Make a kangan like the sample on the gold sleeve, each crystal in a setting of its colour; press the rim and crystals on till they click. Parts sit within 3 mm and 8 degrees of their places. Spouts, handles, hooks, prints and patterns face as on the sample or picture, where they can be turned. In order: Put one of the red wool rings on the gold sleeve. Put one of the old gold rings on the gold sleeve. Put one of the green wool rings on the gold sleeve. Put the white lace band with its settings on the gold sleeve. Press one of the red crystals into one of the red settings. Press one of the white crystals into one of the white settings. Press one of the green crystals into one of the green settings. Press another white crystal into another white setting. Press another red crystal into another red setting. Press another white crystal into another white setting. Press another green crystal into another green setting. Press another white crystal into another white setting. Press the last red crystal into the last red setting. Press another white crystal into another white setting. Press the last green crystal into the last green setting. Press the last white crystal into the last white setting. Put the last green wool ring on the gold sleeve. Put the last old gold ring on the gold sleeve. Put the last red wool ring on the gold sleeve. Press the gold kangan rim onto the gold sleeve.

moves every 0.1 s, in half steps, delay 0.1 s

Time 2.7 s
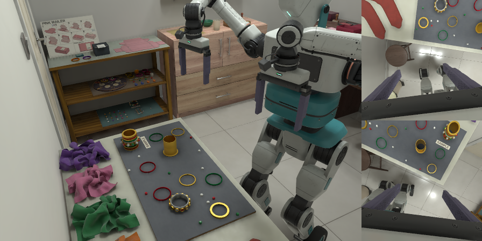C532 R506631536500600500435500576128e529561607 L567628444500600500435500576128e636572417

hold
B502500496
B506500486
B513500473
R497502501 B519499461
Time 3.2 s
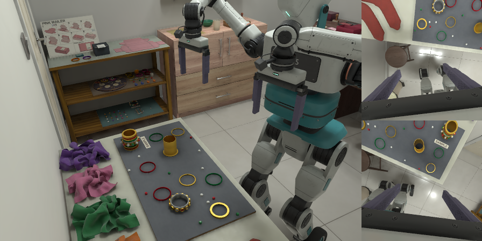C532 R505630538500600500437500578128e529561608 L563628444500600500437500578128e633572416

R497502501 L496502500 B525499450
B529499440
R499500502 B532498433
L499500502 B534497429
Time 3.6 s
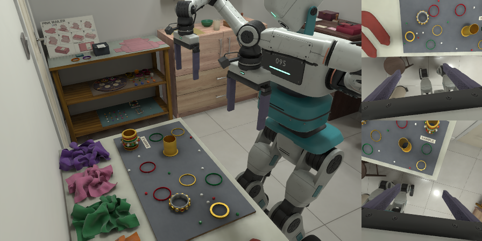C532 R498631551500600500451500587128e533561616 L539628449500600500451500587128e607572411

B535497427
B534498428
B533498431
B530498436
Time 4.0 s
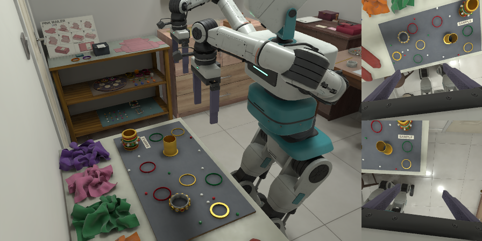C532 R492631571500600500471500596128e540561627 L509628463500600500471500596128e567572410

B526499444
B521499455
B516499467
R501500498 L501498498 B510500479
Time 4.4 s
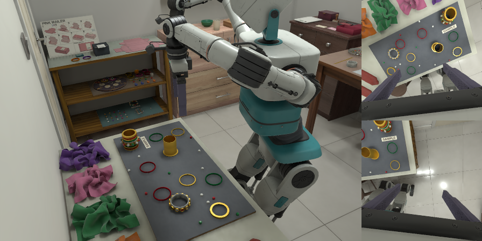C532 R490631586500600500487500599128e548561634 L490628476500600500487500599128e536572415

R501500498 B504500491
R502498496 L502500496
L503500497
hold
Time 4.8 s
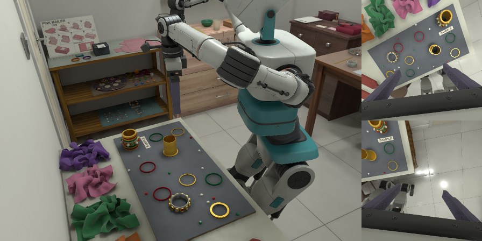C532 R490630588500600500490500599128e549561635 L487628478500600500490500599128e529572417

hold
hold
hold
L494512499500500500460
L486526498500498500460
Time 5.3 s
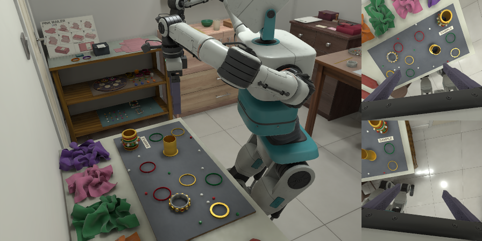C532 R490631588500600500490500599128e549561635 L487628478500600500490500599128e529572417

L475548497500496500460
L464570497500494500500
L457584498500494500479
L452590498500494500500e474536510
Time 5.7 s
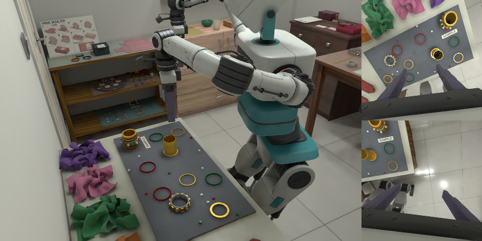C532 R490631588500600500490500599128e549561635 L481641478500600500486500599086e526577417

L451592496500492500500e475536513
L451590496501492503500
L450592495501494503500
L450592495499494502500
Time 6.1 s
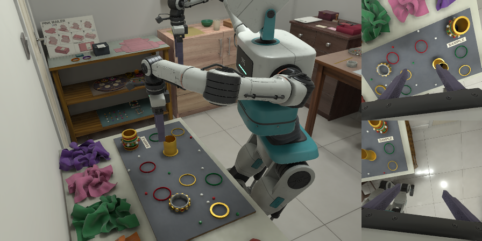C532 R490631588500600500490500599128e549561635 L470661477500600500481500598086e520586420

L451592498499492502500
L452590498501492503500
L458586496502492501500
L464576497500494500500
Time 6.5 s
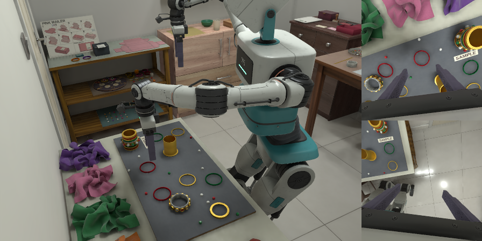C532 R490631588500600500490500599128e549561635 L459682476501600500475500597086e514598426

L478556499499496502500
L489534500e496510509
L496516498
hold
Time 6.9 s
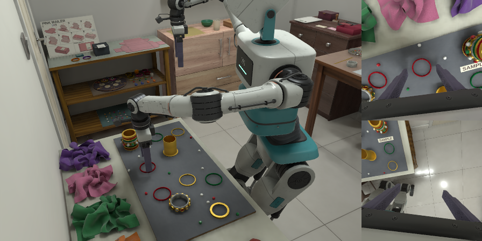C532 R490631588500600500490500599128e549561635 L455693476500600500473500596086e511605430

hold
L502510501
L502520501
L502524501
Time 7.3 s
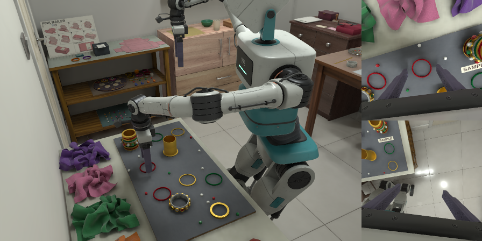C532 R490631588500600500490500599128e549561635 L455695476500600500473500596086e511605430

L500522500
L500520500
L500514500
L500508500
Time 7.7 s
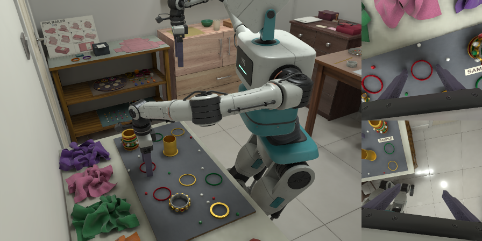C532 R490630588500600500490500599128e549561635 L455699476500600500473500596086e511608431

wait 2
L500502500
L500498500500500500475
hold
L500496500
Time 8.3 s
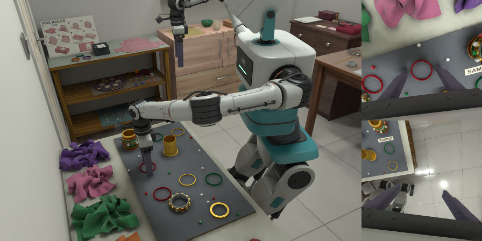C532 R490631588500600500490500599128e549561635 L455699476500600500473500596086e511608431

hold
hold
L500500500
L500498500500500500494
L500486500
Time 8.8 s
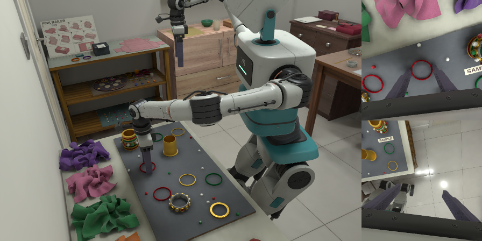C532 R490631588500600500490500599128e549561635 L455699476500600500473500596065e511608430

L500470500
L504444502
L509420509
L522412525
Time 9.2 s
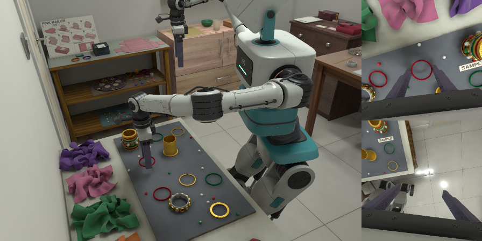C532 R490631588500600500490500599128e549561635 L456689476500600500473500596065e511604429

L538422541
L554456559
L566488573e499474517
L568506574
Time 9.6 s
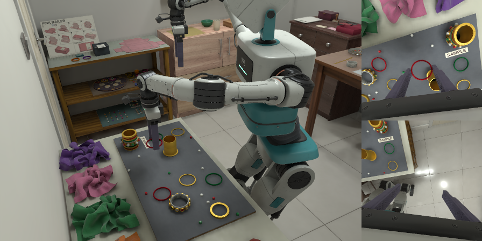C532 R490631588500600500490500599128e549561635 L466676487500600500473500596065e513595429

L560510566
L542512547
L524512529
L512508512
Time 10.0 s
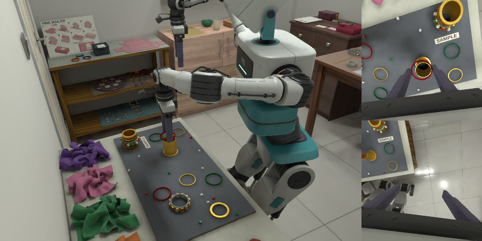C532 R490631588500600500490500599128e549561635 L477678499500600500473500596065e511592435

hold
hold
L498508499
L498516499
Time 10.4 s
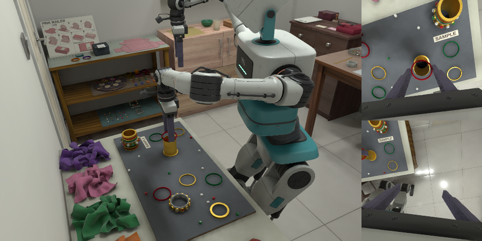C532 R490631588500600500490500599128e549561635 L478679500500600500473500596065e511593435

L500518500
L500518500
L500530500
L500544500
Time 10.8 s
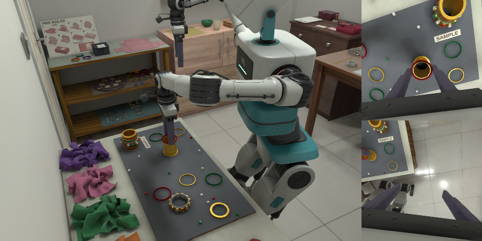C532 R490631588500600500490500599128e549561635 L478683500500600500473500596065e510595436

L500558500
L500562500
L500548500
L500528500500500500510
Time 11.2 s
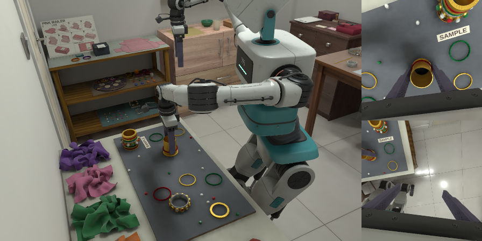C532 R490631588500600500490500599128e549561635 L478695500500600500473500596065e509601437

L500512500
hold
hold
hold
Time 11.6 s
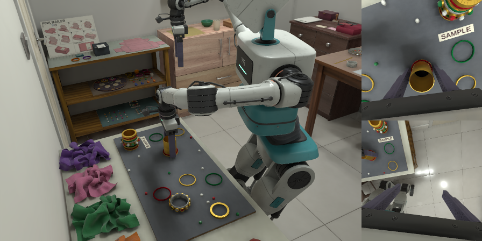C532 R490631588500600500490500599128e549561635 L478698500500600500473500596075e509604437

hold
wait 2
L500488500
L500472500
L499448502
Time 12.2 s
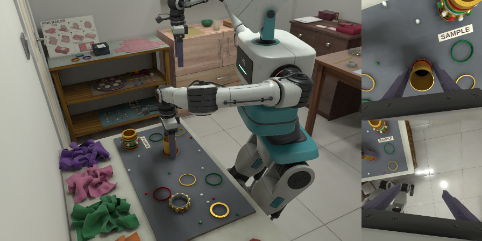C532 R490631588500600500490500599128e549561635 L478696500500600500473500596075e509603437

L499426502e510452493
L501412503e511448494
L503410512500500500509
L509440539
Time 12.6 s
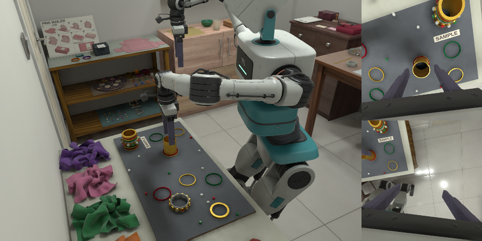C532 R490631588500600500490500599128e549561635 L478679501500600500473500596075e510594436

L514480567
L515518584
L516542586
L517552584
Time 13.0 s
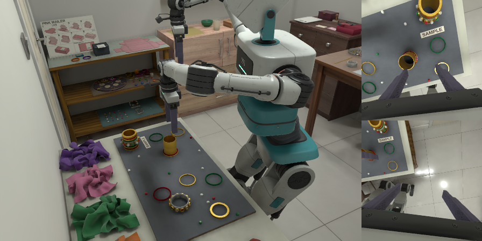C532 R490631588500600500490500599128e549561635 L481677516500600500473500596084e509592446

L515552584
L514550576
L513548565
L509538539
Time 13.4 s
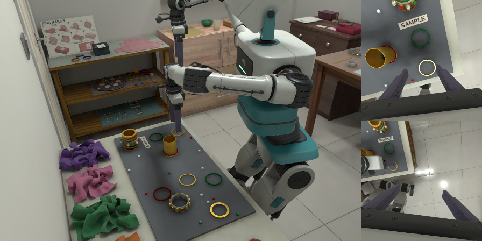C532 R490631588500600500490500599128e549561635 L484688534501600500473501596084e506600463

L502528514e502506516
L499514502e500500504
hold
L500500500
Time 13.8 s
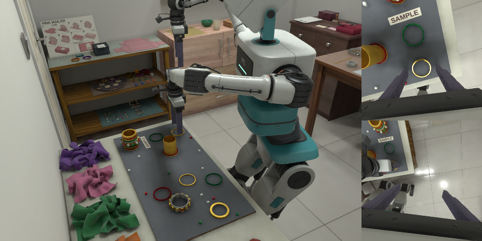C532 R490630588500600500490500599128e549561635 L485693537500600500473500596084e506603469

hold
L500502500
L501512498
L503522499
L502524501
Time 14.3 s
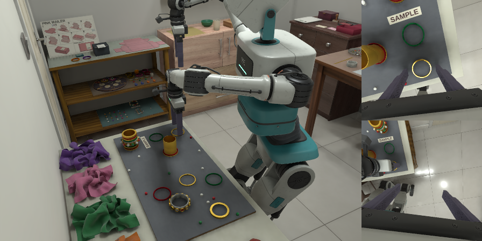C532 R490631588500600500490500599128e549561635 L485695537500600500473500596084e506604469

L502522501
L500512500
L500504500499500502500
hold
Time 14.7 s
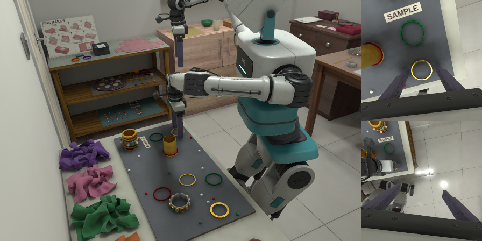C532 R490631588500600500490500599128e549561635 L485699537500600500472500596084e506606469

L500500500500500500475
hold
hold
hold
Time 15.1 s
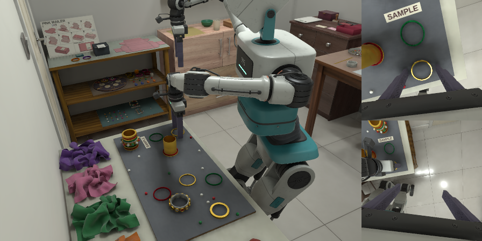C532 R490631588500600500490500599128e549561635 L485699537500600500473500596083e506606469

hold
hold
L500498500
L500488500500500500494
L500474500
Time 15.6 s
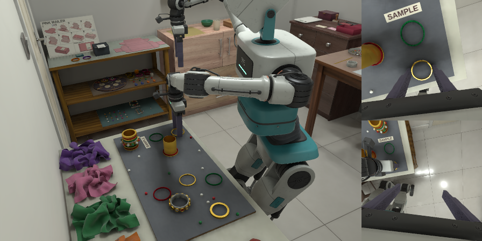C532 R490631588500600500490500599128e549561635 L485698537500600500473500596063e506606469

L499452497
L499432493
L496420479
L493420462
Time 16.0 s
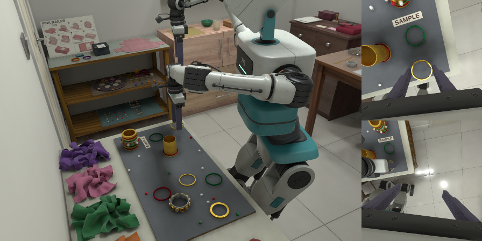C532 R490631588500600500490500599128e549561635 L485686536499600500473500596063e506600467

L488444438
L485470416
L482492409
L481504406
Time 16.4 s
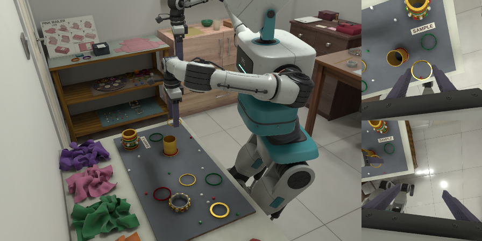C532 R490631588500600500490500599128e549561635 L482676521499600501473499596063e507593454

L484510414e514498430
L485510425e514496445
L488510449
L493510471
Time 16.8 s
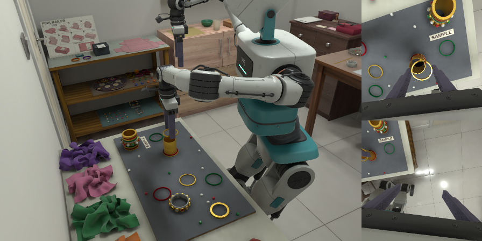C532 R490630588500600500490500599128e549561635 L478677503500600500473499596063e510592438

hold
L499502497
hold
hold
L500506500
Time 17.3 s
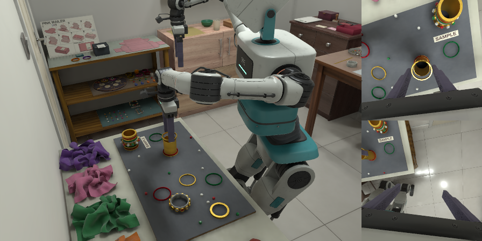C532 R490631588500600500490500599128e549561635 L478679500500600500473500596063e511593435

L500514500
L500518500
L500518500
L500526500
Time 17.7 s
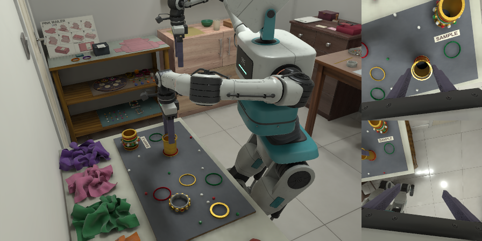C532 R490631588500600500490500599128e549561635 L478681500500600500473500596063e511594435

L500538500
L499550502
L499556502
L500544500
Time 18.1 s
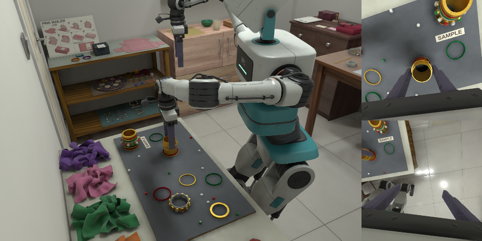C532 R490631588500600500490500599128e549561635 L478689500500600500473500596063e509599436

L498526499500500500510
L500512500
L500502500
hold
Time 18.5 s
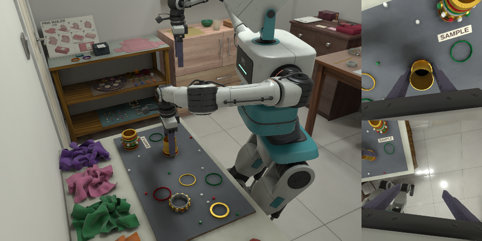C532 R490631588500600500490500599128e549561635 L478696500500600500473500596063e509603437

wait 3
L500500500
hold
hold
L500488500
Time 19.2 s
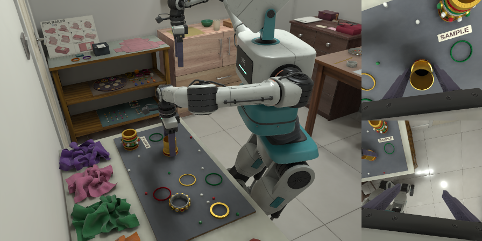C532 R490631588500600500490500599128e549561635 L478696500500600500473500596073e509603437

L500472500
L500446500
L501424498500500500500
L500408500e512448492
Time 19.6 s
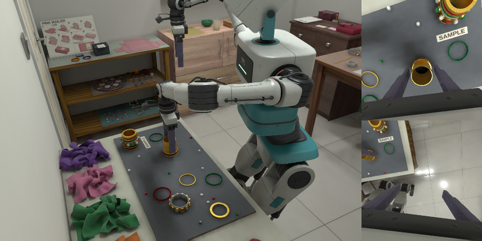C532 R490631588500600500490500599128e549561635 L478690500500600500472500596073e509599436

L497408507500500500512e510452502
L481442533e497476531
L463484558e484500565
L452516573
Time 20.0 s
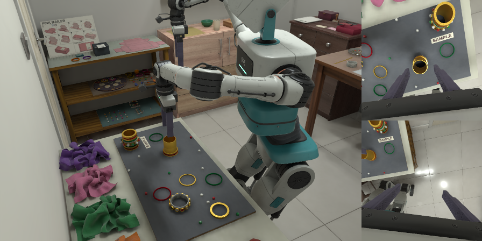C532 R490630588500600500490500599128e549561635 L476672503499600500472499596073e511590438

L450534578
L449542580
L451546575
L466560551
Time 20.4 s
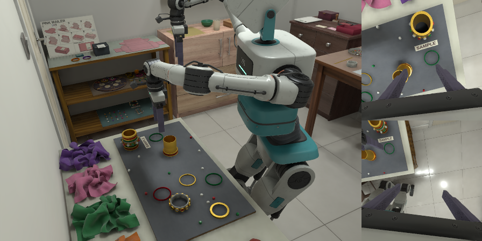C532 R490630588500600500490500599128e549561635 L465677520501600500472500596085e506598459

L482572525
L490560508
L495538502
L500518500
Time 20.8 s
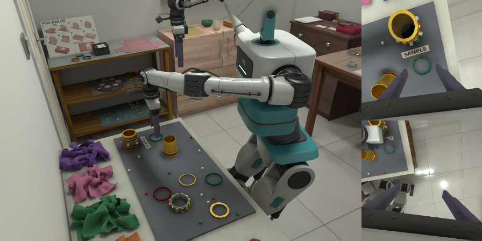C532 R490631588500600500490500599128e549561635 L460691527500600500472500596085e506608470

hold
L498500499
hold
L500502500
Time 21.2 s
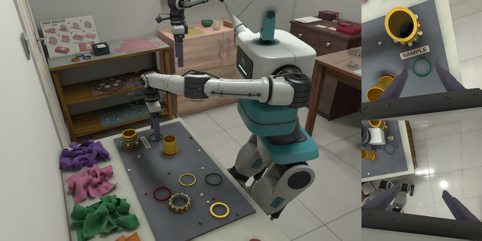C532 R490631588500600500490500599128e549561635 L460693527500600500472500596085e506609470

L501512503
L501522503
L500526500
L500524500
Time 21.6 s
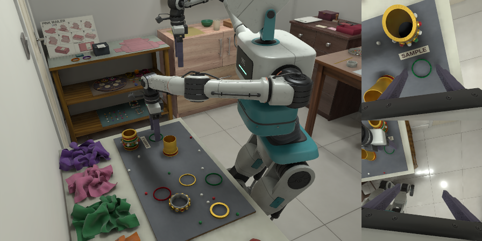C532 R490631588500600500490500599128e549561635 L460695528500600500472500596085e506610471

L500514500
hold
hold
L500500500500500500475
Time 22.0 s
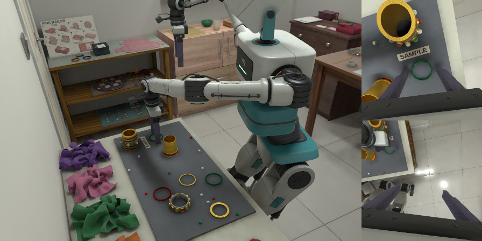C532 R490631588500600500490500599128e549561635 L460699528500600500473500596085e506612471

hold
hold
hold
hold
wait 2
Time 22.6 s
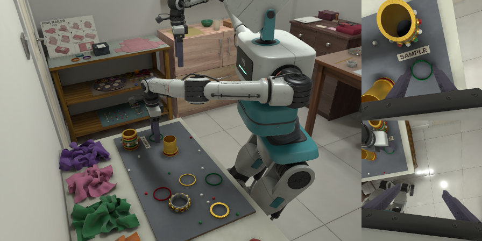C532 R490631588500600500490500599128e549561635 L460699528500600500473500596065e506612471

hold
L500492500500500500494
L500480500
L501456498
L504430495
L510416483
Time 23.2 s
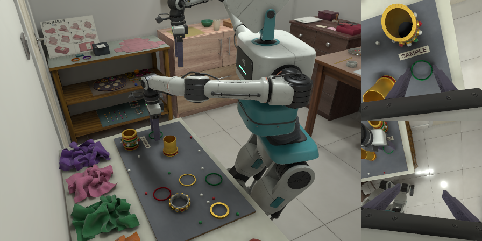C532 R490631588500600500490500599128e549561635 L460694527500600500473500596065e506609470

L523414464
L536436444e505442421
L550472424
L556498415
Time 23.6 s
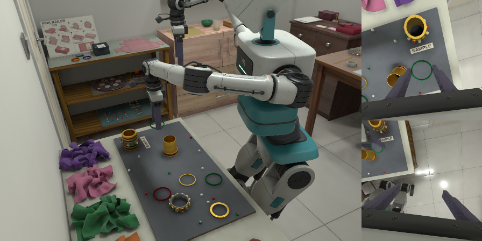C532 R490631588500600500490500599128e549561635 L465676520499600500473499596065e506597458

L552510418
L543514434
L528514458
L514512478
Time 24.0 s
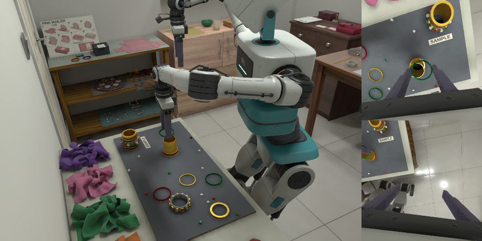C532 R490631588500600500490500599128e549561635 L476677503499600501473499596065e510593438

hold
hold
hold
L500508500
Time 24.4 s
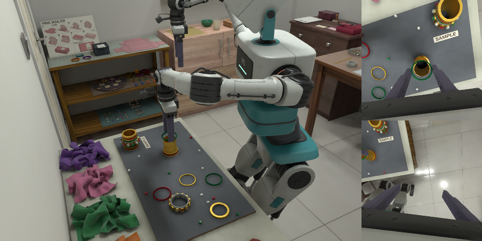C532 R490631588500600500490500599128e549561635 L478679500500600500472500596065e511593435

L500516500
L500516500
L500516500
L500524500
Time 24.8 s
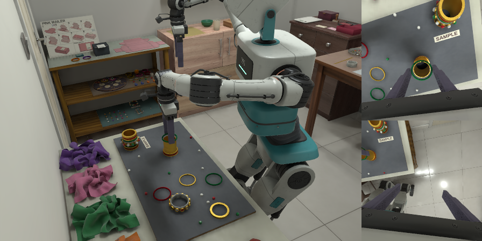C532 R490631588500600500490500599128e549561635 L478681500500600500472500596065e511595435

L500532500
L500544500
L499552502e494522508
L499542502e495514511
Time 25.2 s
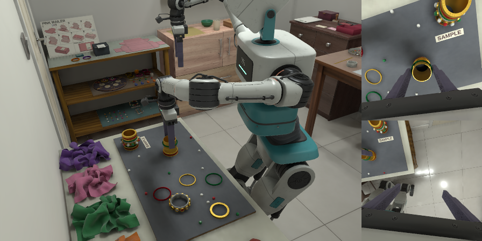C532 R490631588500600500490500599128e549561635 L478688500500600500473500596065e510599436

L500524500500500500510e498508505
L501510498e499508497
Le500506496
hold
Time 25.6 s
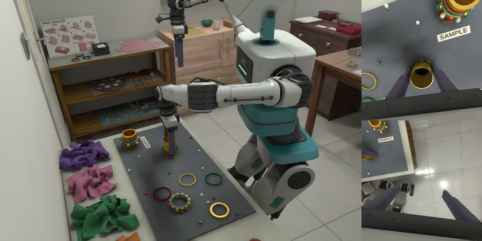C532 R490630588500600500490500599128e549560635 L478695500500600500473500596066e509601437

hold
hold
L500488500
L500472500
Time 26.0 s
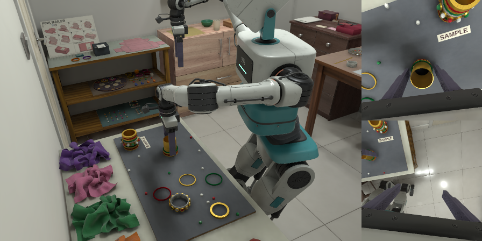C532 R490631588500600500490500599128e549560635 L478695500500600500473500596075e509602437

L500448500
L500426500
L500410500
L502410490500500500518e516450488
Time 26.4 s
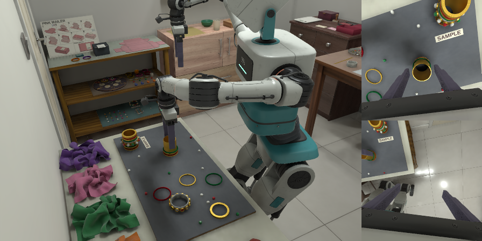C532 R490631588500600500490500599128e549560635 L478684500500600500472500596075e510596435

L505440459
L509478425
L511506406501502498500
L513520403
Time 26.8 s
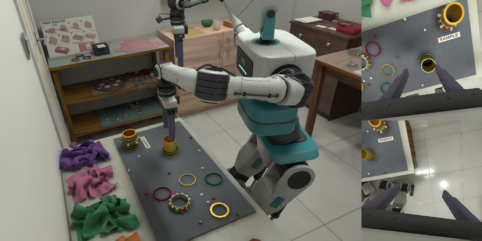C532 R490631588500600500490500599128e549561635 L479671491499600500472500596092e515589427

L515524404e543510429
L513524403e547506435
L513524403e548516438
L513524403e551520440
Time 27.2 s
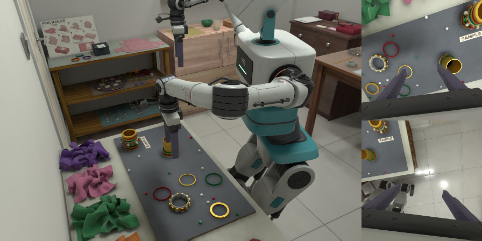C532 R490631588500600500490500599128e549561635 L482675470500600501473499596093e525591410

L513526403498502499500e553518445
L510524404e555516450
L513524403
L512524405
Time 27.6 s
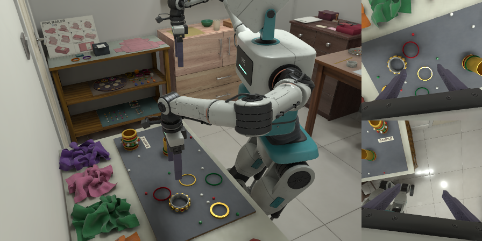C532 R490631588500600500490500599128e549561635 L485681448500600501474499597093e538596397

L513524412
L509524425
L506526457
L502526486
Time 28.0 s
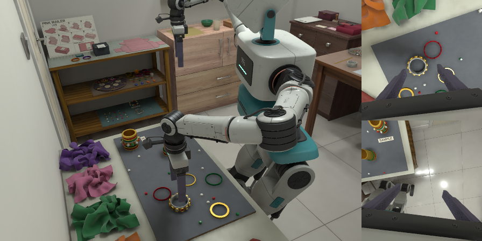C532 R490631588500600500490500599128e549561635 L487686429500600501474499597093e549601389

L501516498
hold
L499500502
hold
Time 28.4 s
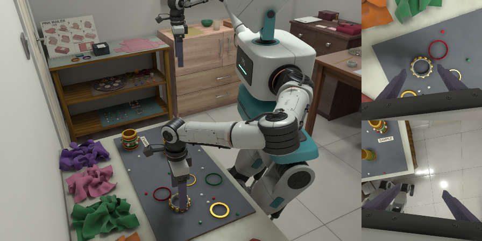C532 R490631588500600500490500599128e549561635 L488690427500600500474500597093e549602389

hold
hold
L501510498
L501520498
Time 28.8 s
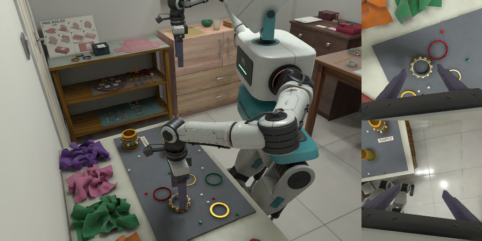C532 R490631588500600500490500599128e549561635 L488690427500600500474500597093e549602389

L501528498
L500530500
L500528500
L500522500e497500501
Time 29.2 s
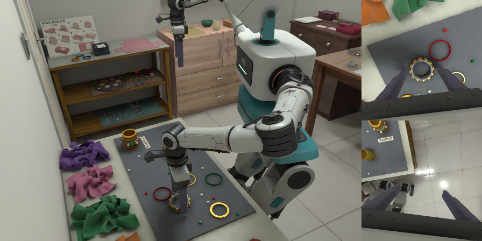C532 R490631588500600500490500599128e549561635 L488696427500600500474500597093e548604389

hold
L500502500
hold
L500500500500502500475
hold
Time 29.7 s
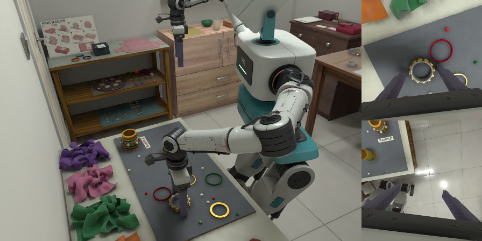C532 R490631588500600500490500599128e549561635 L488698427500600500474500597093e547604390

hold
hold
hold
hold
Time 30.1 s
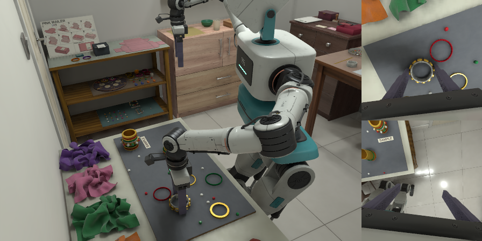C532 R490631588500600500490500599128e549561635 L488698427500600500475500597073e548604390

L500494500500498500494
L500480500
L499458508
L497436521
L494432543
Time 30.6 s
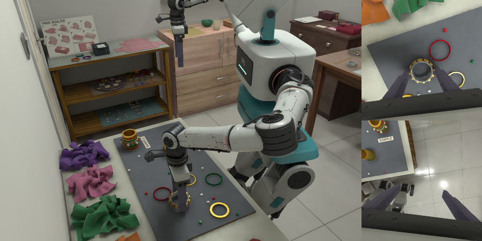C532 R490631588500600500490500599128e549561635 L488693427500600500474500597073e548603389

L490442572
L487462593e446470537
L487480602e437474546
L486490604e438482551
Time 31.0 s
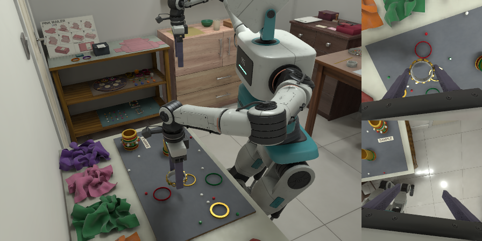C532 R490630588500600500490500599128e549561635 L486681442500600500474500597073e541597394

L486492605
L486492605
L486494604
L486494604
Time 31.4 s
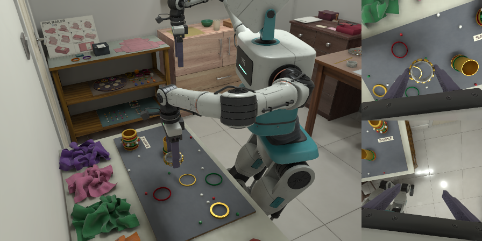C532 R490631588500600500490500599128e549561635 L483679465500600499474501597073e527594408

L486494605e450492576
L485494601e456494579
L487496593e464498576
L491500575
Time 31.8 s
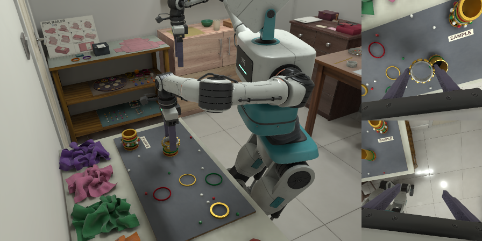C532 R490631588500600500490500599128e549561635 L479678488500600499474501597073e515593425

L493502550
L496504524
hold
hold
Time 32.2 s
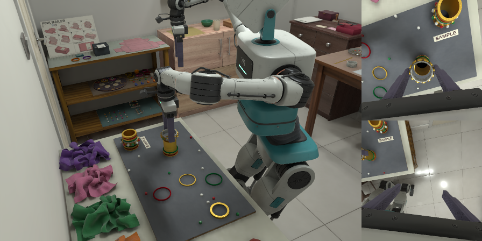C532 R490631588500600500490500599128e549561635 L478678500500600500474500597073e511593435

hold
L500498500
hold
hold
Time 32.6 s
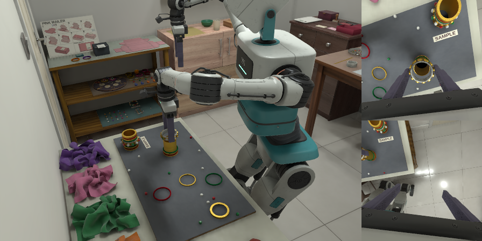C532 R490631588500600500490500599128e549561635 L478678500500600500474500597073e511593435

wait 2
L500506500
L500514500
L500518500
L500516500
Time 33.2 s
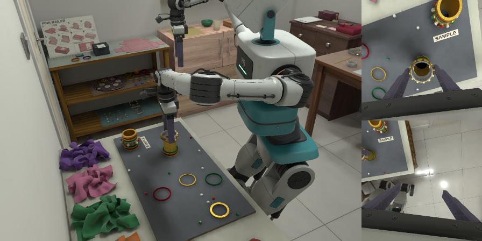C532 R490631588500600500490500599128e549561635 L478680500500600500474500597073e511594435

L500520500
L500526500
L500538500
L500546500
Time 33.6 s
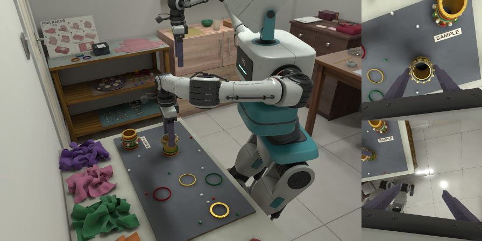C532 R490631588500600500490500599128e549561635 L478685500500600500474500597073e510597435

L500538500
L500522500500500500510
L500510500499500502509
hold
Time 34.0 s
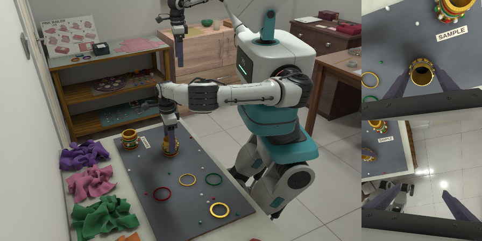C532 R490631588500600500490500599128e549561635 L478692500500600500474500597073e509601436

hold
hold
hold
hold
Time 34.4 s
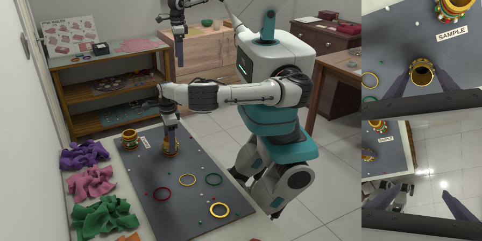C532 R490631588500600500490500599128e549561635 L478692500500600500474500597082e509601436

hold
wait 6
R504510500497500501460 L500488500
R513524501493500501460 L500470500
R524546504486502502460 L507444499
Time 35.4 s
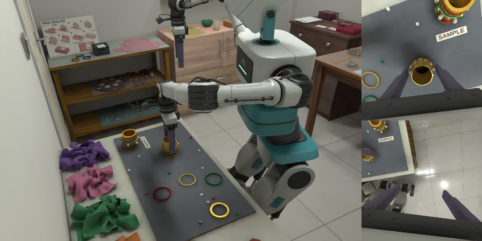C532 R491632588500600499490501599128e550562635 L478691500500600500474500597082e509600436

R532564506480504504500 L518424495e514454482
R535570505480502506465 L531424490e520450476
R533568504480502504500 L541432488501500498500e521458472
R531562499481502503500 L544444485
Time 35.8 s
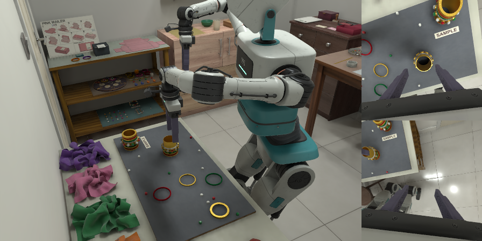C532 R498646590496599484491515598076e556578648 L483675499499600500474500597082e512592432

R523552488485500504500 L541460486
R515542481488500503500e481682507 L539474487
R512538483488502501500e487658485 L536478488
R514540489488502501500e506628476 L538478489
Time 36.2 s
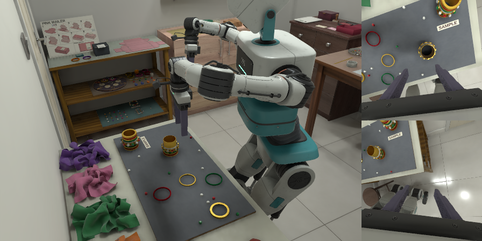C532 R502657586493596472491527596076e557616655 L492667495499600500474500597082e517586426

R508530482 L538478489
R500520471501500498500 L535480490
R493512466505502498500 L532482488
R492512468505502498500e470462504 L532482488
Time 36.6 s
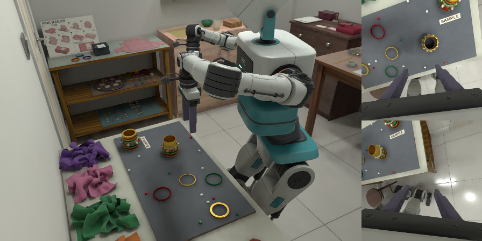C532 R503663581493595469492530595076e557629652 L500662493499600500474500597082e520582422

R492512468503502499500e456518485 L534482489
R488510458503502499500e434558466 L538478489
R481510439507502499500e403570443 L550472485
R475508423510500498500e385550429 L557468482
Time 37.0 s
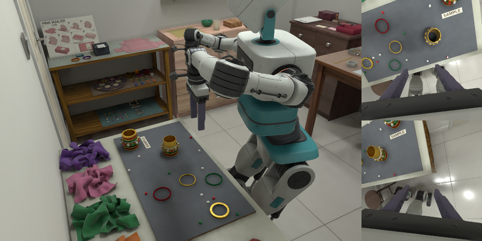C532 R501666573493596473494527596076e546631649 L508657491500600500474500597082e524580418

R471508413510500498500e385534415 L549474483
R471510408510502498500 L534482489
R470512405510502498500 L516492494
R469510403510502498500
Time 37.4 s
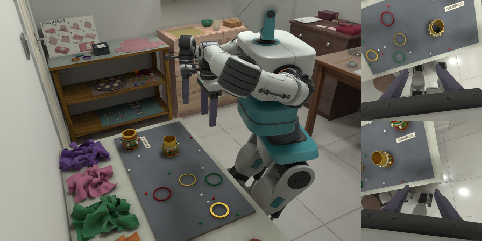C532 R495668553495598481495519598076e521640630 L518652487499600500474500597082e529576414

R469510403510502498500e429494398 L502500501
R469510403508500497500e438468413
R471510404507500499500e445446423
R471510404507502499500e451434423
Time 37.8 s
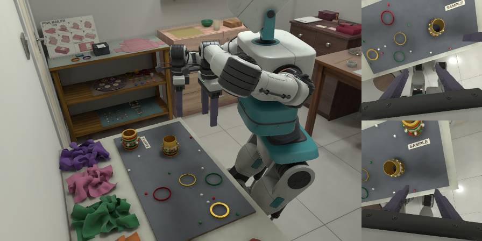C532 R488670531498599489496511599076e504638607 L518652487500600500474500597082e530576413

R469510403510502498500e457426415
R468512405511502496500e466426404
R472516411508502497500e480442408
R474518421503502499500
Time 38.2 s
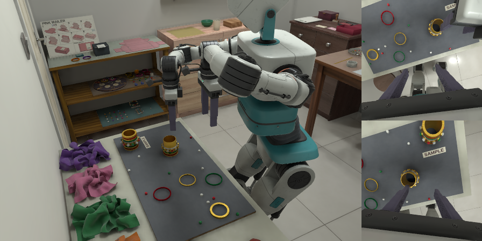C532 R481673511500600499498501600076e494622587 L518652487500600500474500597082e529576414

R481520445500500500500
R492520470
R497514488
hold
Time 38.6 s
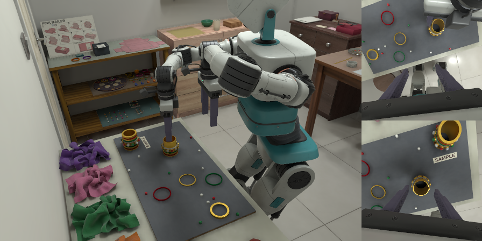C532 R478677501500600501499499600076e494619573 L518652487500600500474500597082e530576413

hold
hold
R501508498498498499500
R503518499498496499500
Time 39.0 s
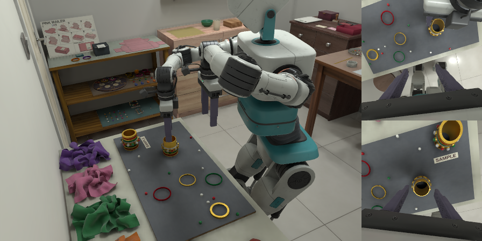C532 R478677500500600500498500600076e494619573 L518652487500600500474500597082e530576413

R502526501498496499500
R500530500500496500500
R500528500
R501522498
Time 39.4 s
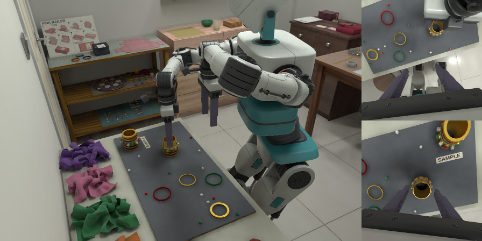C532 R478683500500600500495500600076e494622574 L518652487500600500474500597082e530576413

hold
R500502500
R500500500500500500460
R500500500500500500460
R500500500500500500460
hold
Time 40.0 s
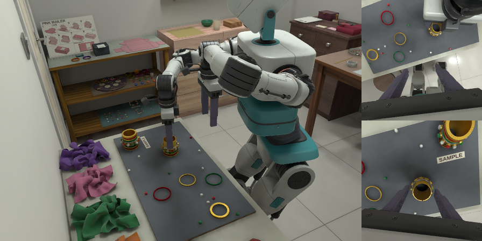C532 R478685500500600500495500600076e494623573 L518652487500600500474500597082e530576413

hold
R500500500500500500460
R500500500500500500490
R500500500500500500490
R500500500500500500490
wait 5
R499488502 L497504488500500500460
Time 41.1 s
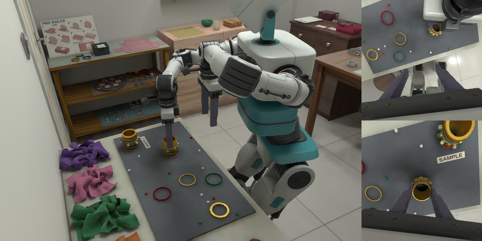C532 R478685500500600500495500600053e494623573 L518652487500600500474500597082e530576413

R500476500 L494510473500500500460
R501472498496500498500 L491518452500500500460e525520459
R500478496493500497500 L485526432500500500460e538528445
R500486491488500497500 L482532417500500500467e550538437
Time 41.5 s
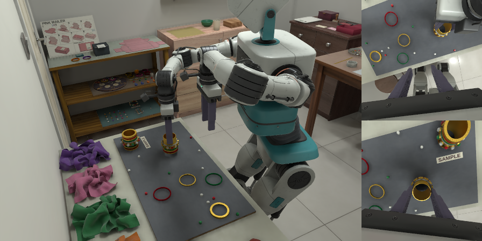C532 R478681500501600498495502600053e494622574 L516655479500600500474500597046e533579408

R504492486483500494500 L482536409e556546438
R506494481475500493500 L480536408e561544442
R505494478469500491500 L476536408
R505494478467500490500 L467538413
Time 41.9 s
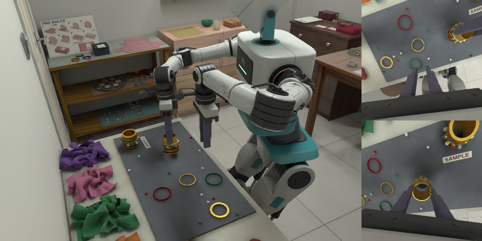C532 R479679496505598482496518598053e494624579 L512663459500600501474499597024e545589394

R506494476465500491500 L457540419
R505496474465500491500 L443544433
R505498474466500489500 L430544447497498501500
R506500476466500489500 L417542465e462506516
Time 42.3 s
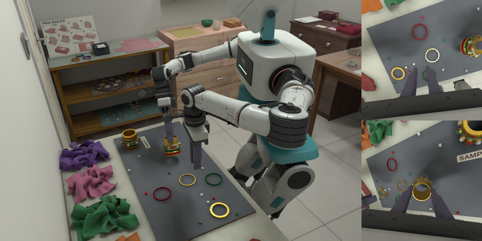C532 R480678491513589457498544590053e497632588 L501672443501600501474499597024e553597388

R506500476465500491500 L407540482e446500526
R507502475467500492500 L403538496e435502537
R507504475467500492500 L404536503
R505504474465500491500 L403534507
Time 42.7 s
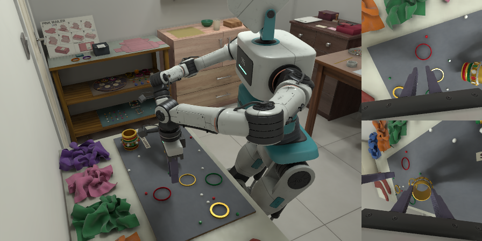C532 R482678485519574435502566575053e502642595 L481681438501600500474500596024e542598394

R504504476467500490500 L404534509
R505506480473500492500 L410536510
R504506482478500495500 L423536509
R504508486485500495500 L453530507
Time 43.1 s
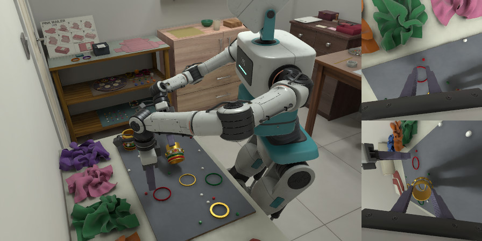C532 R483680481523555420507581558053e508652597 L462689439501600500474501596024e527603405

R503512493490500498500 L480524506
R502518496 L493512506
R500524500
R500516500
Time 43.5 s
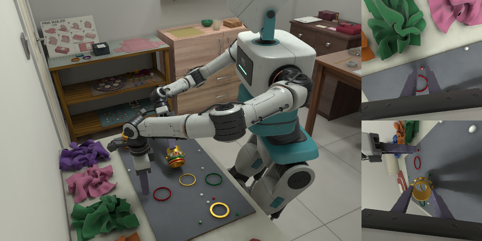C532 R483683479524550417508584553053e511656596 L457694440500600500474500596024e523607410

L499500502
hold
hold
R500500500498500499500 L500508500500498500500
L503518499
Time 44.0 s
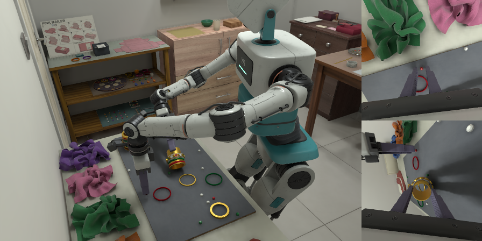C532 R483684479524550417508584553053e511657596 L457694440500600500474500596024e523607410

L503522499
L501520498
hold
L499502502
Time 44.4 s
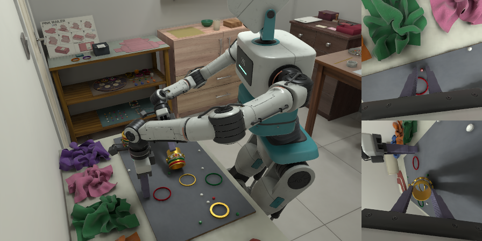C532 R483685479524550416509585553053e511657596 L457698440500600500473500596024e523609410

L499500502500500500476
hold
hold
hold
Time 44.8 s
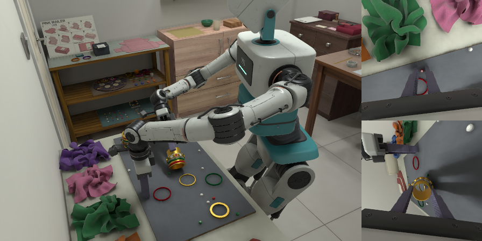C532 R483685479524550416509585553053e511657596 L457698440500600500473500596010e522609410

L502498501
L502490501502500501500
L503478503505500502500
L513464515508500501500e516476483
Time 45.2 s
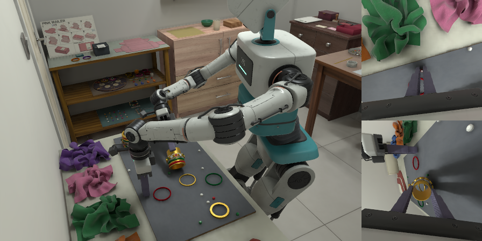C532 R483685479524550416509585553053e511657595 L457698440500600500473500596009e523608409

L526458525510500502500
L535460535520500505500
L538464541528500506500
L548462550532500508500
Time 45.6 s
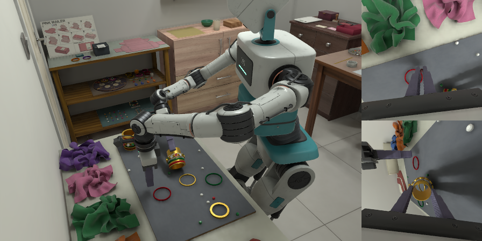C532 R483684479524549416509585553053e511657595 L462689445497599510473490596009e529604403

L557460558532500508500
L559460559532500508500
L552464554532500508500
L543470546528500506500
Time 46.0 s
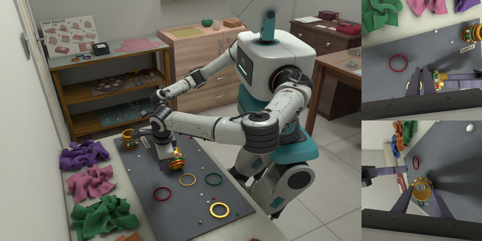C532 R483684479524549416509585553053e511657595 L474680457490594533474466590009e542605393

L536478538523500504500
L524490530513502501500
L516498523506502501500
hold
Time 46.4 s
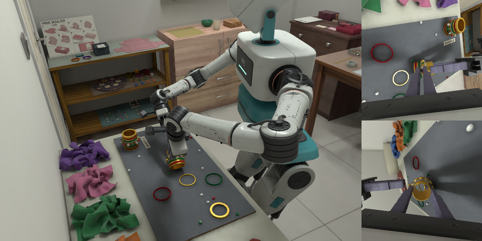C532 R483684479524550416509585553053e511657595 L482676466487587547476451584009e550607388

hold
L500502500
hold
hold
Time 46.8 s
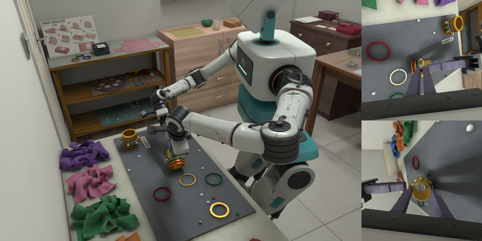C532 R483685479524550416509585553053e511657596 L483676467487586549476450583009e550607388

hold
L508504501
L513506506497500501500
L512508508
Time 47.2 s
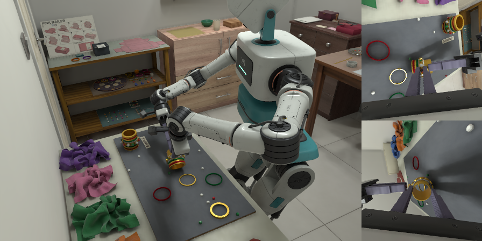C532 R483685479524550416509585553053e511657596 L484676468487587548476450583009e550607388

L507510508
L504510506
L500508504
L499510506e491496505
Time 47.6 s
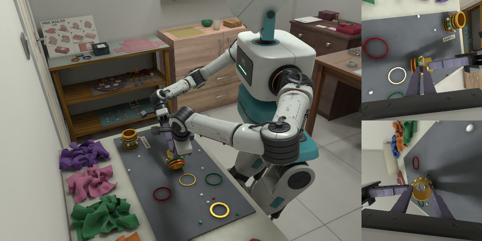C532 R483685479524550416509585553053e511657596 L485678469486587548476450584009e550608388

L499512506
R500498500 L498512505
L499514508
L499514506
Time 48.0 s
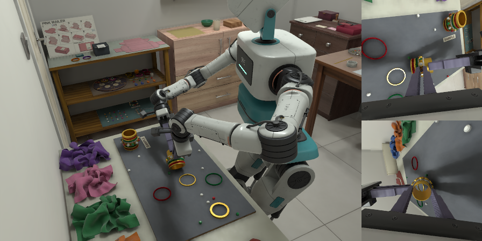C532 R483685479523551417509584554053e511657596 L485680470486587548477450584009e549607389

L500512504
L502506501
L503502497
L504496495
L502492495
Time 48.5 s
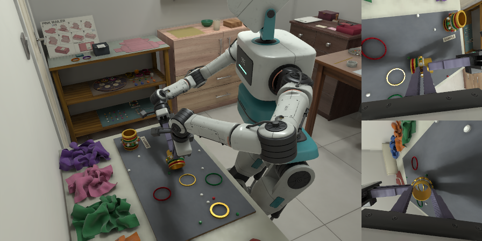C532 R483685479524551417509584554053e511657596 L485680470486587548477450584009e549608389

L502494496
L501496498
hold
hold
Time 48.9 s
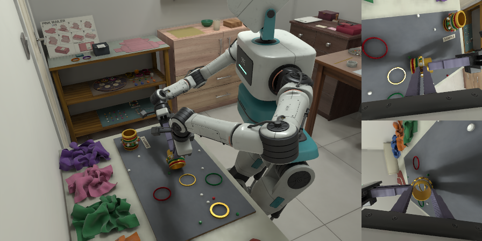C532 R483684479524549416509585552053e511657595 L485679470486587548477450584009e550607388

hold
L499500497500500500510
L499500497500500500504
hold
hold
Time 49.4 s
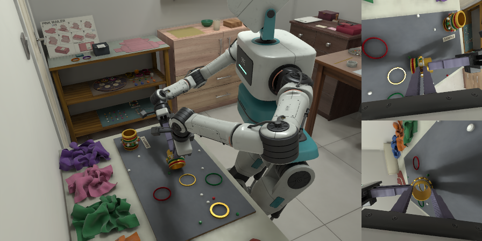C532 R483684479524549416509585552053e512657595 L485679470486587548477450584009e550607388

hold
hold
L499494497498500499500
L496484494496500498500
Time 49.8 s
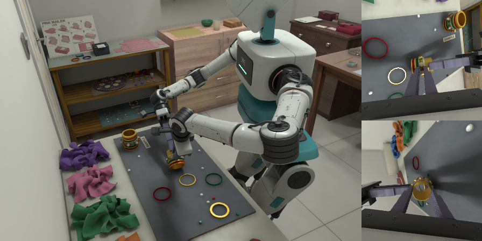C532 R483684479524550416509585553053e511657596 L485679469486587547476451584013e550607388

R500498500501502498500 L479486493493500497511
R500498500501504492500 L452496494488500497500
R500500500505508485500 L430510499480500495500
R500500500506514476500 L418522503473500492500e403480570
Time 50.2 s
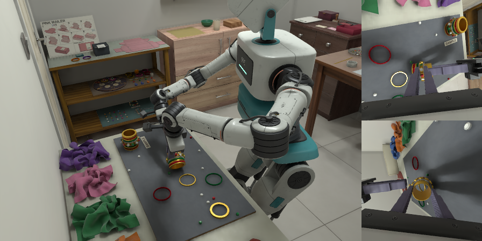C532 R483684479524550417514583554053e511657596 L478677468488590541475457587015e545606391

R500500500506518472500 L410530506471500491500e401484585
R501500503507518470500 L404532509470500493500e406492598
R502500501509516471500 L404534509470498493500
R500498500509516471500 L407534507470498493500
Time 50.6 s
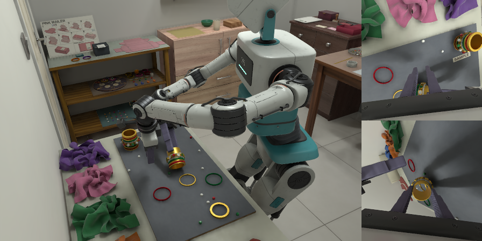C532 R483684479524550416538575555053e511657596 L457683469495598520473479594024e523603409

R500498500507516475500 L416534506472500494500
R500498500504512482500 L426534508477500496500
R502498501500506489500 L445530506485500500500
L467528500491500500500
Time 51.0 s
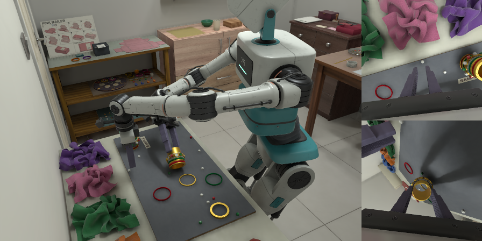C532 R483684479523550416555564553053e511656596 L440690471501600503473498596024e508608437

L483522499
R500500500500500500500
hold
hold
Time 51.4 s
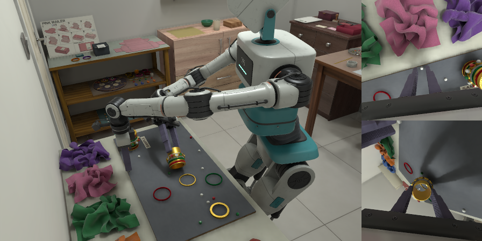C532 R483684479524549416556564553053e511656597 L437694471501600500473500596024e506612447

L500510500
L500518500
L500522500
L500520500
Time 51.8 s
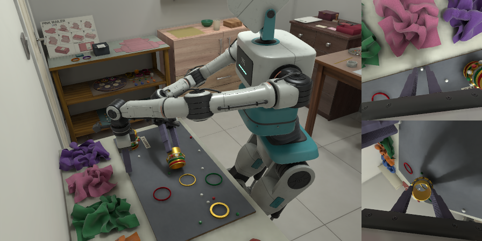C532 R483684479524549416556564553053e511656597 L437696471500600500472500596024e506613447

L502512501
L500502500499500502500
hold
L500500500500500500476
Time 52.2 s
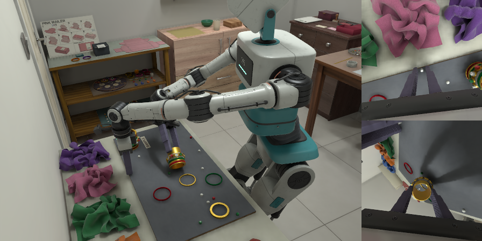C532 R483684479524549416556564553053e511656597 L437698471500600500472500596024e506615447

hold
hold
hold
hold
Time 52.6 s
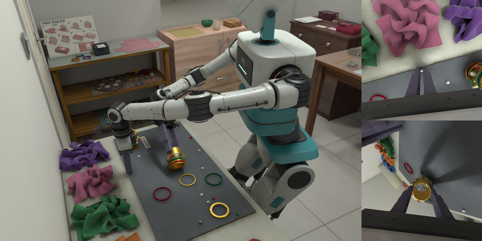C532 R483684479524549416556564553053e511656597 L437698471500600500472500596009e506615447

hold
L500498500
L503488499502500501500
L509474500504500502500
L528462497508500501500
L549458493512500503500
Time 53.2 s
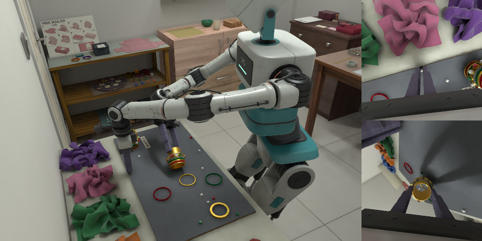C532 R483684479524549416556564553053e511656597 L438696471499600501473499596009e507612443

L566460490522500505500
L578464493530500507500
L587464493532500506500e576484379
L594462492531500505500e587486390
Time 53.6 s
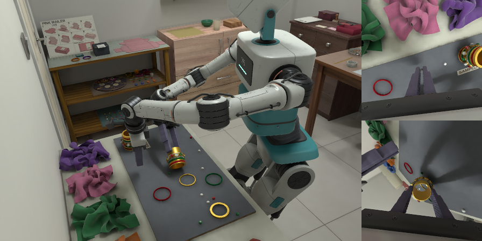C532 R483684479524549416556564553053e511656597 L451687470494599516473483595009e517605418

L595464492531500505500
L591466493531502505500
L579470494528502506500
L566478495522502505500
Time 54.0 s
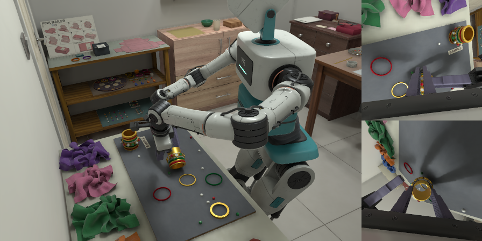C532 R483684479524549416556564553053e511656597 L472679468488592538475461588009e537605396

L547488497514500502500
L530498501
L514502502
hold
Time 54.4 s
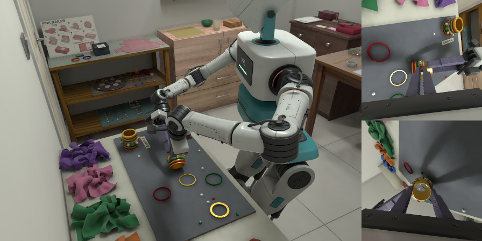C532 R483684479524549416556564553053e511656597 L483675467486587548476450583009e550607388

hold
hold
L507504503499500502500
L515506507498500504500
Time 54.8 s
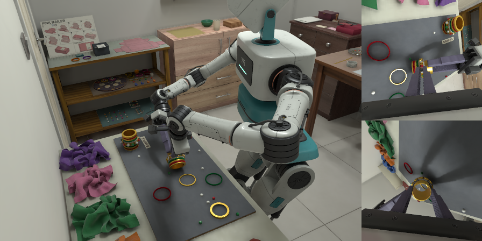C532 R483684479524549416556564553053e511656597 L483676468486587548476450583009e550607388

L516508509498498504500
L511508509
L504510506
L500510504
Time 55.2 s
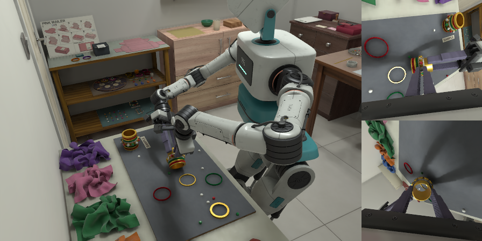C532 R483684479524549416556564553053e511656597 L486678470484587547477451584009e552607387

L498510505
L497510507
L497514507
L499514508
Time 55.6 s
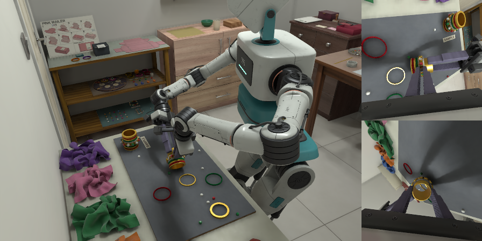C532 R483685480523550417556563554053e511656597 L486680471484587547476451584009e550608388

L499512506
hold
L502506501500500500500
L503502499
L502496496
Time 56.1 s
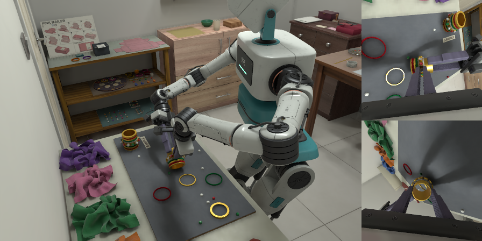C532 R483685480523550417556563554053e511656597 L485680471483587547477450584009e550608388

L502492495
R501496498 L502494496
hold
L501498498
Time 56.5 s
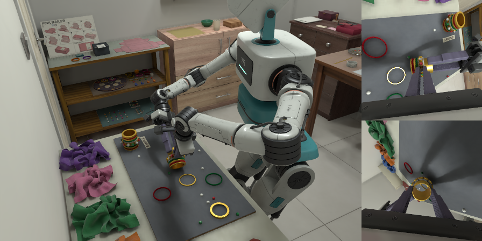C532 R483684479524549416556564553053e511656596 L486679470483587547477450584009e551608388

hold
hold
L500500500
L500500500500500500510
L500500500500500500505
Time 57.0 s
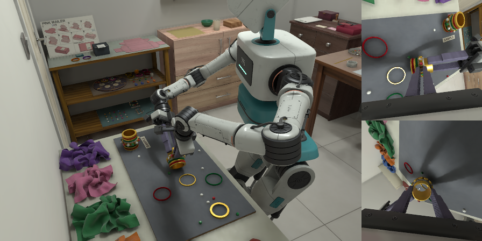C532 R483684479524549416556564553053e511656596 L486679470483587547477450584009e551608388

hold
hold
hold
hold
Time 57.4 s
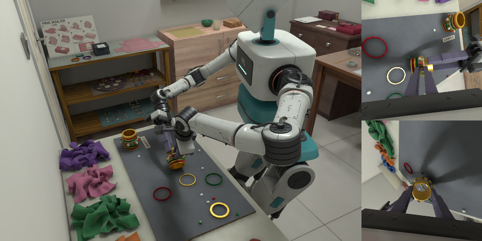C532 R483684479524549416556564553053e511656597 L486679470483587547477450584014e551608388

L501498498
L503490493498500499500e505488498
L506484481498500499510
R500498500502502496500 L513488457496500498500
R501498498504504491500 L519496434493500497500
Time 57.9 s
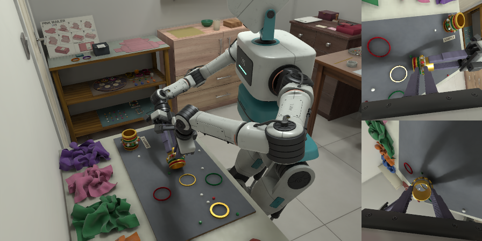C532 R483684479524549416556563553053e511656597 L487676467483587546476452584014e553606387

R501500498505508485500 L524508417483500494500
R500500500505514478500 L526518409474502490500
R499500502507516475500 L528524403472502490500
R500500500507516475500 L528528399475500491500
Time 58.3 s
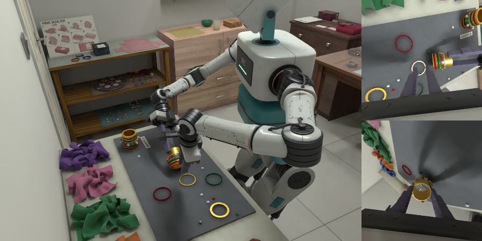C532 R483684479524550417568552551053e510656596 L492679448489594533475465590024e561607384

R501498498507516475500 L529530397477500492500e534498493
R501498498507516475500 L529530397475500491500
R500500500507514475500 L527526400473500492500
R500500500506514476500 L527528405472500490500
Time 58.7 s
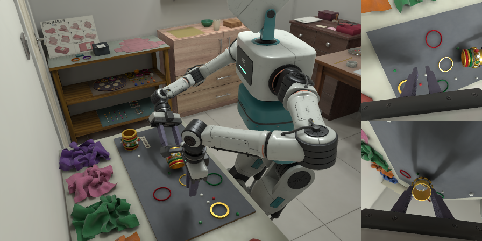C532 R483684479523550417583535544053e510655597 L499685425494599515473484595024e569607382

R500500500504510482500 L524528417477500492500
R498500499503506488500 L520528432485500495500
L513528456
R500498500 L506524476496500498500
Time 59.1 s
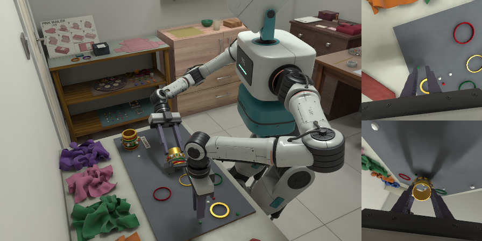C532 R483684479524550417589522539053e510654597 L504691408499600501473499596024e573609382

L501512492
hold
L500500500
hold
L500502500
L500510500
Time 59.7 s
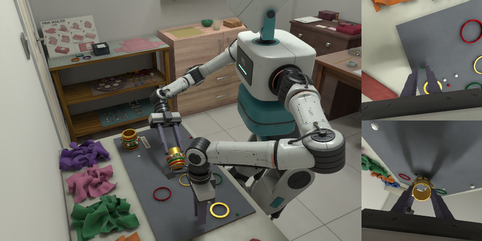C532 R483684479524550417589523539053e510654597 L504694406500600500473500596024e573609381

L502518501500498500500
L500520500
L500518500
L500510500
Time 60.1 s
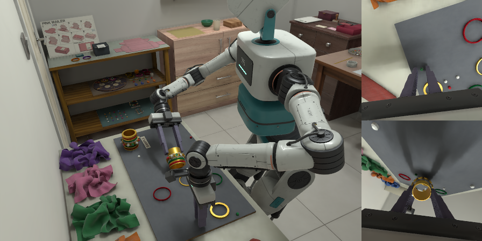C532 R483684479524550417589523539053e510654597 L504697406500600500472500596024e573610382

hold
L500500500
L500500500500500500476
hold
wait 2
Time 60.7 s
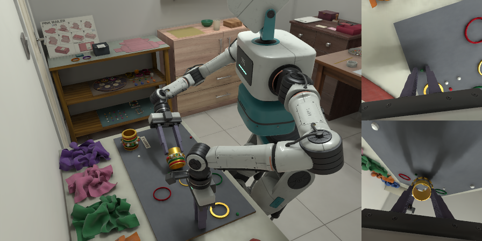C532 R483684479524550417589523539053e510654597 L504698406500600500472500596024e572610382

hold
hold
L499494502
L498482505502500501500
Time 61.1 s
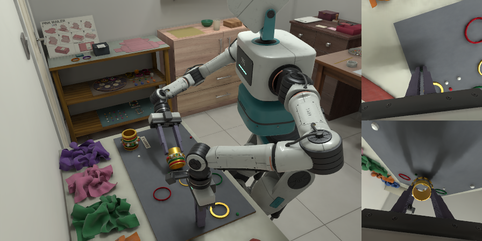C532 R483684479524550417589523539053e510654597 L505698406500600500472500596009e572610382

L494470519504500502500
L486462542506500501500
L478462564512500503500
R500500500 L473466580524500506500
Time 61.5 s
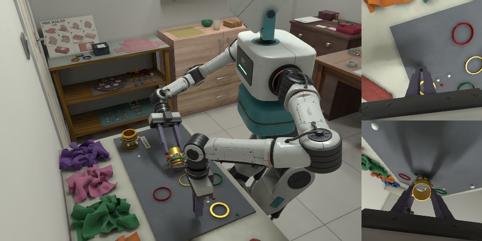C532 R483684479524550417589523539053e510654597 L502691413499600504472496596009e572609382

L471468590529500509500e482490505
L466468596527500508500e471488507
L464470600524500506500e466490507
L464470600524500506500e463494510
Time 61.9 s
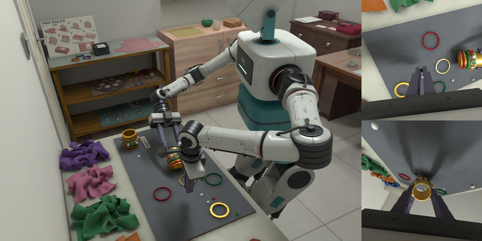C532 R483684479524550417589523539053e510654596 L495684433493597523473476593009e566607383

L467470599525500507500e465496510
L467470597527500508500e466500511
L469474589525500507500e469502510
L472480577521500507500e471498511
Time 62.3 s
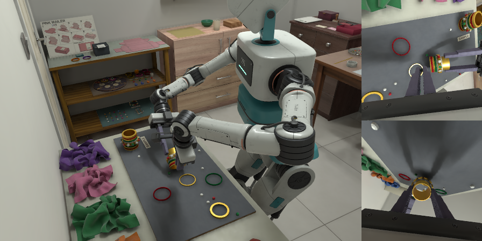C532 R483684479524550417589523539053e510655597 L487678455489591540475458587009e557606385

L479486561513500506500e470500513
L486496540505500502500e475502511
L492502523
L499502508502500501500
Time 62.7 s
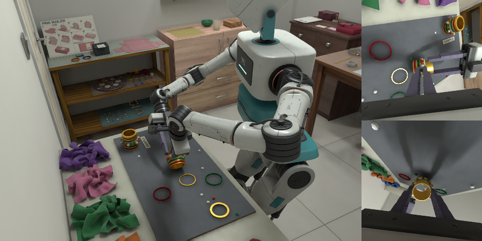C532 R483684479524550417589523539053e510654597 L483675467486587548476450583009e551606388

L500500500
hold
hold
L507502503499498502500
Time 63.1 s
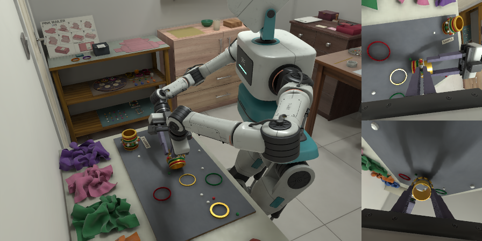C532 R483684479524550417589523539053e510654597 L483676467486586548476450583009e550606388

L515506507498498504500
L515508507499498506500
L512508508500498504500
L507508508
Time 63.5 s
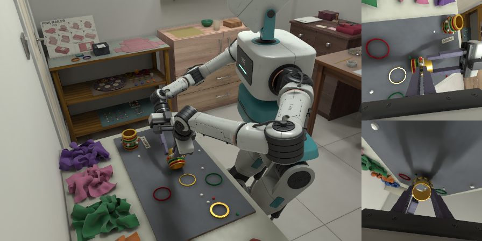C532 R483684479524550417589523539053e510654597 L486677469482586547476449583009e552607387

L501510507
L498512505
L498512505
L498514505
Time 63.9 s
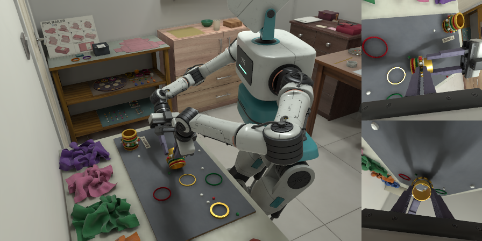C532 R483684479524550417589523539053e510654597 L486679470482586548476449583009e552607387

L499514508
L499512506
hold
L500506500
L501500498
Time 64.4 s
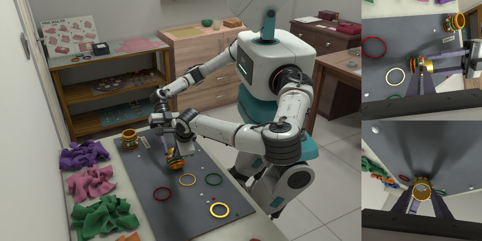C532 R483685479523551417589522539053e510654597 L486680471482586548476449583009e551608388

L502496496
L502492496
L502494496
L501496498
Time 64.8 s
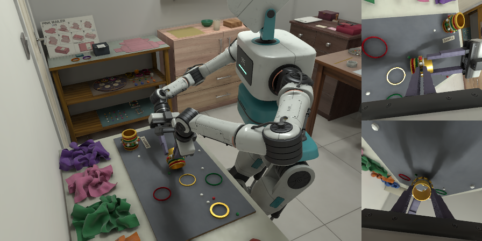C532 R483684479524550417589523539053e510654597 L486679470482586547476449583009e552608387

hold
hold
hold
L500500500500500500510
L500500500500500500505
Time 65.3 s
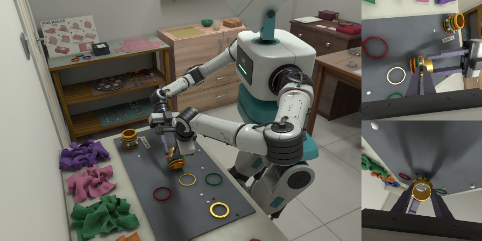C532 R483684479524550417589523539053e510654597 L486679470482586547476449583009e552607387

hold
hold
hold
hold
L502494495498500499500
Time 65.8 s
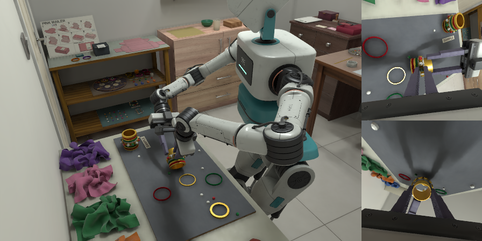C532 R483684479524550417589523539053e510654597 L486679470482586547476449583014e552607387

L507486490495500498500
R500498500499502497500 L517486490488500497510
R500500500501504494500 L534498493481500494500
R500500500503508488500 L545514498474500490500
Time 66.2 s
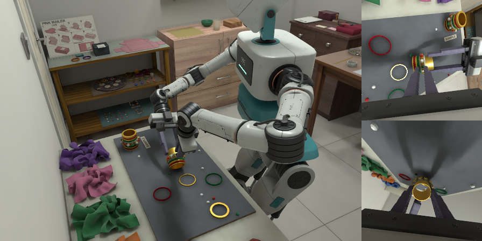C532 R483684479524550417590521538053e510654597 L489676468484589542475456586014e553606387

R500500500505512480500 L552532506468502488500e457476522
R500500500506514476500 L557540510466502487500
R499500502507516475500 L559542511466500487500
R502498501508516473500 L553540509470500489500
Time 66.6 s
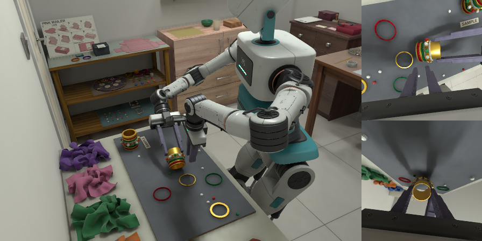C532 R483684479523550417595506530053e510654597 L501683469492598519473480594024e544602392

R502500501508516473500 L543538506474502490500
R500500500507516475500 L531534505482502492500
R497500501507514475500 L520530505489500495500
R500500500505512478500 L510522502495500498500
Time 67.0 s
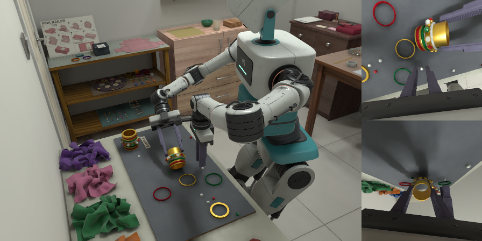C532 R483684479524550417597484518053e509654597 L509692471499600502473498596024e532601400

R500500500502510486500
R500500500501506492500
hold
hold
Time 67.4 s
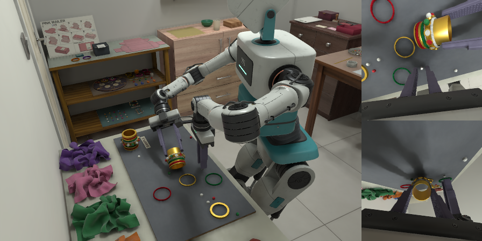C532 R483684479523550417596474511053e509653598 L510694471500600500473500596024e530603402

hold
L500510500
L500520500500498500500
L500522500
L502518501
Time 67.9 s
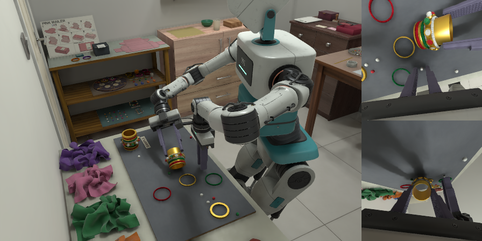C532 R483684479523550417596474512053e509653598 L510696471500600500472500596024e530604402

L502512501
L500504500
hold
L500500500500500500476
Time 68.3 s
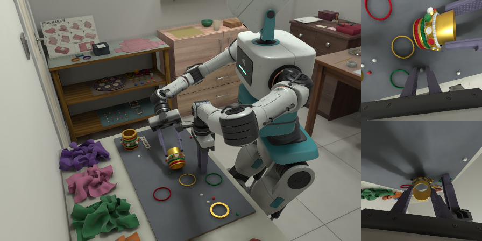C532 R483684479524550417596474512053e509653598 L510698471500600500472500596024e529605403

hold
hold
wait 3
L500498500
L500488500502500501500
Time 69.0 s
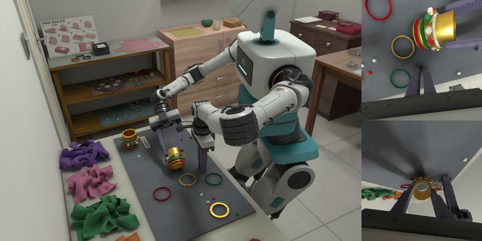C532 R483684479524550417596474512053e509653598 L510698471500600500472500596009e529605403

L497476501504500500500
L495456502508500501500
L489438500514500504500e536472474
L479436497517500506500
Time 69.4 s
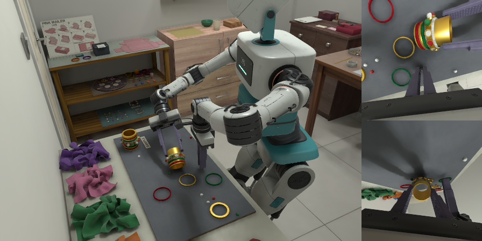C532 R483684479524550417596474512053e509653598 L509693471499600504472496596009e532603400

L467444496522500505500
R500500500 L455458493525500507500
L442468492529500509500
L435476488531500509500
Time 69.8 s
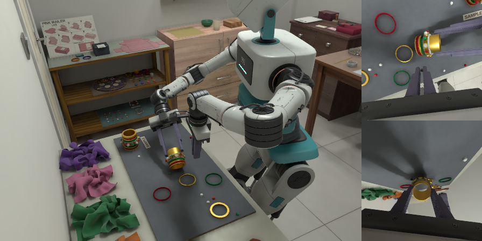C532 R483684479524550417596474512053e509653597 L503680470494598520473479594009e543601393

L433480488531500509500
L441486489529500509500
L451490491523500508500
L464496497515500507500
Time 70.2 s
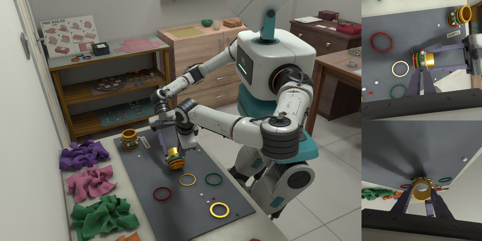C532 R483684479523550417596474512053e509653597 L489676468489590542475457587009e550605388

L478504501
L490504502
L497502501500500500500
hold
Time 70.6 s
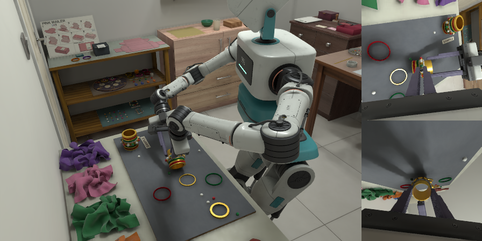C532 R483684479523550417596474512053e509653597 L483676467486587548476450583009e550607388

hold
L507502503
L515504507499498502500
L514506508
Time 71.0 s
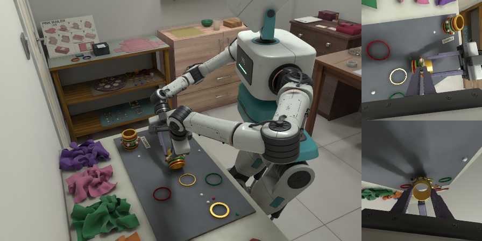C532 R483684479524550417596474512053e509653597 L484676468486587548476450583009e551607388

L509508509
L506510507
L502510505
L498510505
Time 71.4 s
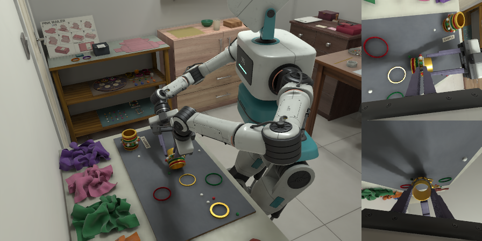C532 R483684479524550417596474512053e509653597 L486678469485587548476450583009e551607388

L497512507
L497514507
L499514508
L499514506
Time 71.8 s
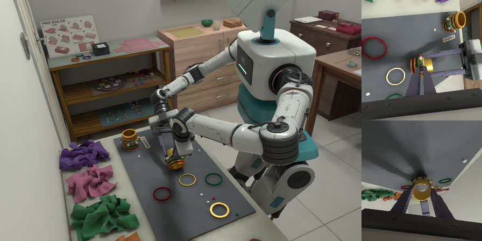C532 R483685480523551417596474511053e509653598 L485680471485587548476450583009e550608388

L500512504500500500500
L502508501
L501502498e503494499
L502498496e503490499
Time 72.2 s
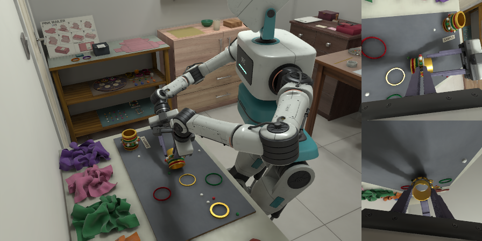C532 R483685480523551417596474511053e509652598 L485680471484586548476450583009e550608388

L502494496
L502494496
L501496498
hold
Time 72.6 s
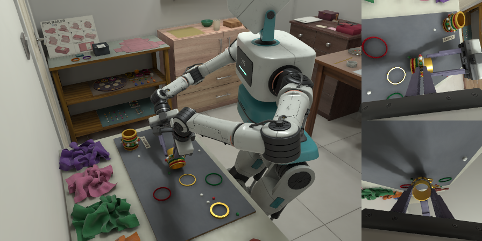C532 R483684479523550417596474512053e509653598 L486679470485587548476450583009e551607388

hold
L501498498
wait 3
L500498500500500500510
L500498500500500500504
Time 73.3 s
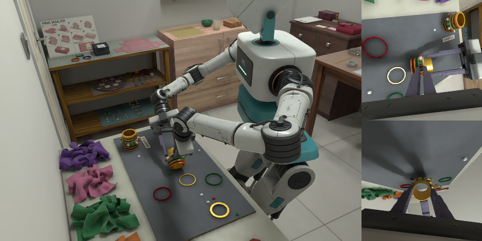C532 R483684479524550416596474512053e509654598 L486678470485587548476450583009e551607388

hold
hold
hold
hold
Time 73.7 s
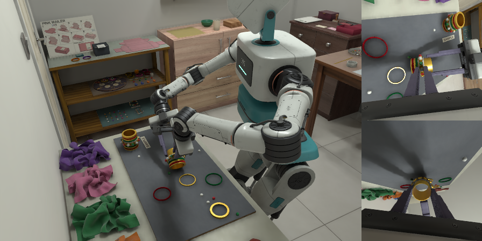C532 R483684479524550417596474512053e509653598 L486678470485587548476450583013e551607388

L502498496500498500500
L504490491498496499500
R500500500501500498500 L514486478495492498511
R500500500501502494500 L527492459493486497500
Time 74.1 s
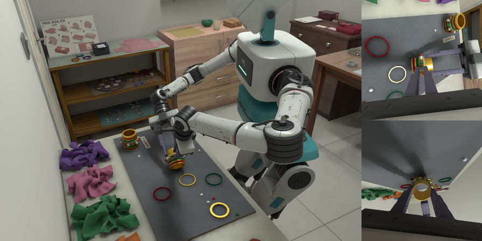C532 R483684479524550417596474512053e509653598 L487677468484587546474451583013e552606387

R501498498503508488500 L536502448491474491500
R501498498506512483500 L537510451485458485500
R499500502505514478500 L540518450480450480500
R499500502505514474500 L548526443481448478500
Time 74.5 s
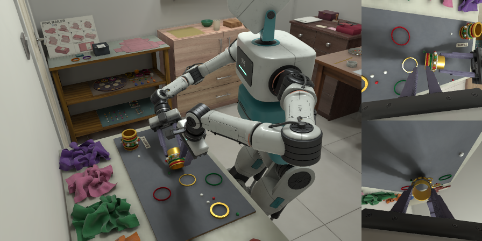C532 R483684479523550417593464504053e508653598 L494678457482592533450462578024e561606384

R500500500507514475500 L554530434481446478500
R501498498507516475500 L559532432481446478500
R500498500507516475500 L556530438482446477500e520498496
R499500502506514476500 L548526447482446477500
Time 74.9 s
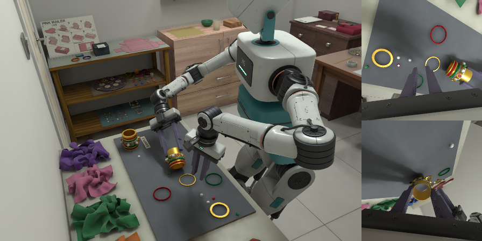C532 R483684479524550417584446491053e508652598 L507684443488598513418482554024e568607382

R500500500505512480500 L542526455482454481500
R500500500504508486500 L540530459489468486500
R500498500503504493500 L533528466495482491500
L520526480496490494500
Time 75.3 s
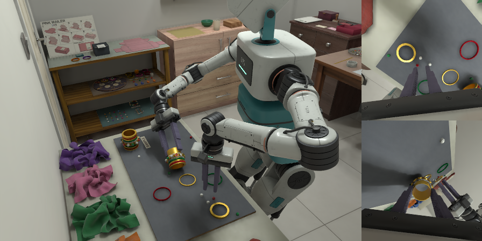C532 R483684479524550417575436483053e508651598 L516690433498600501404498527024e570608382

L508518493
R500500500498500499500
L500500500500500500500
hold
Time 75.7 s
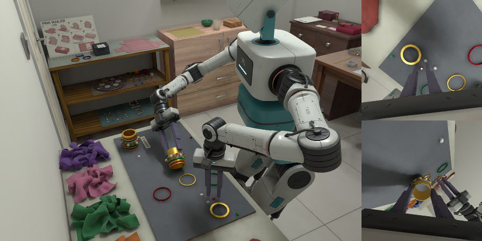C532 R483684479524550417574435482053e508651598 L518694431500600500403500524024e571609382

hold
L500510500
L500520500
L500522500
L499518502
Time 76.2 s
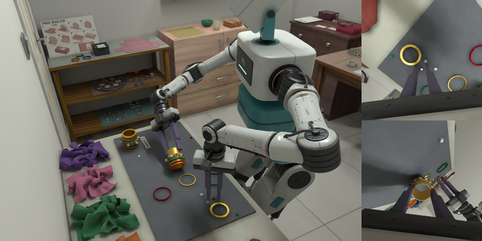C532 R483684479524550417574435482053e508651598 L518696431500600500403500524024e570609382

L502512501
L500504500
hold
L499498502500500500476
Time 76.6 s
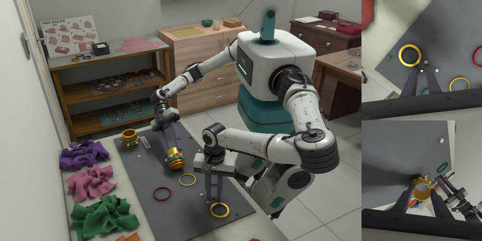C532 R483684479524550417574435482053e508651598 L518698431500600500403500524024e570610382

hold
L500500500
hold
hold
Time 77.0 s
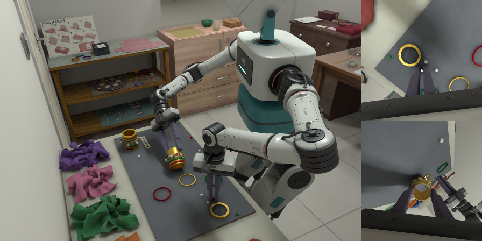C532 R483684479524550417574435482053e508651598 L518698432500600500403500524009e569610382

hold
L500498500
L497488501501504503500
L493476506502508505500
L481466518502510505500
L470462528503512503500
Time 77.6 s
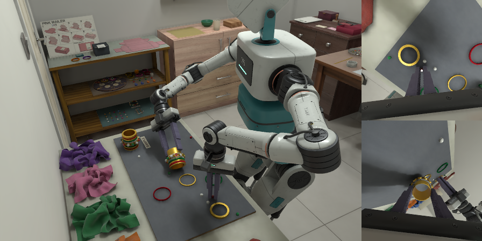C532 R483684479524550417574435482053e508651598 L517695432498600501404498527009e571609382

L468470527506520507500
L473482525510528511500
L478486525512532512500
L474484528512532512500
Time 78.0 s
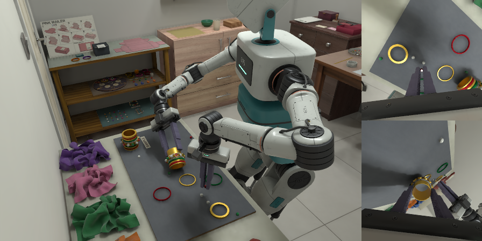C532 R483684479524550417574435482053e508651598 L511689437494600504408493539009e568608382

L466482531514532513500
L464482536514532513500
L462480540512530512500e477486507
L460478541512530512500e473488507
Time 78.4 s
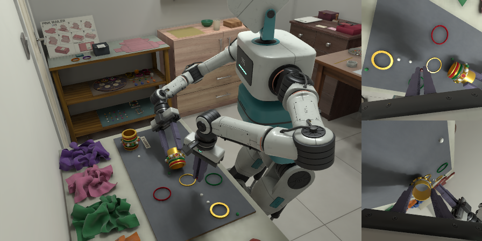C532 R483684479524550417574435482053e508651598 L505686444487598517422480559009e567608382

L458476540512532512500e475492506
L462480540512532512500
L466480537512532512500
L472482533512532512500
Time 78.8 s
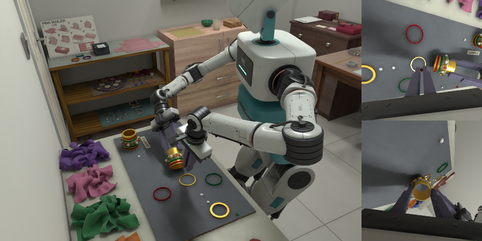C532 R483684479524550417574435482053e508652598 L496681453484594529440468573009e561605384

L474486528514532513500
L477488527512530512500
L476488529508524510500
L473488532507518508500
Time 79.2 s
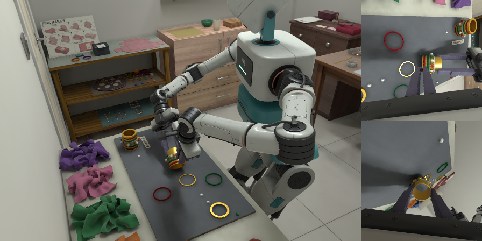C532 R483684479524550417574435482053e508652598 L489677461485589543466454582009e557606385

L476494529505512504500
L481498522504506502500
L491500511
hold
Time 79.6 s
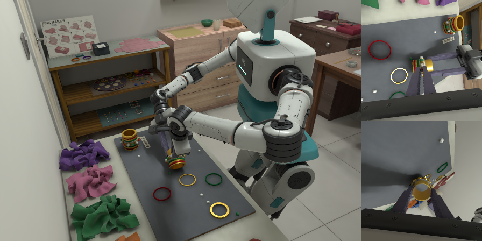C532 R483684479524550417574435482053e508652598 L483675467486587548476450583009e551606388

hold
hold
L507504503
L515506507
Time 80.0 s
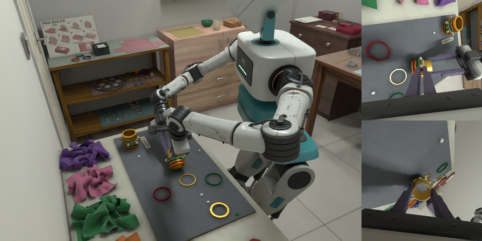C532 R483684479524550417574435482053e508652598 L483675467486586549476450583009e551606388

L514508508
L510510507497500501500
L506512507
L501510507500500500500
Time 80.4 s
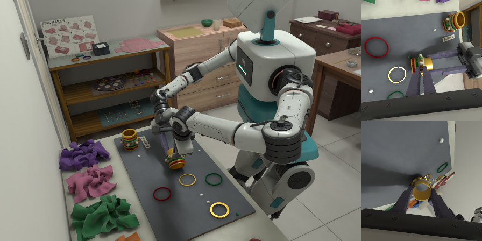C532 R483684479524550417574435482053e508652598 L486678469486587548476450583009e551607388

L498510505
L498510505
L497512507
L499514508
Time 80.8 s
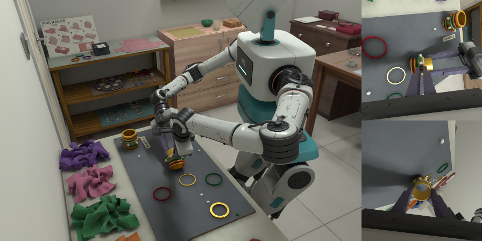C532 R483685479524551417574436482053e508652598 L486680470486587548476450583009e550607388

L499514506
hold
L502508501
L503502499
L502498495
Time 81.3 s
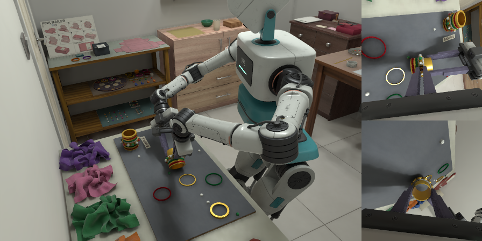C532 R483685480523551417574436481053e508651598 L485680471485586548476450583009e550608388

L502492495
L502494496
L501496498
hold
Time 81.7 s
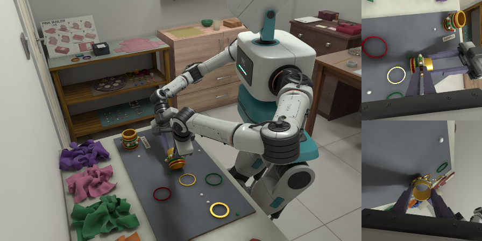C532 R483684479524550417574435483053e508652598 L486679470486587548476450583009e550607388

hold
hold
L500500500500500500510
L500500500500500500504
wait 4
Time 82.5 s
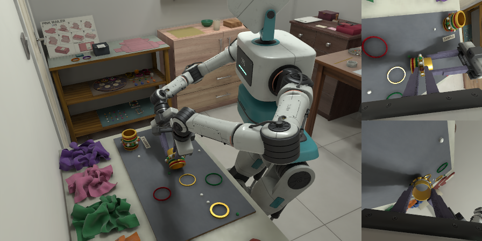C532 R483684479524550417574435482053e508652598 L486679470486587548476450583015e551607388

L502496496
L505488489498500499500
R500498500501502498500 L511486476494500499511
R500498500501504492500 L522494460488500497500e521486492
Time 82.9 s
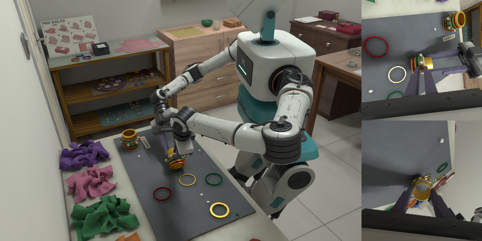C532 R483684479524550417574435482053e508652598 L486677469486587547476451584013e552607388

R500500500503508484500 L529504450483500494500
R501500498506514476500 L533516447475500493500
R500502500508518473500 L538528440469500491500
R499498502509518471500 L544536432467500490500
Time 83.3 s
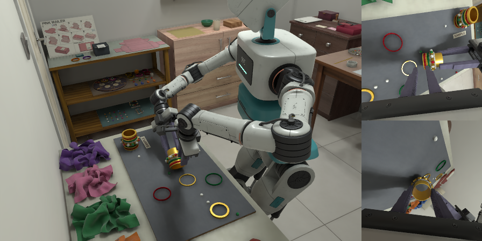C532 R483684479524550417565428476053e508651598 L492678458489593535474463589024e556605386

R500500500509518471500 L545538430467500490500
R500500500509518471500 L542534436469500491500
R500498500507516475500 L537532447473500492500
R500498500504510482500 L529532454479500493500
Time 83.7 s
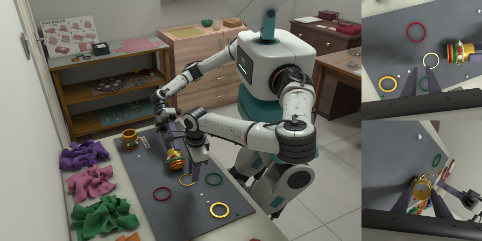C532 R483685479524550417543418462053e507650599 L502686444496599512472487595024e558605385

R500500500502506490500 L522532466487500494500
L513528480493500497500e500498500
L506518492e497496501
L501506498497500501500
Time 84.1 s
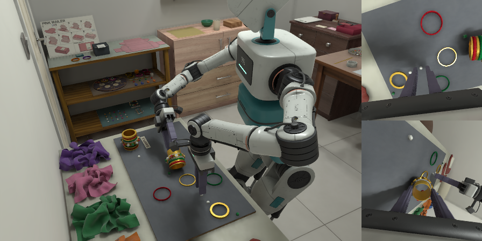C532 R483684479523550417533415458053e507649599 L507693436500600501472499596024e559606385

hold
hold
hold
L500510500501502498500
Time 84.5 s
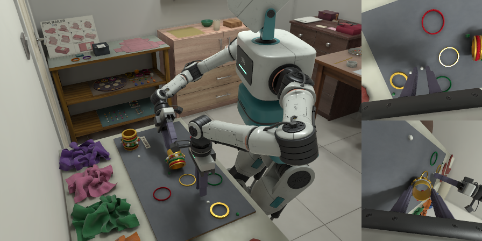C532 R483684479523550417533415458053e507649599 L507694436500600500472500596024e559606385

L502518501
R500500500499500497500 L502522501
L502520501
R500498500500500500500
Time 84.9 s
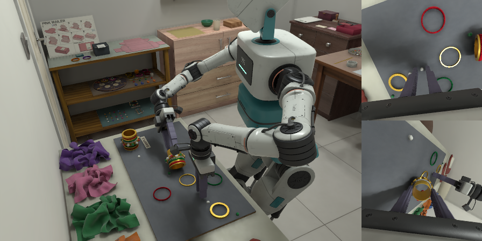C532 R483684479524550417532415458053e507649599 L507697436501600500473500596024e558607385

R500498500
L500500500
L500500500500500500476
hold
hold
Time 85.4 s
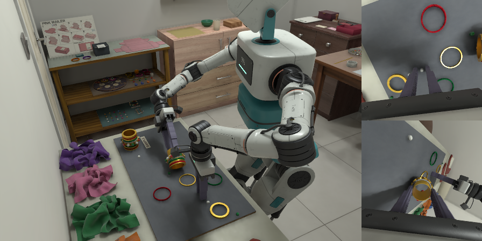C532 R483684479524550417532415458053e507649599 L507698436501600500473500596024e558607385

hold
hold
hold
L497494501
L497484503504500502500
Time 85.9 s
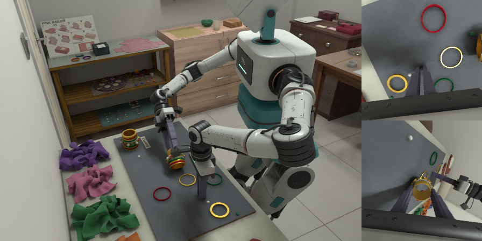C532 R483684479524550417532415458053e507649599 L507698436501600500473500596009e558607385

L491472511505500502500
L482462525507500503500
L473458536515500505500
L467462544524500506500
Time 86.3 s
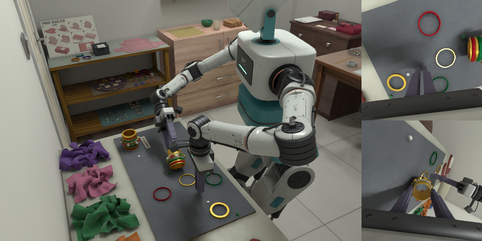C532 R483684479524550417532415458053e507649599 L505692438499600504473496596009e558606385

L459464552530500507500
L452462564533500508500
L447460568533500510500
L449462565531500509500
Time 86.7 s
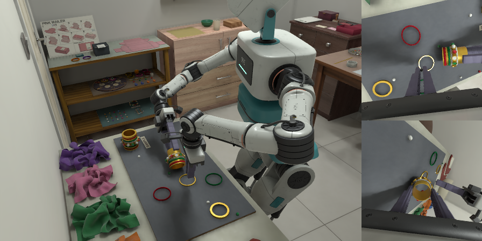C532 R483684479524550417532415458053e507649599 L496684450494597525474474593009e557606386

L454466558529500509500e487498505
L463474549525500507500e483498508
L472482538517500506500
L481494527
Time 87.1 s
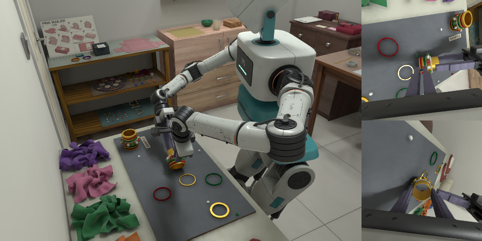C532 R483684479524550417532415458053e507650599 L486676463488589545476454585009e553605387

L490500517504498502500
L497502507
L500502500500500500500
hold
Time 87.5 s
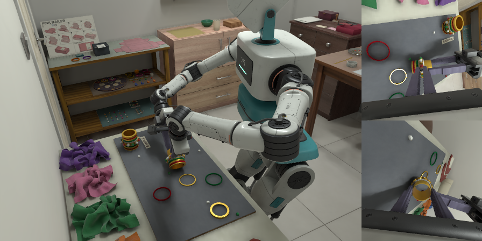C532 R483684479524550417532415458053e507649599 L483676468486586548476450583009e550606388

hold
L507502503
L515504507499498502500
L514508508
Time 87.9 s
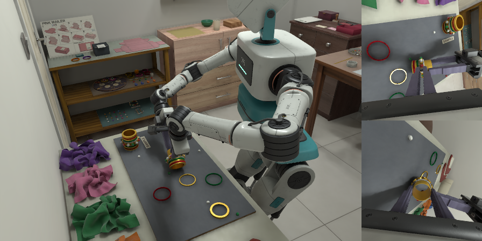C532 R483684479524550417532415458053e507649599 L484676468487587548476450583009e550606388

L509510509
L506510507
L500508504
L498510505
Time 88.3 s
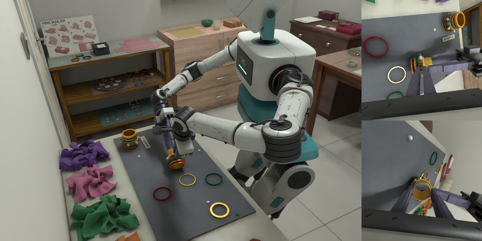C532 R483684479524550417532415458053e507649599 L486678469485587548476450583009e551606388

L498512505
L499512508
L499514508
L499514506
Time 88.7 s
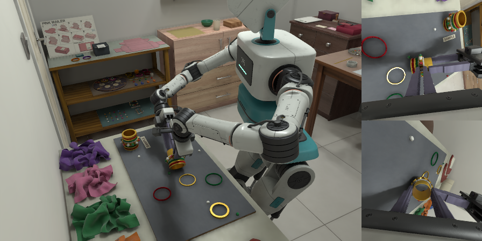C532 R483685479523551417533416457053e507649599 L485680470485587548476450583009e550607388

L500512504
L502506501
L503502497
L502496495
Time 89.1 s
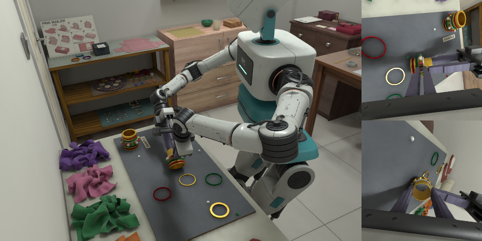C532 R483685480523551417533416457053e507649599 L485680471485587548476450583009e550607388

L502492495
L502494496
hold
L501498498
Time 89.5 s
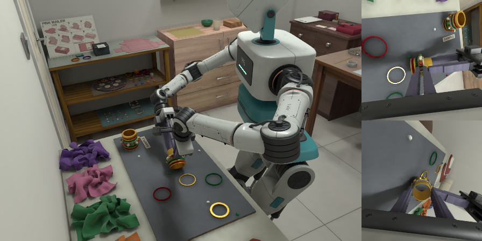C532 R483684479524550417533415458053e507649599 L486679470486587548476450583009e551607388

hold
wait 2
L500500500500500500510
L500500500500500500504
hold
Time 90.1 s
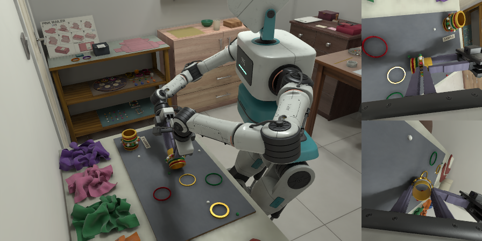C532 R483684479524550417532415458053e507649599 L486679470485587548476450583009e551607388

hold
hold
hold
L502494496
L505488489498500499500
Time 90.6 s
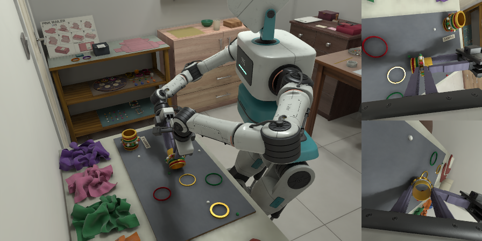C532 R483684479524550417532415458053e507649599 L486678470486587548476450583013e551607388

R500500500499502497500 L516486474496500498511
R500500500501504492500 L533488456
R500498500505510485500 L549496441490500498500
R501498498506514476500 L556510433478500495500
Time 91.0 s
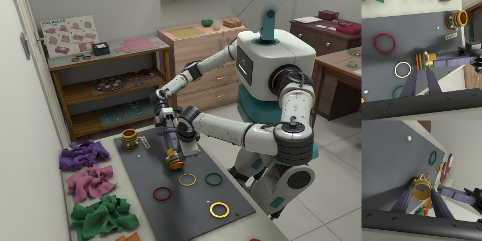C532 R483684479524550417527414457053e507649599 L491676462486588546475452584024e557607385

R500500500509516471500 L562518429475502491500
R500500500509518469500 L566522427477502492500
R500498500509518471500 L569524426479500493500
R500498500507518470500 L569524426479500493500
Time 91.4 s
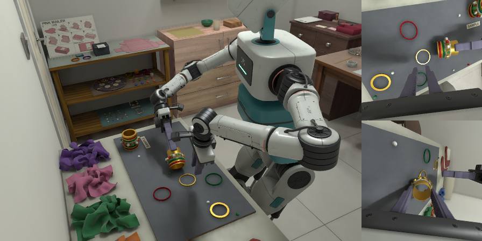C532 R483684479524550417502414449053e506648599 L505680446491595530474469591024e570608382

R499500502505516474500 L567524425479500493500
R499500502504510482500 L567524425481500494500
R500498500502506490500 L567524425479500493500
L566524427475502491500
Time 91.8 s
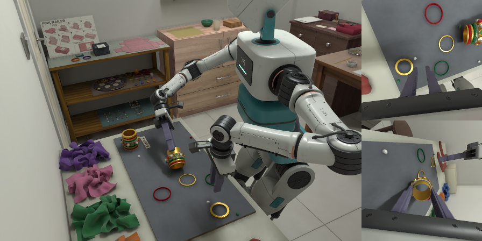C532 R483684479524549416483418446053e506648599 L521685429495599515473484595024e586610381

L561524433477502492500e553514509
R500500500500500500500 L552526442485500495500e556516512
L539526458491500496500e544510509
L521522477495500498500
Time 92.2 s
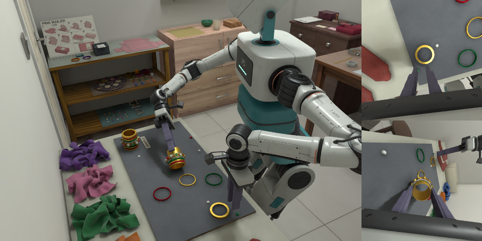C532 R483684479524550417481418446053e506648600 L533691416499600502473498596024e600613383

L509516491
L503508497
hold
hold
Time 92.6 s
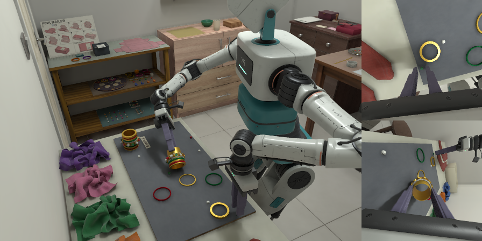C532 R483684479524550417481418446053e506647599 L535694413500600500473500596024e603614384

hold
L500510500
L499520502
L501522503
L502518501
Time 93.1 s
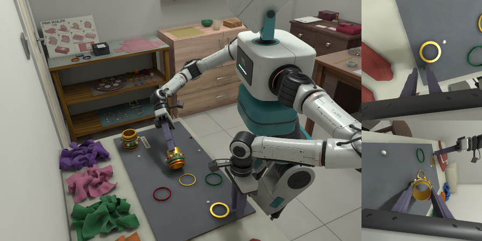C532 R483684479524550417481418446053e506647599 L535696413500600500473500596024e602613383

L501510498
L500504500
hold
L500500500500500500476
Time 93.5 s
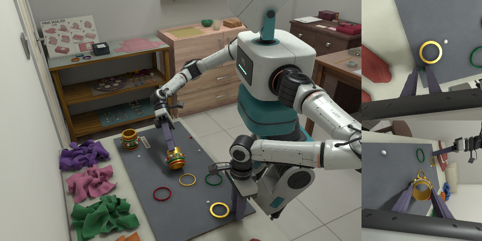C532 R483684479524550417481418446053e506647599 L535698413500600500473500596024e602613383

hold
hold
hold
hold
hold
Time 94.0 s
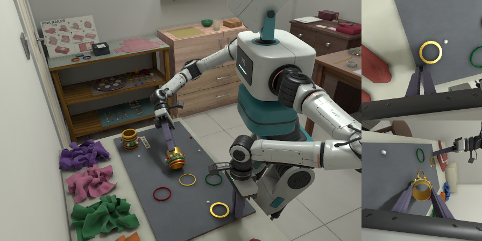C532 R483684479524550417481418446053e506647599 L535698413500600500473500596009e602613383

L500498500
L499488502
L498476505504500502500
L483466519507500503500
L464462536510500502500
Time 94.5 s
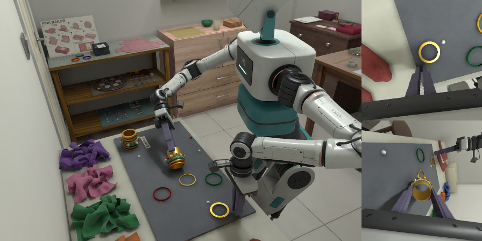C532 R483684479524550417481418446053e506647599 L535695415499600502473498596009e603613383

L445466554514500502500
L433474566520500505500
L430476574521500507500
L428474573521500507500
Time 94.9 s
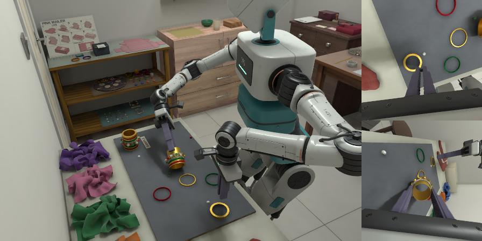C532 R483684479524550417481418446053e506647599 L522688427497599514473486595009e591612381

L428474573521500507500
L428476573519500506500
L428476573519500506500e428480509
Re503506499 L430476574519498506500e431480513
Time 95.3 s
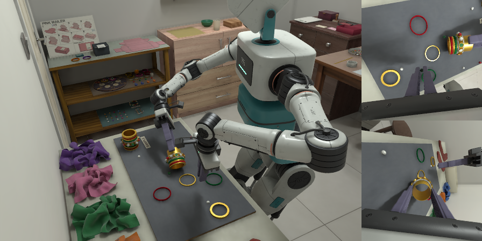C532 R483684479524550417481418446053e506647599 L506682444493596528474471592010e574609381

L429474571519498506500e434486516
L429474569521500507500e439492519
L436476565521500507500
L446484557517500506500
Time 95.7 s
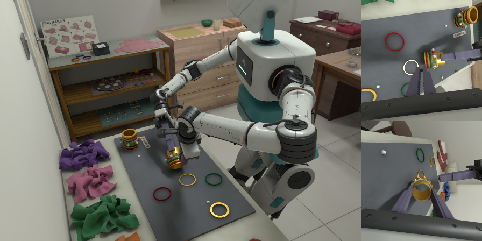C532 R483684479524550417481418446053e506648599 L490676459488590542475456587009e558605385

L464494541511500505500
L480504524
hold
L499502502
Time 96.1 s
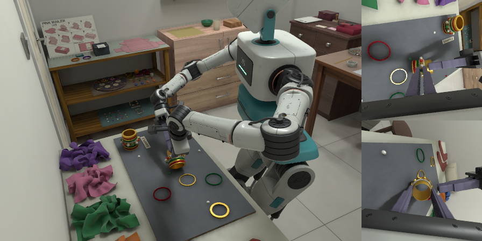C532 R483684479524550417481418446053e506648599 L483676467486587548476450583009e550605388

L500500500
hold
L502500501
L507502503
L513506506
L514508508
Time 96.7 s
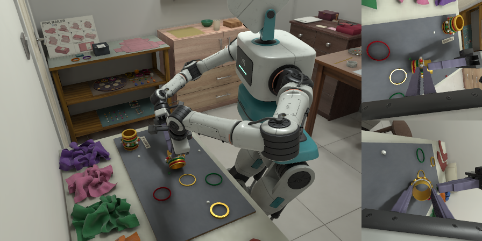C532 R483684479524550417481418446053e506648599 L484676468486587548476450583009e550605388

L508510506500498500500
L504510506
L499508506
L499510506
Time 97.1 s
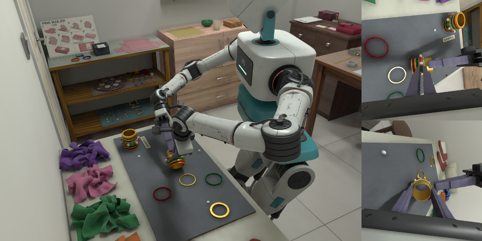C532 R483684479524550417481418446053e506648599 L486678469486587548476450583009e551606388

L498512505
L498512505
L499514508
L499512506
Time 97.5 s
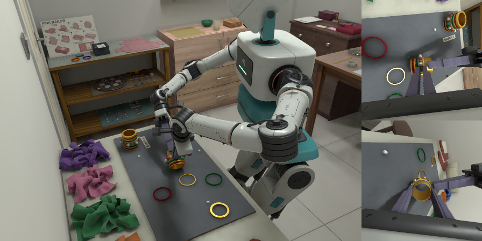C532 R483685479523551417481419445053e506648599 L485680470486587548476450583009e549607389

hold
L502506501
L503500499
L502494495
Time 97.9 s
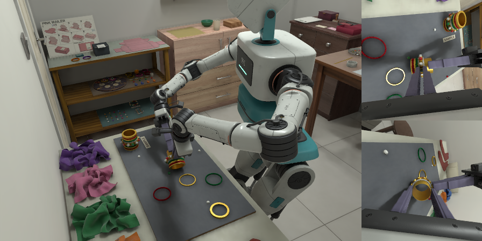C532 R483685480523551417482419445053e506648600 L485680471485587548476450583009e549607389

L502490495
L502494496
hold
hold
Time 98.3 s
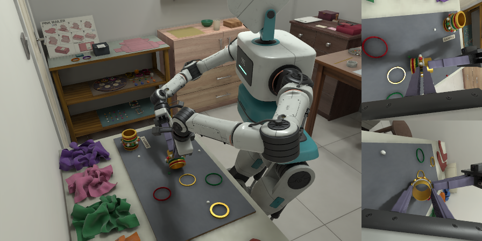C532 R483684479524550416482418446053e506648599 L486679470486587548476450583009e550606388

L500498500500500500510
L500498500500500500505
hold
hold
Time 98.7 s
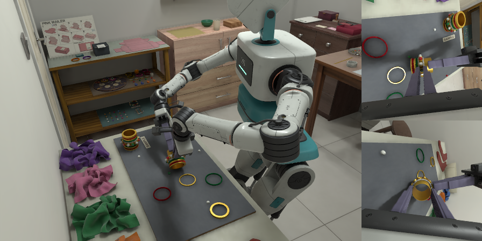C532 R483684479524550416481418446053e506648599 L486678470486587548476450583018e550606388

L500496496498498499500
L503488488498492499500
R502498501502502496500 L511486474496486498510
R502498501501504492500 L521492457495480496500
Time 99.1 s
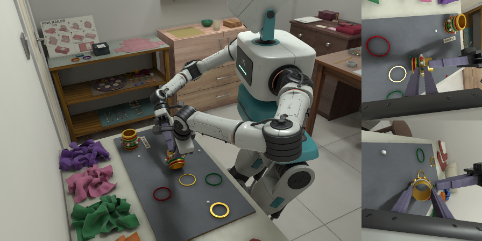C532 R483684479524550417481418446053e506648599 L486677468485587547473451583014e551606388

R500500500505508485500 L526500452497468492500e549492483
R500500500506514476500 L520506461495452487500e534492489
R500498500506518472500 L514508469495442482500
R500500500507518470500 L516512470496438480500
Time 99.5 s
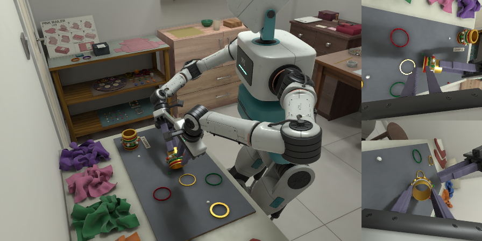C532 R483684479524550417465424445053e506647599 L491677458479590537445457572024e561605384

R500500500509516471500 L521514463495438482500
R500500500509516471500 L525516459495438482500
R500500500507516475500 L529518456495438482500
R500500500506512481500 L530520452494438480500
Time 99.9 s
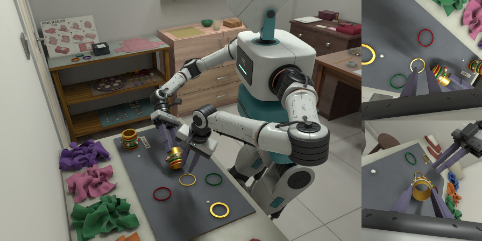C532 R483684479524550417442438446053e505646600 L496680450477595523413469538024e564605383

R500500500503506488500 L530520452494440480500
L529520454495440482500
L530518458495438482500e504496500
L527516464495438482500e495492502
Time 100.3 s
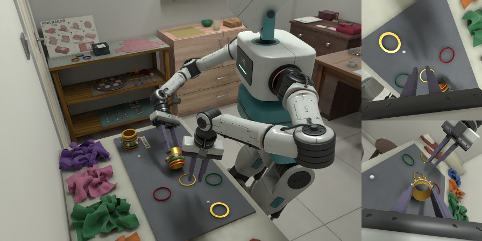C532 R483685479524550417436444448053e505645600 L502685440483598510401484495024e568607382

L523514469495438482500
L521514472495438482500
L524516471497446483500
L527524464497460488500
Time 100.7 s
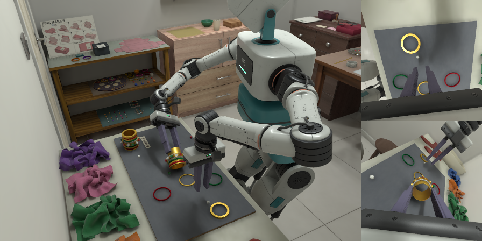C532 R483685479524550417436444448053e505645600 L508688433495600500413496451024e566606383

L526526468499474493500
L515524481502484496500
R500498500 L506516492501490498500
L502508496
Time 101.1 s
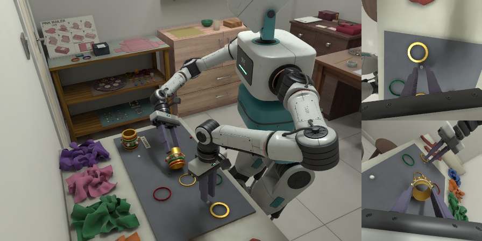C532 R483685479524550417436444448053e505645600 L512693427500600500424500435024e570608382

hold
hold
L501510503
L501518503
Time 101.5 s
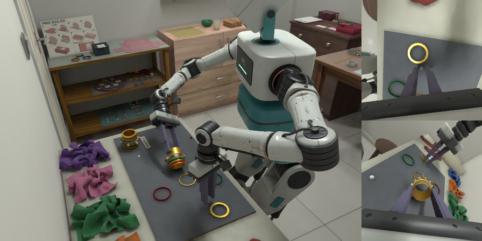C532 R483684479524550417436444448053e505645600 L512694427500600500425500434024e570608382

L501520503
L500518500500500500476
L500512500
hold
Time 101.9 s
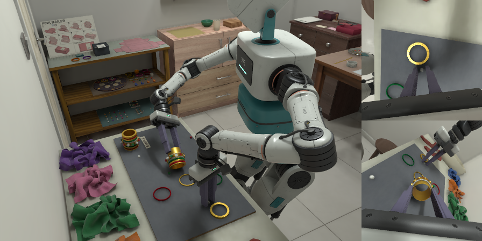C532 R483684479524550417436444448053e505645600 L512698427500600500425500434024e568609382

hold
hold
hold
L500498500500502500500
L499490502500506500500
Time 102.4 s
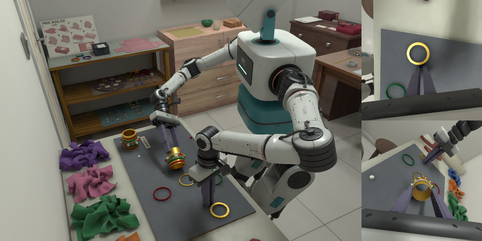C532 R483684479524550417436444448053e505645600 L512698427500600500424500435009e568609382

L496478505499510502500
L483466519498516504500
L472460533499524506500
L472468533501538512500
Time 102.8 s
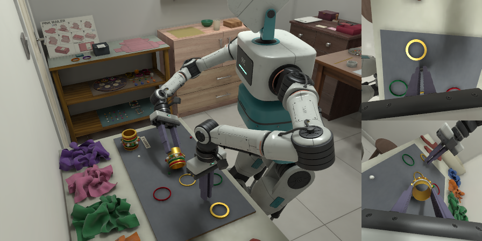C532 R483684479524550417436444448053e505645600 L510693430498600499418498443009e567608382

L477480527504554515500e507492499
L477484527507562519500e514496498
L473484532507562519500e512500497
L473484536507560519500e507498499
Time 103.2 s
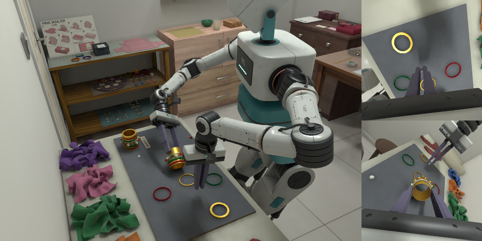C532 R483684479524550417436444448053e505645600 L504688437487599506403488480009e567606383

L469480541507560519500
L467478544507562519500
L465480548507562519500
L467480549507562519500
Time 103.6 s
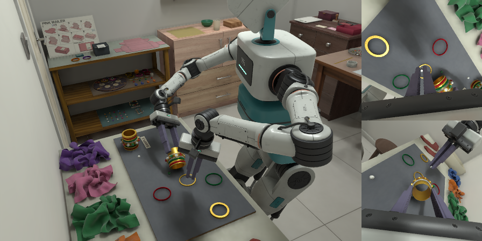C532 R483684479524550417436444448053e505645600 L497683446479596519407474525009e566606383

L469478545505562518500
L473480541505562518500
L477484538507562519500
L481486533507562519500e482498505
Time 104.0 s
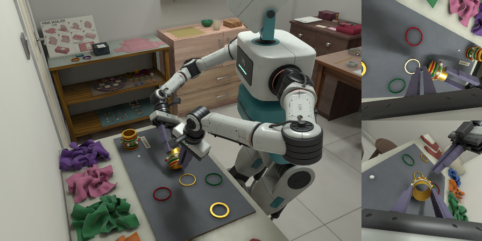C532 R483684479524550417436444448053e505645600 L490679456479592534433461563009e561605384

L482486531507560519500e480498506
L480488535506550516500e468498512
L477488536504536511500
L480492530501522507500
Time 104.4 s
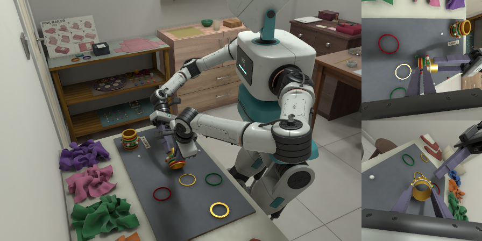C532 R483685479524550417436444448053e505645600 L486676463484587546468451581009e556605386

L488500523501512503500
L494502513
hold
hold
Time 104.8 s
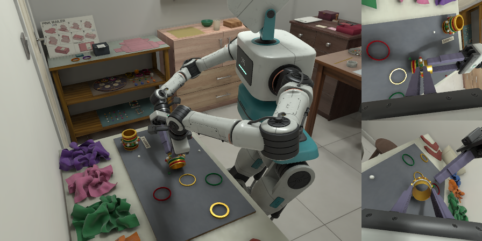C532 R483684479524550417436444448053e505645600 L483676468487587548476450583009e550605388

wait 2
L505504502
L513506506501500498500
L512508508
L507510508
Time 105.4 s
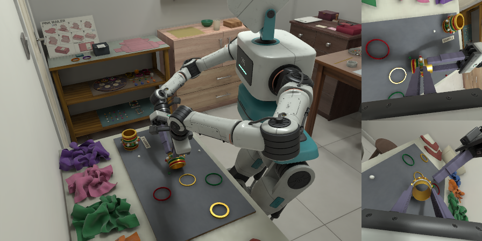C532 R483684479524550417436444448053e505645600 L485676468487587548476450583009e550605388

L504510506
L500508504
L498508505
L498510505
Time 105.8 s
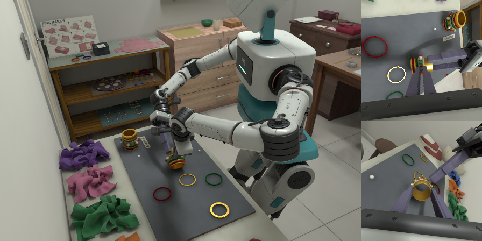C532 R483684479524550417436444448053e505645600 L486678470487587548476450583009e550606388

L499514506
L499514508
L499512506
hold
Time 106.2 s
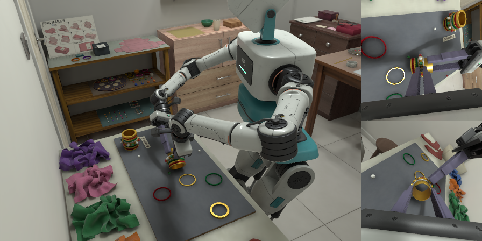C532 R483685480524551417436444447053e505645600 L485680471487587548476450583009e549606389

L502506501
L502500496498500499500
L502494495
L502490496
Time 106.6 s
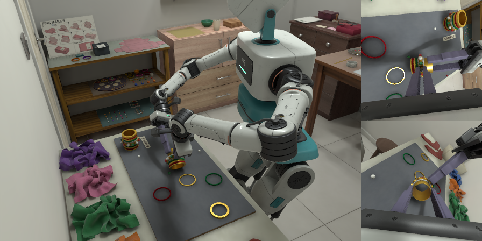C532 R483685479524551417436444447053e505645600 L485680470487587548475450583009e549606389

L502494496
L501496498
hold
hold
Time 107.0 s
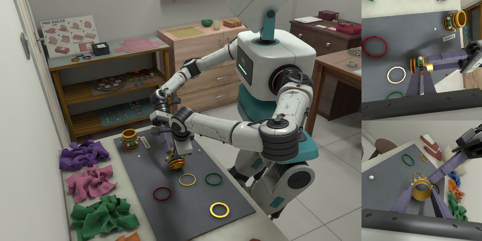C532 R483684479524550417436444448053e505645600 L486678470487587548475450583009e550606388

L500500500
L500502500
hold
hold
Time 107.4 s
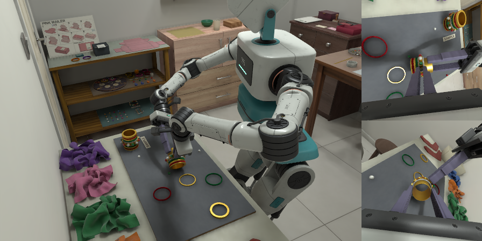C532 R483684479524550417436444448053e505645600 L486679470487587548475450583009e550606389

hold
L500500500500500500510
L500500500500500500504
hold
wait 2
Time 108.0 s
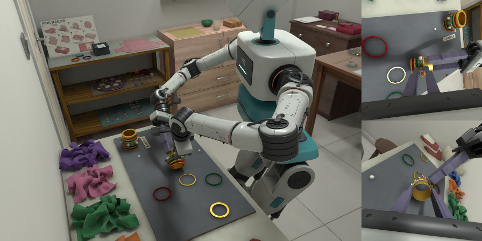C532 R483685479524550417436444448053e505645600 L486679470487587548475450583013e550606389

hold
L502492496
L503482488498500499500
L517482501492500499511
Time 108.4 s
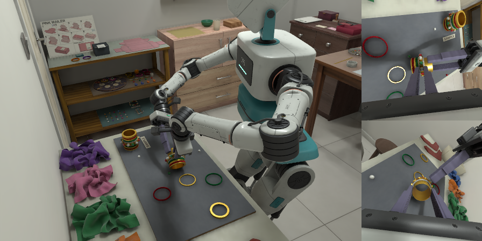C532 R483684479524550417436444448053e505645600 L486677469487587548475451583013e550606388

L540492529485500495500e478472514
R502494501 L554506555479500493500e455468526
R500482500 L560518571476500494500
R494476508501502498500 L559524579476502494500
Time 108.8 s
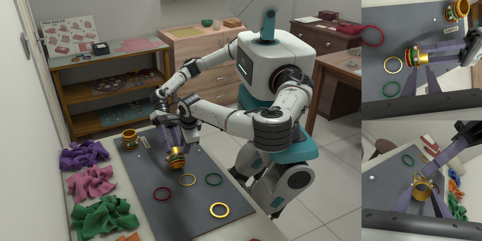C532 R483683479524550417436444448053e505645600 L495677477491593536474463589024e546601391

R488480521501504492500 L549526586478502495500
R478490540503510484500 L533528592478500495500
R465498559506514476500 L518528598481500494500e401482629
R458498569508516473500 L501526599481500494500
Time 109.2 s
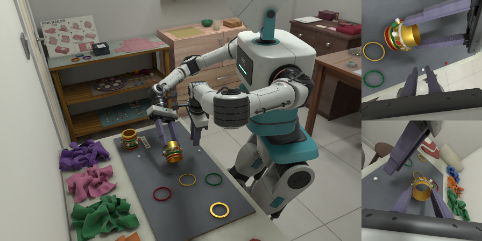C532 R479680485524550417428451450053e505643603 L504683497495598519474480594024e525596409

R455498572508516473500 L489524598483500494500
R456500573508518473500 L483524596485500495500
R457500571509518471500 L483526587484500497500
R463502562507514475500 L487526564487500499500
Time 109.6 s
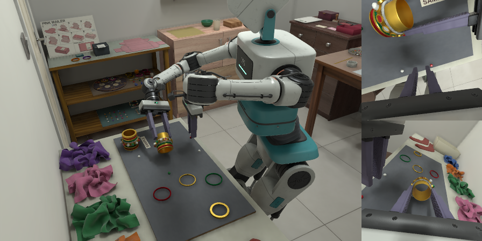C532 R469680502524550417414471458053e506640610 L502689518499600505473495596024e509596440

R472506547504510482500 L493526534494500499500
R484514526502506490500 L498520510
R494522508
R500520500 L498502499
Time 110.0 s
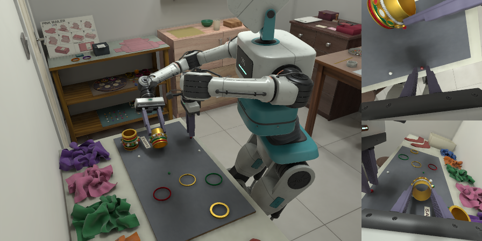C532 R464682510524550417408483464053e507639612 L500694525500600500473500596024e506600454

R501510498
R500502500500502500500 L500500500
hold
hold
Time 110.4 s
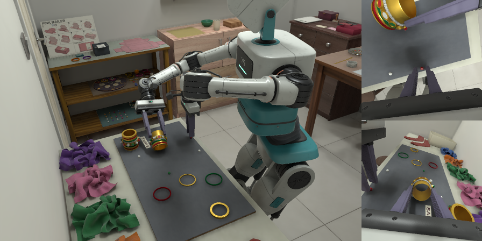C532 R464685510523550416408483464053e507640612 L500694524500600500473500596024e506601454

R500500500 L500508500
L502518501
L501522503
L499520502
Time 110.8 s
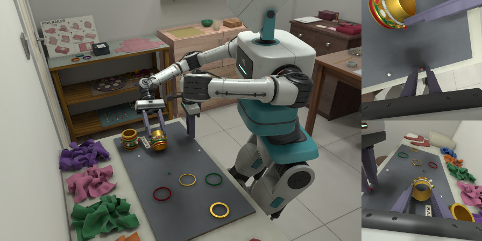C532 R464685510523550416408483464053e507640612 L500696525500600500473500596024e506602454

L500512500
hold
hold
L500500500498502499476
hold
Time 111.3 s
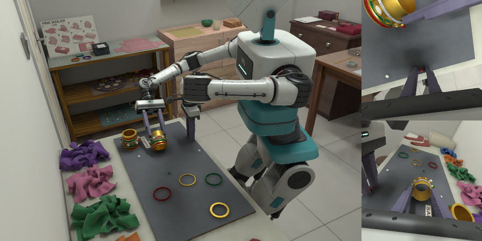C532 R464685510523550416408483464053e507640612 L500698525500600500473500596024e506603455

L502500501500500500500
hold
hold
hold
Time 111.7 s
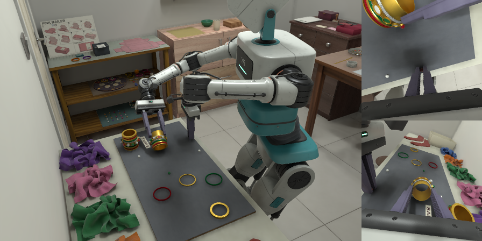C532 R464685510523550416408483464053e507640612 L501698525500600500473500596009e506603455

L500498500
L500488500502500501500
L500474500
L496450498506500501500
L491430496510500502500
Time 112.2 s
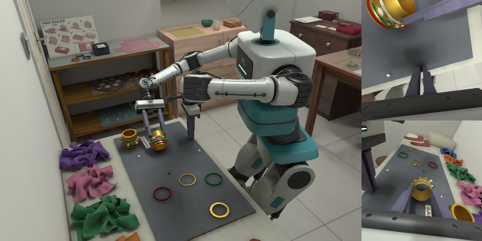C532 R464685510523550416408483464053e507640612 L501696525499600501473499596009e506602454

L480422487512500503500
L467424476513500501500e516464439
L452442465520500505500
L442464459527500508500
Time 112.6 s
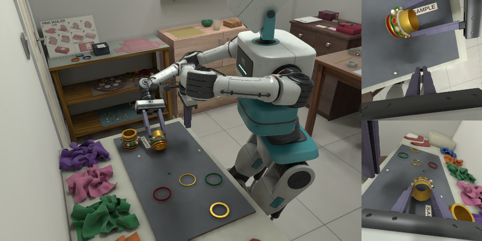C532 R464685510523550416408483464053e507640612 L496679522498599510473490596009e509594443

L434484451529500509500
L427496443527500508500
L425500442527500508500
L428500446527500508500
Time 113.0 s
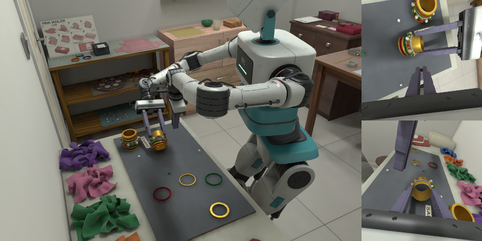C532 R464685510523550416408483464053e507640612 L481674511492595531474468591009e516599422

L435502453521498507500
L447504463517498506500
L463506475509500504500
L478508486504500502500
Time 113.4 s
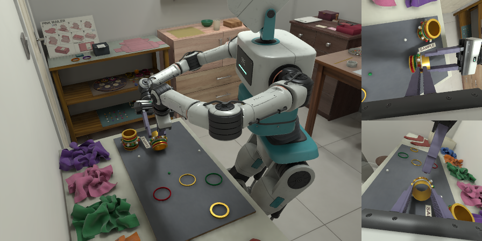C532 R464685510523550416408483464053e507640612 L467674500487588547476452584009e522607410

L491506496
L497502501
hold
hold
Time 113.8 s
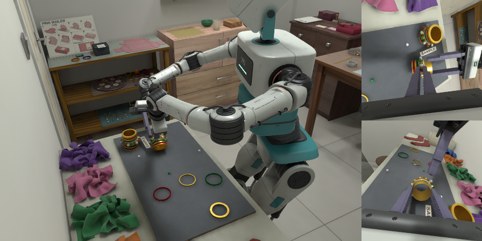C532 R464685510523550416408483464053e507640612 L464676499487587548476450583009e522609410

L507504503501502498500
L514508508500504496500
L511508509
L507510508
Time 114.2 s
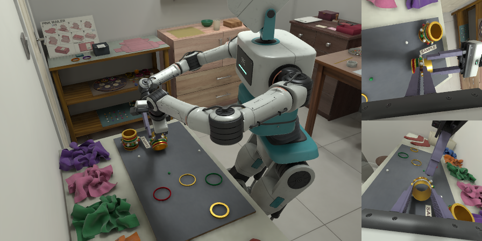C532 R464685510523550416408483464053e507640612 L466677500489587548477451584009e522609410

L504510506
L500508504e496498505
L500510504e493500506
L499512506e495502506
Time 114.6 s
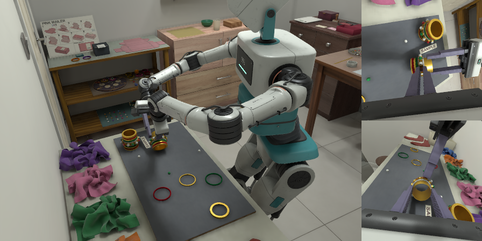C532 R464685510523550416408483464053e507640612 L467679501489587548477451584009e521610411

L497512507
L499512508
L499514506
L500512504
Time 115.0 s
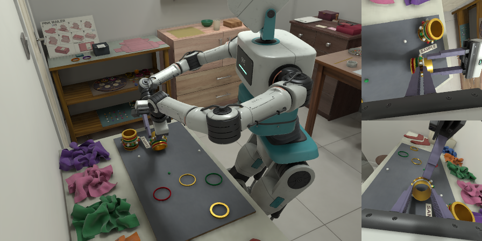C532 R464685511523551417408483465053e508640612 L466680502489587548477450584009e521610412

L502508501
L503502497
L502496495
L502492495
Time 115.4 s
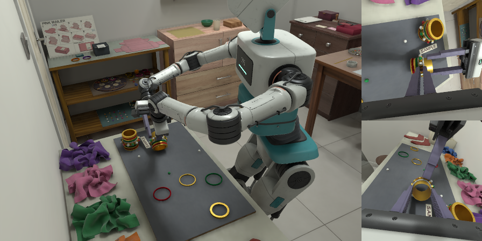C532 R464685511523551417408483464053e507640612 L466680502489587548477450584009e521610412

L502494496
L501496498
hold
hold
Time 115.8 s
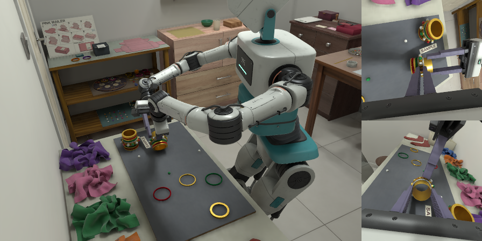C532 R464684510523549416408483464053e507640612 L467679501489587548477451584009e521609411

hold
hold
L500502500
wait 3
L500500500501500498510
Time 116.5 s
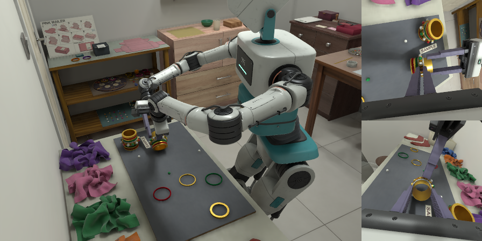C532 R464685510523550416408483464053e507640612 L467679501489587548477451584009e521610411

L500500500501500498505
hold
hold
L502494496497500501500
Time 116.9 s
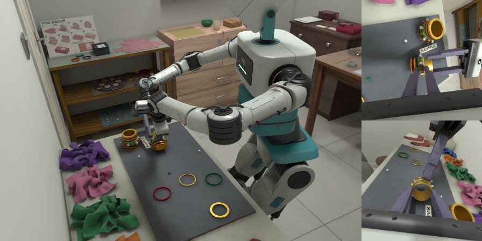C532 R464685510523550417408483464053e507640612 L467679501490587549476450584017e521610411

L506486492496500500500
R500498500502500496500 L520486489492500499510
R500498500503504493500 L542494490488500497500
R501500498504508486500 L559506491483500494500
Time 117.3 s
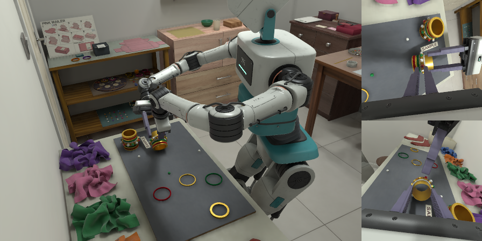C532 R464685510524550417408486465053e507640612 L470677499490589545476454586014e522607411

R500500500505514478500 L570518494475500493500
R500498500507516475500 L577528499470500493500e483466528
R499498502508516473500 L585534501470500493500
R500500500506516472500 L587534502470500493500
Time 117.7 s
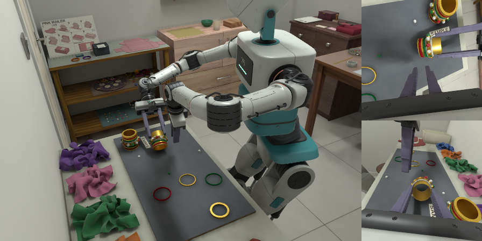C532 R464685510524550417403503474053e507639612 L486681499494596526474473593024e521602413

R500500500506516472500 L582534502468500492500
R500500500506514476500 L572532501472500494500
R500500500506510483500 L561530501480500495500
R500498500502506490500 L546530501486500496500
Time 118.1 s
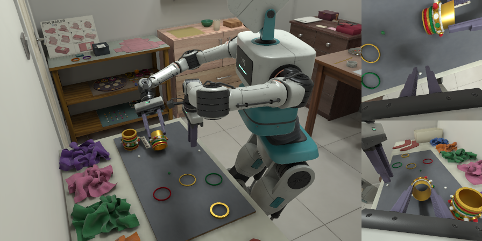C532 R464685510524550417404523486053e506638612 L503689499498600505473495596024e515598423

L526528501493500497500
R500500500 L511518500
R500500500500500500500
hold
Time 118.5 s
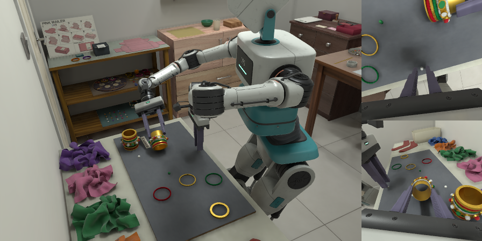C532 R464685510524550417404526488053e506638612 L508694499500600500473500596024e512600428

hold
L502510501
L502520501498498499500
L502522501
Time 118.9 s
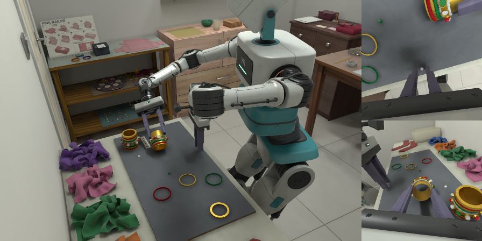C532 R464685510524550417404526488053e506638612 L509695499500600500473500596024e512601428

L499518502
L500510500
hold
hold
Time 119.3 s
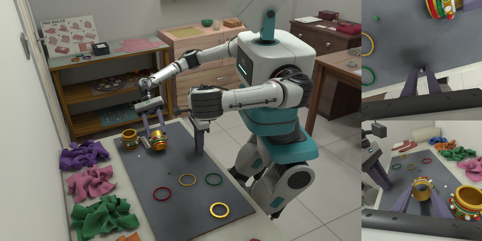C532 R464685510524550417404526488053e506638612 L509698499500600500472501596024e511603430

L500500500500500500476
hold
hold
hold
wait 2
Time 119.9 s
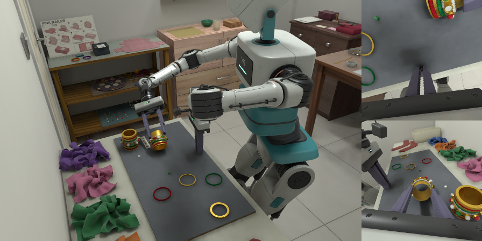C532 R464685510524550417404526488053e506638612 L509698499500600500472501596009e511603430

L500498500
L497488501502500501500
L493476501505500502500e508482488
L474466499508500501500
L453458497512500503500
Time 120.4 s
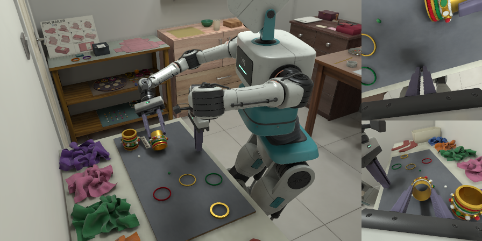C532 R464685510524550417404526488053e506638612 L507695499499600502473498596009e512601428

L439460499520500505500
L429464501527500508500
L418464498531500509500
L409462497531500509500
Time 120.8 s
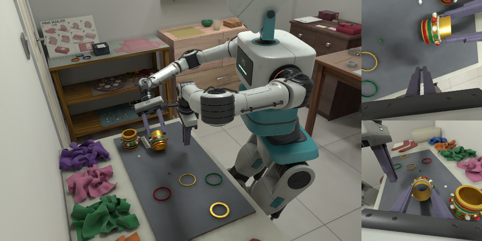C532 R464685510524550417404526488053e506638612 L493686499495598519473480594009e517600418

L409462497531500509500
L413466498531500509500e519518473
L424472499526500510500
L438478501519500506500
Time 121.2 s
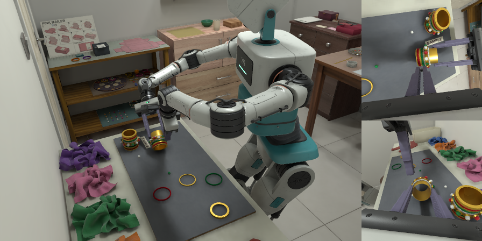C532 R464685510524550417404525488053e506638612 L473678498489590541475457587009e523604410

L457488503511500505500
L472498503505500502500
L486500502
hold
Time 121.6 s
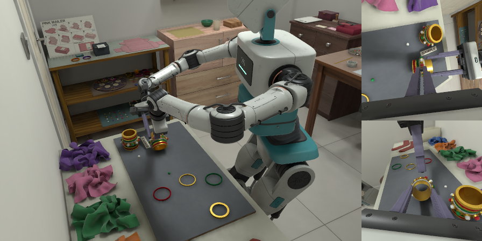C532 R464685510524550417404526488053e506638612 L464676498487587548476450583009e523608410

hold
hold
hold
L507504503499498502500
L514506508
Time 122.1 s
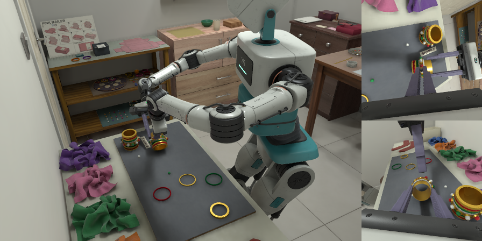C532 R464685510524550417404526488053e506638612 L464676499487587548476450583009e522608410

L514508508
L507510508
L504510506
L500508504
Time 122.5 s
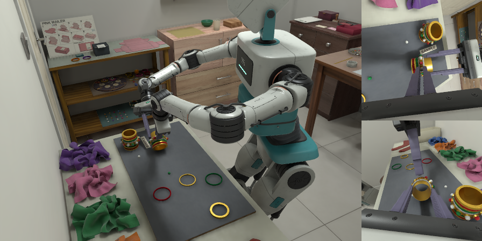C532 R464685510524550417404526488053e506638612 L467678500485587548476450583009e523608410

L499510506
L497512507
L499514508
L499514508
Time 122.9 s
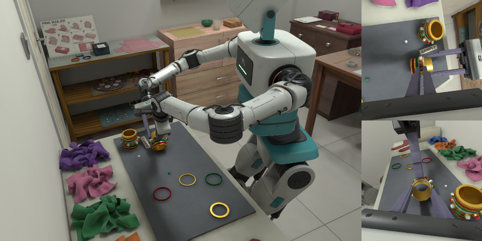C532 R464685511524551417404526488053e506638612 L466680502485587548476450583009e522609411

L499514506
hold
L502508501
L503502497
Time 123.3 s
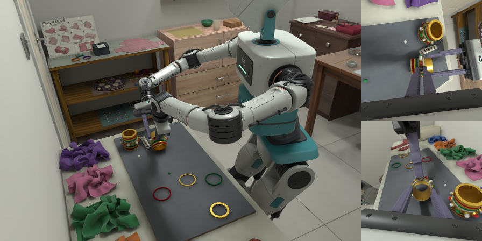C532 R464685511523551417404525489053e506637612 L466680502485587548476450583009e521609411

L504498495
L502494496
L502494496
L501496498
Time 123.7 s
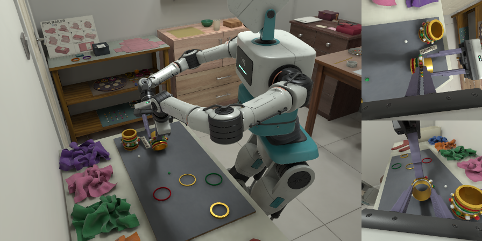C532 R464685510524550417404525488053e506638612 L467679501485587548476450583009e522609411

hold
hold
hold
L501498498
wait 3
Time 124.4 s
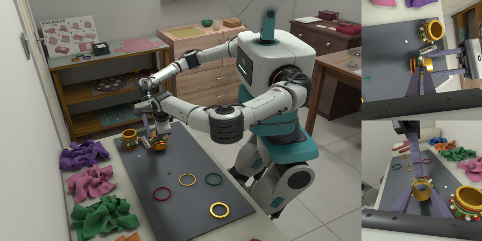C532 R464684510524550417404526488053e506638612 L467679501485587548476450583009e522609410

L500498500499500502510
L500498500499500502505
hold
hold
L502496496498500499500
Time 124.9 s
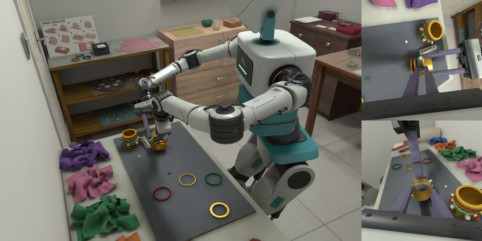C532 R464685510524550417404526488053e506638612 L467678501485587547477450583014e522608410

R501498498 L502490490496500498500
R501498498501502498500 L506488476495500498510
R501498498501504492500 L514492460491500496500
R500498500503510484500 L517504448483500494500
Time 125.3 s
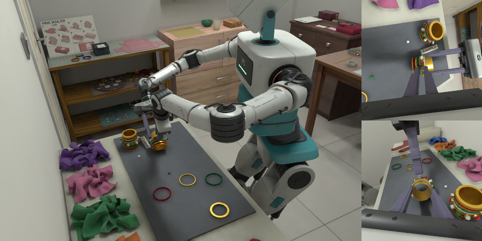C532 R464685510524550417404526489053e506638612 L467677498486588545476453585014e523607409

R500500500506514476500 L516518444475500491500e502474501
R501500503509516471500 L517526438469500491500e498476505
R502498501508518468500 L521534428467500490500e498486504
R501498498508518468500 L522538427469500491500e498490504
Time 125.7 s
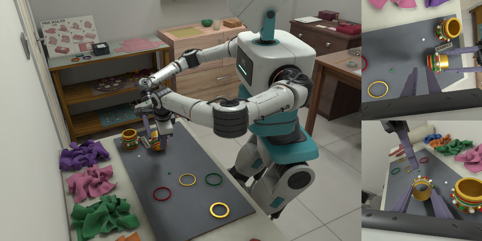C532 R464685510524550417409542499053e506637612 L471680486491595529474469591024e524603408

R500500500509518471500 L519536434469500491500
R500498500507516475500 L516534444471500491500
R500500500504512482500 L515534452479500493500
R500500500502506490500 L512532464487500494500
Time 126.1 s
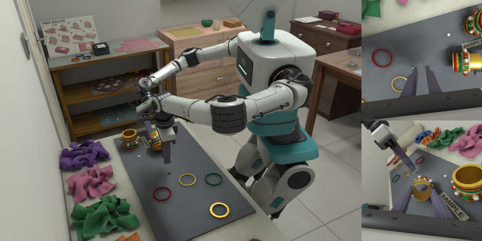C532 R464684510524550417422561514053e506635613 L476688471498600507472493596024e523601410

L507526479493500497500
L501518492
R500500500500500500500
hold
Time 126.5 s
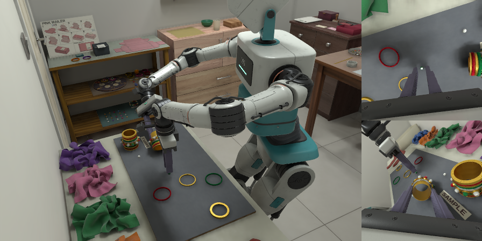C532 R464684510524550417425564517053e506635613 L477694466500600500472500596024e523603410

hold
hold
R500498500
hold
R500498500
R500498500
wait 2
L502510501
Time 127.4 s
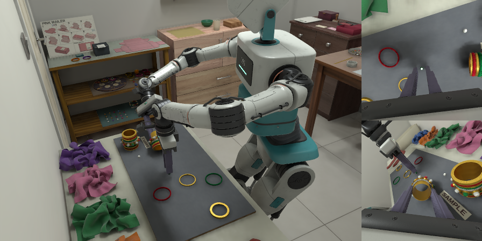C532 R464684510524550417425564517053e505635613 L477694466500600500472500596024e523603410

L502518501497500501500
L502522501
L500518500
L501510498
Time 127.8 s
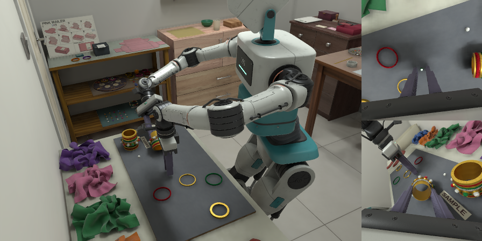C532 R464684510524550417425564517053e505635613 L478697466500600499472501596024e522605411

L500504500
hold
L500500500500500500476
hold
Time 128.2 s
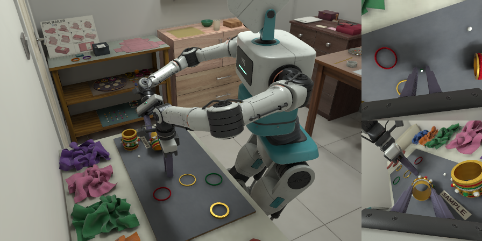C532 R464684510524550417425564517053e505635613 L477698466500600499472501596024e522605411

hold
hold
hold
hold
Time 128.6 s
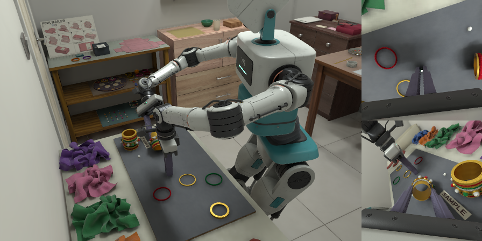C532 R464684510524550417425564517053e505635613 L477698466500600499472501596009e522605411

L500498500
L499490502503500499500
L499480506506500501500
L494466517507500503500
L486456531511502505500
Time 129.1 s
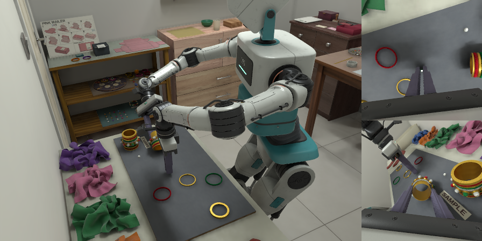C532 R464684510524550417425564517053e505635613 L477695467499600502472498596009e523605410

L484458541520500505500
L481464548528500506500
L476464559532500508500e505502494
L472460568531500509500
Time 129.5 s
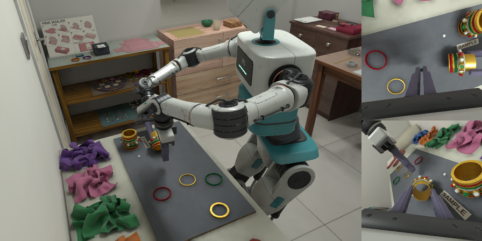C532 R464684510524550417425564517053e505635613 L473686477495598519473481594009e524604408

L473458571531500509500
L475462566531500509500
L477470556527500508500
L481478546521500507500
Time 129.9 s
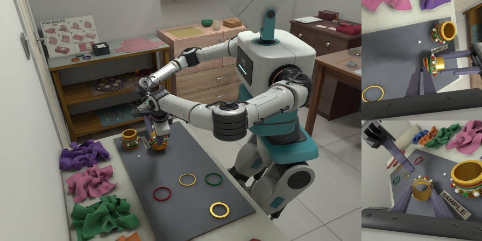C532 R464684510524550417425564517053e505635613 L467678491488591540475458587009e524605408

L486488535514500504500
L491498525
L495502511502500501500
hold
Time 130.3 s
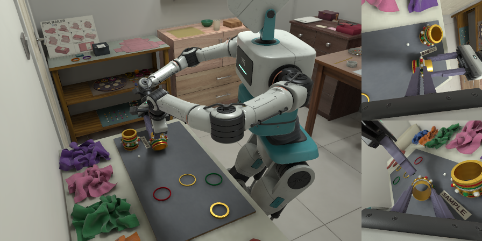C532 R464684510524550417425564517053e505635613 L465676498487587548476450584009e523608410

hold
hold
L509502504
L514506508
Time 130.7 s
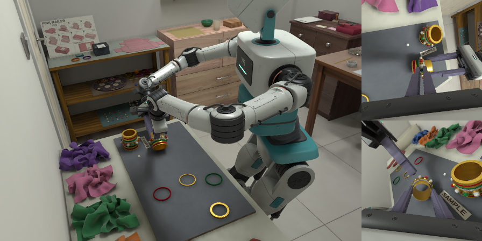C532 R464684510524550417425564517053e505635613 L465676498486587548476450583009e523608410

L511508509
L509510509
L506510507
L500510504
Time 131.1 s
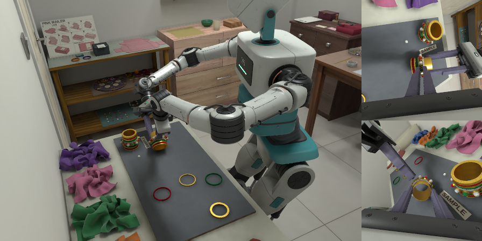C532 R464684510524550417425564517053e505635613 L467677500486587548476450583009e523608410

L498510505
L498510505
L499512508
L499514508
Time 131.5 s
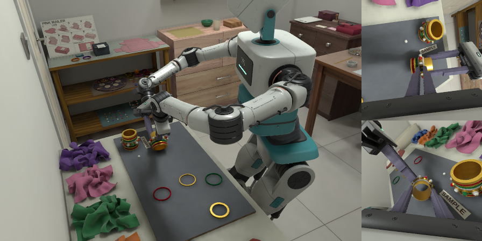C532 R464685511523551417425564518053e505635613 L467679501486587548476450583009e522609411

L499512506
hold
L502504501
L503500497
L502494495
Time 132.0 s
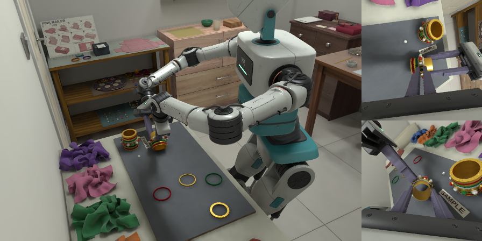C532 R464685511523551417425564519053e505634613 L467680502486587548476450583009e522610411

L502492495
L502494496
L501496498
hold
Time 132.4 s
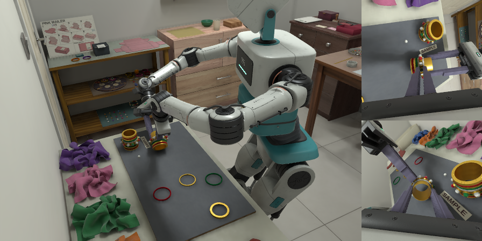C532 R464684510524550417425564517053e505635612 L467679501486587548476450583009e522609410

hold
hold
L500500500500500500510
L500500500500500500504
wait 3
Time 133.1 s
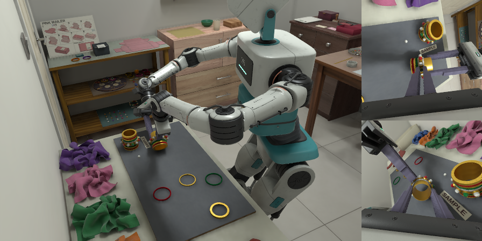C532 R464684510524550417425564517053e505635613 L467679501486587548476450583009e522609410

hold
hold
hold
L502494496498500499500
L500486489494500499500e499480502
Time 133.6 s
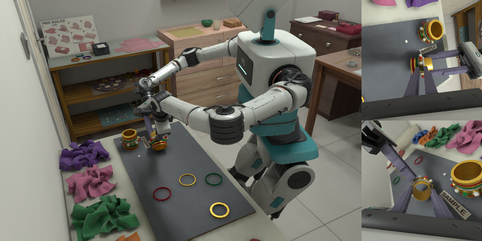C532 R464684510524550417425564517053e505635613 L467678501486587548476450583013e522609410

R500498500500502496500 L491486485488500497511e488476517
R500500500501504492500 L475498482481500494500e476480535
R500502500505508485500 L460516482473500492500e464482556
R500498500506514476500 L447532485468500492500
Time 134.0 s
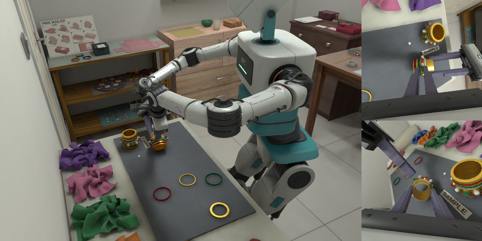C532 R464684510524550417428566519053e505635612 L465677498489591540475459588013e520605414

R500498500508518473500 L440542486467500492500
R499500502509518471500 L440544488465500491500
R500500500507516470500 L445542491467500492500
R500500500507516470500 L453540492472498494500
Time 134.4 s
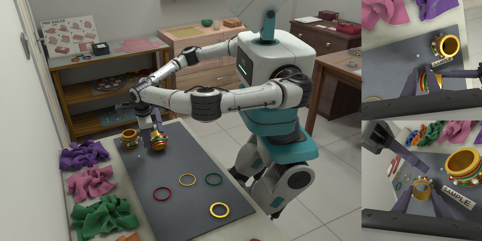C532 R464684510524550417445577531053e505633613 L452685495496599516473483595024e509605434

R500498500507514475500 L468536492482498496500
R500500500506510483500 L483530494487500499500
R502500501502506490500 L493522497
hold
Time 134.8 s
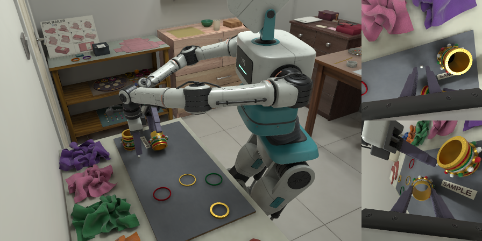C532 R464684510524550417464584540053e504632612 L445692493500600501472500596024e506610452

hold
hold
L500510500
L498520499
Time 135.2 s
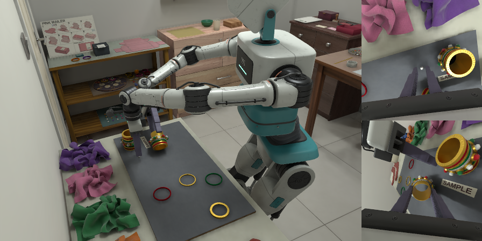C532 R464684510524550417466585541053e504632612 L445694493500600500473500596024e506611452

L500522500
L500518500
L500510500
L500504500
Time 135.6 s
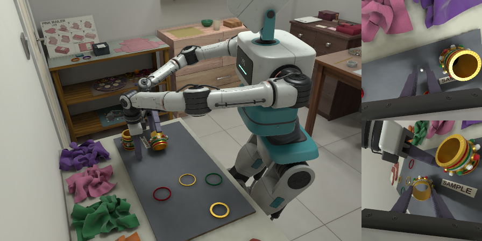C532 R464684510524550417466585541053e504632612 L444698493500600500473500596024e506613453

hold
R500500500500502500500 L500500500500500500476
hold
hold
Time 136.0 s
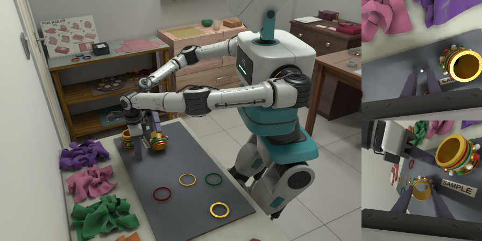C532 R464684510524550417466585541053e505632613 L444698493500600500473500596024e506613453

hold
hold
hold
L500494500
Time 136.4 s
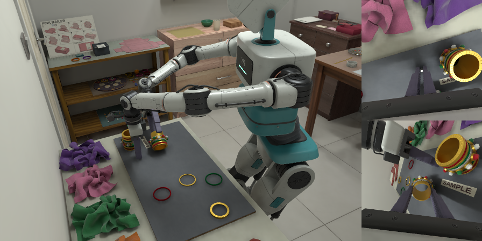C532 R464685510524550417466585541053e505632613 L444698493500600500473500596009e506613453

L499482502504500502500
L505464504510500502500
L514446504514500502500
L524442506522500505500
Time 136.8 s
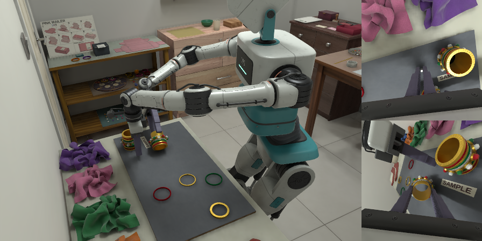C532 R464685510524550417466585541053e505632613 L445693494498600505473495596009e506611449

L532452508529500509500
L542458510533500508500
L553458513534500507500
L556462512534502507500e545500410
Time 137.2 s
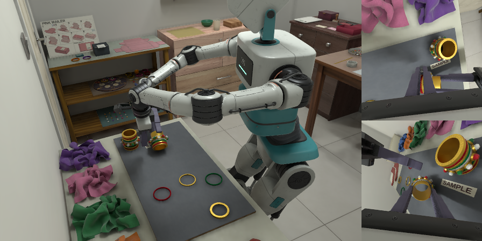C532 R464685510524550417466585541053e505632613 L453682496491596526473472592009e511606429

L547470512533502508500e547510420
L536480512528500506500e540516439
L528490510516500503500e523506469
L518498508e510502487
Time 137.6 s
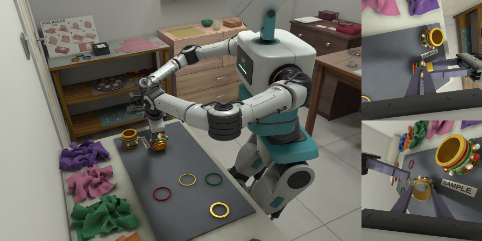C532 R464685510524550417466585541053e505632613 L463676498486587547476451584009e521607412

Le501504498
hold
hold
R500500500
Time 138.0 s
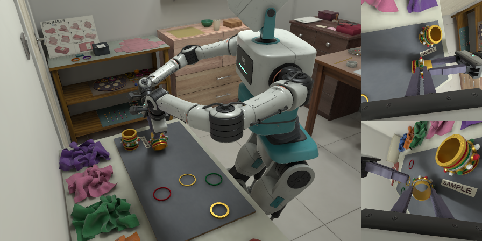C532 R464684510524550417466585541053e505631613 L464676499486587548476451584009e522607410

hold
L502500501502500501500
L507502503
L513506506501500503500
L514508508
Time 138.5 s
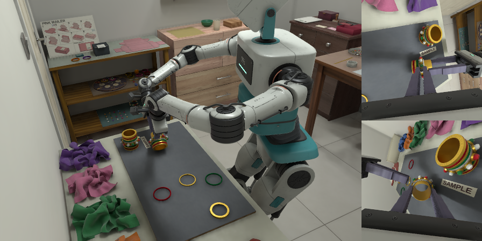C532 R464684510524550417466585541053e505631613 L465676499486586548476450583009e523608410

L510510507499498502500
L504510506
L499510506
L498510505
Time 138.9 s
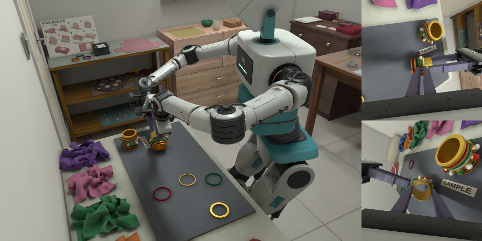C532 R464684510524550417466585541053e505631613 L467678501484586548476450583009e523608409

L498510505
L497512507
L499516508
L499514506
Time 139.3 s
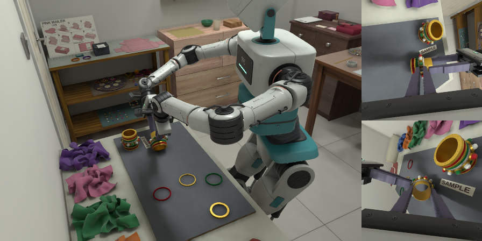C532 R464685511523551417466584543053e505631613 L466680502484586548476450583009e522609411

hold
L502508501
L503502499
L502498495
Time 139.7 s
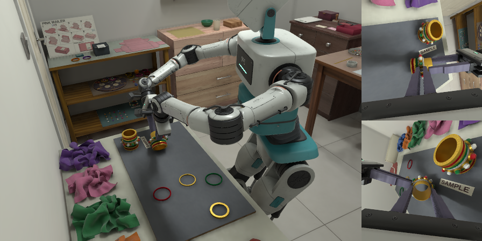C532 R464685511523551417466584543053e505631613 L466680502484586548476449583009e522609411

L502494495
L502496496
L501496498
hold
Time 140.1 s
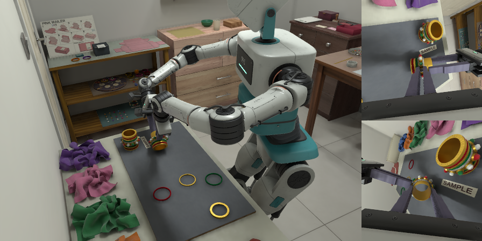C532 R464684510524550417466585541053e505631613 L467679501484586548476450583009e522609410

hold
hold
L500500500500500500510
L500500500500500500504
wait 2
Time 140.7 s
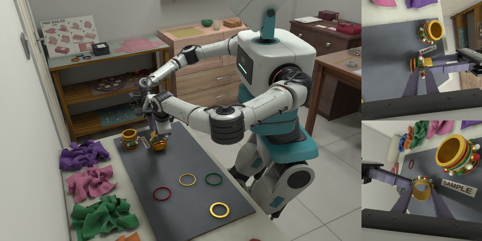C532 R464684510524550417466585541053e505631613 L467679501484586548476450583019e523609410

hold
hold
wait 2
L502496495
L508486488497500501500e509482491
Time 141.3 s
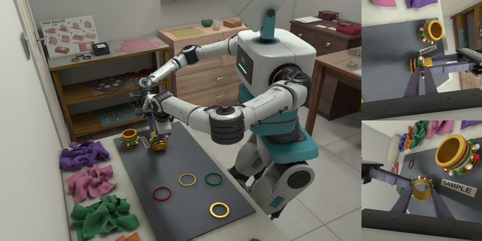C532 R464684510524550417466585541053e505631613 L467679501484586548476450583013e523609410

L522484475494500499540
L543490458493500497540
R501494498 L561502442487500494540
R501486498 L572514433477502492540
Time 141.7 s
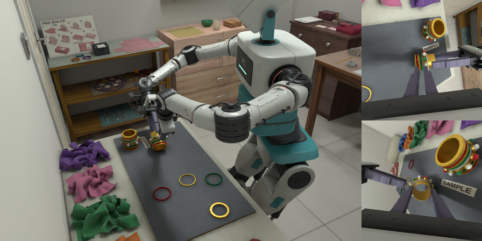C532 R464684510524550417466585541053e505632613 L472676495485588545476453585023e527605405

R500484500499498502500 L578522434474502490540
R502488501499496506500 L583526432475500491522
R501494498501494512500 L585526428477500492500e539488472
R502496496503490517500 L584526430477500492500
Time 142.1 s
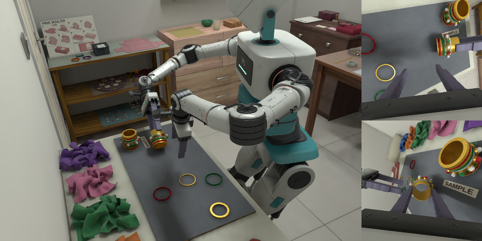C532 R464682510524551417464584541053e504630613 L489680481490595529474470592085e535603398

R506496496503486523500 L583526432475500491500
R508496497504482530500 L583526432472502490500
R506496496506476536500 L577528436475502491500
R506496496506472540500 L567528444482500492500
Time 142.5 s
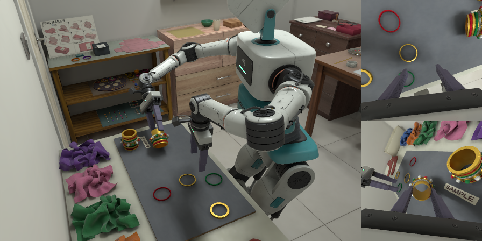C532 R465681510522557421445574538053e504628614 L508686465496599511473489596085e543602392

R510496493507468543500 L550528457487500494500
R510496493508464545500 L529526476493500497500
R510496493508460545500 L514518489
R509498495511458544500 L505508498e497494503
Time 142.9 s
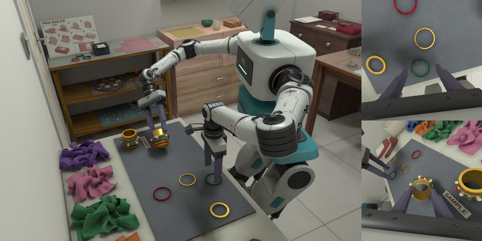C532 R467680508520569430417549524053e502623612 L519692456499600501473499596085e549604389

R510496493510456542500 Le493490506
R510496493510456542500
R510500493511454540500
R510498492512452536500
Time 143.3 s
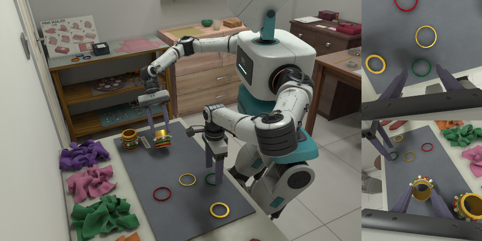C532 R469680507516580442402517496053e499618608 L520693455500600500473500596085e548603389

R510498492513452534500
R510500493512450532500
R510500493513448530500
R510500493514448528500
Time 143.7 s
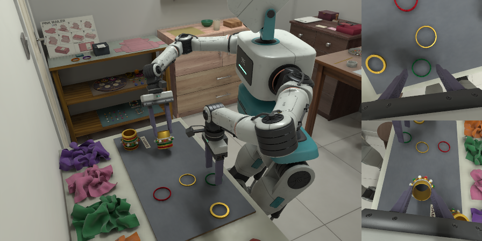C532 R472680505513589456409493459053e497613602 L520693455500600500473500596085e548603389

R510500492515448526500
R510502492515446524500
R509502491516444523500
R509502491515444520500
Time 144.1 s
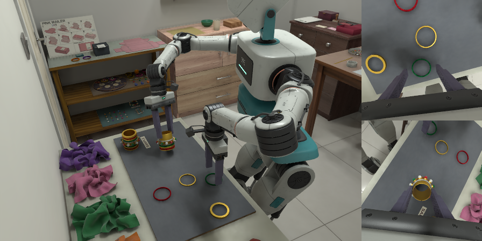C532 R474680503509595471436483425053e494609593 L520693455500600500473500596085e548603389

R510502493516446518500
R510504493517448516500
R508504493517452512500
R507502494514458508500
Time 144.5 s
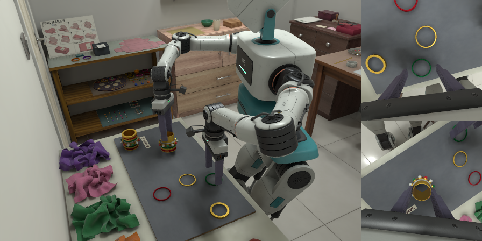C532 R476681502504599487476488404053e493606583 L520693456500600500473500596085e548603389

R506502496510464507500
R506502496509470504500 L500500500
R504502495508478501500
R503502497505486502500
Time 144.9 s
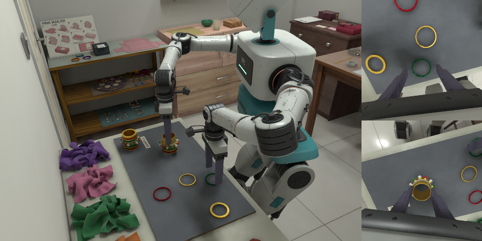C532 R477682501501600497505497400053e493605575 L520693456500600500473500596085e548603389

R503506499504492502500
R502512501 L500500500
R500514500
R500510500
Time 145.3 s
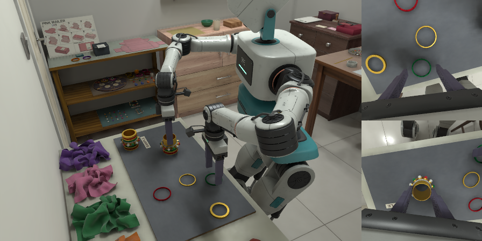C532 R478683500500600500512500401053e493605573 L520693455500600501473499596085e548603389

R500506500
R500506500
R500506500499500502513
hold
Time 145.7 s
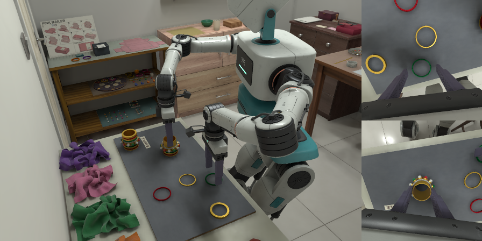C532 R478685500500600500512500401053e493606573 L520693455500600501473499596085e548603389

hold
hold
hold
hold
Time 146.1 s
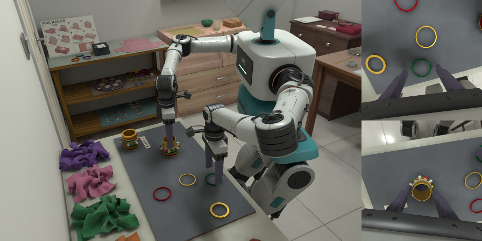C532 R478686500499600500512500401066e493606573 L520693455500600501473499596085e548603389

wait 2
R500488500 L500512500
R504474502 L503522499
R522460505 L503526499
R545452512 L500524500498500499475
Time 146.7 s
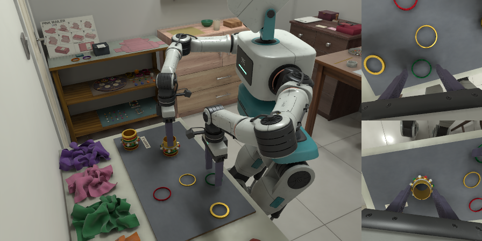C532 R478683500499600500512500401066e493605574 L520696455500600501473499596085e548604389

R566452519 L500514500
R580456523501500498500
R583456531
R579454540
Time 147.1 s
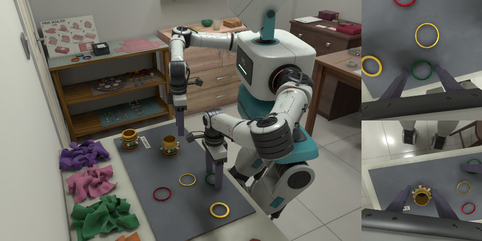C532 R492672504499600500512500401066e494598579 L520699455501600500473500596071e546606390

R567454552
R555454564
R543454576e520470573 L500500500499500502494
R530458584
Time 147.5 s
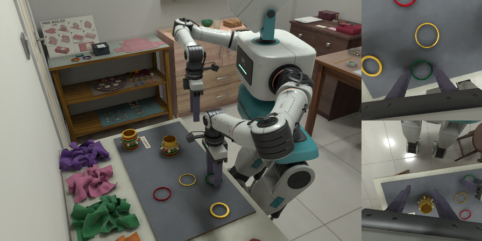C532 R506662515499600499512500401066e496592590 L520699455500600500473500596065e547606390

R521462580 L502500501500500500500
R516466571 L500500500
R511476549
R507486529 L500498500
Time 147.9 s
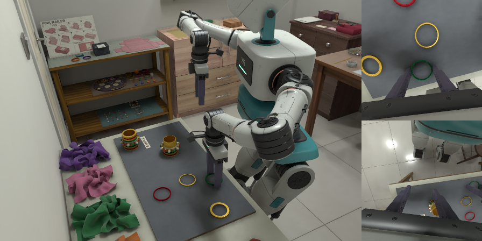C532 R512653532499600499512499401066e502588607 L520699455500600500473500596065e547606390

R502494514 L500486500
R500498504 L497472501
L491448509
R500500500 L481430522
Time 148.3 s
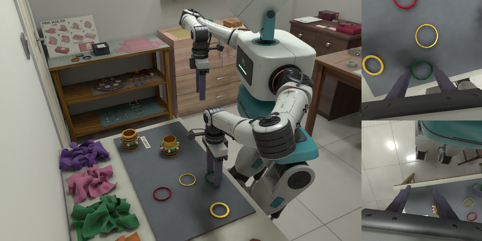C532 R513652537500600500512500401066e504588611 L520696455500600500473500596065e547605390

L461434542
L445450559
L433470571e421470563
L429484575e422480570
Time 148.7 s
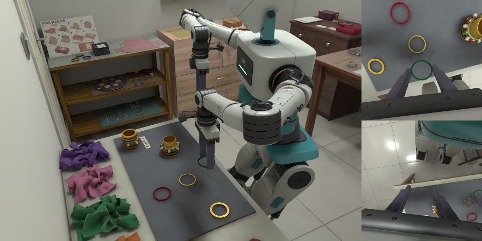C532 R513651537500600500512500401066e504588611 L512682464500600499473501596066e538598396

L428490577e430488574
L428494577
L429494575
L429494575
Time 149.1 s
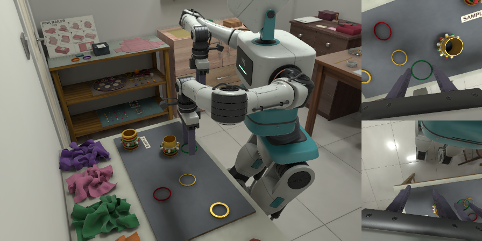C532 R513652537500600500512500401066e504588611 L496679481501600499473501596065e522595413

L433494571
L441498563
L456502544
L474504523
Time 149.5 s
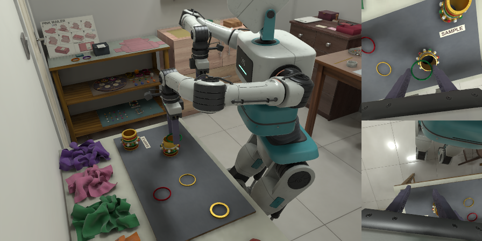C532 R513651537500600500512500401066e504588611 L481678497501600499473501596065e512596430

L489504510
hold
hold
hold
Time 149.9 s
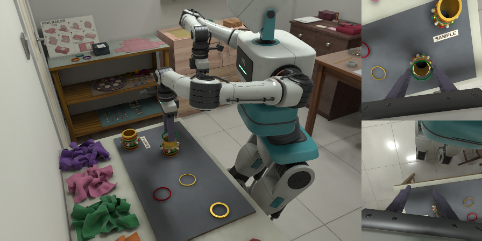C532 R513651537500600500512500401066e504588611 L478679501500600500473500596065e510597434

hold
L499508497
L499514497
L499516497
L501516498
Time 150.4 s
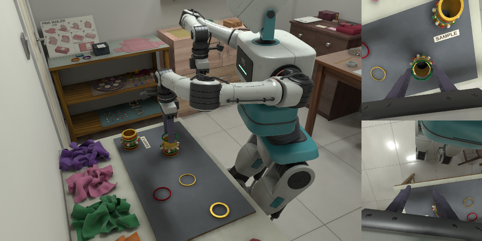C532 R513652537500600500512500401066e504588611 L478680500500600500473500596065e510598434

L500524500
L500530500
L500526500
L500518500502500501510
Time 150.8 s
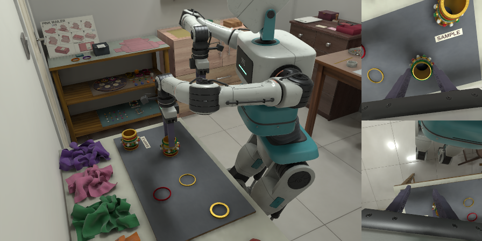C532 R513652537500600500512500401066e504588611 L478685500500600500473500596065e510601434

L500510500
hold
hold
L500500500
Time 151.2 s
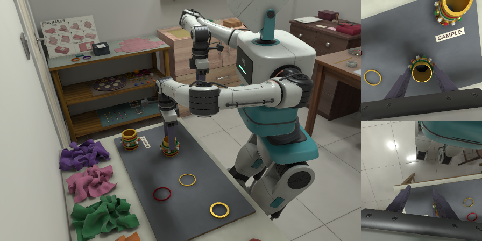C532 R513651537500600500512500401066e504588611 L478688500500600500473500596075e510602434

hold
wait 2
L500488500e500484504
L500472500e502480501
L500448500e503476497
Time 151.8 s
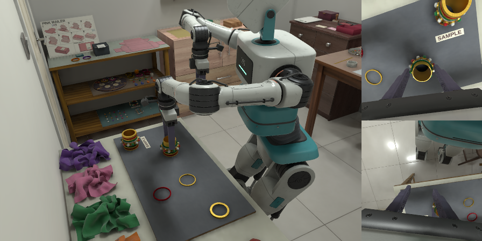C532 R513651537500600500512500401066e504588611 L478686500500600500473500596075e510601434

L502432495500500500508e509466491
L514440469
L524462441
L528496423
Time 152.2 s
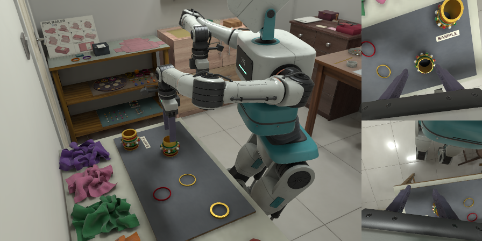C532 R513652537500600500512500401066e504588611 L480673495499600500473500596083e512594430

L531528417
L531542415499500497500
L534544414
L534542414e551514435
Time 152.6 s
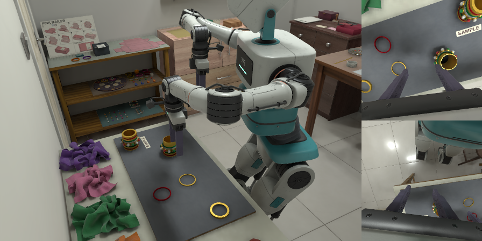C532 R513652537500600500512500401066e504587611 L487679477500600500473500596083e521596414

L531542415
L528540423
L525542434
L515536461
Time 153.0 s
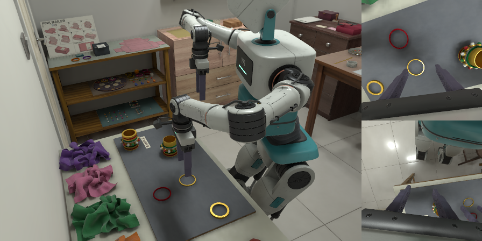C532 R513651537500600500512500401066e504588611 L493688459500600501473499596083e533601400

L507526485
L501514498
hold
L500500500
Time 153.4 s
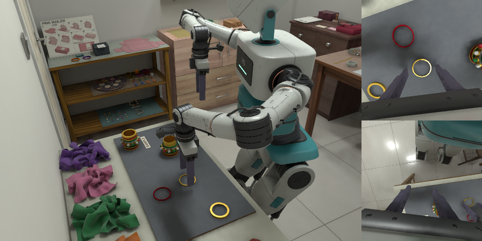C532 R513652537500600500512500401066e504588611 L495693456500600500473500596083e536604397

hold
L500502500
L500510500
L502520501
L502524501
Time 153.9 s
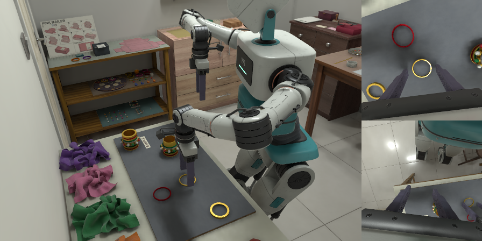C532 R513651537500600500512500401066e504588611 L495695456500600500473500596083e536604397

L500522500
L500512500
L500504500499500502500
hold
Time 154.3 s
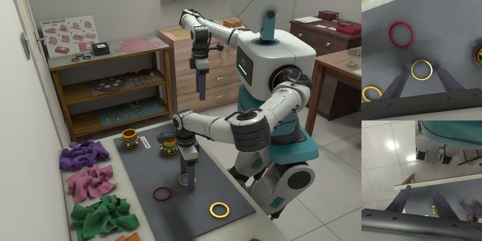C532 R513652537500600500512500401066e504588611 L495699456500600500473500596083e535606397

L500500500500500500475
hold
hold
hold
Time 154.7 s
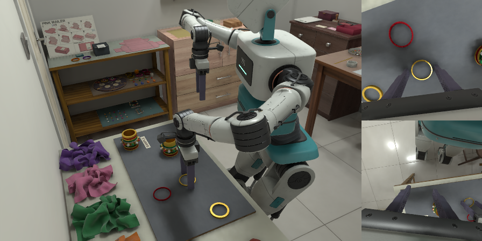C532 R513652537500600500512500401066e504588611 L495699456500600500473500596067e535606397

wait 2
L500498500500500500494
L500486500
L499472502
L495450511e498472504
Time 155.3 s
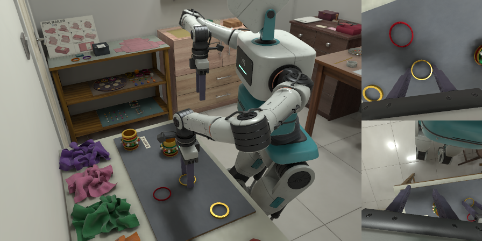C532 R513652537500600500512500401066e504588611 L495698456500600500473500596063e536606397

L491432525
L482432549
L473446571
L466466586
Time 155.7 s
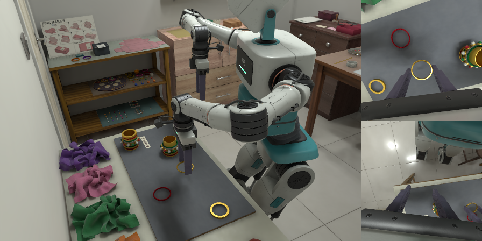C532 R513651537500600500512500401066e504588611 L493685462500600500473500596063e533599400

L465482594e437486577
L463490597e442490581
L464490596e448498582
L467494588e458498578
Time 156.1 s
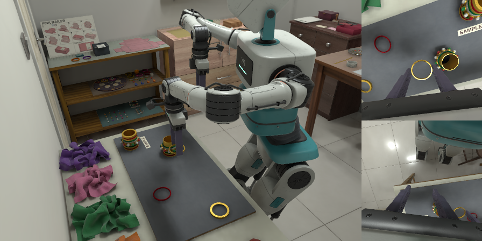C532 R513652537500600500512500401066e504588611 L485679482501600499473501596063e519596417

L469496578e468498571
L477500556e480502550
L488502532e488508527
L494502513e496504509
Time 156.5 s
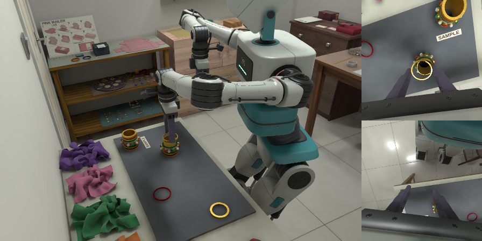C532 R513652537500600500512500401066e504588611 L479678499500600499473501596063e511596433

L498502504
hold
hold
L499508497
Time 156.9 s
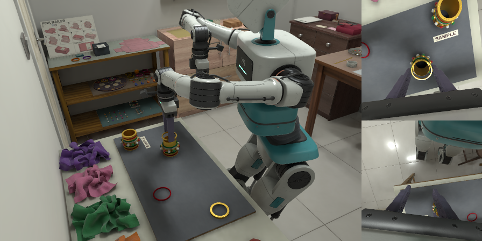C532 R513652537500600500512500401066e504588611 L478679500500600500473500596063e510597434

L499514497
L499516497
L501514498
L501516498
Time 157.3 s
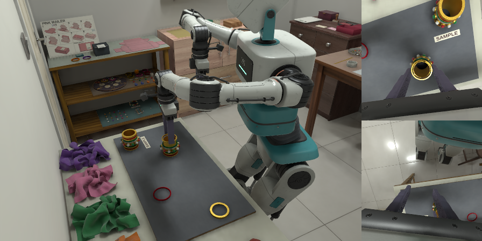C532 R513652537500600500512500401066e504588611 L478681500500600500473500596063e510598434

L500518500
L500520500
L500518500500500500510
hold
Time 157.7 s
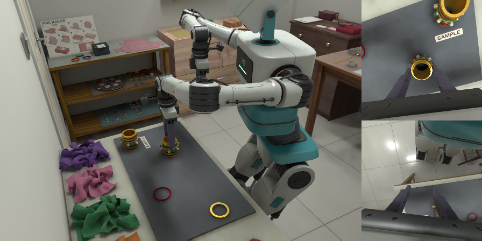C532 R513652537500600500512500401066e504588611 L478685500500600500473500596063e510600434

hold
hold
L500500500
hold
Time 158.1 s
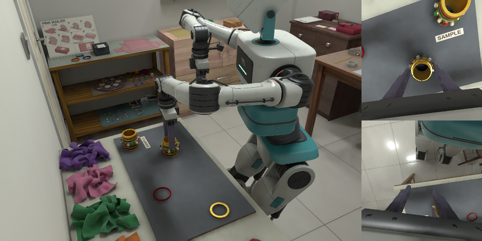C532 R513652537500600500512500401066e504588611 L478686500500600500473500596073e510600434

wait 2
L500488500
L500472500
L500448500
L500432491500498500513
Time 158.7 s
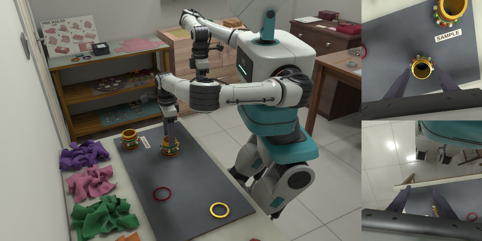C532 R513652537500600500512500401066e504588611 L478682500500600500473500596073e510599434

L496444461500496500500
L494472430500496500500
L492502411500496500500
L491524404
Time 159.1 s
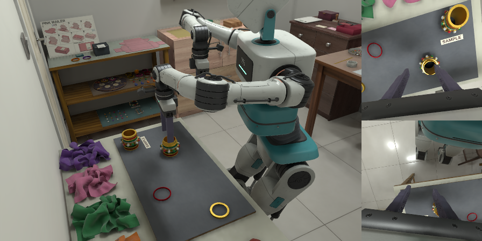C532 R513652537500600500512500401066e504588611 L477672489499600500471500596086e514594427

L490534406501498498500e534512439
L490534406500496500500e533514447
L490532406e534520449
L492534405498496499500e534520454
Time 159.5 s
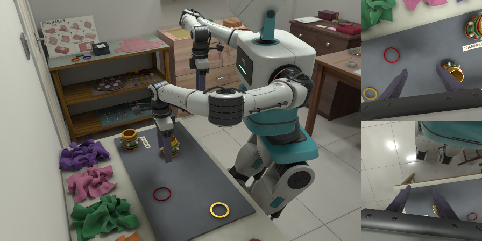C532 R513651537500600500512500401066e504588611 L475679468500600500468499595086e522597413

L490534406e533514460
L491534408500496500500e535518461
L492532415e530522467
L493532427e524518476
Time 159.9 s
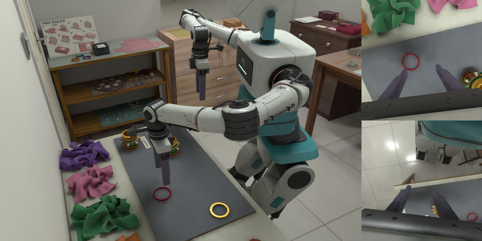C532 R513651537500600500512500401066e504588611 L473687447500600501466500594086e530602403

L495530456497498501500e511510490
L498526484
L499514497
hold
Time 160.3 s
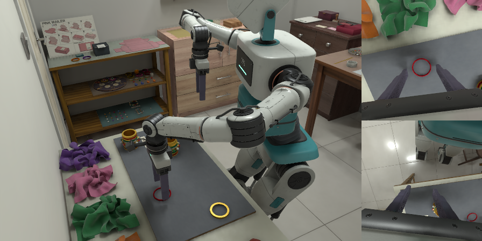C532 R513652537500600500512500401066e504588611 L472693439500600500465500594086e533605400

L500500500
hold
L500502500
L500512500
L500522500503500499500
L499526502
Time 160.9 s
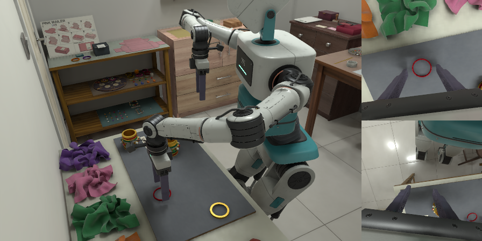C532 R513651537500600500512500401066e504588611 L472694439500600499465500594086e533605400

L499524502
L500514500
hold
L500500500
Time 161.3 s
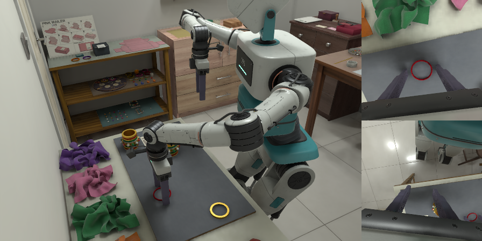C532 R513652537500600500512500401066e504588611 L472699439500600501465500594086e532608400

L500500500500500500475
hold
hold
hold
hold
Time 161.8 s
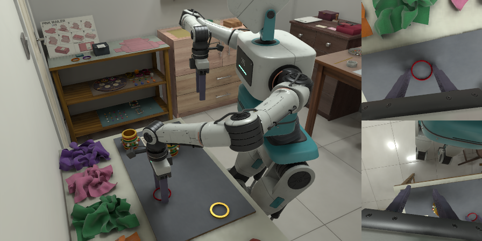C532 R513652537500600500512500401066e504588611 L472699439500600501465500594065e532608400

hold
L500498500500500500494
L500486500
L501470503
L501448513
L502432529
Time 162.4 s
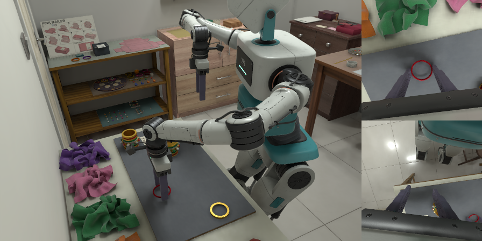C532 R513652537500600500512500401066e504588611 L472694439500600501465499594065e532606400

L505434557
L510448581
L510468594e461476542
L509484603
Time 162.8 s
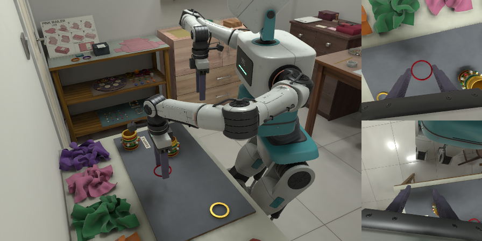C532 R513651537500600500512500401066e504588611 L473681454500600500465500594065e530601403

L510492605
L511492603
L511492603
L509494603
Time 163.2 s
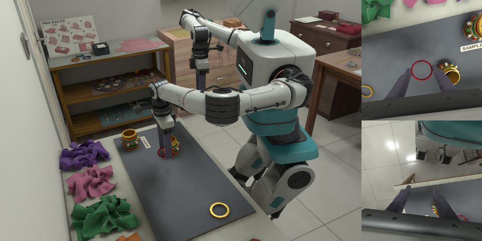C532 R513652537500600500512500401066e504588611 L475679477500600500465500594065e520598415

L509496598e467488569
L509496587e472488567
L505500562e481498546
L503504537e489508526
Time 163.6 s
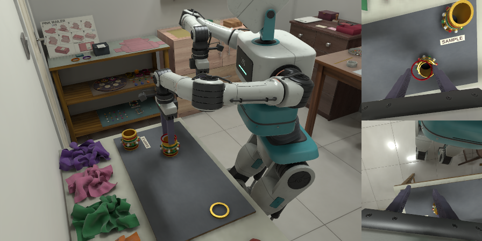C532 R513652537500600500512500401066e504588611 L477678495500600500465500594065e512596430

L502504516e496506509
hold
hold
hold
L499508497
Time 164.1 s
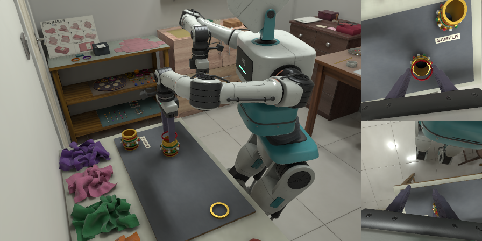C532 R513652537500600500512500401066e504588611 L478678500500600501465500594065e511597434

L500516496
L501518498
L500516500
L500518500497500501500
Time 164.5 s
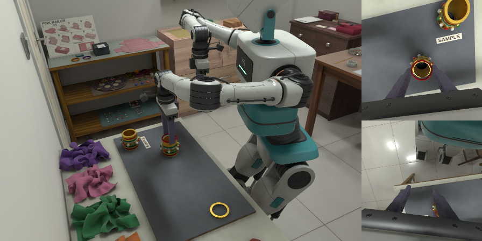C532 R513651537500600500512500401066e504588611 L478681500500600501465499594065e510598434

L500518500498500499510
L500512500500500500500
hold
hold
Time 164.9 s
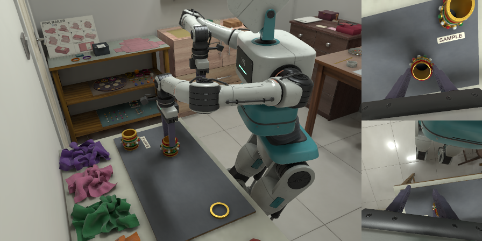C532 R513652537500600500512500401066e504588611 L478685500500600500465500594065e510600434

hold
hold
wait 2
L500486500
L500470500
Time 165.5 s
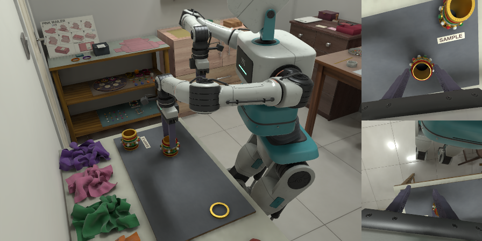C532 R513652537500600500512500401066e504588611 L478685500500600500465500594075e510600434

L502444495500498500500
L509430484500498500510
L525450454500498500500
L540480426
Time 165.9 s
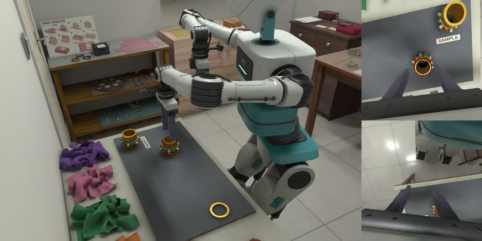C532 R513652537500600500512500401066e504588611 L478673498500600500464500593075e512594432

L547506409501498498500
L548520408501496498500e553502416
L550526408
L549524410498498499500
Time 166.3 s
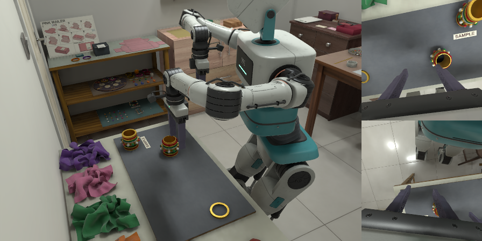C532 R513652537500600500512500401066e504588611 L488673480500600501462499593085e522593413

L550524408
L548524408498496499500
L547524409
L547524409
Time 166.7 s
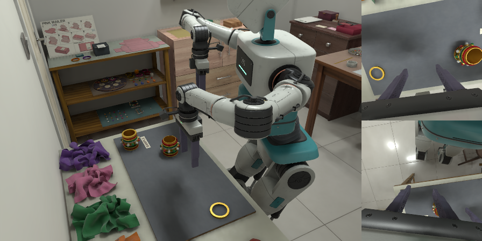C532 R513652537500600500512500401066e504588611 L499678459499600500460499592085e538598396

L550524408499498497500e594518452
L550524408499496497500
L547524409
L547524409498498499500
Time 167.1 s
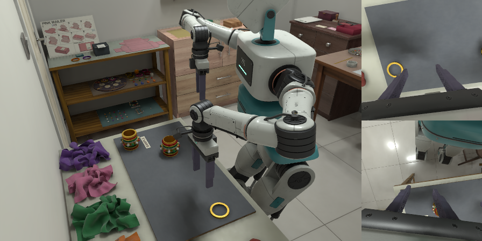C532 R513652537500600500512500401066e504588611 L510684439500600501459499591085e561603385

L544526417498498499500
L539528428498496499500
L525528454
L509524480
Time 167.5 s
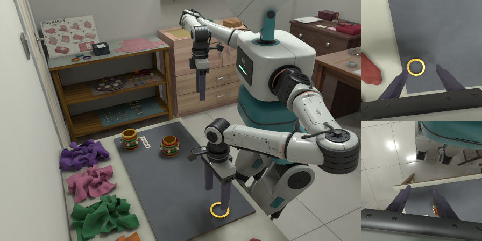C532 R513651537500600500512500401066e504588611 L520690421500600501457500590085e583610381

L502514495
hold
L500500500
hold
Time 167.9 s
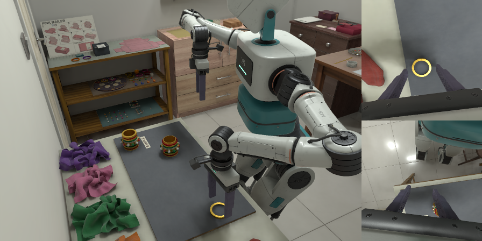C532 R513651537500600500512500401066e504588611 L521693418500600500457500590085e585611381

L500502500
L500512500
L500522500
L498526499
L498524499
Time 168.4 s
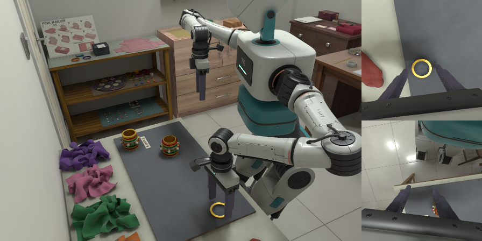C532 R513651537500600500512500401066e504588611 L521696418500600500457500590085e584611381

L500514500
hold
hold
L500500500500500500460
L500500500500500500460
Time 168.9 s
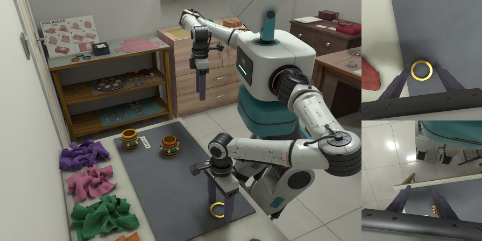C532 R513652537500600500512500401066e504588611 L521699418500600500457500590085e583611381

L500500500500500500460
hold
hold
L500500500500500500460
L500498500500500500490
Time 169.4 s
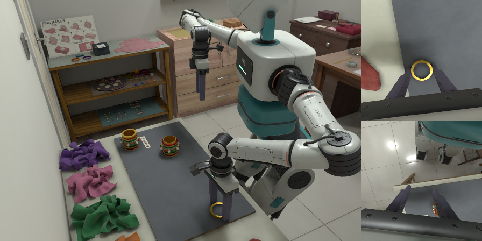C532 R513652537500600500512500401066e504588611 L521699418500600500457500590064e583611381

L500488500500500500490
L499472502502500501490
L493450510
L488434521
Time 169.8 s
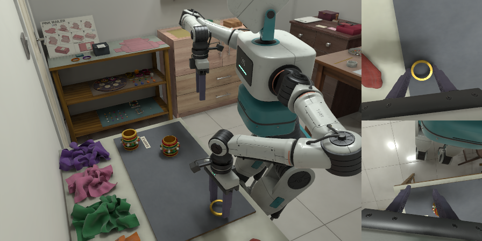C532 R513652537500600500512500401066e504588611 L521694418500600501456499590064e584611381

L475436546
L463448569e418468507
L457468581e399458516
L454484587500500500500e392460526
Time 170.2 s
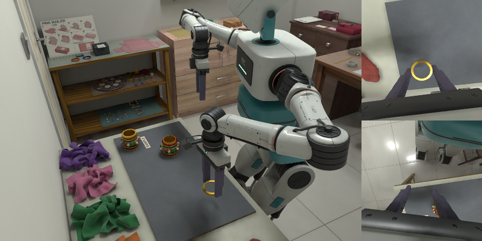C532 R513651537500600500512500401066e504587611 L514681430500600500457500590064e574607381

L454492589
L453496591
L453496591
L451494590
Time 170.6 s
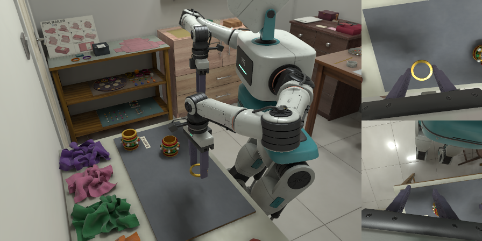C532 R513652537500600500512500401066e504587611 L504680450500600499457501590064e550600389

L453496591
L453496591e421486570
L453494591e427488575
L452494588e435492576
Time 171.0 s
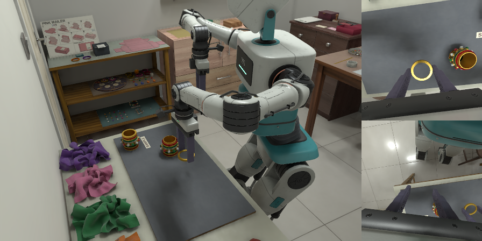C532 R513652537500600500512500401066e504588611 L493679470501600499457501590064e530596404

L452496588
L454496589
L456498583
L461498572
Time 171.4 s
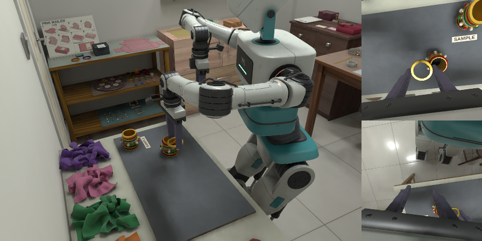C532 R513652537500600500512500401066e504587611 L483678490501600500457501590064e516596422

L473502549
L485504528
L492502512
hold
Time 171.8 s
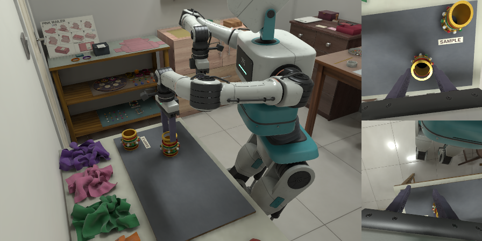C532 R513652537500600500512500401066e504587611 L478678500500600500457500590064e511597433

hold
hold
L500508500
L500516500
L500518500
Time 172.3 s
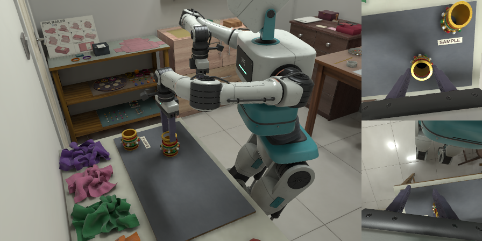C532 R513651537500600500512500401066e504587611 L478679500500600500457500590064e510598434

L500516500
L500516500
L500514500
L501516498
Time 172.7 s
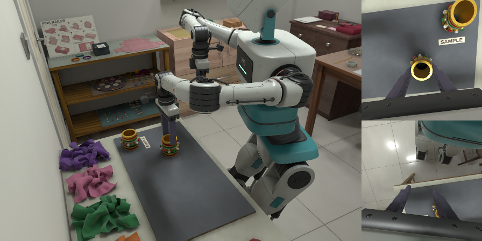C532 R513651537500600500512500401066e504587611 L478682500500600500457500590064e510599434

L501522498
hold
hold
L501516498
L501508498
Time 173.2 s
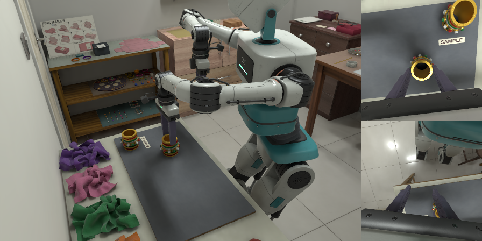C532 R513652537500600500512500401066e504587611 L478682500500600500457500590064e510600434

L501500498
L501494498
hold
L500496500
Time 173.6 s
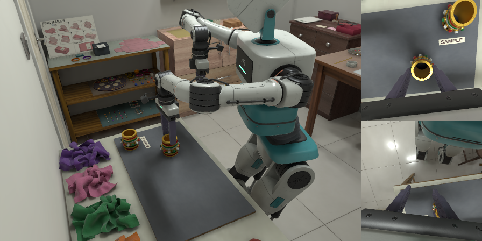C532 R513652537500600500512500401066e504588611 L478682500500600500457500590064e510599434

hold
hold
L499506502
L499512502
L500514500
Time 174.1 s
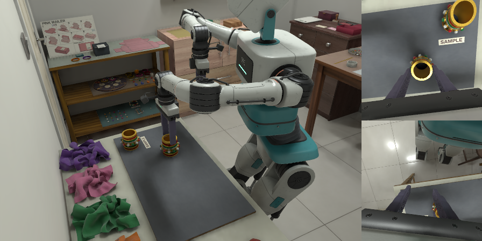C532 R513651537500600500512500401066e504587611 L478682500500600500457500590064e510599434

L498518499
L498524499e498504504
L500530500
L500532500
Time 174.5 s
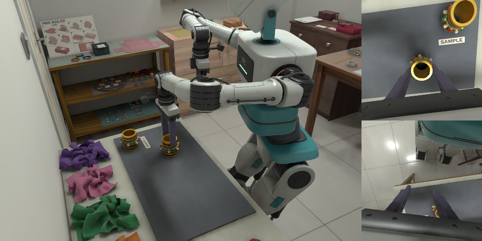C532 R513651537500600500512500401066e504587611 L478682500500600500457500590064e510599434

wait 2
L500522500
L500512500
L500502500
L500494500
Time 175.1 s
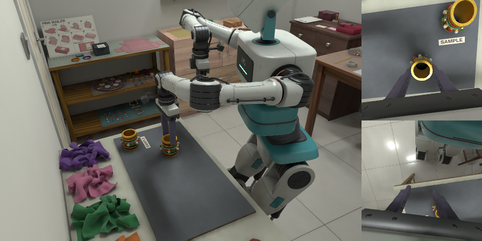C532 R513652537500600500512500401066e504588611 L478682500500600500457500590064e510599434

hold
L500496500
L500498500
hold
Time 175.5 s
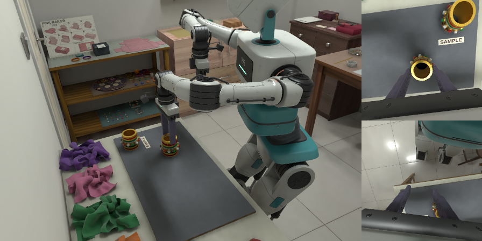C532 R513651537500600500512500401066e504588611 L478681500500600500457500590064e510598434

L500500500
L500506500
L500512500
L500516500
L500518500
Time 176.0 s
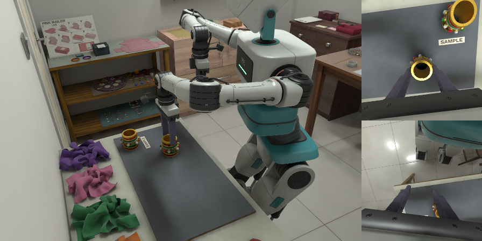C532 R513651537500600500512500401066e504587611 L478682500500600500457500590064e510599434

L500526500
L500532500
L501538498
L501544498
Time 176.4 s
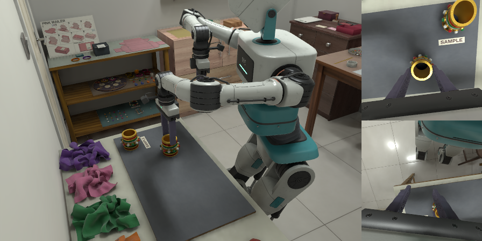C532 R513651537499600500512500401066e504587611 L478682500499600500457500590064e510599434

hold
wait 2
L501534498
L501524498
L500514500
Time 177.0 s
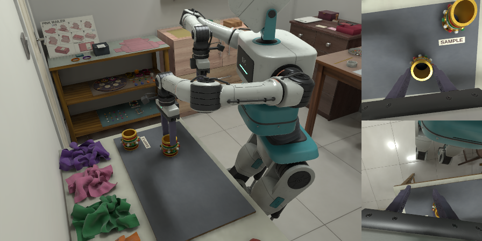C532 R513651537499600500512500401066e504588611 L478683500499600500457500590064e510599434

L500504500
L500496500
L500490500
L500488500
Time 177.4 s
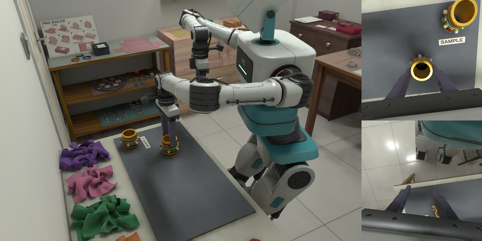C532 R513652537500600500512500401066e504588611 L478683500500600500457500590064e510599434

hold
hold
hold
L500504500
L500506500
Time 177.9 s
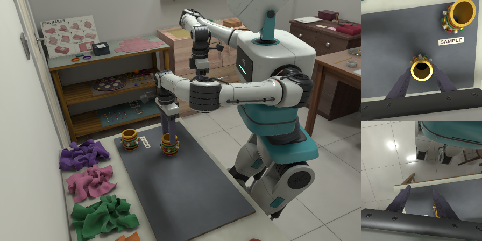C532 R513651537500600500512500401066e504587611 L478681500500600500457500590064e510599434

L500508500
L500508500500500500517
hold
hold
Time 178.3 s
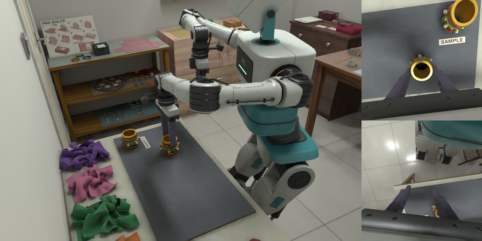C532 R513651537500600500512500401066e504587611 L478683500500600500457500590064e510599434

hold
L500500500
L500492500
L500478500
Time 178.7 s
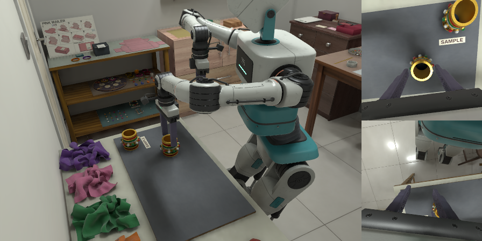C532 R513651537500600500512500401066e504587611 L478683500500600500457500590081e510599434

L501458498
L505440498
L519428493
L532424488
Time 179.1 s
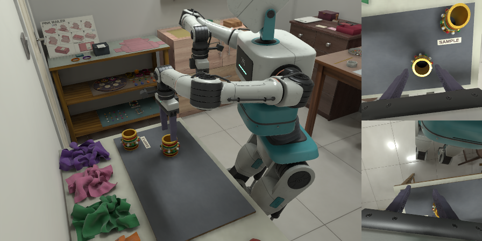C532 R513651537500600500512500401066e504587611 L478674500500600500457500590081e511595433

L534430487e521456479
L532442488
L524460491
L514478493
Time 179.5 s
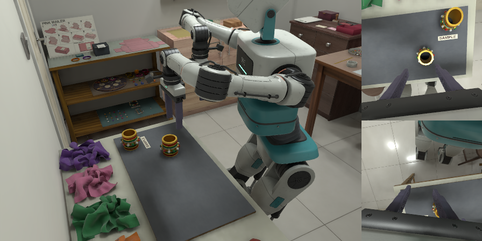C532 R513651537500600500512500401066e504587611 L485659497499600500457499590081e515586428

L505490498
hold
hold
hold
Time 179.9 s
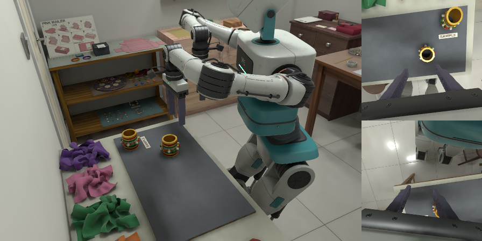C532 R513652537500600500512500401066e504587611 L487655496500600500457500590081e517585427

hold
hold
hold
hold
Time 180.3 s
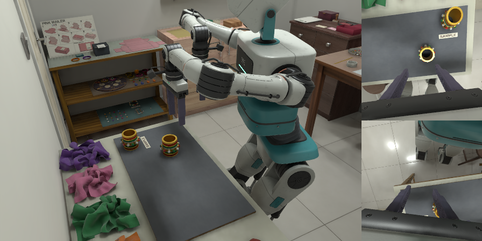C532 R513651537500600500512500401066e504587611 L487656496500600500457500590081e516585427

hold
hold
hold
hold
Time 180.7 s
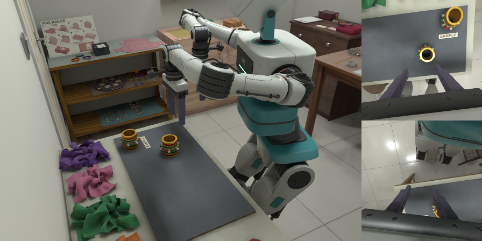C532 R513651537500600500512500401066e504587611 L487656496500600500457500590081e516585427

done
